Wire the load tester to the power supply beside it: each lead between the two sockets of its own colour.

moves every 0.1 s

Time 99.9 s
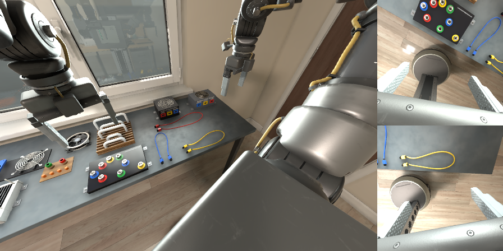C543 R541564371500600500574500567110e586488328 L431563309500600500574500567110e427475241 E458544

hold
R500498500 L500498500
R500494500e500494500 L500494500e500494500
R500488500e500488500 L500489500e500488500
R500482499e501482501 L500483499e499482500
R500478499e500479500 L500478499e500478500
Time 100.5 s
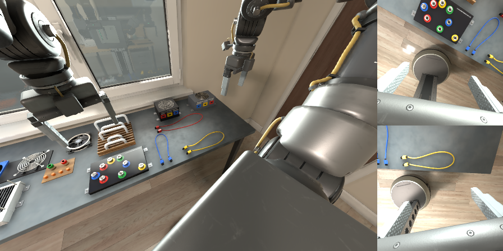C543 R541564371500600500574500567110e586487328 L431563309500600500574500567110e427475241 E458544

R500473500e499475498 L500472500e501475498
R500471500e498474498 L499471500e502475498
R500473500e499475499 L499474499e501476499
R499476499e500477500 L500477499e500477500
R500478500e500477500 L500477500e499477500
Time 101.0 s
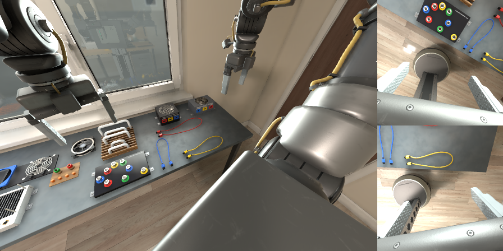C543 R541562371500600500574500567110e586487327 L431561309500600500574500567110e428475240 E458544

R500478500e500477500 L500477500e500477500
R500478500e500477500 L500478500e500477500
R500477499e500477500 L500477500e500477500
R500476499e500477500 L500477500e500477500
R500476500e500477500 L500476500e500477500
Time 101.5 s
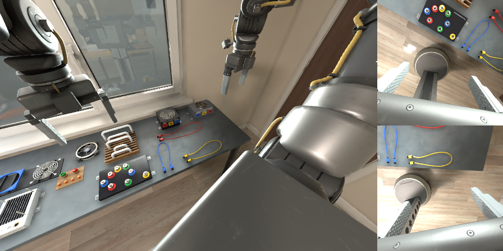C543 R541563371500600500574500567110e586487327 L431561309500600500574500567110e428475240 E458544

R499477500e500477500 L500477499e500477500
R500477500e500477500 L500477499e500477500
R500478499e500477500 L500478500e500477500
R500477500e500477500 L500477500e500477500
R500478500e500478501 L500478500e499478500
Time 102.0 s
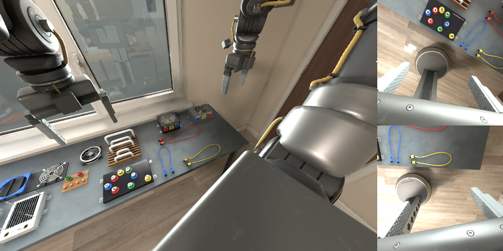C543 R541563371500600500574500567110e586485327 L431561309500600500574500567110e428473240 E458544

R500478500e500478501 L500478500e499478500
R500478499e501478500 L499478500e500477500
R500480499e501478501 L500479500e500477501
R500484500e502482503 L500484499e498480502
R500490500e501488503 L500491499e498487502
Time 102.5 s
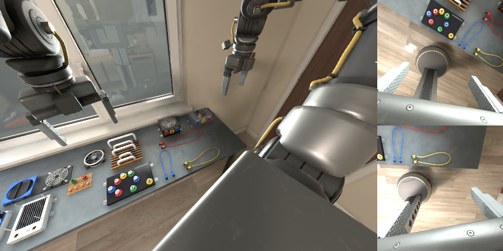C543 R541564371500600500574500567110e586487328 L431562310500600500574500567110e428475241 E458544

hold
hold
hold
L500498500
hold
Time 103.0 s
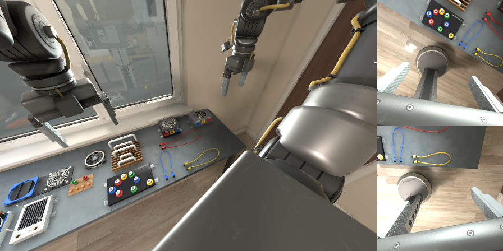C543 R541565371500600500574500567110e586488328 L431563309500600500574500567110e427475241 E458544

hold
B500500497
B500500490
B500500482
B500500473
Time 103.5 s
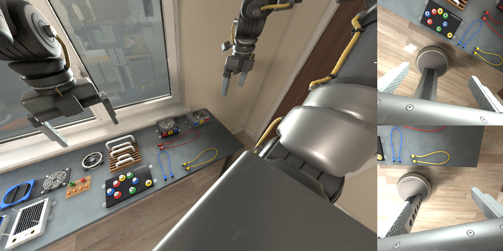C543 R541564371500600500574500567110e588488327 L431563309500600500574500567110e428475241 E458544

B500500465
R502500499 L502500500 B500500457
B500500451
B500500445
R501499500 B500500439
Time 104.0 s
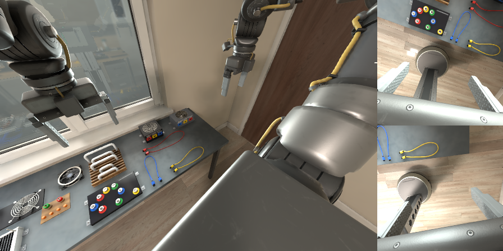C543 R541564371500600500574500567110e589488326 L431563309500600500574500567110e428475242 E458544

L500499500 B500500432
L501499500 B500500428
B500500425
R501500499 B500500421
B500500420
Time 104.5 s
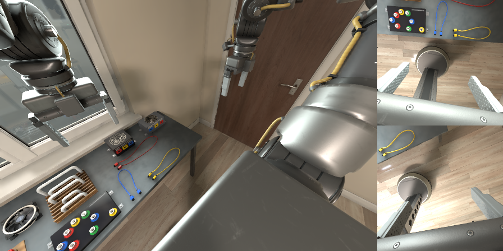C544 R541564371500600500574500567110e590488325 L431563310500600500574500567110e428475243 E458544

B500500418
B500500416
B500500416
B500500418
B500500417
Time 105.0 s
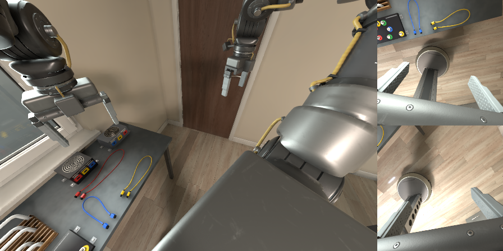C544 R541564371500600500574500567110e587488328 L431563310500600500574500567110e428475241 E458544

B500500422
B500500426
B500500428
B500500433
B500500439
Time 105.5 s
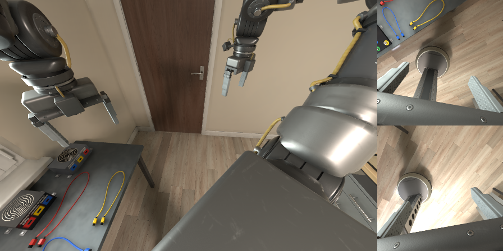C543 R541564371500600500574500567110e587488328 L431563310500600500574500567110e427475241 E458544

B500500444
B500500452
R498499500 B500500459
B500500466
L498500499 B500500474
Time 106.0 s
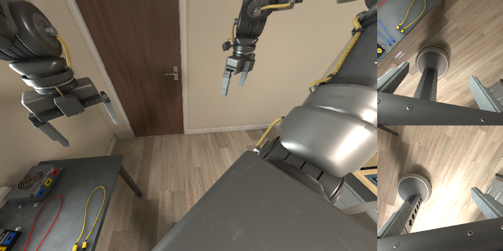C543 R541564371500600500574500567110e586488328 L431563310500600500574500567110e427475241 E458544

B500500483
R498500500 L498500499 B500500491
B502500497
B509500500
B520500501
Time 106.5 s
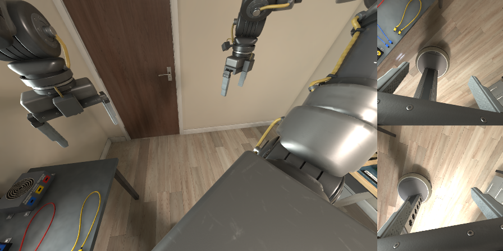C543 R540564372500600500574500567110e585488329 L431563310500600500574500567110e427475241 E458544

B530500501
B539500501
B547500501
L498501502 B555500501
B561500500
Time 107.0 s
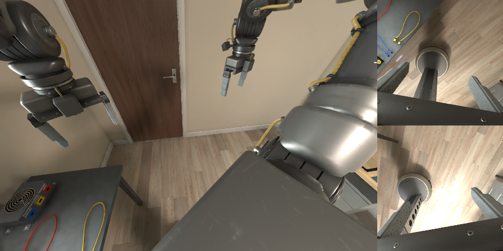C543 R541564372500600500574500567110e586488328 L431563309500600500574500567110e427475241 E458544

B565500500
B567500500
B569500500
B569500500
B566500501
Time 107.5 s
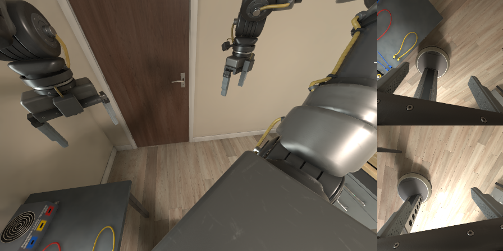C543 R541564371500600500574500567110e584488331 L431563309500600500574500567110e425475243 E458544

B563500501
B557500500
R501499498 B550500500
B543500500
B534500500
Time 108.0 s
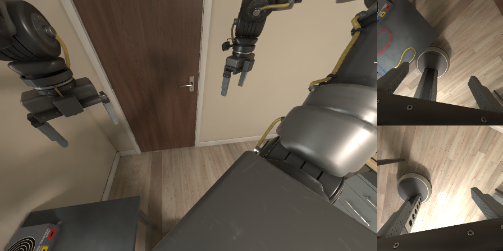C544 R541565371500600499574500567110e587487327 L431563309500600500574500567110e428475240 E458544

B523500500
B513500500
B504500502
B500500508
B499500518
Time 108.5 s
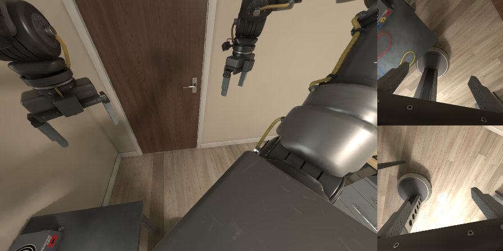C544 R541564371500600500574500567110e586487328 L431563309500600500574500567110e427475240 E458544

B500500529
R496500501 L496501501 B500500539
R495500502 B500500547
B500500554
B500500561
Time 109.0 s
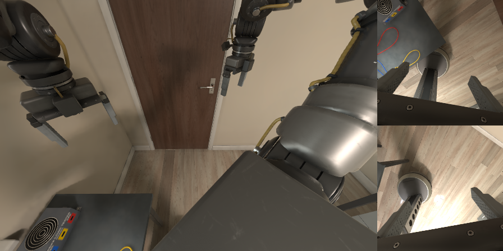C544 R540564371500600499574500567110e586487327 L431563309500600500574500567110e428475240 E458544

R500499498 L501499497 B500500568
B500500574
B500500578
B500500579
B500500581
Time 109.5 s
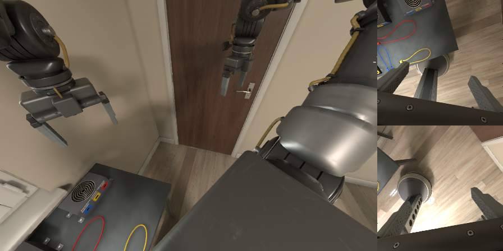C544 R540564372500600499574500567110e586487328 L431563309500600500574500567110e427475240 E458544

B500500581
L500499498 B500500582
B500500578
B500500575
B500500569
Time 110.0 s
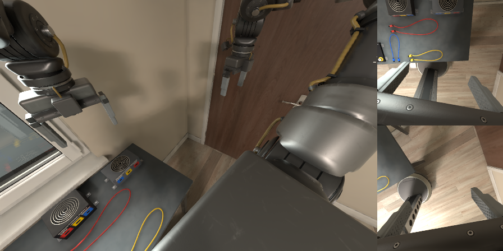C543 R540564372500600500574500567110e586487328 L430563309500600500574500567110e427475240 E458544

L501500500 B500500564
B500500557
B500500548
R501500499 B500500539
L501500500 B500500530
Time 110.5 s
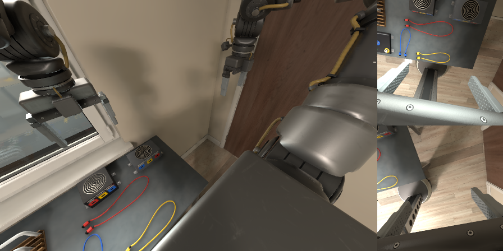C543 R540564372500600500574500567110e586487328 L430563309500600500574500567110e427475240 E458544

R502500500 L502500501 B500500521
R502500500 B500500511
R502500500
R502500499
hold
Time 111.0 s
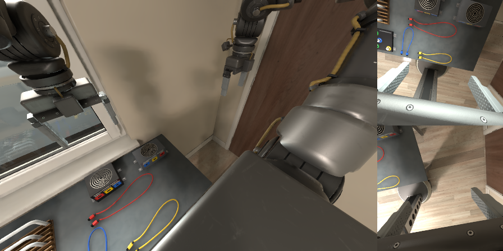C543 R541564371500600500574500567110e586487328 L431563309500600500574500567110e427475241 E458544

hold
hold
R501500500500501501492 L499501500500499500500
R508502502501505504500e513505494 L498506499500494500500
R518506505502510509475e528512488 L496512498500487500500
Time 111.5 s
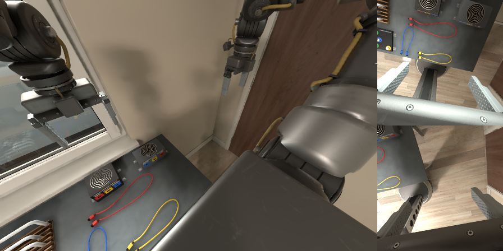C543 R542565372498600500575501566105e589488327 L430564309500600500572500569110e427475241 E458544

R530514508503517515500e549531484 L493521497500477500500e480510507
R536523510503521520477e561545479 L491527496500470500500e472515510
R533536511501521523500e562559481 L489533496500465500500
R524546512499518523481e553565486 L487535496500462500500
R506555511498513521500e539565496 L485537496500461500500
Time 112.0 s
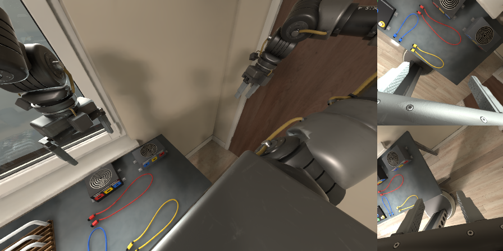C543 R556578377467594507587527540053e614511319 L425577308500600500530500595110e414482246 E458544

R491557510497508517489 L484537496500461500500
R478555507497503513500 L484536496500461500500
R470553505498499510500 L484536495500460500500
R463549503499496507500 L485536495500461500500
R460545502500493505500 L486536495500462500500
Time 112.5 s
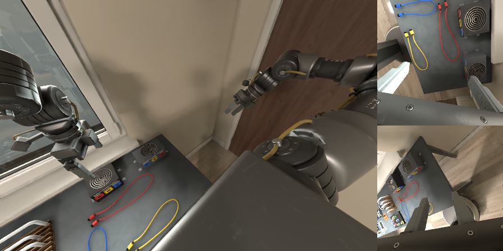C543 R548602380448585506581547534042e620532326 L419593306500600500470500596110e402493250 E458544

R457543500501491503500 L487536495500461500500
R455541499502489501497 L486536496500461500500
R452539496503487499497 L486536496500461500500
R451536494504485497500 L486536496500462500500e483527507
R450535491505484496500 L486535495500461501500
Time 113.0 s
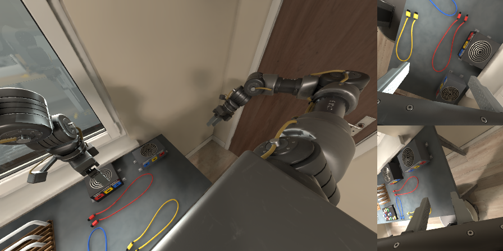C543 R526623379446584498572548549039e609551344 L413611304501600500418501558110e391507254 E458544

R450533490506482495500 L486535495500461501500
R450532488508480494500 L486536495500461500500
R450531487510478493500 L486536495500461500500
R452529486511477493500 L485536495500461500500e478540500
R456525486511478493500 L486536495500461500500e479542499
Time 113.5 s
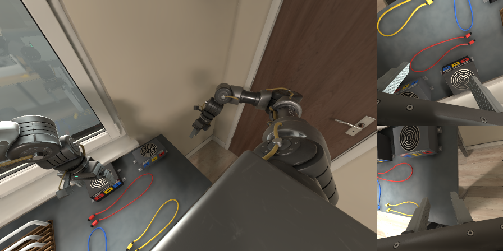C544 R499640373457590492552532579039e586573359 L405630301500600500401500488110e382524256 E458544

R466519488510482494500 L486536495500461500500
R477513491507487496500 L486535495500461501500
R489506495504493498500 L487535495500461501500
R497502498 L488535496501461500494
L487536496501461500500
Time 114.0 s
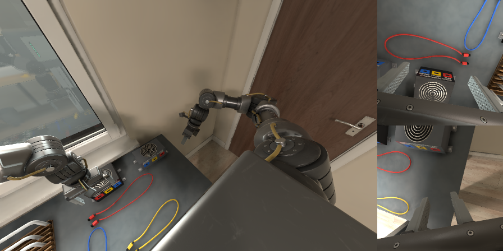C543 R489646370464593494537521591039e573580364 L399647299500600499425500434110e375543255 E458544

L486536495500462500483
L486536495500462500500e494531496
L486535496500461500485
L486536496500461501500
L487536495500461501485
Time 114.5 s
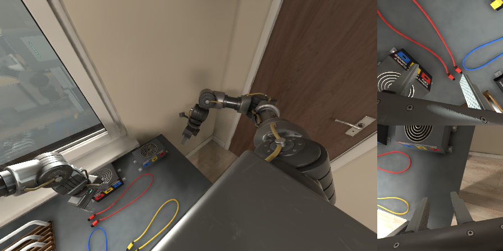C543 R489646370464593494537521591039e573580364 L392666297500600500487500401078e372559252 E458544

L487536495500461500500
L486535495500461500487
L486534495500463500500
L488531496500467500495
L491524497501474500500
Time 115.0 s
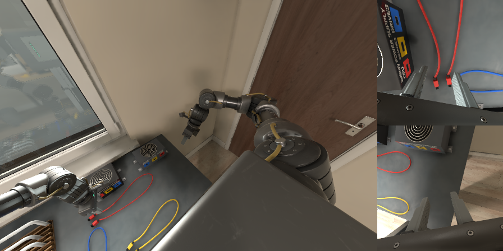C543 R489646370464593494537521590039e573580364 L385683295501600499548499412047e372576248 E458544

L494517498501482501500
L497508499500491501500
L499503500500496500500
L500500500
hold
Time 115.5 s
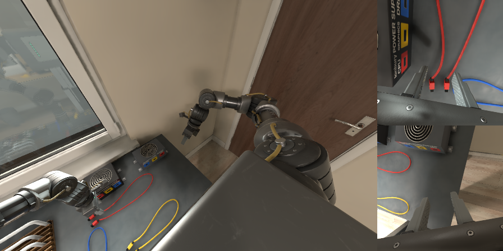C543 R489646370464593494537521590039e573580364 L384687294500600500563500422047e372581247 E458544

hold
L500500500500501500475
hold
hold
hold
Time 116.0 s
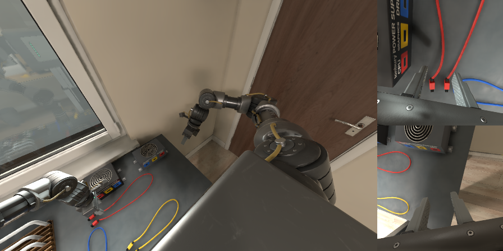C543 R489646370464593494537521590039e573580364 L384687294500600500562500422047e372581247 E458544

hold
hold
hold
hold
L500501499501501501500
L499504497503504502500e496498496
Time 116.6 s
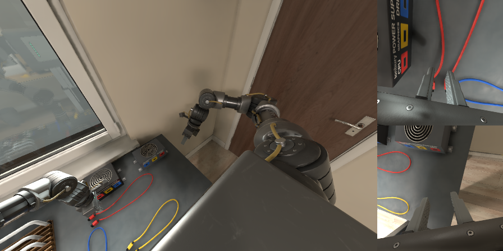C543 R489646370464593494537521590039e573580364 L384688294500600500562500421022e372581247 E458544

Re500497501 L498508495506508504500
L497512494508510505500
L497517495507509505500
L497523497504506503500
L498523501502503501497
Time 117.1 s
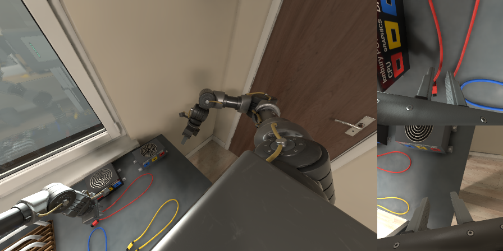C543 R489646370464593494537521591039e573580364 L382694292494599510551512415022e370583243 E458544

L499522503
L499515502
L500508500
hold
hold
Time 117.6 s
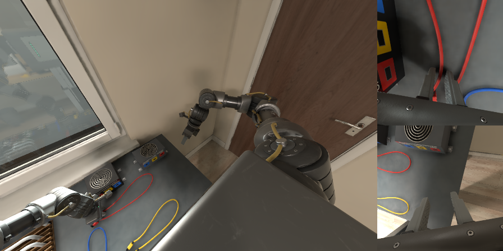C543 R489646370464593494537521590039e573580364 L382701293494599511550512414019e373588243 E458544

L500500500500500500482
hold
hold
hold
hold
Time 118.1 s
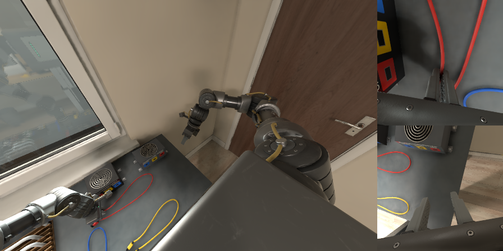C543 R489646370464593494537521590039e573580364 L382701293494599511550512414005e373588243 E458544

hold
hold
hold
L500495500
L500486499
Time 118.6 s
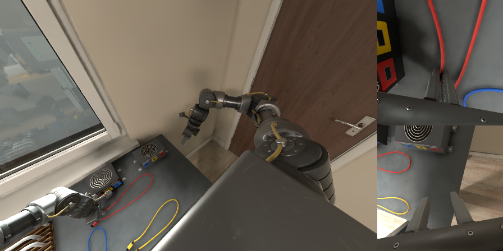C543 R489646370464593494537521590039e573580364 L382701293494599511550512414005e372588243 E458544

L500479499
L500478499
L501483499
L501490500
hold
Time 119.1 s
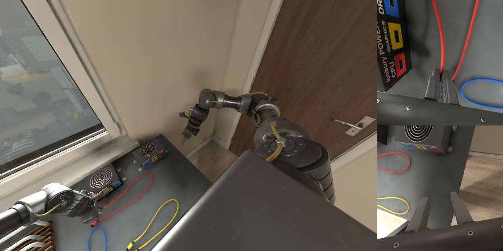C543 R489646370464593494537521590039e573580364 L382692293494599511550513414005e369582242 E458544

hold
hold
L501490499499503500500e498489502
L502478499499506499500e495481503
L503462500498511498500e491468501
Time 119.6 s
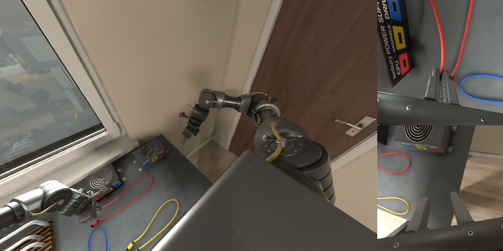C543 R489646370464593494537521590039e573580364 L383687292495599510546511412005e368579242 E458544

L504451500497515497500
L505441500496518497500
L505439500496519497500
L505438500496519497500
L505438499497519497500e498451498
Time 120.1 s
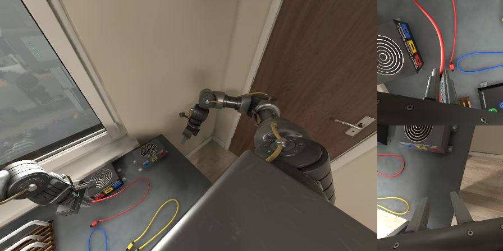C543 R489646370464593494537521590039e573580364 L385658292502600505517505402005e364558241 E458544

L505438499497518498500e501450499
L505437499498518498500
L505438500498517498500
L505436500499517499500
L504438500499516499500
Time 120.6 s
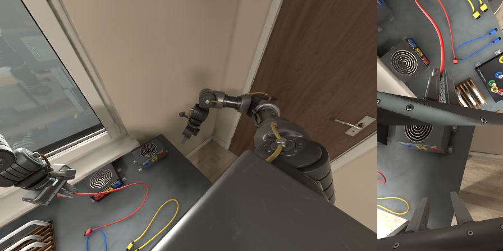C543 R489646370464593494537521590039e573579364 L387627292505600502488502401005e364535239 E458544

L505438500500515498500e508456490
L505438501501514497500e508457487
L505438500502514497500e508459484
L505437500503513496500e508463482
L506438501504512495500e508466481
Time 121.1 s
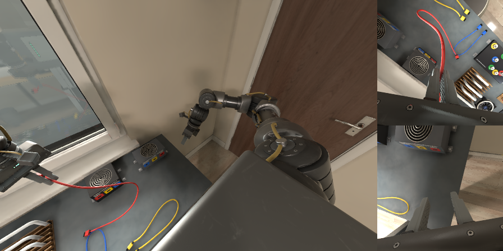C543 R489646370464593494537521590039e573580364 L389600292510599503467506406005e368515232 E458544

L506437501505512495500
L506438501505511495500
L506438501506511495500
L506438502508511495500
L506438502509510495500
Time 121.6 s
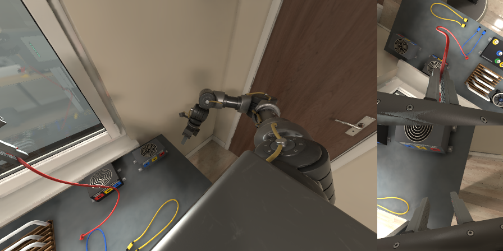C543 R489646370464593494537521590039e573580364 L392567293520597511449520416005e373500223 E458544

L506437502510510496500e513474479
L509437502511510496500e517471478
L513439502512512496500e520471479
L525446502510516497500e521475487
L539457503508521499500e521479497
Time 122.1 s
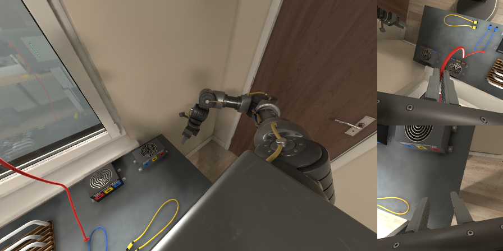C543 R489646370464593494537521590039e573580364 L398540294529593523437536431005e381487214 E458544

L551475504505525502500e520485508
L557494504503528504500e517491517
L554516503501528505500
L545532502500527505500
L527548500499523505500
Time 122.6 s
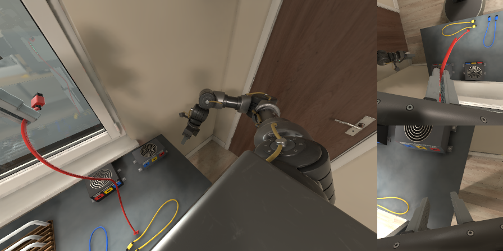C543 R489646370464593494537521590039e573580364 L423540296531594513411533468005e388483221 E458544

L512557499499518504500
L503562500500514503500
L501562501501513502500
L504561505502511501500
L507560509504509498500e485532521
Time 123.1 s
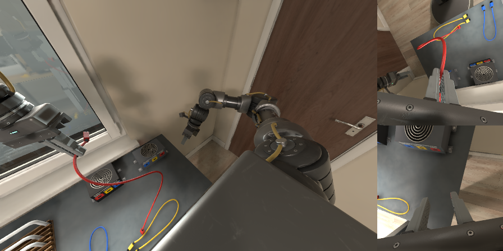C543 R489646370464593494537521590039e573580364 L427569297529596506405529492005e382495232 E458544

L512558515506507495500
L515556519508505491500
L517555522509503489500
L518554524510501488500
L519554525510499487500
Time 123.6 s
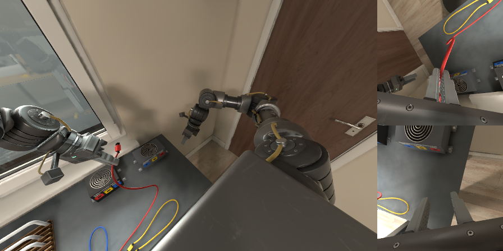C543 R489646370464593494537521590039e573580364 L435597306542590514409542505005e374517243 E458544

L519553525509496487500e486559514
L520552526509494486500e490560512
L521551527509493486500e494564511
L523548531510492485500
R499499500499501500500 L525543536510491485500
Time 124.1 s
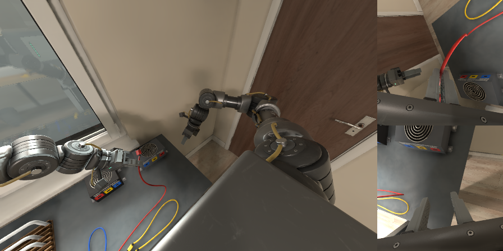C543 R489646370464593494537521590039e573579364 L446624321561572533422563505005e369548249 E458544

R496497499496503501500 L529536542511490485500
R491493497492506503500 L532530546511488485500
R485488495487509505500 L533527548511487486500
R480484494483513506500 L532527548510487486500e530559513
R475480494479516508500 L530525545509487488500e535554513
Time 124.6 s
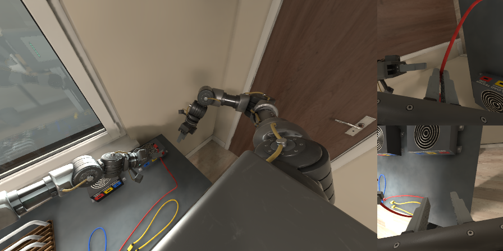C543 R482641368456588482548540578039e571580364 L462639343567549555438579504005e379579255 E458544

R473479494477517509500 L527523541508487489500e537549511
R474479494478516509500 L521518533506489491500
R477481494480515507500 L515512523505492494500
R483485496485511505500 L507505512
R488489497490508504500 L502502504501498499500
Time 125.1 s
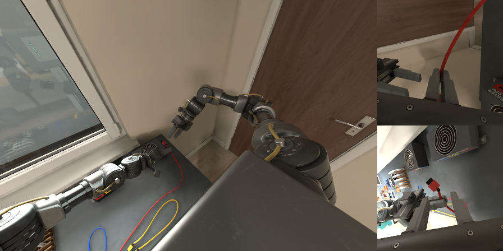C543 R471632365440574468557567548039e569583364 L470645354564538567447585503005e392595259 E458544

R494494498 L499500501
hold
R500500500
hold
R500500500499500500500
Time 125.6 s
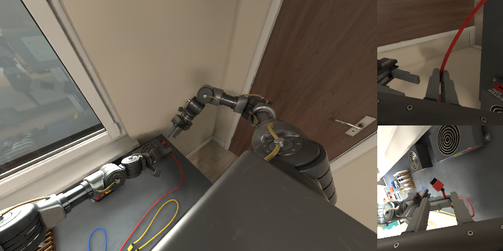C543 R470631365439572468557569545039e569583364 L470646355563537568447585503005e393596259 E458544

hold
hold
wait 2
R499502500500498504500
R498504500498495508497
R497506501496492513500
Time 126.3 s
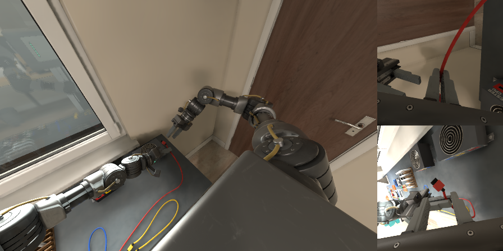C543 R470632365437570466554571545039e570584364 L470646355563537568447585503005e393596259 E458544

R496507502495490517500
R495509501494488520500
R495509501493487521500
R496510501493486522500
R496509501493486522500
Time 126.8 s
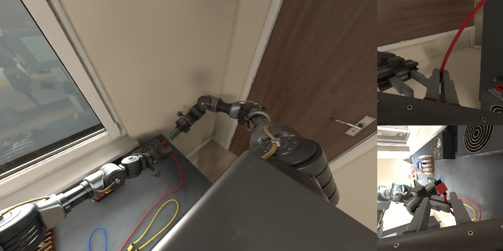C543 R468636366428541444517589543036e564591363 L470646355563538568447585503005e393596259 E458544

R497509500494486522497
R497508500494487521500
R496506500495489518500
R495505499495491515500
R492503494497493511500
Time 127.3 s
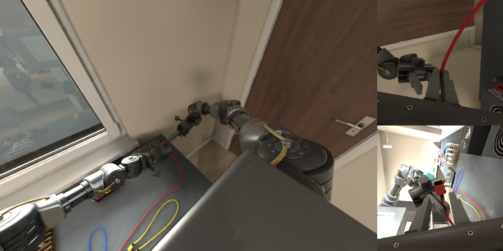C544 R466640366432511428479592534033e540589367 L470646355563537568447585503005e393596259 E458544

R488503486
R486502483
R487502484500500500497
R492500490500500500497
R496500495500500500467
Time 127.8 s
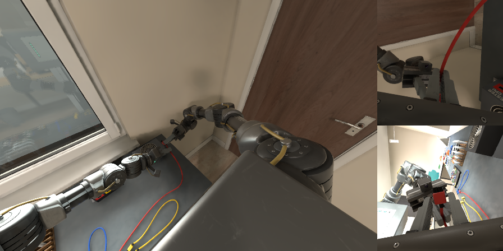C543 R461641360434507425473591532030e536592365 L470646355563538568447585503005e392596259 E458544

hold
hold
hold
hold
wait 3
L500499500500500500519
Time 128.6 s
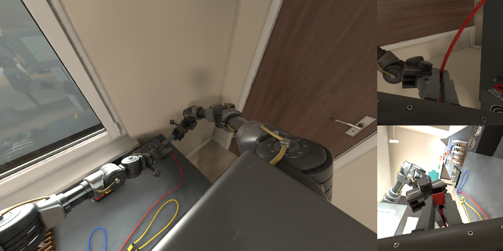C543 R460641360434507425473591532019e537593365 L470646355564537568447585503005e393596259 E458544

hold
hold
hold
L498499498
L492496492
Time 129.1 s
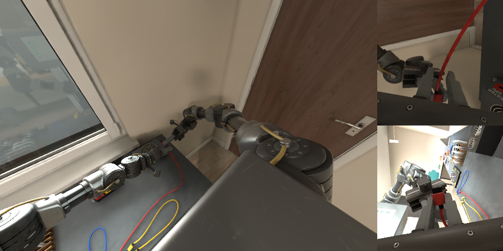C543 R460641359434507425473591532019e537593365 L470645354564538567447585503024e392595259 E458544

R499501499501500500500 L484492483499499500504
R499506499505502499500 L473491473495496501500
R499512498509504497500 L464492466490493501500
R500519498515507495500 L456497461482487502500e461474475
R501525498520509494500 L453502458476482503500e465469478
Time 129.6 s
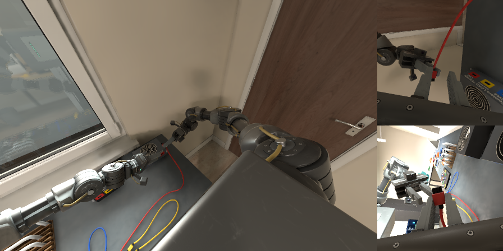C543 R460647359430520431480586546019e544596363 L454642340554550568446582481028e378589249 E458544

R502528500523511493500 L452505457474479504500e469466480
R502529501525511492500 L451505456475478503500e474468481
R501530502525512491500 L449505455477476503500e478469483
R500530501524512489500 L448505454479474502500e481472483
R501529500521513487500 L449504455480473500500e483474483
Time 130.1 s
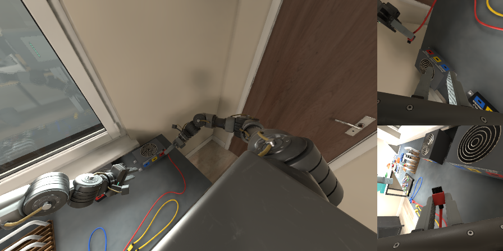C543 R460660359426551456500565576019e562604357 L432644320529575560458566438028e365575239 E458544

R503528501518514484500 L450504455480470497500e484474483
R504527501514515481500 L450503455481468494500e485476480
R505526501511516479500 L451503454482466492500e486479477
R505524501509516478500 L451503454483465491500
R505523501508516477500 L452503454484464490500
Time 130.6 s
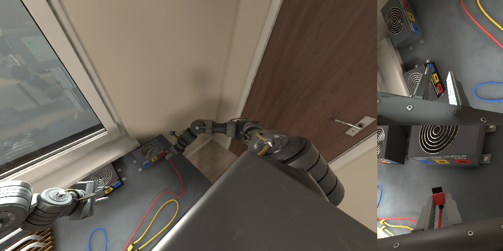C543 R463674359442581491540538583019e563606354 L406646296508590543512542410028e357565228 E458544

R505522500507516477500 L454503456486464489500
R506522500508516477500 L456502457487463488500
R507521500508516477500 L459502459489463488500e487491460
R504522503508515479500 L460501460491462487500e491492459
R493524510506512483500 L462501462493462487500
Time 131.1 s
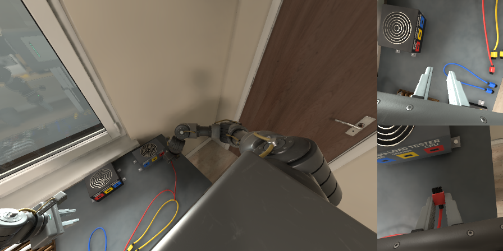C543 R465685360476596513569508572019e545610355 L386646276505595530570518431028e351560209 E458544

R484526516504508488500 L463500464495463486503
R480522519 L463500465497463486500
R481516519 L464501466498463486503
R483509516500500500500 L465500466499462486500
R487504513 L466499467500463486504
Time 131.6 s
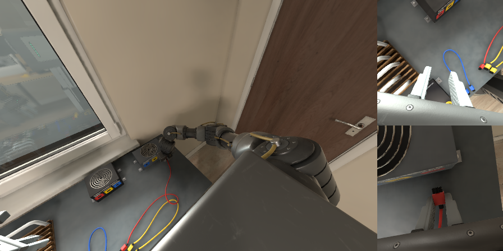C543 R456693368484597516573500568019e528612353 L368646259509595530599495487038e350561183 E458544

R493501508 L466500468501464487500e506497454
L470500472501469489500e507498462
R500500500 L477499479501476491500e506498472
L485499487501484494500e505500481
L493500494
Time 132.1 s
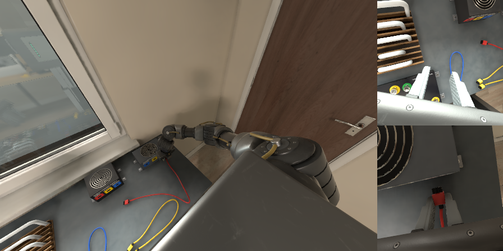C543 R455693370484597516573500568019e526611353 L356646248510593536593479529038e353560166 E458544

L498500498500498500503
hold
L500500500
hold
hold
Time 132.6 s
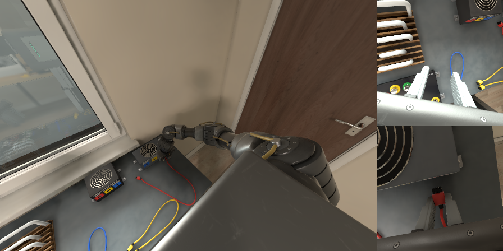C543 R455693370484597516573501568019e526611353 L356646248509593536593479529041e353560165 E458544

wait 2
R499500501
R498500503501501499500
R496500504
R496499505
R496500505
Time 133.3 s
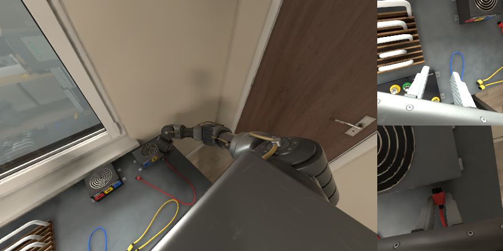C543 R454693371485597517574499567019e524611353 L356646248509593536593479529041e353560165 E458544

R497500504
R497500504
R496499504
R496499504
R496500504
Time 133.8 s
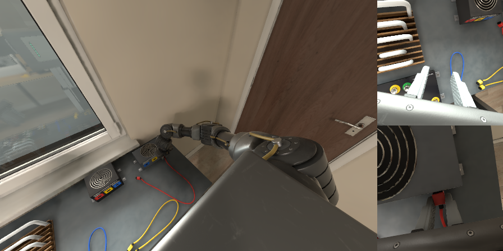C543 R452693373485597517574499567019e522610353 L356646248509593536593479529041e353560165 E458544

R496499505
R495499506
R494499507
R493499509
R492499510
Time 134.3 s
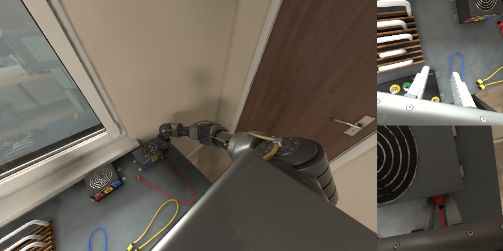C543 R451693374486598516574499568019e519610353 L356646248509593536593480529041e353560166 E458544

R491500511
R489500512
R488500513 L498501502
R499502502500500500500
R498501502501500501500
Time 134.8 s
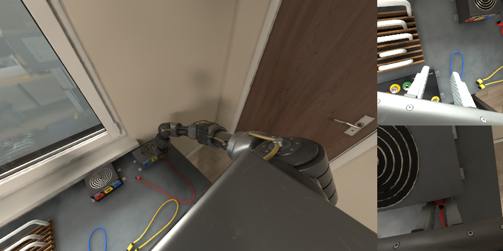C543 R450693376486598516573499568019e517609353 L356646248509593536593480529041e352560166 E458544

hold
L500501501
hold
hold
R498499501501500501500
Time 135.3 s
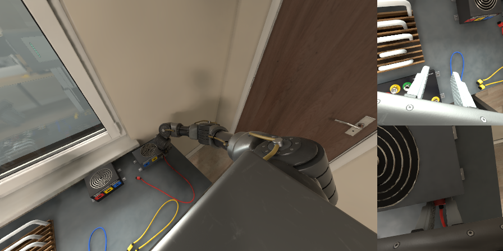C543 R450693375486598517573499568019e519610353 L356646248509593536593480529041e353560165 E458544

R499499500
R500499499
R500499498
hold
R500499498500500501500
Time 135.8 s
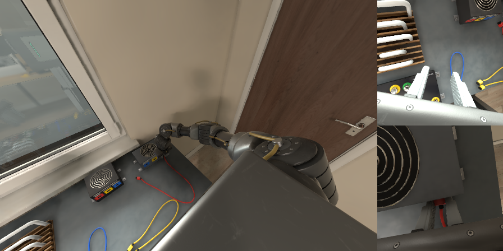C544 R451693374485597517574499568019e520610352 L356646247509593536593479529041e353560165 E458544

hold
hold
E502500
E519500
E548500
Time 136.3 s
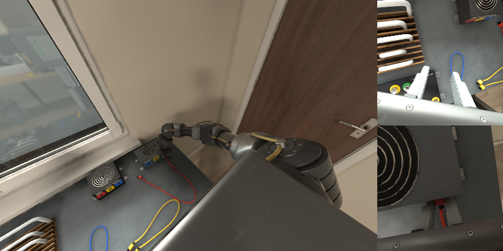C544 R453693375485597518575499566019e523610352 L356646250510593536594479528041e352560167 E459544

E581500
E605500
E611500
E596500
E565500
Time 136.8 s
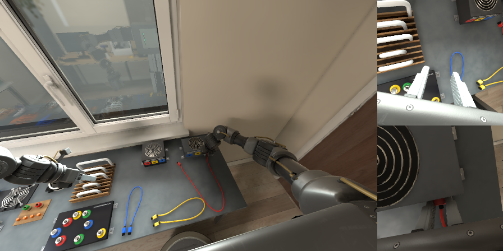C544 R527693378495597522597499523019e577610324 L382646314526593527596479480041e339560243 E487544

hold
hold
hold
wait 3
R499499498500500500510
R499499498500500500509
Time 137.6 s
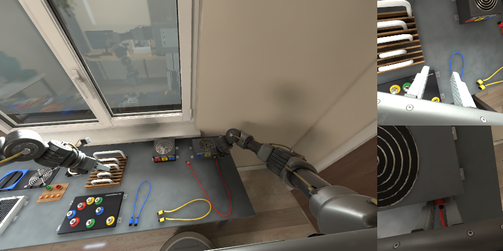C544 R544693373498597523599499511019e588610314 L393646327529593523593479468041e342560262 E494544

hold
hold
hold
R501494499
R501486496500500500505
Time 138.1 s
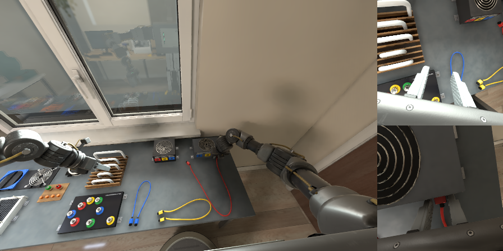C543 R544693373498597523599499511028e588610314 L393646327529593523593479468041e342560262 E494544

R495476492500499500500
R487473487498496499508
R472481483497492499500
R459494479496489499504e475497511
R450503477495487499500e468492516
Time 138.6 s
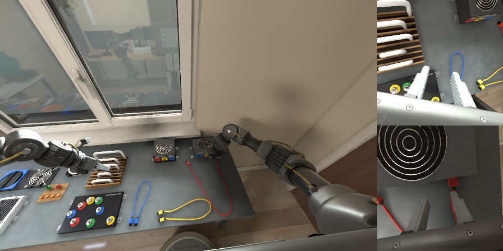C543 R535684366497598520598499520040e585608317 L393646327529593523593480468041e342560262 E494544

R448504477494486498503e464486520
R449505477494486498500e461486518 L500500500
R449505476494486498500e458488515
R453505478495487499500e459493509
R458504480496488499503e461495506
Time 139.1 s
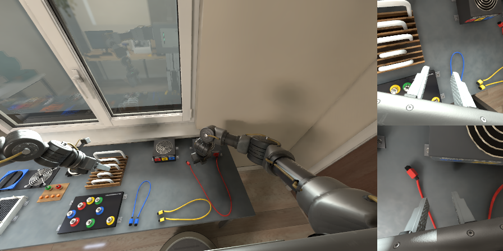C543 R512686356497599511592499540043e566603324 L393646327529593523593479468041e342560262 E494544

R466503484496490499500e468496503
R476502489497493499500
R487501495
hold
hold
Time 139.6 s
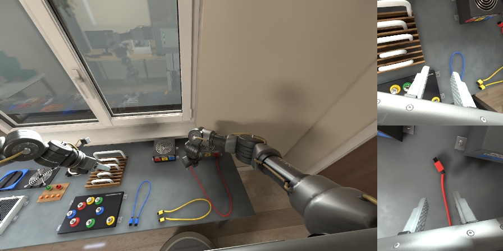C543 R500687350497600506586499551046e556602325 L393646327529593523593479468041e342560262 E494544

hold
R500500499
R500501499500500500485
R501507501500502500500
R503516502500505501475
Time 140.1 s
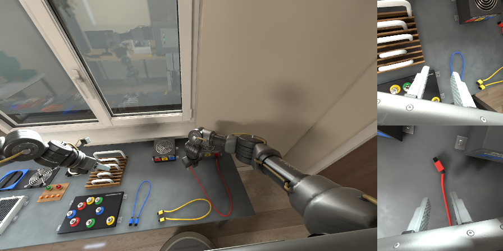C543 R500688350497600506586500550031e556602325 L393646327529593523593479468041e342560262 E494544

R504523503500507501500
R503527503500506501500
R501525502500504500500
R500521502
R500513501
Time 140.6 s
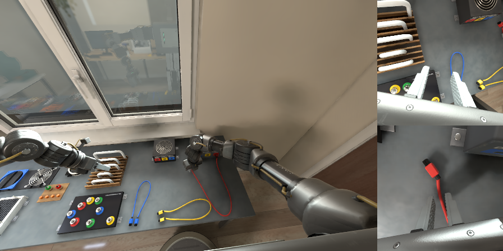C543 R501700352497600506590500543020e553607321 L393646327529593523593479468041e342560262 E494544

R500506500
hold
hold
R500500500501500500480
hold
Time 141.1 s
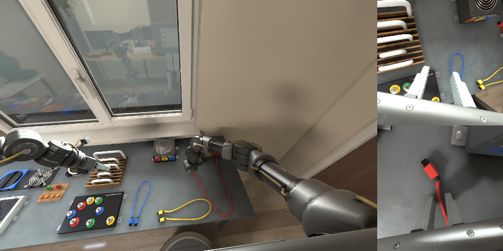C543 R500701352497600506590500543020e552608321 L393646327529593523593479468041e342560262 E494544

hold
hold
hold
hold
hold
hold
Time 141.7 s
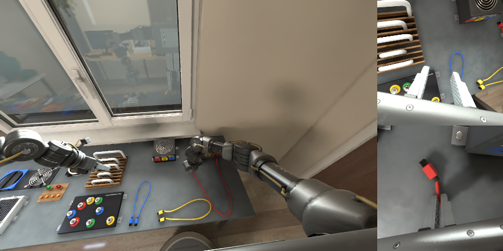C543 R501701352497600507590500543005e553608321 L393646327529593523593479468041e342560262 E494544

R500496500
R500488500
R501480500
R501478499
R501482499
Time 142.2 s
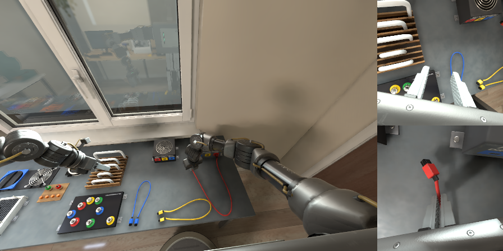C543 R501695352497600507590500543005e555606322 L393646327529593523593479468041e342560262 E494544

R500489499
hold
hold
R500500500
hold
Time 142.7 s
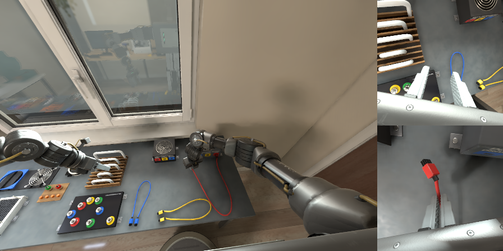C543 R501692351497600507590500543005e556605323 L393646327529593523593479468041e342560262 E494544

R496496498498502502500
R491490495496505505500
R482482490492509508500e502494503
R476476486489513511500e503490506
R468472482488515514500e506487507
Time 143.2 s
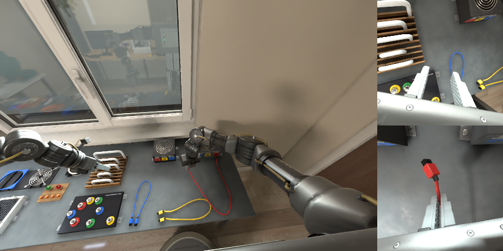C543 R495686348488599499594512533005e556603324 L393646327529593523593479468041e342560262 E494544

R464472479488516517500e510494504
R459475478489516519500e511506496 L506502500499498497500
R454479476490516521500e511518489 L515506500498496493500
R450484475492516522500 L527511501496493487500
R448487475493515523500 L537516502495491482500
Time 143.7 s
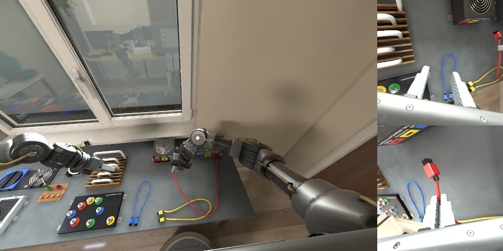C543 R474675337456589489589545503005e560607322 L398649327536591522592470474041e342562263 E494544

R448489475494515523500 L544519502494489478500
R448489476495515523500 L549520502493487476497
R451489476496514522500 L551521502492486474500
R455489479496513520500e496532468 L552520503492486474500
R465491483497511516500e495525473 L548519503493487476500
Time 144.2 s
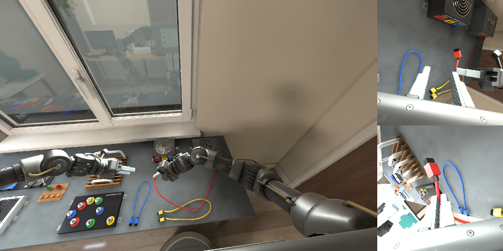C543 R447669325423564498563574476005e560624307 L424659329566571523573432501038e346576267 E494544

R475494488498508512500 L543517503494488478500
R487497494499504507500 L533513503495490482500
R494499497499502503500 L525510502497493487500e508520501
L513505501499496493500
L506502500
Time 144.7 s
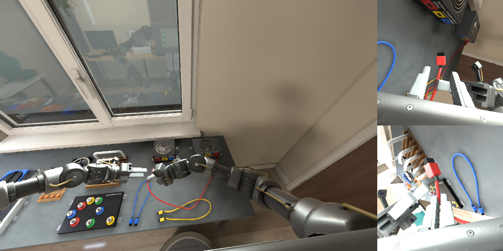C543 R442668322418558501555579472005e559629301 L436664330578556528555418513038e351588268 E494544

hold
L500499500500500500500
hold
L501501500499499499500
L504503502497497497500
L507506503494494494496
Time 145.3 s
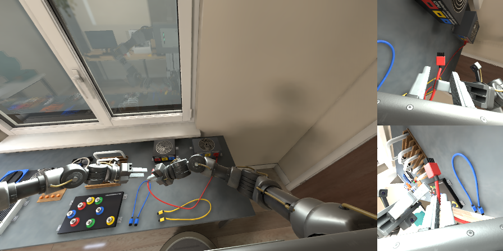C543 R442668322418558501555578472005e559629301 L437665330578555529553417515038e351589268 E494544

L511508504491491491500
L514510505490490489494
L517511506491491490500
L517511507494494494500
L517510507497497497500
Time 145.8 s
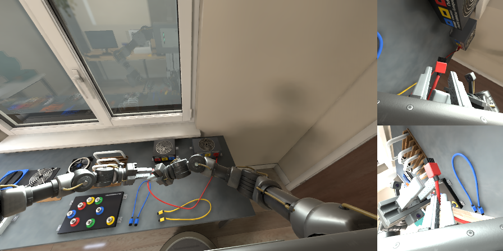C543 R443668322418558501555578472005e559629302 L443669332582548532538414533032e356597269 E494544

L514508506
hold
hold
hold
L500500499500500500468
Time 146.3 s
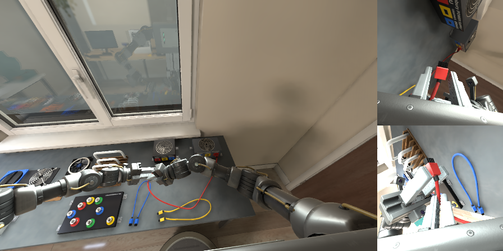C543 R442668322418558501555578472005e559629301 L447672334582547533536414535032e359600271 E494544

hold
hold
hold
hold
hold
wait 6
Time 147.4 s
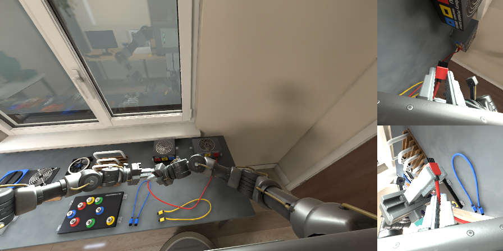C543 R443668322418558501555578472005e559629301 L447672334582547533536414535019e359600271 E494544

R500500500500500500510
R500500500500500500509
hold
hold
R503498500
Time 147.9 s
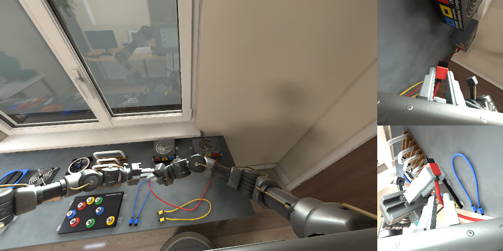C543 R443668322418558501555578472014e559629301 L447672334582547533536414535019e359600271 E494544

R510493499
R520487500501499500505 L500500501500500502500
R532482501502498499500 L500503501500501506500
R542482503503497497507 L500506502501503512500
R552487507505495494500e541482514 L500509503501505519500e505486521
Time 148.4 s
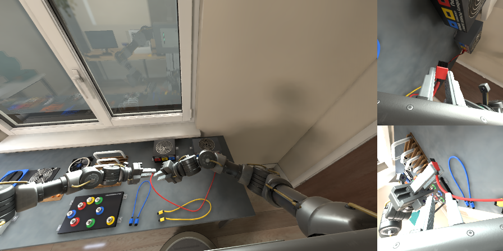C543 R456662323420560501558578476021e569627303 L447673335577555531546418533019e359599273 E494544

R556490510507493492500 L500511505501506524500e508483527
R559493512508492491500 L499512506501507527500e513483532
R559493512508491491504 L497513505501507528500e517485533
R559493512509491491500 L497513505501507529500
R559492512509491490500 L496512505501506529500
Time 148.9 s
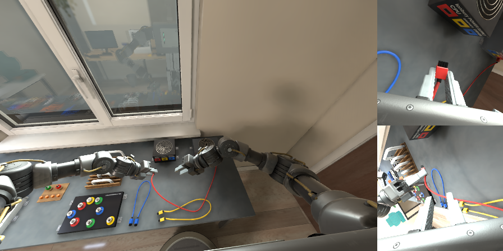C543 R485658329430571500571570495025e590615309 L446680337548584525581446524019e366591287 E494544

R559493512509492490500 L496511506501506529500
R559493513508492490504 L496511506501507529500
R559493512508491491500 L496511506501507529500e547491540
R560493512509491491500 L496512510501506528500
R559493512509492491500 L497516520501505523500
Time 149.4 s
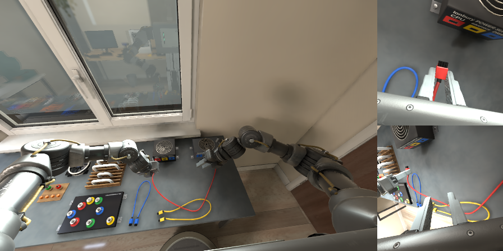C543 R513654335441581503580558516029e608602309 L444685341508597524598489514019e384587305 E494544

R559493512508492490504 L499520528500503516500
R558492512508492490500 L499519531500502508500
R558492512508492490500 L498515528
R558492512509492491500e530472486 L498509524
R558491512509492491504 L498505518
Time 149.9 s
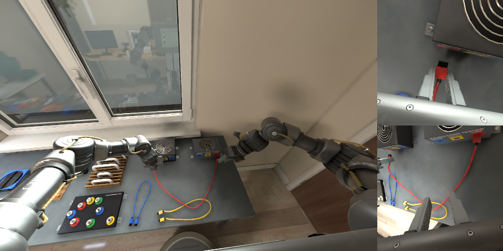C543 R542651340454588508585541534037e624590303 L443693355498597524599499511019e400591311 E494544

R559492512509492491500 L500501510
R559492512508492491500
R554493512508492491500
R547493511507493492503 L499500500
R534495508505495494500
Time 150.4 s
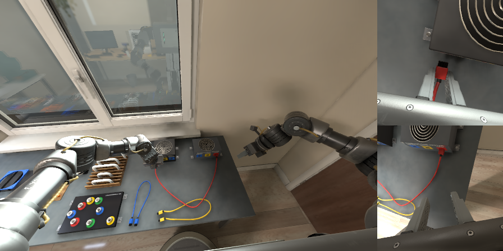C543 R566647346464592514584525548040e635580295 L443693356498597524599499511019e401591312 E494544

R522497505503497496500
R510499502
hold
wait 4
R500499499
hold
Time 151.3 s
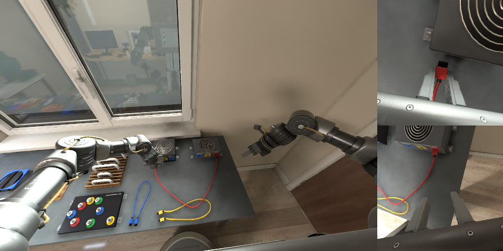C543 R572646347467593516583521551040e637578293 L443693356498597524599499511019e401591312 E494544

hold
hold
L500500501
L501500503
L501500505
L501500505
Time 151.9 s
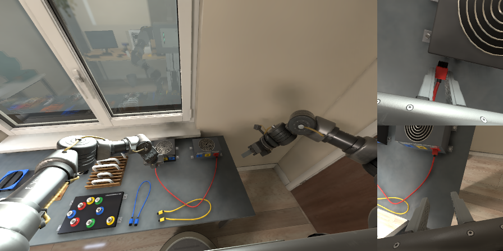C543 R572646347467593516583521551040e637578293 L443693358498597524599499511019e402591312 E494544

L500500505
L500500506
L499500506
L500499506
L499499506500500501500
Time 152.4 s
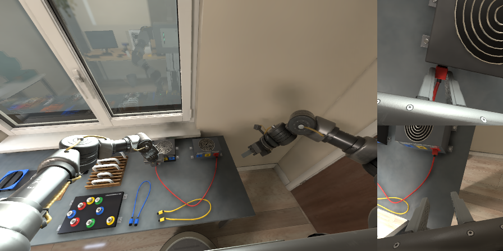C543 R572646347467593516583521551040e637578293 L443693360498597524599499511019e403591312 E494544

L499500506e507497504
L499500507
L499500508
L499500510
L498500511
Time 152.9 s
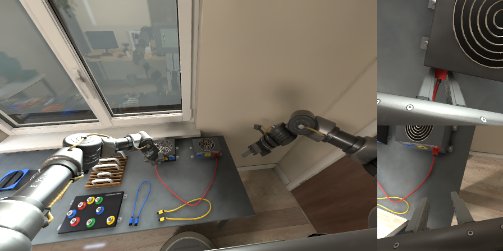C543 R572646347467593516583521551040e637578294 L443693362497597523599500511019e405590314 E494544

L498500513
R501501501 L499500513501500500500
L499500513
L498500516
R499502503 L498500518
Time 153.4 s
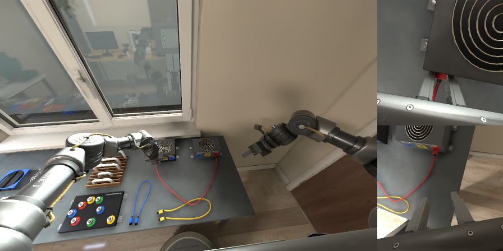C543 R572646348467593516583521551040e637578295 L443693364498598521599500510019e407590316 E494544

R500502504 L500502503500500500500
L500501503502500500500
hold
hold
hold
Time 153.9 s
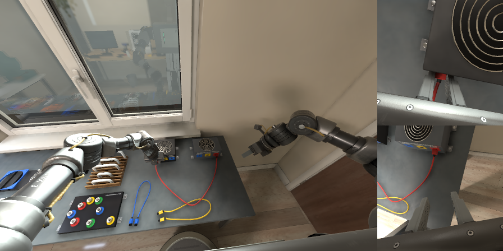C543 R572646347467593516583521551040e637578293 L443693363497597522599500511019e406590314 E494544

hold
L500500503502500500500
R499501501 L500500501
L500500500
L500500499
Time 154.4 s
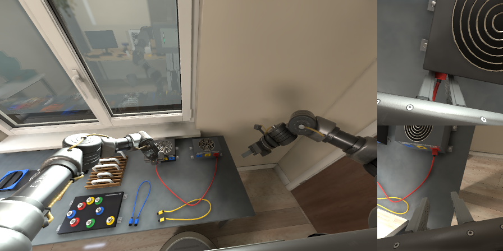C543 R572646347467593516583521551040e637578293 L443693362497597523599500511019e405590313 E494544

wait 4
L500500498
hold
hold
L500500500
hold
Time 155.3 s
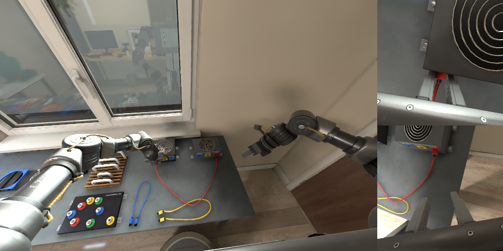C543 R572646347467593516583521551040e637578293 L443693362497597524599500511019e405590313 E494544

hold
hold
L500500499500500500510
L500500499500500500509
hold
hold
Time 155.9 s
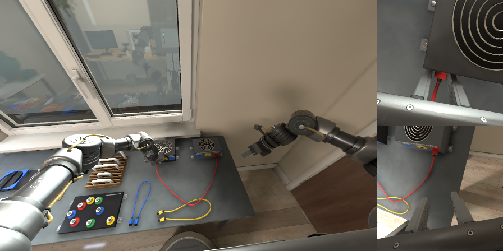C543 R572646347467593516583521551040e637578293 L443693362497597524599500511028e405590313 E494544

L500499500
L500491497
L501482493500500500504
L505475483499506500500
L510473471498513500500
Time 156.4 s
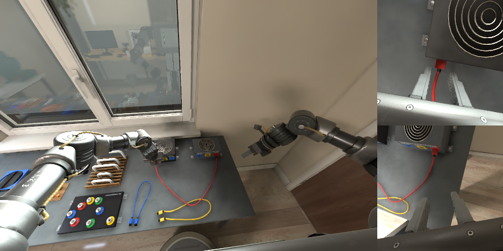C543 R572646347467593516583521551040e637578293 L444686358499597524600500506032e401587313 E494544

L517480458496524501500e485485500
L522490448495532502500e492488501
L525498441494537502500e499493502
L525500440493538502504
L525500440493539503500
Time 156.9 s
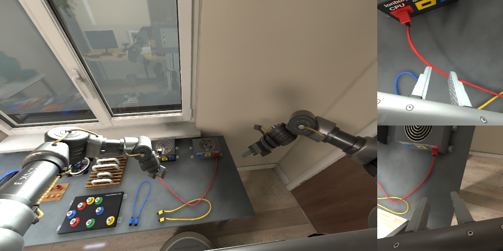C543 R572646347467593516583521551040e637578293 L455682332506599514588501452032e398582314 E494544

L525500440494539504508
L525500440495539504500e526502508
L525500440496538505504e533503509
L523499443496537505500e539503509
L522500446496535505500e543505507
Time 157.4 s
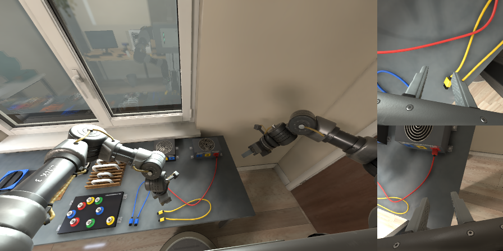C543 R572646347467593516583521551040e637578293 L467682303504600503541501409044e410584317 E494544

L517500457497528504500
L512500469498520503500
L506500484499511502500
L502500494499504501503
L500500499
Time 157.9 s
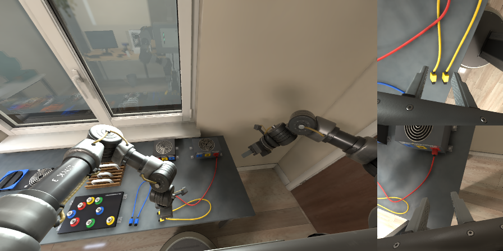C543 R572646347467593516583521551040e637578293 L471682292500600500517500402044e423586318 E494544

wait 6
L500500501
hold
hold
hold
L500500500500500500474
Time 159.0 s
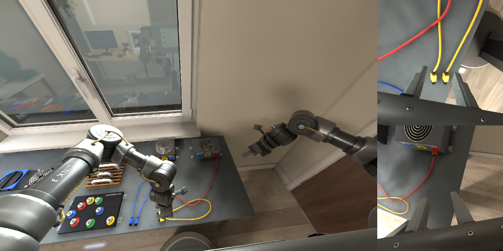C543 R572646347467593516583521551040e637578293 L471682293500600500518500402047e423586318 E494544

hold
hold
hold
hold
hold
L499502500
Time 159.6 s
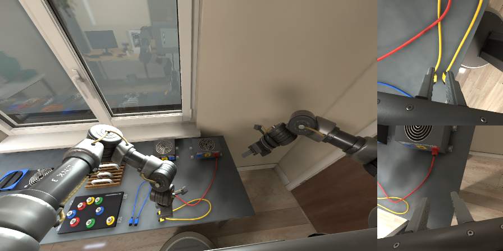C543 R572646347467593516583521551040e637578293 L471682293500600500518500402021e423586318 E494544

L499510501500501500500
L499519501
L499529501501502500500
L498532501
L498531501
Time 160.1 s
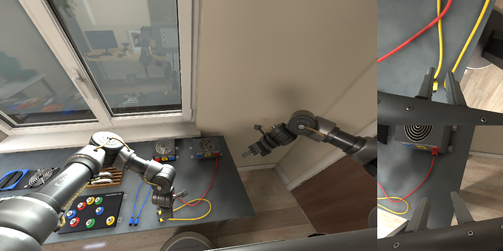C543 R572646347467593516583521551040e637578293 L471692293500600500516500401021e422593315 E494544

L499526501
L500521500
L500515500500501500500e502508496
L500508500e502502499
hold
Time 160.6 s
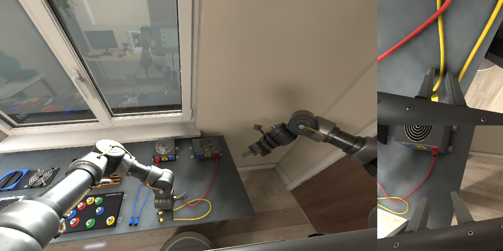C543 R572646347467593516583521551040e637578293 L471701293500600500515500401021e422599313 E494544

hold
hold
L500500500500500500479
hold
hold
hold
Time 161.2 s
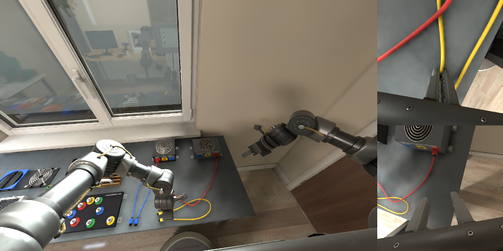C543 R572646347467593516583521551040e637578293 L471702294500600500515500401005e422599313 E494544

hold
hold
L500496500
L500488500
L500480500
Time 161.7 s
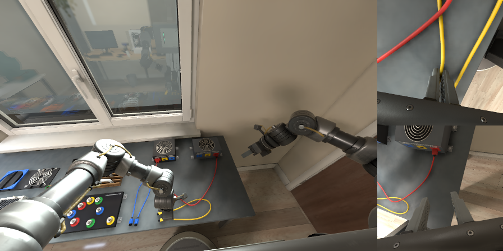C543 R572646347467593516583521551040e637578293 L471701293500600500515500401005e422598313 E494544

L500478499
L500481500
hold
L500496500
hold
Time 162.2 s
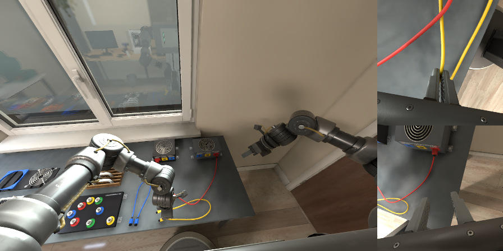C543 R572646347467593516583521551040e637578293 L471693293500600500515500401005e421593315 E494544

hold
L500490500499503499500
L501478501497507499500
L501462502494513499500e497467513
L502451501492517498500e497456515
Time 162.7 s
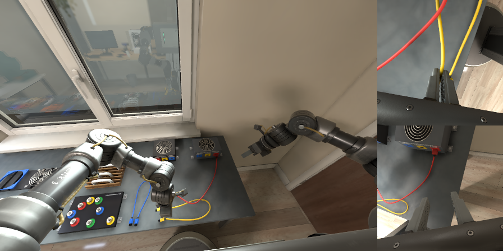C543 R572646347467593516583521551040e637578293 L471685294501600497506497400005e421587318 E494544

L502442501491519498500
L502438501491520498500
L501438502492521499500
L501437502492521499500
L502437502492520499500
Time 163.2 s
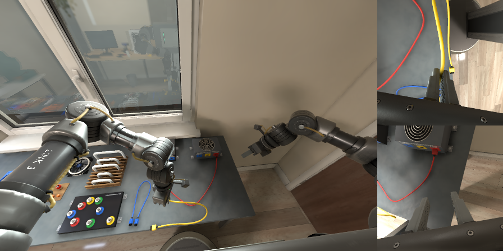C543 R572646347467593516583521551040e637578293 L472656295500599483472484405005e419562323 E494544

L502437503492519499500e499446501
L502437503493519499500e500445498
L501437503494518498500e499446494
R500499500 L502437502495518496500
L502437503496517495500
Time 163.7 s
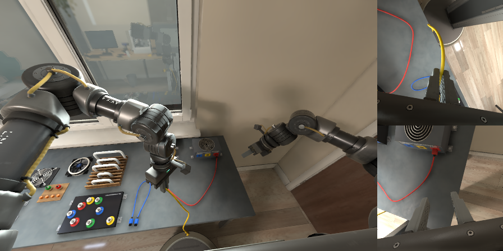C543 R572646347467593516583521551040e637578293 L472628296496596474447476419005e418536321 E494544

L502438503497517493500
L502437503498516492500
L503438503499516491500
L503438504500515490500e484459479
L504438504501515489500e482460476
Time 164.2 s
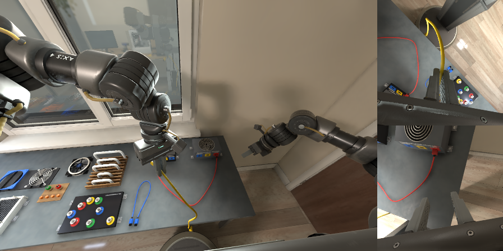C543 R572646347467593516583521551040e637578293 L474594298502596472422484440005e411515313 E494544

L504439504503516488500e482463475
L506440509505516487500e485466475
L510443516507516486500
L518456530510516486500
L524472544514515487500
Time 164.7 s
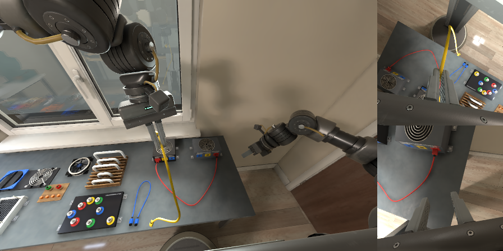C543 R572646347467593516583521551040e637578293 L478567305516596479407507463005e405499303 E494544

L528494553516515489500
L527513553516515492500
L520536540513517497500
L511551525510519501500e518519517
L504561511508519503500
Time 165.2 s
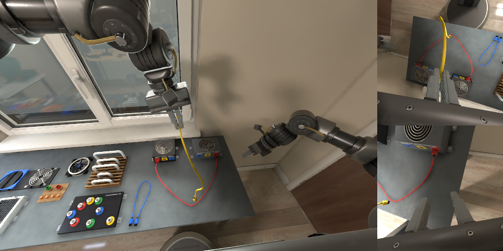C544 R572646347467593516583521551040e637578293 L488572324523597494403522490005e413503307 E494544

L502564505507517503500
L506564502505515500500
L511562504504512496500
L517560506503510491500
L521559508502507487500e494551518
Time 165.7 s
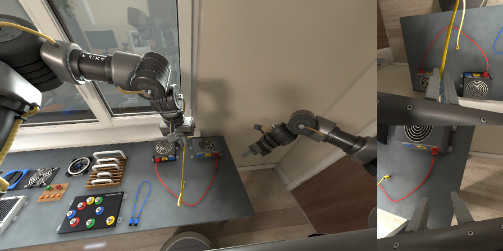C543 R572646347467593516583521551040e637578293 L492602327522597497404522518005e418521317 E494544

L523557508501504484500
R498499500 L524555509501501483500
R492496500498503502500 L527554510501498481500
R483492502496506505500 L531552512501496480500
R471487504493510509500 L539544516502494478500
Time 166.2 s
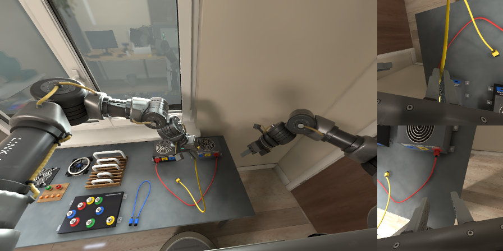C543 R570645347466593515584523549040e636578294 L504629332547588498414547522005e413551323 E494544

R461482506491513511500 L547534520504493476500
R454478507489516514500 L552523522505491476500e509559495
R451477508489517515497 L551514522505491478500
R453478508489517514500 L541507518504493483500
R458479507490515513500 L529504512503495488500
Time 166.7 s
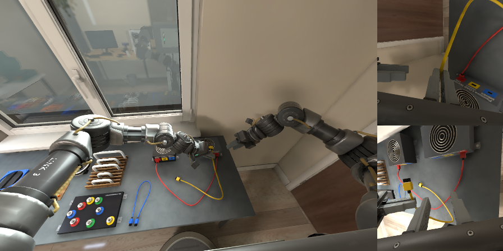C543 R548635351449585511585549519037e628581303 L529643342576564510436575517005e418577320 E494544

R468484505493511510500 L514502507502497493500
R477489504495508507500
R488494501
hold
R500499500500500501500
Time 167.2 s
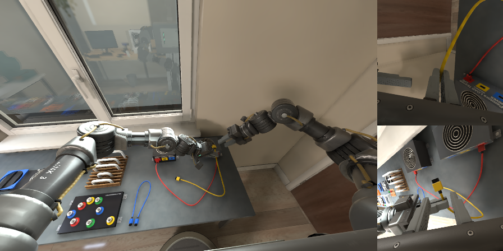C543 R538630352442581511581558504037e624583306 L532644344580559514440578517005e420582319 E494544

hold
R500500500
R498502500501499499500
R494506500504497498500
R489511501506494498496
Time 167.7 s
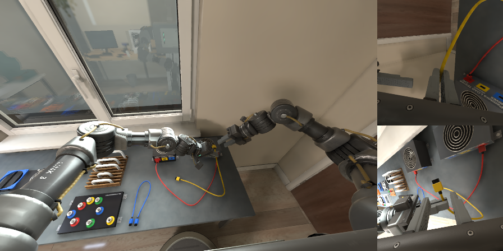C543 R537631353442581511581558507037e624583307 L532644344580559514440578517005e419582319 E494544

R486516502508491497500
R485519503508491497495
R485519503506494498500
R487517503
R489514502501499499500
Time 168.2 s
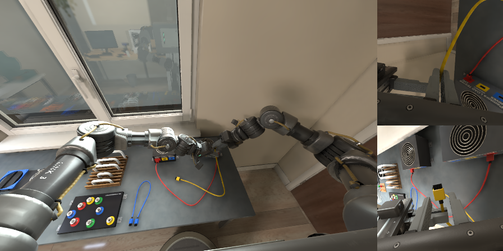C543 R531639354443581513582554521032e618589309 L532644344580559513440578517005e419581319 E494544

R493510501
R496505500
hold
hold
R501500500500500500468
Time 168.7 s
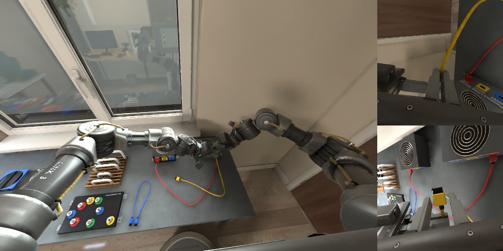C543 R529642354444582513582553522032e616590310 L532644344580559513440578517005e419581319 E494544

hold
R500500500
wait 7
R500499500
hold
hold
hold
L500500500500500500519
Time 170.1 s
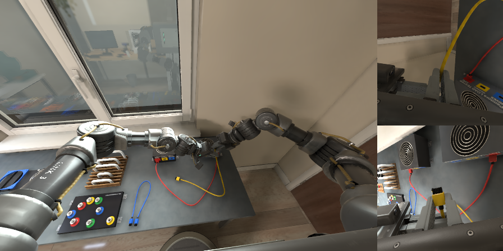C543 R529642354444582513582553522019e616590310 L532644344580559514440578517005e419581319 E494544

hold
hold
R500500500
hold
hold
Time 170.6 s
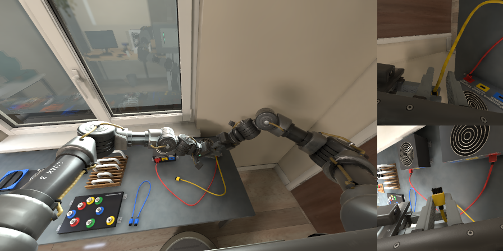C543 R529642354444582513582553522019e616590310 L532644344580559514440578517024e419582319 E494544

L496496499
L489491497
R500505500501501499500 L476486496499497501504
R500514499501502495500 L463485496498492503500
R501528497502503490500 L451489496495484506500
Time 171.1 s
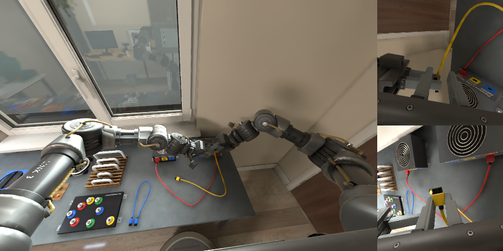C543 R529646354447584515584549521019e616591310 L522639342577561518437577511028e411578319 E494544

R502542496503504485500e484511507 L442497496492474509500e464481494
R503553495503505481500 L437503497490468512500
R504558496503505479500 L435506496489465514500
R505560495504506479500 L435507495489465513500
R505561495504506478500 L435507495488464512500
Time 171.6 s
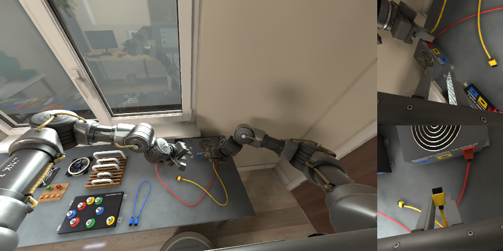C543 R531672352478595523597519515019e604599313 L491640340547578540430561462028e398568317 E494544

R503557501504505481500 L434506494487463510500e501469505
R500549514503504485500 L434505494485463507500e498470502
R498538524502502491500 L436505493484464504500e491476497
R496526529 L438506492483464501500
R496514527 L440505491483464499500
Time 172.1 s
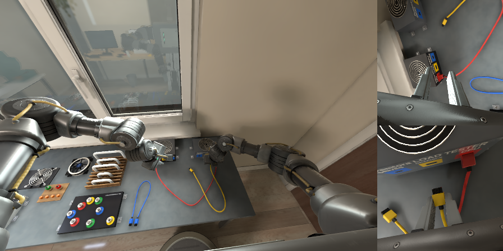C543 R530692361496596526599501511019e588608316 L461643336517591537465541416028e393557316 E494544

R497507524 L440505490483463498500
R498503517 L441504489483463496500
Re495496505 L443504489484464495500e459495476
L444504490486464492503e455497469
L445504491488464490500
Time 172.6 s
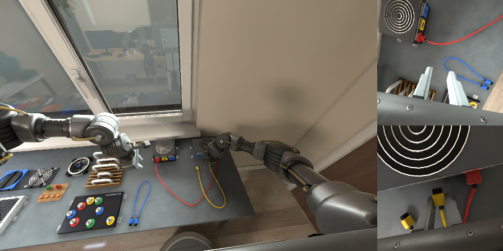C543 R530693366496596527599501511019e584606318 L433645332509598520525517405028e374555305 E494544

L447503492491464488506
R500499500 L448502492493464486500
L450502493495465485500
L450502494495465485500
L452502494495465486505
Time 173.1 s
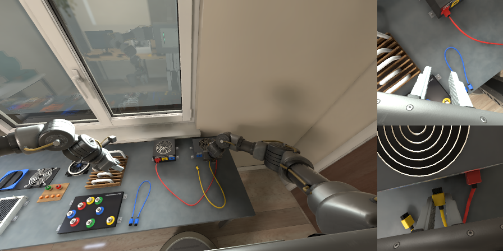C543 R530693366496596527599501512019e584606318 L410646328520596517573497432034e351558281 E494544

L455502495496467487500e473501451
L462502496497472489500
L471501497498480491500
L483500498498488494500
L492500499499494498500
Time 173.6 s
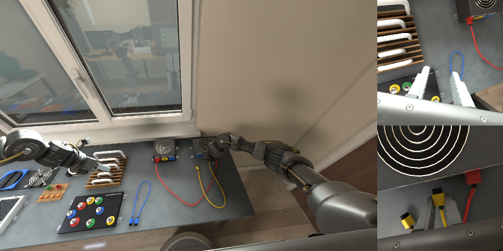C543 R530693366496596527599501511019e584606318 L393646327529593523592479468039e342559263 E494544

hold
hold
hold
R500500500
R500500502499500500500
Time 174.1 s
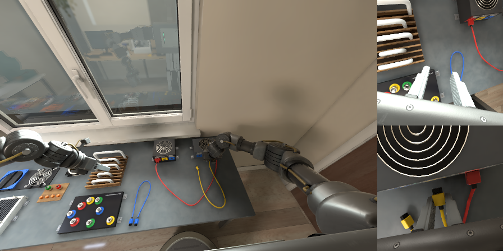C543 R530693366496596526599501512019e584606318 L393646326528593523593479469039e342559262 E494544

R500501504499500499500
R500501506
R499501505
R499500505
R499499505
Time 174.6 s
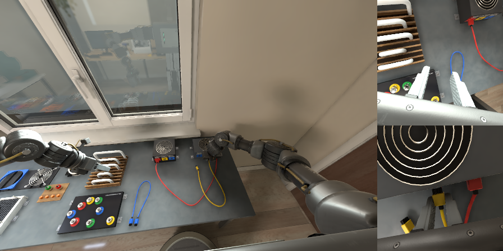C543 R530694369497597526599500512019e582606319 L393646326528593523593479469039e342559262 E494544

R500499506
R500500506
R500500506
R499500506
R499500508 L500500501
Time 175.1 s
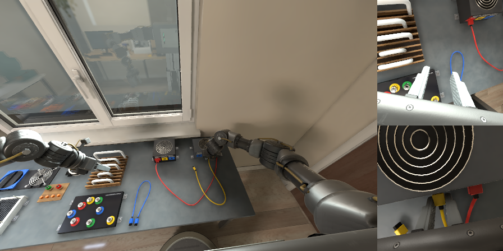C543 R529694371497597525599500512019e580605321 L393646327528593523593479469039e342559263 E494544

R499501510
R499501511
R499501512
R499501514
R499501516
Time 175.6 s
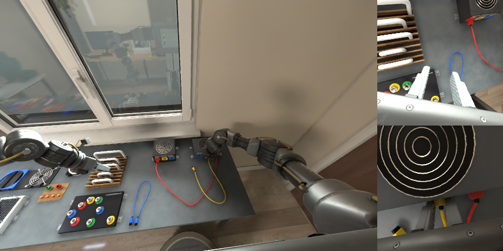C543 R529694373497597525599500512019e578605322 L393646327528593523593479469039e342559264 E494544

R500502502500500500500
R500501502
hold
hold
hold
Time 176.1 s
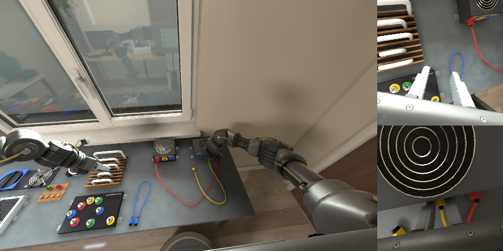C543 R529694373497597524599500512019e579605321 L393646327528593523593479469039e342559263 E494544

hold
R500501503501500500500
R500501501
R500500500
R500500499
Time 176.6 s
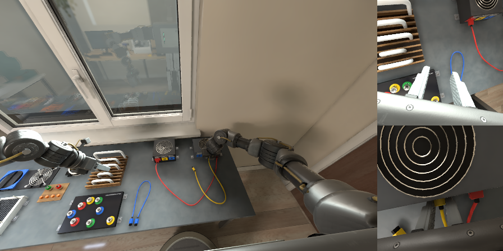C543 R529694372497597525599500512019e579605321 L393646327528593523593479469039e342559263 E494544

R500500498
hold
hold
R500500498500500501510
R500500498500500501509
R500500498500500500500
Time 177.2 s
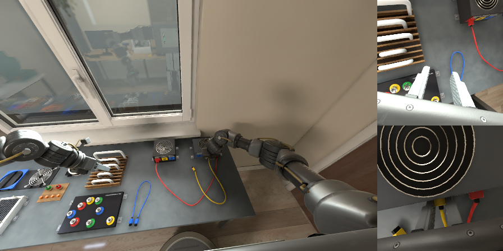C544 R529694372496597526599501512023e580605320 L393646326528593523593479469039e342559262 E494544

hold
R500499499
R500493498
R500484495500500500504
R497475489499499500500
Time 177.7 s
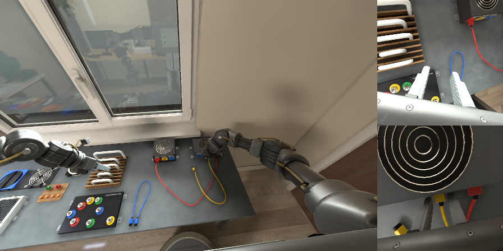C543 R529692371497597525599500512028e581605320 L393646327528593523593479469039e342559262 E494544

R493472481498498500509
R483479470495497499500
R473490461493495499505e485496507
R466496456492494498500e477490512
R467498455492494498503e475484515
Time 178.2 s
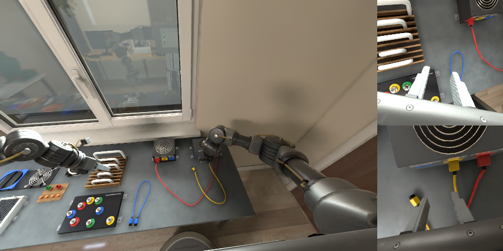C543 R522683358496598519599501517042e578602323 L393646327528593523593479469039e342559263 E494544

R470499458492494498500e473483514
R474500462493495499500e474484512
R479499471494496499500e478485510
R486499480e483488508
R493500490497498500500e491492505
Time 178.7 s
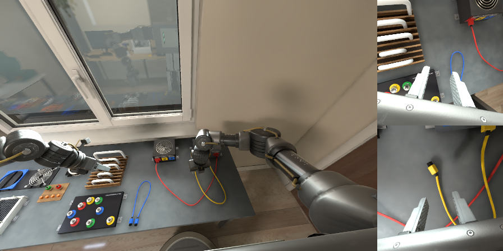C543 R509682341498600508597500525045e567595329 L393646327528593523593479469039e342559263 E494544

R498500496499499500500
hold
hold
hold
R500508501500500500493
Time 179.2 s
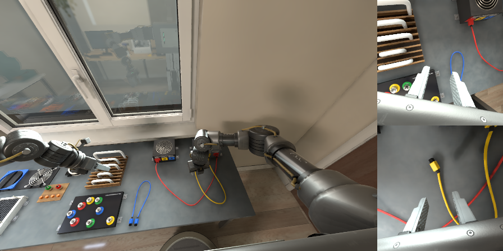C543 R508682339498600507597500526045e566593329 L393646327528593523593479469039e342559262 E494544

R500517502499500500480
R500527503
R500531503500500500485
R501531503
R501527502
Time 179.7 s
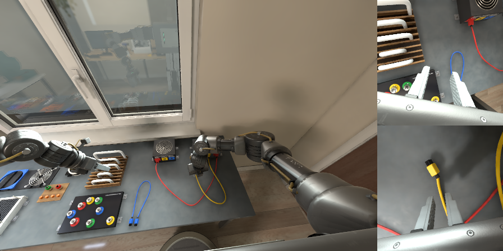C543 R508694340498600506597500526020e564600326 L393646327528593523593479469039e342559262 E494544

R500521502500500500500
R500517501
R500510501
hold
hold
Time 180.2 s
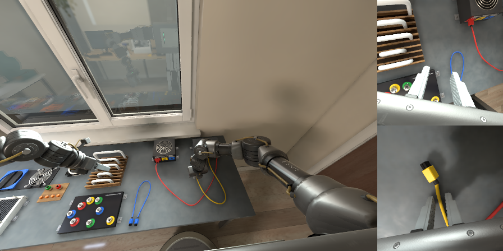C543 R508701341498600506597500526020e562604324 L393646327528593523593479469039e342559262 E494544

hold
R500500499500500500480
hold
R500500500
hold
hold
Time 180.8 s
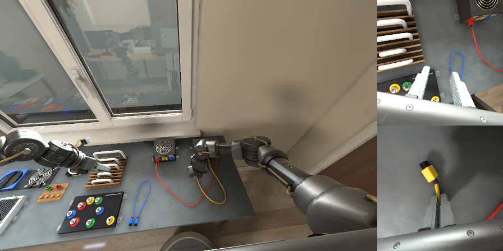C543 R508701341498600506597500526005e562604324 L393646327528593523593479469039e342559262 E494544

hold
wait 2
R500495500
R500486499
R500479499e504487507
R501478499
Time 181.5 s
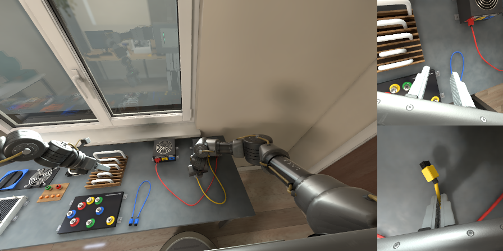C543 R508697340498600507597500526005e564601325 L393646327528593523593479469039e342559262 E494544

R501483500
hold
R500497500
hold
hold
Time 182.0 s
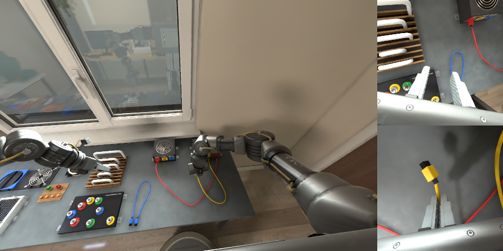C543 R508692340498600506597500526005e564599326 L393646327528593523593479469039e342559262 E494544

hold
R495495498498502503500
R489489496496505508500
R482482493492508513500
R477476490489510518500
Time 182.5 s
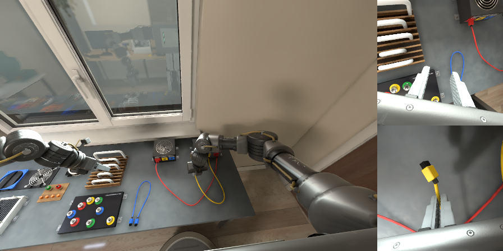C543 R504689339489599502597510520005e568599326 L393647327528593523593479469039e342559262 E494544

R471473488488511522500
R467474488489512524500 L502500500500500499500
R462478487491511525500 L511504500499498496500
R458480487493511527500e520521483 L522508501497496491500
R454484486495510528500e517527478 L537514502495492484500
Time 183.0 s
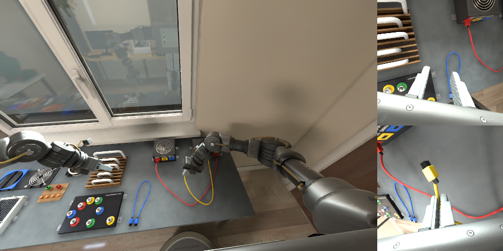C543 R487677333451587491587549498005e578604321 L397648327533592522592474472039e342561264 E494544

R453488486497509528500e512532474 L549517503494490478500
R452490486498508529500 L558520503494488474500
R453490486499508529500 L561521504493488472500
R455490486499508527500 L562521504493487472500
R459491487499508525500 L562520504493487472500e516542510
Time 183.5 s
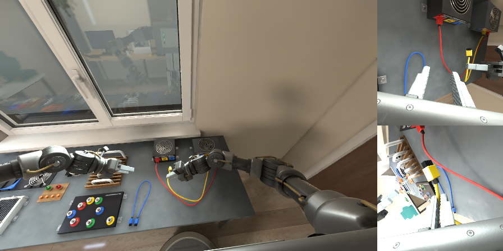C543 R465671326417555497555582485005e580621307 L423657329563574522577436493039e347575269 E494544

R468493491499507520500 L560519504493487472500e518543508
R479496494500505514500 L553517505494488475500
R489497497500502507500 L541513504495491480500
L530509502497494486500
R499500499 L516504501499496492500
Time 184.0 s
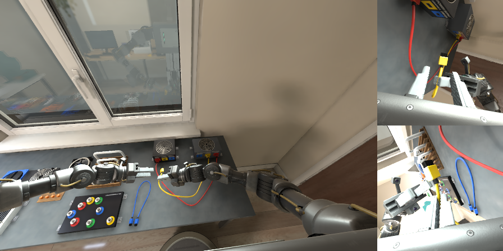C543 R455669324407537502536591481005e577629299 L447665331582549528548413512039e355593272 E494544

R500501499500500500500 L506502500
hold
R500500499
hold
L504502502500499502496
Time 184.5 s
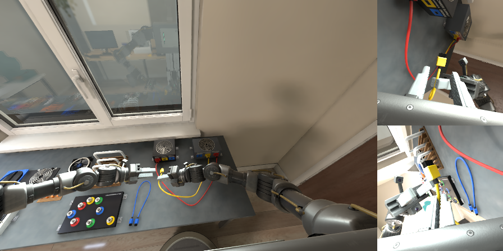C543 R455669323407537502536591481005e577629299 L448666331583547530546412513039e356595271 E494544

L512505504500496506500
L519508507500495508494
L522510508500495508500
L522512508500496505500
L519512507e515510513
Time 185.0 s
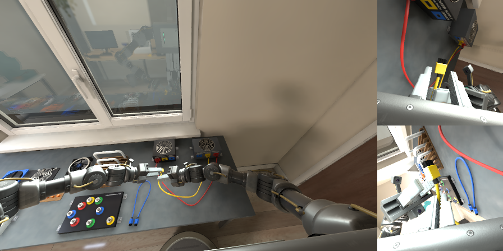C543 R455669323407537502536591481005e576629299 L456670334576555535553417516032e361598276 E494544

L512510506500499501500
L506504503
hold
hold
hold
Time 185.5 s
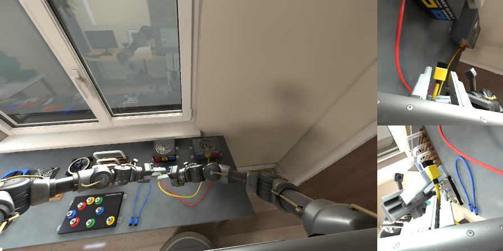C543 R455669323407537502536591481005e577629299 L460672335575556535554417517032e364600279 E494544

L500500500500500500468
hold
hold
hold
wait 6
R500500500500500500519
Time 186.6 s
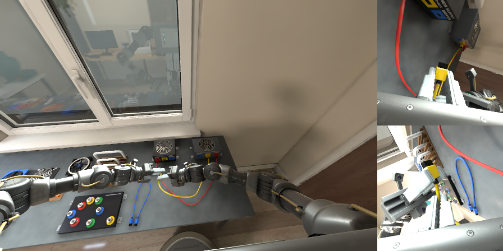C543 R455669323407537502536591481005e577629299 L460672335575556535554417517019e364600279 E494544

hold
hold
hold
L500500500
hold
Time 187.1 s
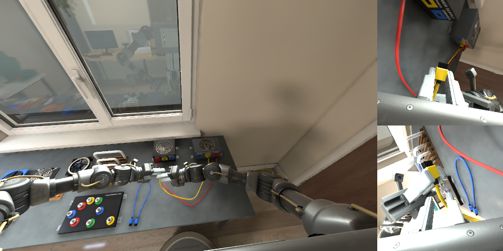C543 R455669323407537502536591481024e577629299 L460672335575556535554417516019e364600279 E494544

R504498499
R512495499
R524491500500500499504 L500501501500500503500
R536488501501499498500e534487503 L500504502500501507500
R546487504504497495500e541479507 L500508503499502513500
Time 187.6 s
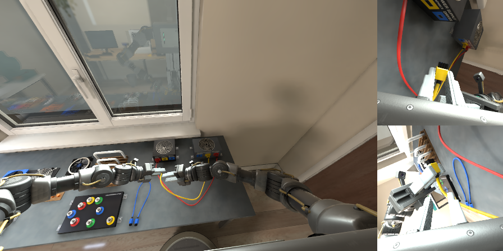C543 R463666323408538502537591481028e585627299 L460673336573559535557419516019e365600280 E494544

R552488508507495491500e543472512 L499512505498502520500
R556489511509493488503e542467513 L498514506497503526500
R557491512509493487500e539464513 L497515507497503529500
R558491512509493486500 L496514507497503530500
R558491512509493486500 L496515507497503530500
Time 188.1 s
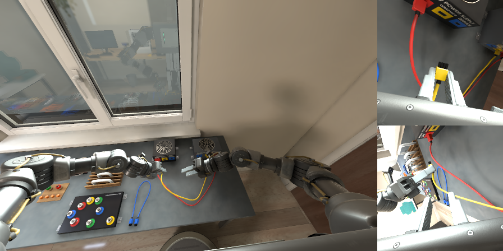C543 R492661329418557500557582500031e605611304 L458680339541586529587453515019e375593295 E494544

R558490512510492486500 L495514507497503530500
R558490512510492486500 L495513507497503530500e558488540
R558490513510492486504 L495515513497503527500e561491535
R557490513509493486500 L496520523498502522500
R557490513509493486505 L497522529498501515500
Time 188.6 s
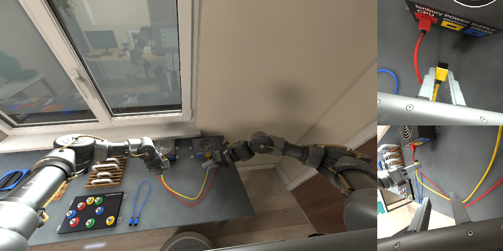C543 R520656335433574502573566520036e619594305 L456688346502597524599495512019e400589312 E494544

R557489513510493486500 L499519531
R558489513510493486500e523467493 L499514528
R557490512509493486500 L498508523
R557489513509493486503 L498503516
R558490513509493486500
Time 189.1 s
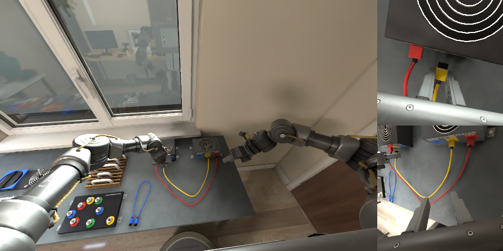C543 R549651341451587508582543539039e631579301 L455693358499597523599499512019e412592314 E494544

R557489513509493486500 L500500503
R553490512509493487500 L500500500
R544491510508495489500
R533494508506496492500
R520496505503498495500
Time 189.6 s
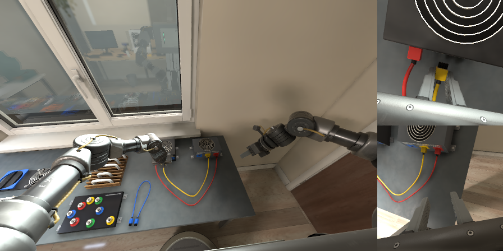C543 R570647346465592515583523550039e638571294 L455693358499597524599498512019e412592314 E494544

hold
R502499501500500499500
hold
hold
hold
L499500502500501501500
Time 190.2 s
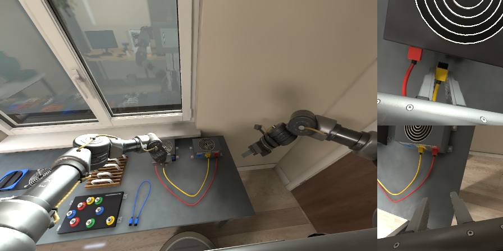C543 R572646347467593516583521551039e638571294 L455693358499597523599498512019e412592314 E494544

L499500504
L499500506
L499500506
L500500506
L500500505
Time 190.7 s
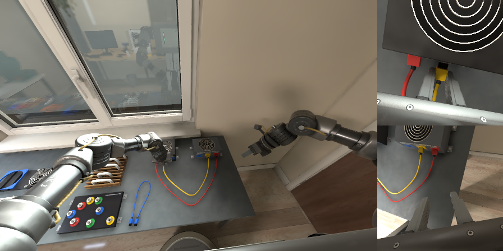C543 R572646347467593516583521551039e638571294 L455693360498597523599499511019e413592315 E494544

L500499505
L499499505
L499500506
L499500506
L499500507
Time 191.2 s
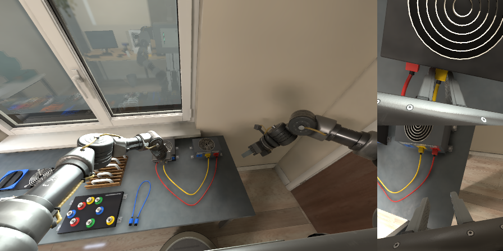C543 R572646347467593516583521551039e638571294 L455693363498597523599499511019e415592315 E494544

L499500509
L498500510
L498500511
R499501501 L498500512
L498500512
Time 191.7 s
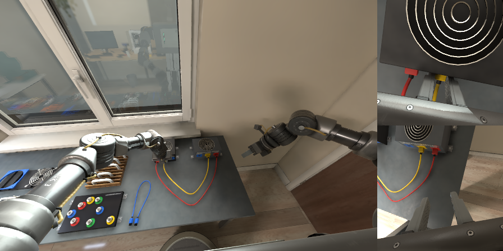C543 R572646347467593516584521551039e638571295 L454693365498598522599499511019e417592316 E494544

L498500514e508496503
L497500516
L497500518
L500502503501500500500
L499501503
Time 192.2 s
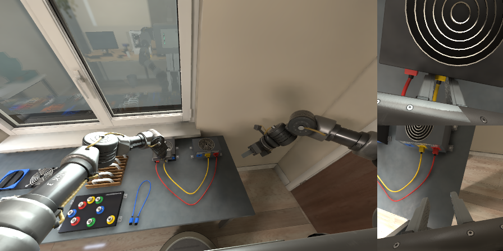C543 R572646347467593516583521551039e638571296 L454693365498598521599500511019e418591317 E494544

hold
hold
hold
hold
L500500503502500501500
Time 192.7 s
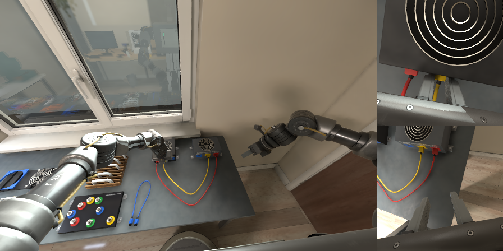C543 R572646347467593516583521551039e638571295 L454693364498598521599499511019e417591316 E494544

L500500501
L500500500
L500500499
hold
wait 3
L500500499500500500510
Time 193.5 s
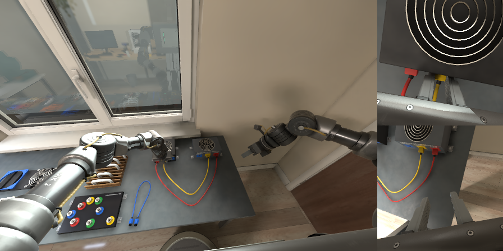C543 R572646347467593516584521551039e638571294 L455693364497597523599500511019e417591315 E494544

L500500499500500500509
hold
hold
L500495499
L500486497
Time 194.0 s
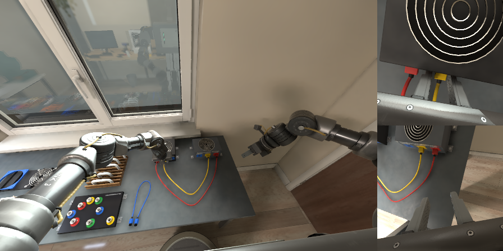C543 R572646347467593516583521551039e638571294 L455693364497597523599500511028e416591316 E494544

L499477491500504500504
L496472484499512500500
L493477478499522500500
L489489474498532500500e467483497
L488499471498537501500e469486495
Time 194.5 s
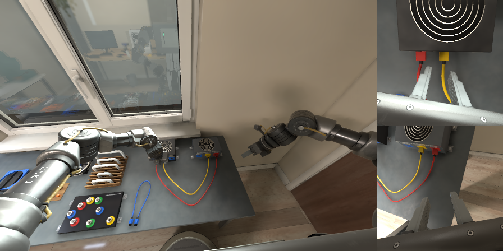C543 R572646347467593516583521551039e638571294 L453683357502597523600500491032e404583316 E494544

L487502472498539501500e472488494
L488502471498539501500e474490493
L486502471498539501500e477488494
L487502470498539501500
L486502470498539501500
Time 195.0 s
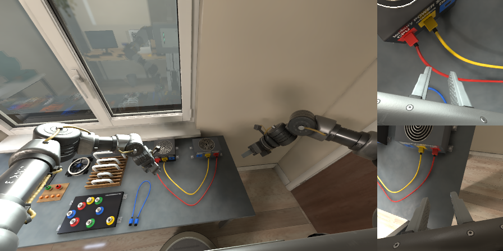C543 R572646347467593516583521551039e638571294 L447684343513598515573501432032e392577313 E494544

L486502471499539502500
L485502470499539502500
L486502471500540502500e486498493
L485502471500539502500e486501492
L485503470500539502500e487502492
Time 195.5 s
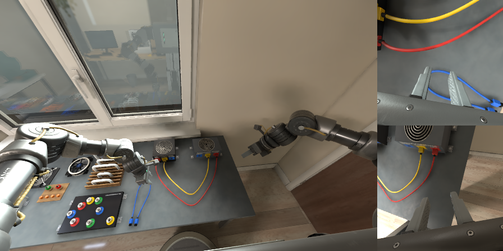C543 R572646347467593516583521551039e638571294 L439685327515599503509501400032e384575309 E494544

L484502470500539502500e487504491
L485502471500539502503e489501493
L485502471501539503500e489504492
L485502471501540502503e490504492
L484502472501540502500e487507489
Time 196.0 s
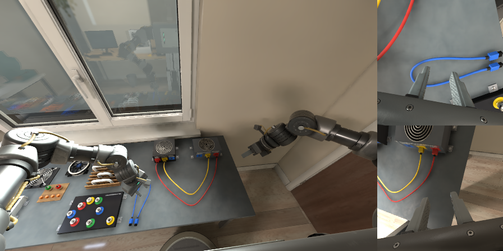C543 R572646347467593516583521551039e638571294 L432686313511599495446501416038e379577305 E494544

L484502472502539502504e488508489
L484502472502538502500e489505491
L485502473502538501503e490504491
L485502475501536501500e489506489
L488502478501531501500e489510487
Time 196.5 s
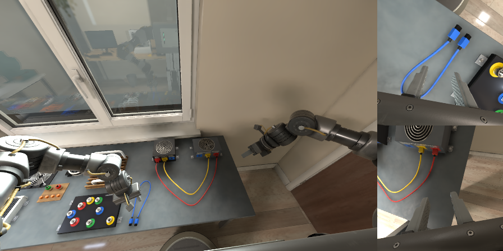C543 R572646347467593516583521551039e638571294 L424687299504600493406501466045e373580300 E494544

L491501484501523501500
L494501490501514501500
L498500496
hold
L500500500500500500500
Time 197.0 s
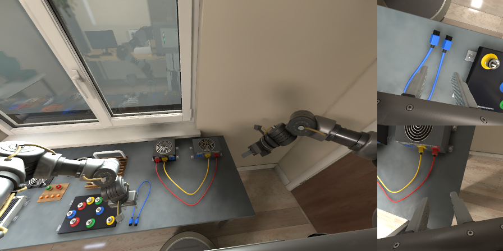C543 R572646347467593516584521551039e638571294 L422687295501600494401500488045e371582298 E494544

hold
hold
hold
hold
L499508501500501500486
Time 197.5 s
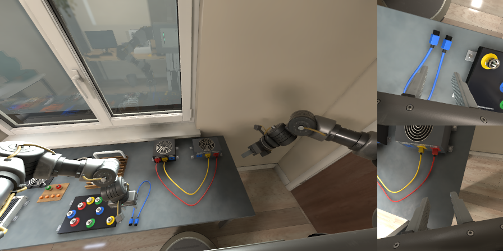C543 R572646347467593516584521551039e638571294 L422688295501600494401500488045e371581298 E494544

L499517501500502500476
L499525499499502500500
L498526499500502500478
L499524499
L500520499
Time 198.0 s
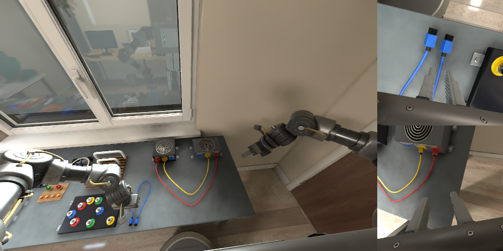C543 R572646347467593516584521551039e638571294 L421698295501600493400500491019e373588296 E494544

L500512499
L500505499500500500500
hold
hold
L500499500500500500481
hold
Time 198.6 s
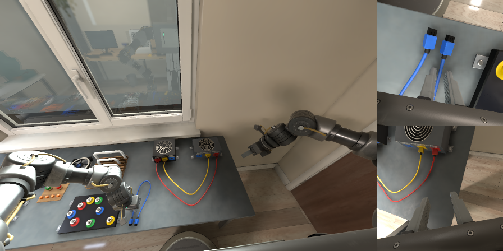C543 R572646347467593516584521551039e638571294 L421701295501600493400500491009e374591296 E494544

hold
L500500500
hold
hold
L500495500
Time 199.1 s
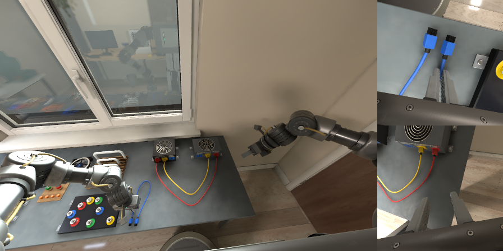C543 R572646347467593516584521551039e638571294 L421701295501600493400500491005e373591296 E494544

L500487500
L500480501
L500478501
L500483501
L500491500
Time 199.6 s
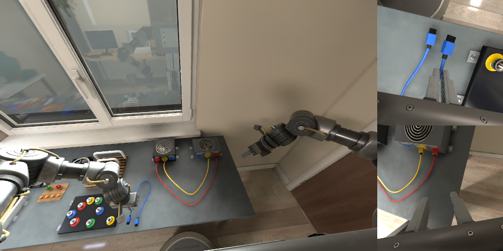C543 R572646347467593516583521551039e638571294 L421693295501600493400500491005e371586297 E494544

hold
hold
hold
L501491500498496500500
L503480501496491499500e498485505
L505465502493484498500e496475506
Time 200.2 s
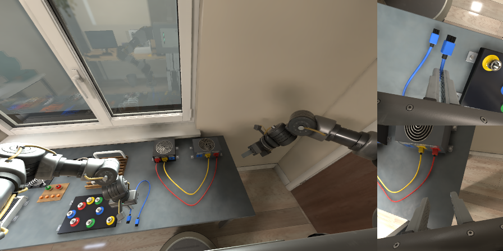C543 R572646347467593516584521551039e638571294 L422687295503599490401501483005e371583297 E494544

L506455502491479498500e492469504
L508446503490476498500e492466503
L509444503489475499500e491464502
L508443503488474500500e494464502
L508443503487474501500e495465501
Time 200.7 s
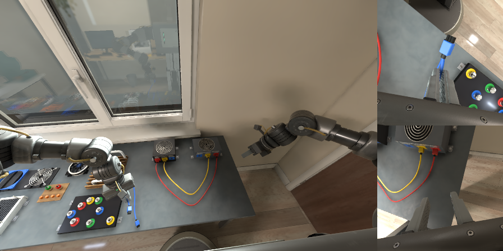C543 R572646347467593516583521551039e638571294 L426661297512596476417496445005e367566299 E494544

L508444504486474502500e497466502
L509444504486474503500e498467500
L508443504487474504500e497467498
L508443504488474504500e496469495
L509442504489474505500e497468495
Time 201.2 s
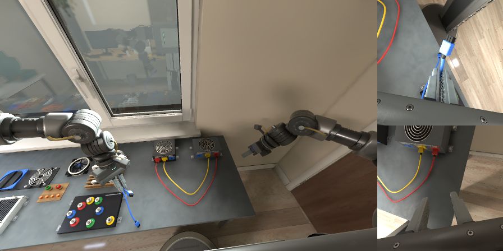C543 R572646347467593516583521551039e638571294 L430633299520591463449478417005e365550298 E494544

L509441505490474505500e497468493
L509442505491474505500e497470491
L509441507493473506500e497468489
L511442508495473506500e499460487
L514445511497473507500e503461490
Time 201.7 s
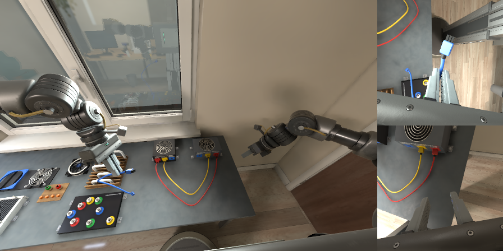C543 R572646347467593516584521551039e638571294 L434605302528589464492465407005e363533293 E494544

L522453517500473507500e509468497
L531465525503473506500e516477506
L539481533506474506500e524484516
L545492539508475505500e532490524
L548498541509477503500e535493526
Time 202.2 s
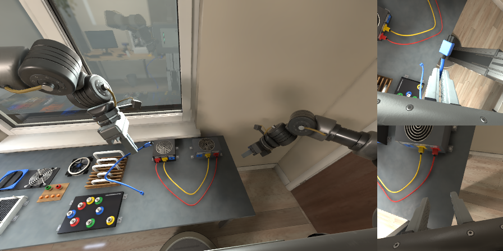C543 R572646347467593516584521551039e638571294 L451592317530594484536473411005e373522297 E494544

L549500541508477501500
L548500539506477499500
L548501539505477497500
L549504539504477495500
L547509538502476493500
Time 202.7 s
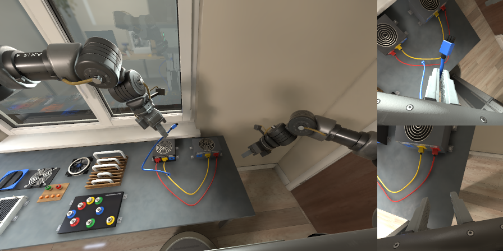C543 R572646347467593516584521551039e638571294 L475593336536593504566478429005e391522309 E494544

L538525531497476493500
L526541521492477492500
L515553510489480491500
L509559503487483490500
L509559499488486489500
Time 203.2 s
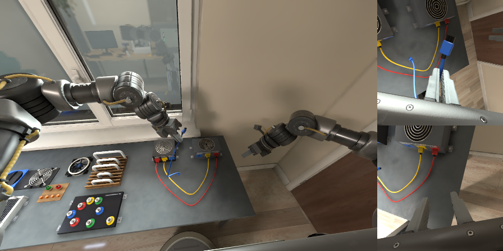C543 R572646347467593516584521551039e638571294 L486615343547588504582459460005e397542317 E494544

R498499500 L513559497489487488500
R491499500499502501500 L519556497490487486500e493562496
R481498501498505501500 L523555498490487484500e494562492
R467497503496508502500 L525552499492486483500
R454495504495510503500 L528551499492486481500
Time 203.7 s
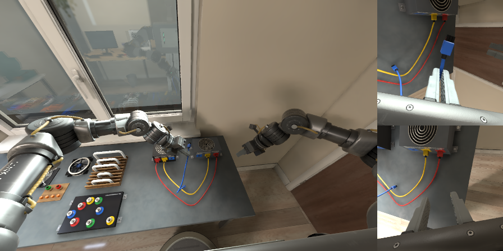C543 R563646348466593515587525543039e634572299 L496641342567574503574434486005e395572315 E494544

R446494504494512504500 L534540499495486478500
R443494504494513504500 L540530499497487476500
R442494504493513504500 L543518500499487475500e511559476
R443494504493513503500 L541510500500488477500
R445494504494513503500 L532504500501491482500
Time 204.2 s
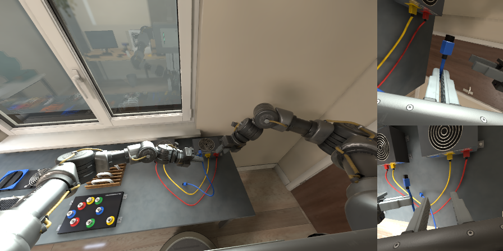C543 R535643350464592512592533521039e617577315 L516653342588545516545411503005e399602305 E494544

R450494504495512503500e463502526 L521502500501494487500
R461496503496509503500 L511500500501497493500
R474497502497506502500
R487498501
L501499500500500500500
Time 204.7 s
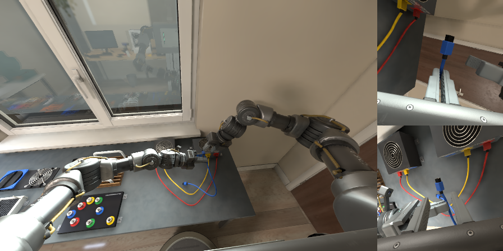C543 R521641351462592512593537508039e604578323 L520653342591537520537407503005e403609301 E494544

R500500500
hold
hold
R498505501503500499497
R496510501506501497495
R493516501509501495500
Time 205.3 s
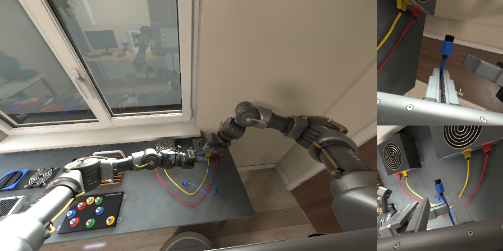C543 R520643351464592515593535509034e603579323 L520653342591537520537407503005e402609301 E494544

R491520502510501494500
R491522503508501495500
R492520504505501497497
R495517505
R496514504
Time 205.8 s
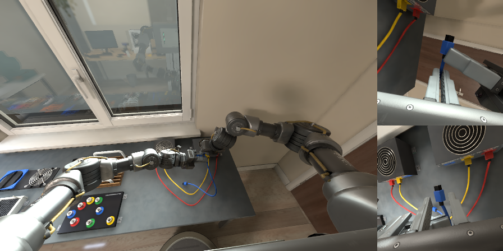C543 R517652352470592526595528511031e597585324 L520653342591537520537407503005e403609301 E494544

R498509502501500500500
hold
L500500499
R500499500
R500499500500500500469
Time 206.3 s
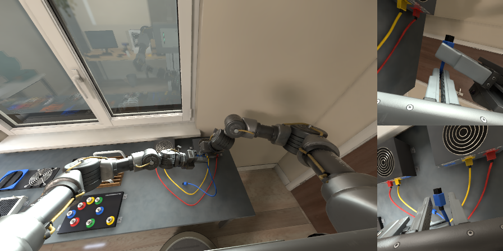C543 R516655353470592527595528511031e597587324 L520653342591537520537407503005e402609301 E494544

L500500500
R500500500
hold
hold
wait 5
L500500500500500500519
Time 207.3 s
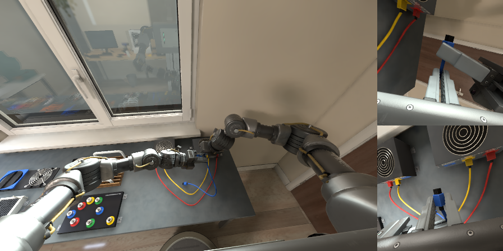C543 R516655353470592527595528511018e597587324 L520653342591537520537407503005e402609301 E494544

hold
hold
hold
hold
hold
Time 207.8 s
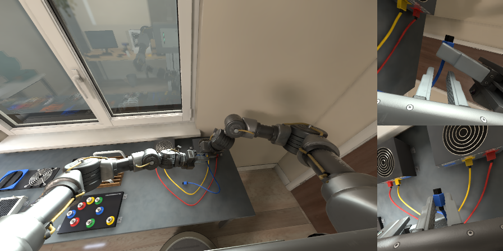C543 R516655353470592527595528511018e597587324 L520653342591537520537407503024e402609301 E494544

L495498499
L487494497
R500505499499500502500 L474491495501500501504
R499513497499500506500 L462489493501501502500
R498527495498500512500 L451491492502502506500e457478493
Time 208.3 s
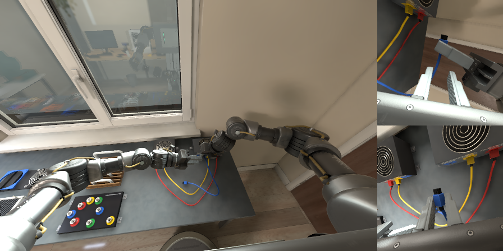C543 R516658353466590525594533511018e598589322 L509650340590539520540408502028e394607299 E494544

R497540494497500518500 L445494491503503510500e456471494
R498549493496500523500 L441498492504503513503e457467493
R499554492497500526500 L439500492504504515500
R499553500498500524500e510536466 L438500493504504515500
R499549512499500518500 L437500492504504515500
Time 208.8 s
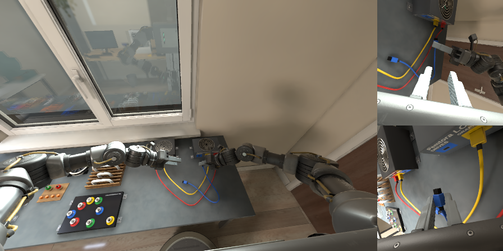C543 R514682351435574520576565508018e608607305 L479648336580557518559419494031e373592295 E494544

R498538523499500511500 L437500493504504515500
R497527528 L437500493504504515500e469466484
R497516528 L437500493504505515504e472468483
R497508524 L437499493504505515500e473470480
R498504516 L437499492503504515505e475474478
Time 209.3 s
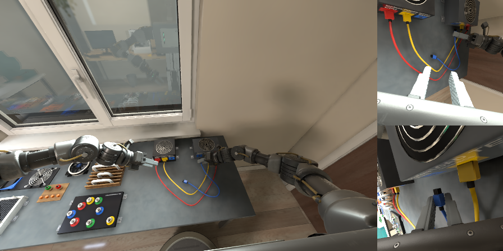C544 R513692362430569519571570508018e598612308 L452648333567572518574435485035e358577285 E494544

R499501508 L437498493504504515500e477475477
L437499493504504515500e479478476
L437499494504504515500e481479476
L437499493504504515500e483480476
L437498493504504515500
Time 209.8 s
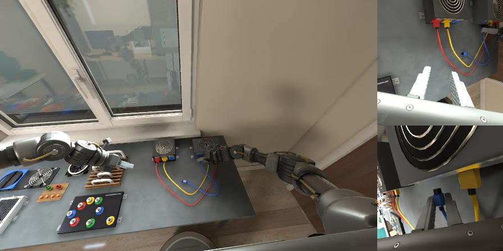C543 R513693364431569519572569508018e596612309 L418648329546586520588459475036e348566274 E494544

L438498494504503515503
L442499494503503514500
L451499495503503512500
L464499496502502509500
L478499498501501506500
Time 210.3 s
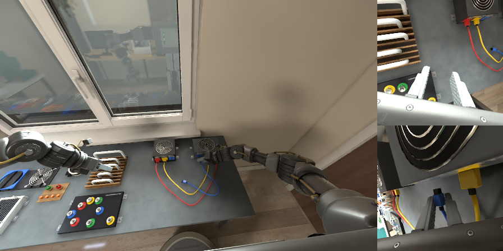C543 R513693364431569519572569508018e596612309 L396647327531592523592477469039e342561263 E494544

L490499500
hold
hold
hold
R500500501
R500500503501501501500
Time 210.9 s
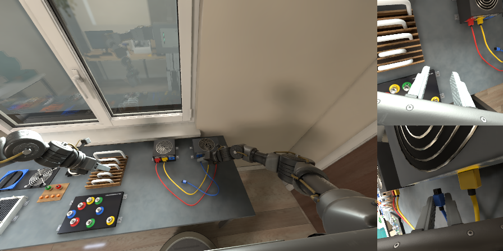C543 R513693365431569520571570508018e596612309 L393647327529593523593479469039e342561262 E494544

R500500505
R500500506
R500499506
R499499506
R499499506
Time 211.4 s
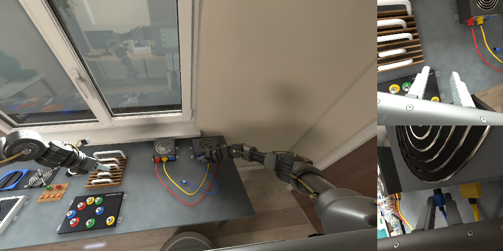C543 R513693367430569521571570508018e594612310 L393647327529593523593479469039e342561262 E494544

R499500506
R499500505
R500500505
R500500506
R500500508
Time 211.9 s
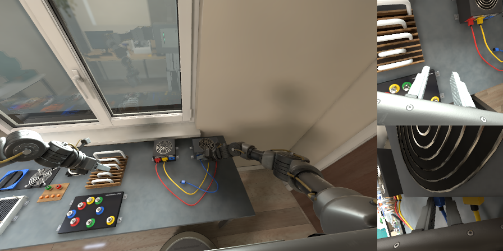C543 R513693369430569520571570508018e592612312 L393647327529593523593479469039e342561262 E494544

R499500509
R499500511
R499500513
R499500515
R499500517
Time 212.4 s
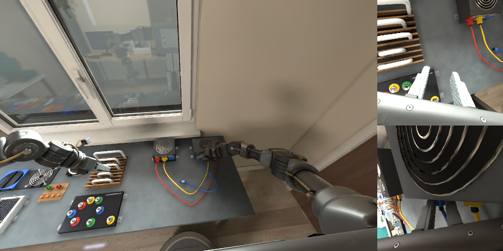C543 R512693371429568518570571508018e590611314 L393646327529593523593479469039e342561263 E494544

R498500519 L499501502
R500502502500500500500 L500502503
R500501500501501500500
hold
R500500498
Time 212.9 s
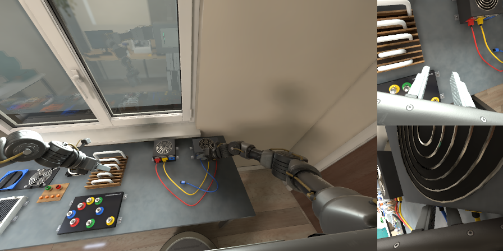C544 R512693370430568519571570508018e591612311 L393647326529593523593479469039e342561262 E494544

L500499499
R501500498
R501500498500501500500
R501499497
R501499496
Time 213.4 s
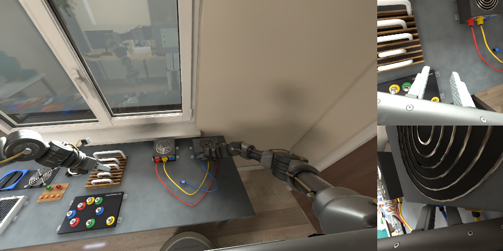C544 R512693370430568520571570507018e591612311 L393647327529593523593479469039e342561262 E494544

R501499494500500499500
hold
R501499493
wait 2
R500499498500500500500
hold
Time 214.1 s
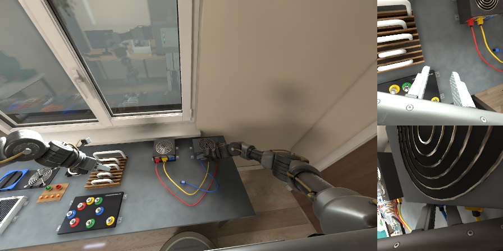C544 R512693370431569521571570507018e591612311 L393647327529593523593479469039e342561262 E494544

hold
hold
R500500500
hold
hold
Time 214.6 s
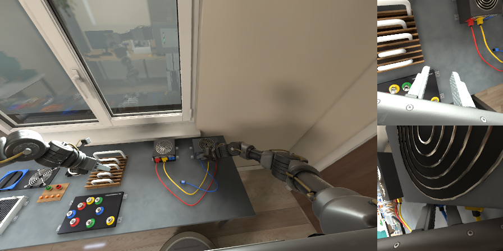C543 R512693371430569521571570507018e591612312 L393647327529593523593479469039e342561262 E494544

hold
R500500500500500500510
R500500500500500500509
hold
hold
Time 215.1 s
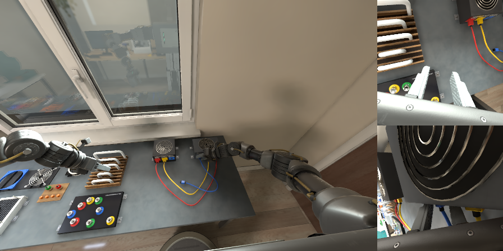C543 R512693371431569521571570507027e591612311 L393647327529593523593479469039e342561262 E494544

R501499499 L501500501
R507493494500499500500 L504506505502499502500
R516486489500499500507 L508514511504498504503
R528480486500498498500 L516525518507496508500
R538477484501496496512 L523532526510494510500
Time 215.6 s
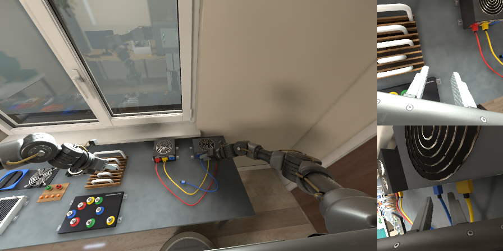C543 R520687367431570520572568509036e599610309 L397654332521593530595488471042e344564267 E494544

R547476482502493492500 L530536530512492511500
R551477479503490488500 L535535531514492510500
R551473479504489486500e540463494 L541532529515491509500e533534539
R548466480505489486500 L546527526516491507500e537536536
R546461481505489486500 L551521523517490505503e539538532
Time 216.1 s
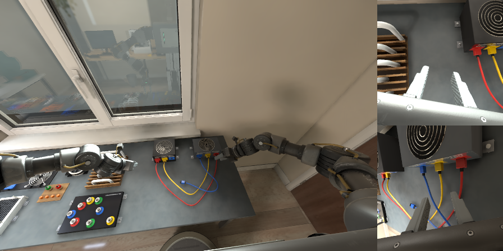C543 R543673357444581516582552525039e620594305 L416669346502585552599507485042e358580285 E494544

R545459482505488487500 L555516519517489502500e543540527
R544458482505488487500 L559511515517488500500e545539525
R543459483506489487500 L558506512516488498500
R529472488504492491500 L540503507511492498500e530530507
R513488495 L518500503e509525491
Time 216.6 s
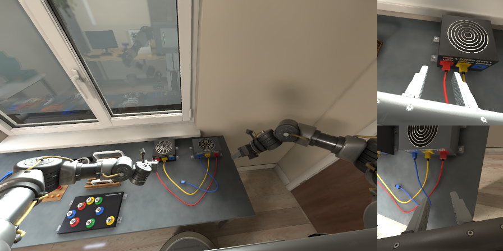C543 R561657350457589515585534541039e633578298 L438673352492572569600508503045e378597295 E494544

Le496522481
R498500501 Le494521479
R501497500500499499500 L503500501501499499500e499520482
R515486494502497495500 L524498502505494496500
R528474489504494492500 L546496503509488494500
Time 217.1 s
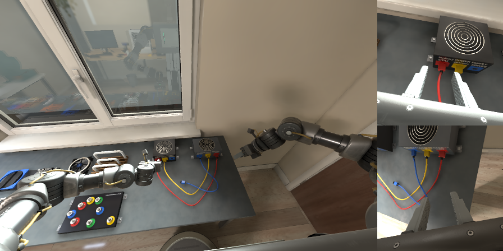C543 R565653348461591515584529545039e635576298 L445673353491569572600504509045e380608288 E494544

R530473489504493492500 L559494501510484491500
R522481492502494494500 L561493499509481489500
R511490496501497496500 L560492496506477486500
L557491493502473483500
L551494489497470481500
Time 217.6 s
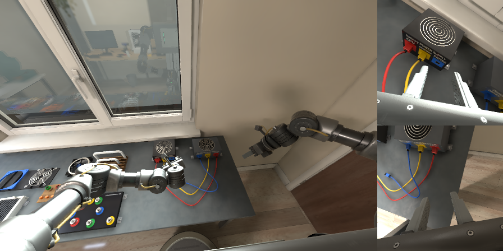C544 R573646346467593516583521551039e639570293 L473670351477565572588481545045e409614299 E494544

L545497486493468481500
L535502483489468482500
L527508480485468482500
L518515476482469483500
R499499500 L514519472479471484500
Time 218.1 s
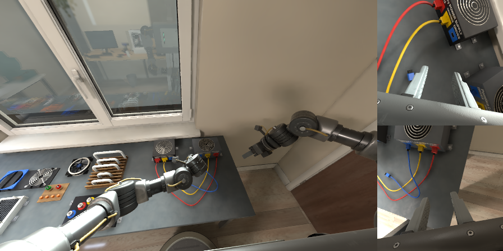C543 R572646346467593516583521551039e638570294 L487672344469585543549475584045e434628289 E494544

L510521470479473486500
L508521470479476487500
L506518475484482490500
L504513482488487493500
L502507491
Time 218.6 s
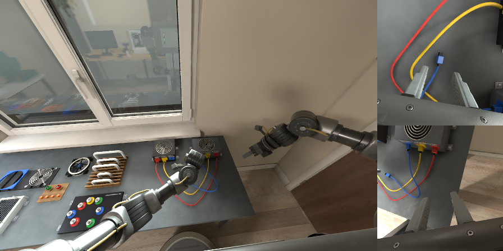C543 R573646346467593516583521551039e638570294 L491682330479598503510499599045e447634277 E494544

L500502497498498499500
hold
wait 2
L500500500500500500484
hold
hold
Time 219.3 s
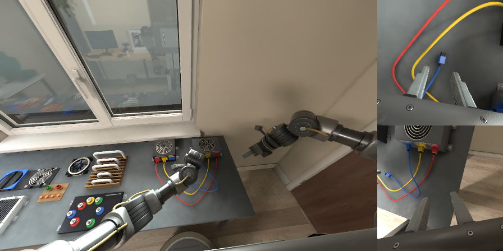C543 R573646346467593516583521551039e639569294 L491682330479598502510500600041e448634277 E494544

hold
L499499500501500499500
L495498501502500497500
L491499502504501494500
L488504503506501491500
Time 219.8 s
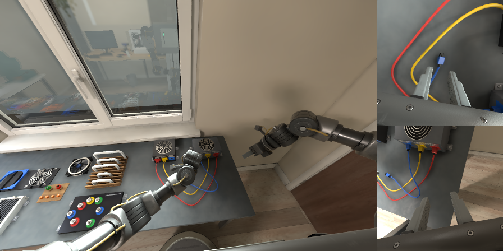C543 R573646346467593516583521551039e638570294 L490682330483598505510497599029e445636275 E494544

L487512503507501490500
L493524502505501493500
L500531502
L504524501
Le501503494
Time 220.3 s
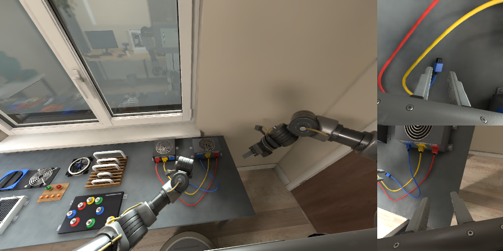C543 R573646346467593516583521551039e639569294 L487692332492599511511490599029e445640266 E494544

L501501500
hold
hold
L500504500e498502496
L502513500
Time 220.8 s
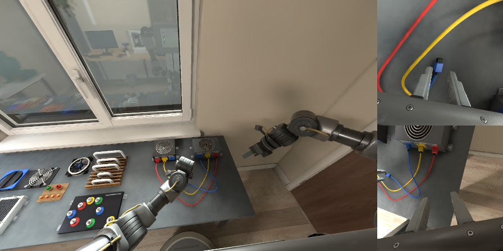C543 R573646346467593516583521551039e639569294 L488692332492599511511489599029e444641265 E494544

L501520500
L501520500
L500515500
hold
hold
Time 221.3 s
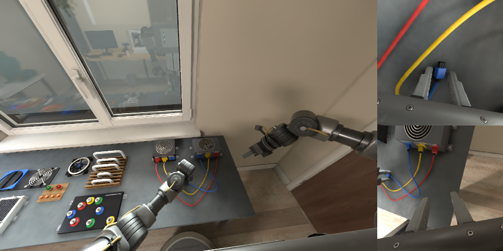C543 R573646346467593516583521551039e639569294 L488700332492599511511490599029e445641264 E494544

hold
L500500500500500500471
hold
hold
hold
hold
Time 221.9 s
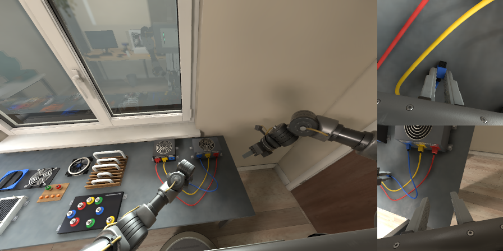C543 R573646346467593516583521551039e639569294 L488700332492599511511490599015e445641264 E494544

hold
hold
hold
L499496500
L498487500
L497480500
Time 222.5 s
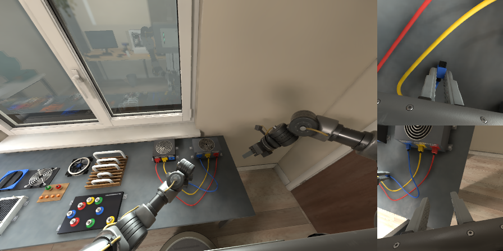C543 R573646346467593516583521551039e638569294 L488698332492599511511490599015e444641264 E494544

L496478499
L497482499
L498490500
hold
hold
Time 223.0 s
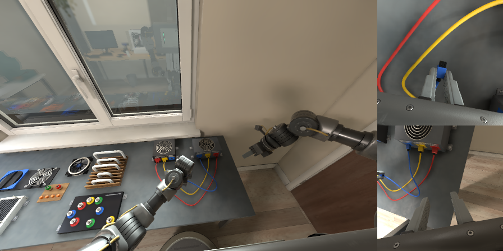C543 R573646346467593516583521551039e639569294 L487691332492599511511490599015e443641264 E494544

hold
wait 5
L499498501500504500500
L497496502500509500500
L494493505500515501500
L493492507499521501500
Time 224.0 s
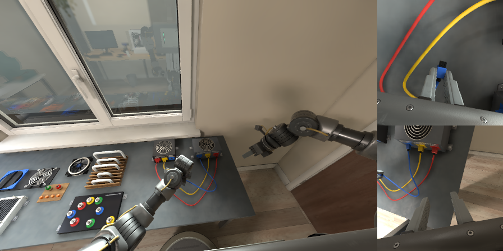C543 R573646346467593516583521551039e638569294 L486690332493599512518490598015e442642264 E494544

L492490509499525501500
L491489508498526501500
L491488508499527501500e499499502
L491488508499528501500
L491489509499528501500
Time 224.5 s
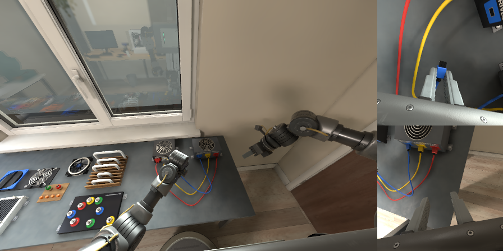C543 R573646346467593516583521551039e639569294 L482685337497599512561492579015e442641265 E494544

L490489509499528502500
L491488509499527502500
L491488509500527502500
L491489509500527502500e500498505
L490491509499527502500e498498506
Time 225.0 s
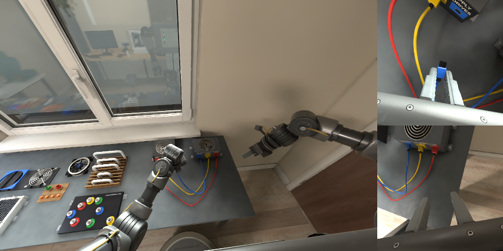C543 R573646346467593516583521551039e638569294 L477679341500599512590495543015e444641266 E494544

L487497513499527502500e498497508
L485507517499524501500e500496509
L483521522500516501500
L484530524
L486530523
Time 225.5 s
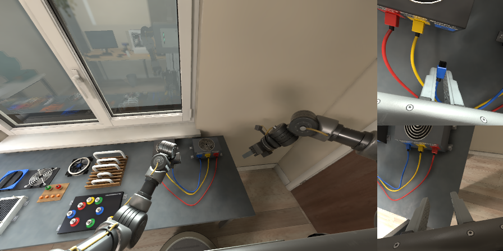C543 R573646346467593516583521551039e639569294 L471683349502599510599497512015e443638271 E494544

L490522521501501500500
L494514519
L497507517
L499502511
hold
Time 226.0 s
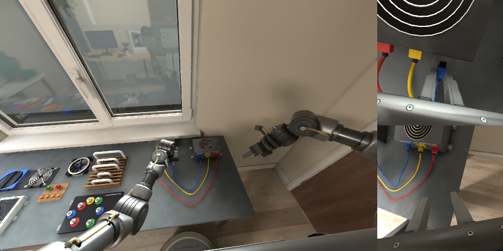C543 R573646346467593516583521551039e639569293 L467692359502599511599497511015e444634278 E494544

hold
hold
hold
L500500500499500500500
L500500502498500500500
L500500504497501500500
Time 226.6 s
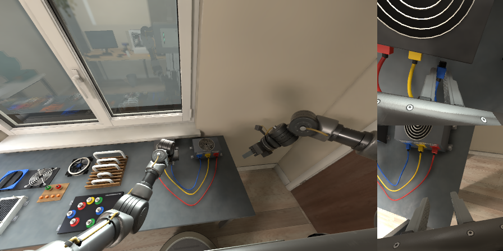C543 R573646346467593516583521551039e639569294 L467692359502599510599497511015e444634279 E494544

L500500505
L499500506
L499499506
L499499506
L500500505
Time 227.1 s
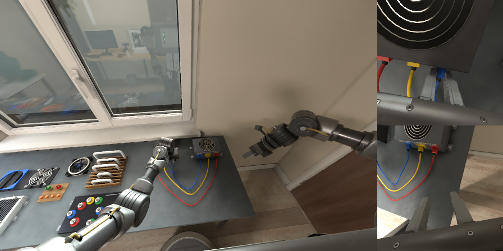C543 R573646346467593516583521551039e639569294 L467692362502600508599497510015e445631283 E494544

L500500505
L499499506
L499499507
L499499509
L499499511
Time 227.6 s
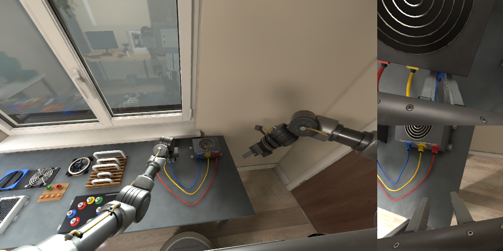C543 R573646346467593516583521551039e638569295 L467692364502600506599498511015e445629286 E494544

L498499513
L498499515
L498500518504500500500
L500502502500500500500
hold
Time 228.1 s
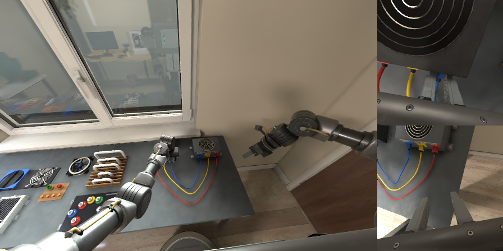C543 R573646346467593516583521551039e638570295 L467692365502600504599498511015e446628289 E494544

hold
hold
hold
hold
L499499501
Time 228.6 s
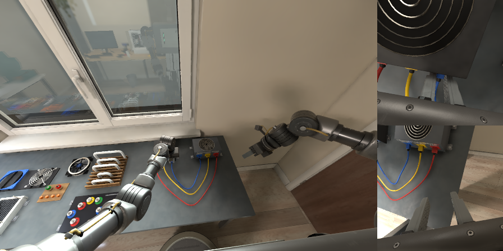C543 R573646346467593516583521551039e639569294 L467692363502600504599498511015e446629287 E494544

L499499500
L499500499
L499500498
hold
hold
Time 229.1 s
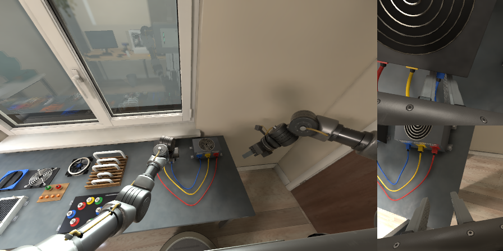C543 R573646346467593516583521551039e639569294 L467692362502600505599498511015e446629285 E494544

hold
hold
hold
L500499499
hold
L500500499
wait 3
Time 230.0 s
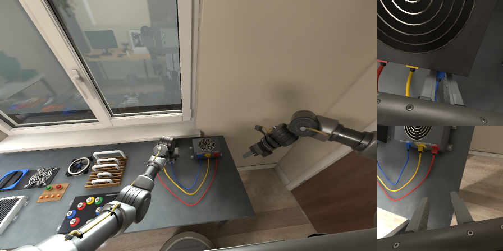C543 R573646346467593516583521551039e639569294 L467692362502600505599498511015e446630285 E494544

L499499497502500500500
L499498495503500501500
L500498496504500501500
L501497499504500501500
hold
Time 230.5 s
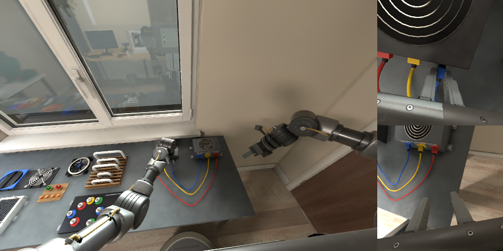C543 R573646346467593516583521551039e639569294 L467692361500600509599499511015e444632281 E494544

hold
L499500501
hold
hold
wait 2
L500500502
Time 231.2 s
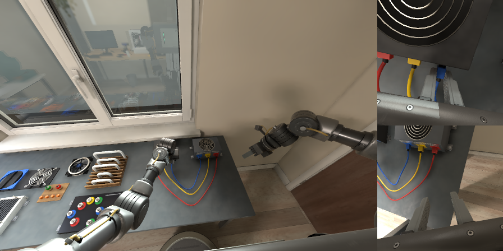C543 R573646346467593516583521551039e639569294 L467691361500599510599499511015e444632281 E494544

L500500504499500501500
L499499506
L499499506
L499500505
L500500506
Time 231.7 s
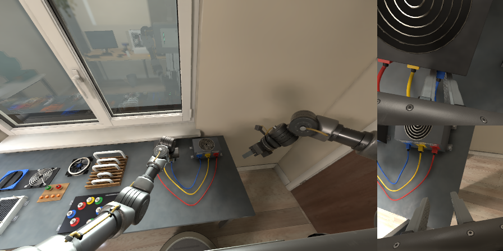C543 R573646346467593516583521551039e638569294 L467691363499600509599500511015e444630284 E494544

L499500508
L499500509
L498500510
L498500511
L498500513
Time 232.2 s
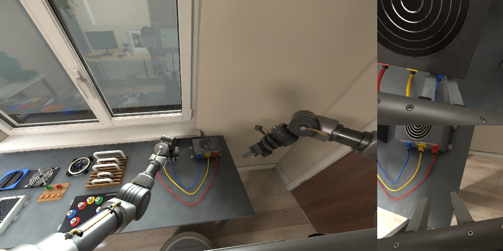C543 R573646346467593516583521551039e638570295 L467691365499600507599500511015e445628288 E494544

L498500515
L498500515
L499501502500500500500
L499501502502500500500
hold
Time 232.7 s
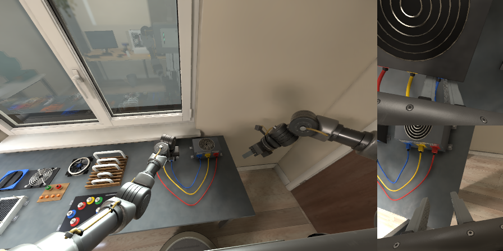C543 R573646346467593516583521551039e639569293 L467691365499600507599500511015e445628287 E494544

hold
hold
hold
L499500502502500500500
L499500500
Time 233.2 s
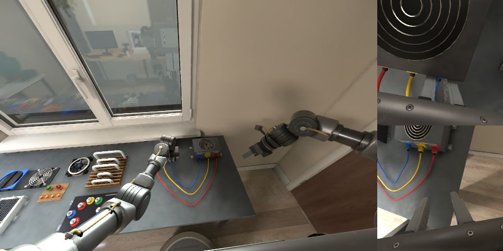C543 R573646346467593516583521551039e638569294 L467691365499600508599500511015e445628287 E494544

L499500499
L500500498
hold
hold
L500500498500500500510
L500500498500500500509
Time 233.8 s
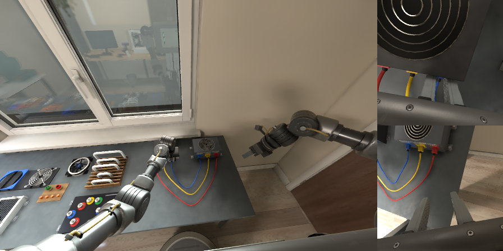C544 R573646346467593516583521551039e639569293 L467691365499600510599500511015e445629285 E494544

hold
hold
L500497499
L500491499
L500484498500500500503
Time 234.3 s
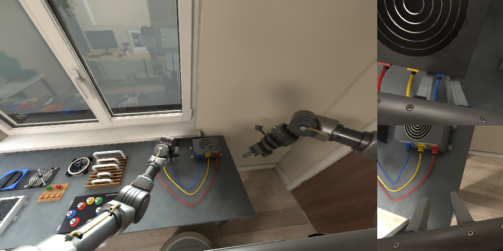C543 R573646346467593516583521551039e639569293 L467690364499600510599500511024e445630285 E494544

L500478498
L499477498500500500504
L499480498
L500484502501501501500
L501483508504503503500
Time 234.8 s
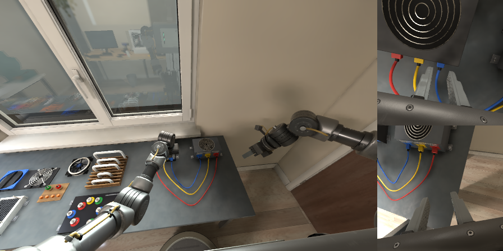C543 R573646346467593516583521551039e639569294 L467680364499599510599500510028e444631284 E494544

L502475518509506506500
L502465526514509509500
L503456532517512511503
L504451536519513513500
L505448537520515515500
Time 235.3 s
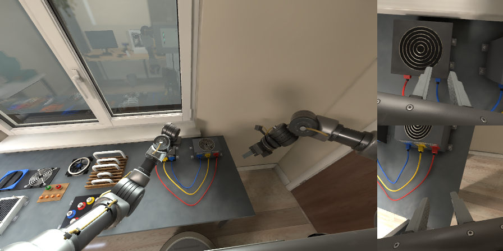C543 R573646346467593516583521551039e639569294 L468665375489595530599512498031e438626291 E494544

L506445535522517516500
L507445531523519517503
L507446527524521519500
L502453521523523520503
L494463515521525520500
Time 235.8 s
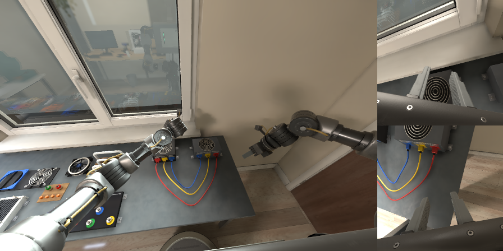C543 R573646346467593516583521551039e638569294 L471637391480567571584549478037e422613303 E494544

L479479506516525518503
L463495499509524515500
L451509491502519510500
L446516486496514504500e447513466
L447518481492508499500
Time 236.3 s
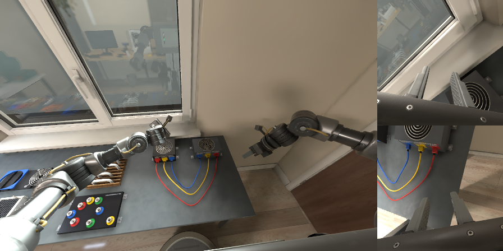C543 R573646346467593516583521551039e639569293 L454635390495554584560569460040e394608298 E494544

L448518479490504496500
L449518475488501494500
L450517472487499493500e487518471
L451516468485497491500e488509480
L451515464484495490500e484499487
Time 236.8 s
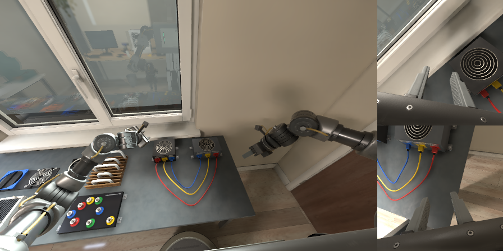C543 R573646346467593516583521551039e639569294 L429643377504569572565553446040e384618282 E494544

L453513461483493488500e471484491
L456511458482492487500e458469492
L459507455481490487500e451460489
L462505451481489486500e451456484
L465503449481488485500e452455478
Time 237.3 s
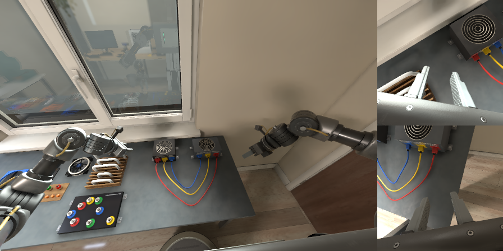C543 R573646346467593516583521551039e639569293 L408648356512585551581521446040e364605275 E494544

L469501447480487484500e456455474
L473498447481487485500e461455472
L476496449482487486500e466456471
L481496457484489488500e474462475
L486497468488491490500e482471480
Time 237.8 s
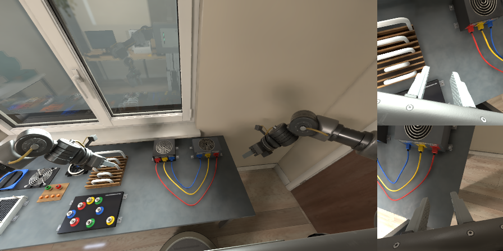C543 R573646346467593516583521551039e639569294 L395647331524593528592487463040e346584261 E494544

L492499481493494493500e490481488
L497500491
L500499498499500499500
hold
hold
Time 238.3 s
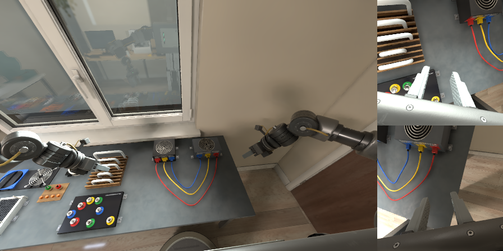C543 R573646346467593516583521551039e639569294 L393646326529593523593479469040e344579258 E494544

hold
hold
hold
hold
hold
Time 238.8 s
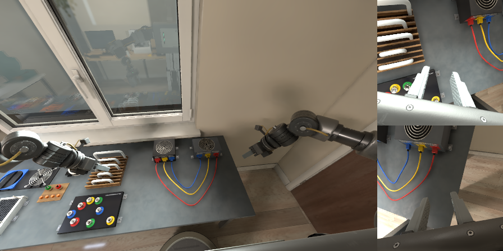C543 R573646346467593516583521551039e639569294 L393646326529593523593479469040e344579258 E494544

hold
hold
hold
hold
hold
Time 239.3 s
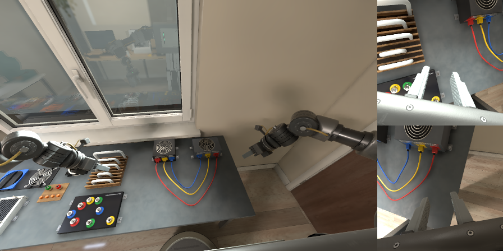C543 R573646346467593516583521551039e639569294 L393646326529593523593479469040e344579258 E494544

done
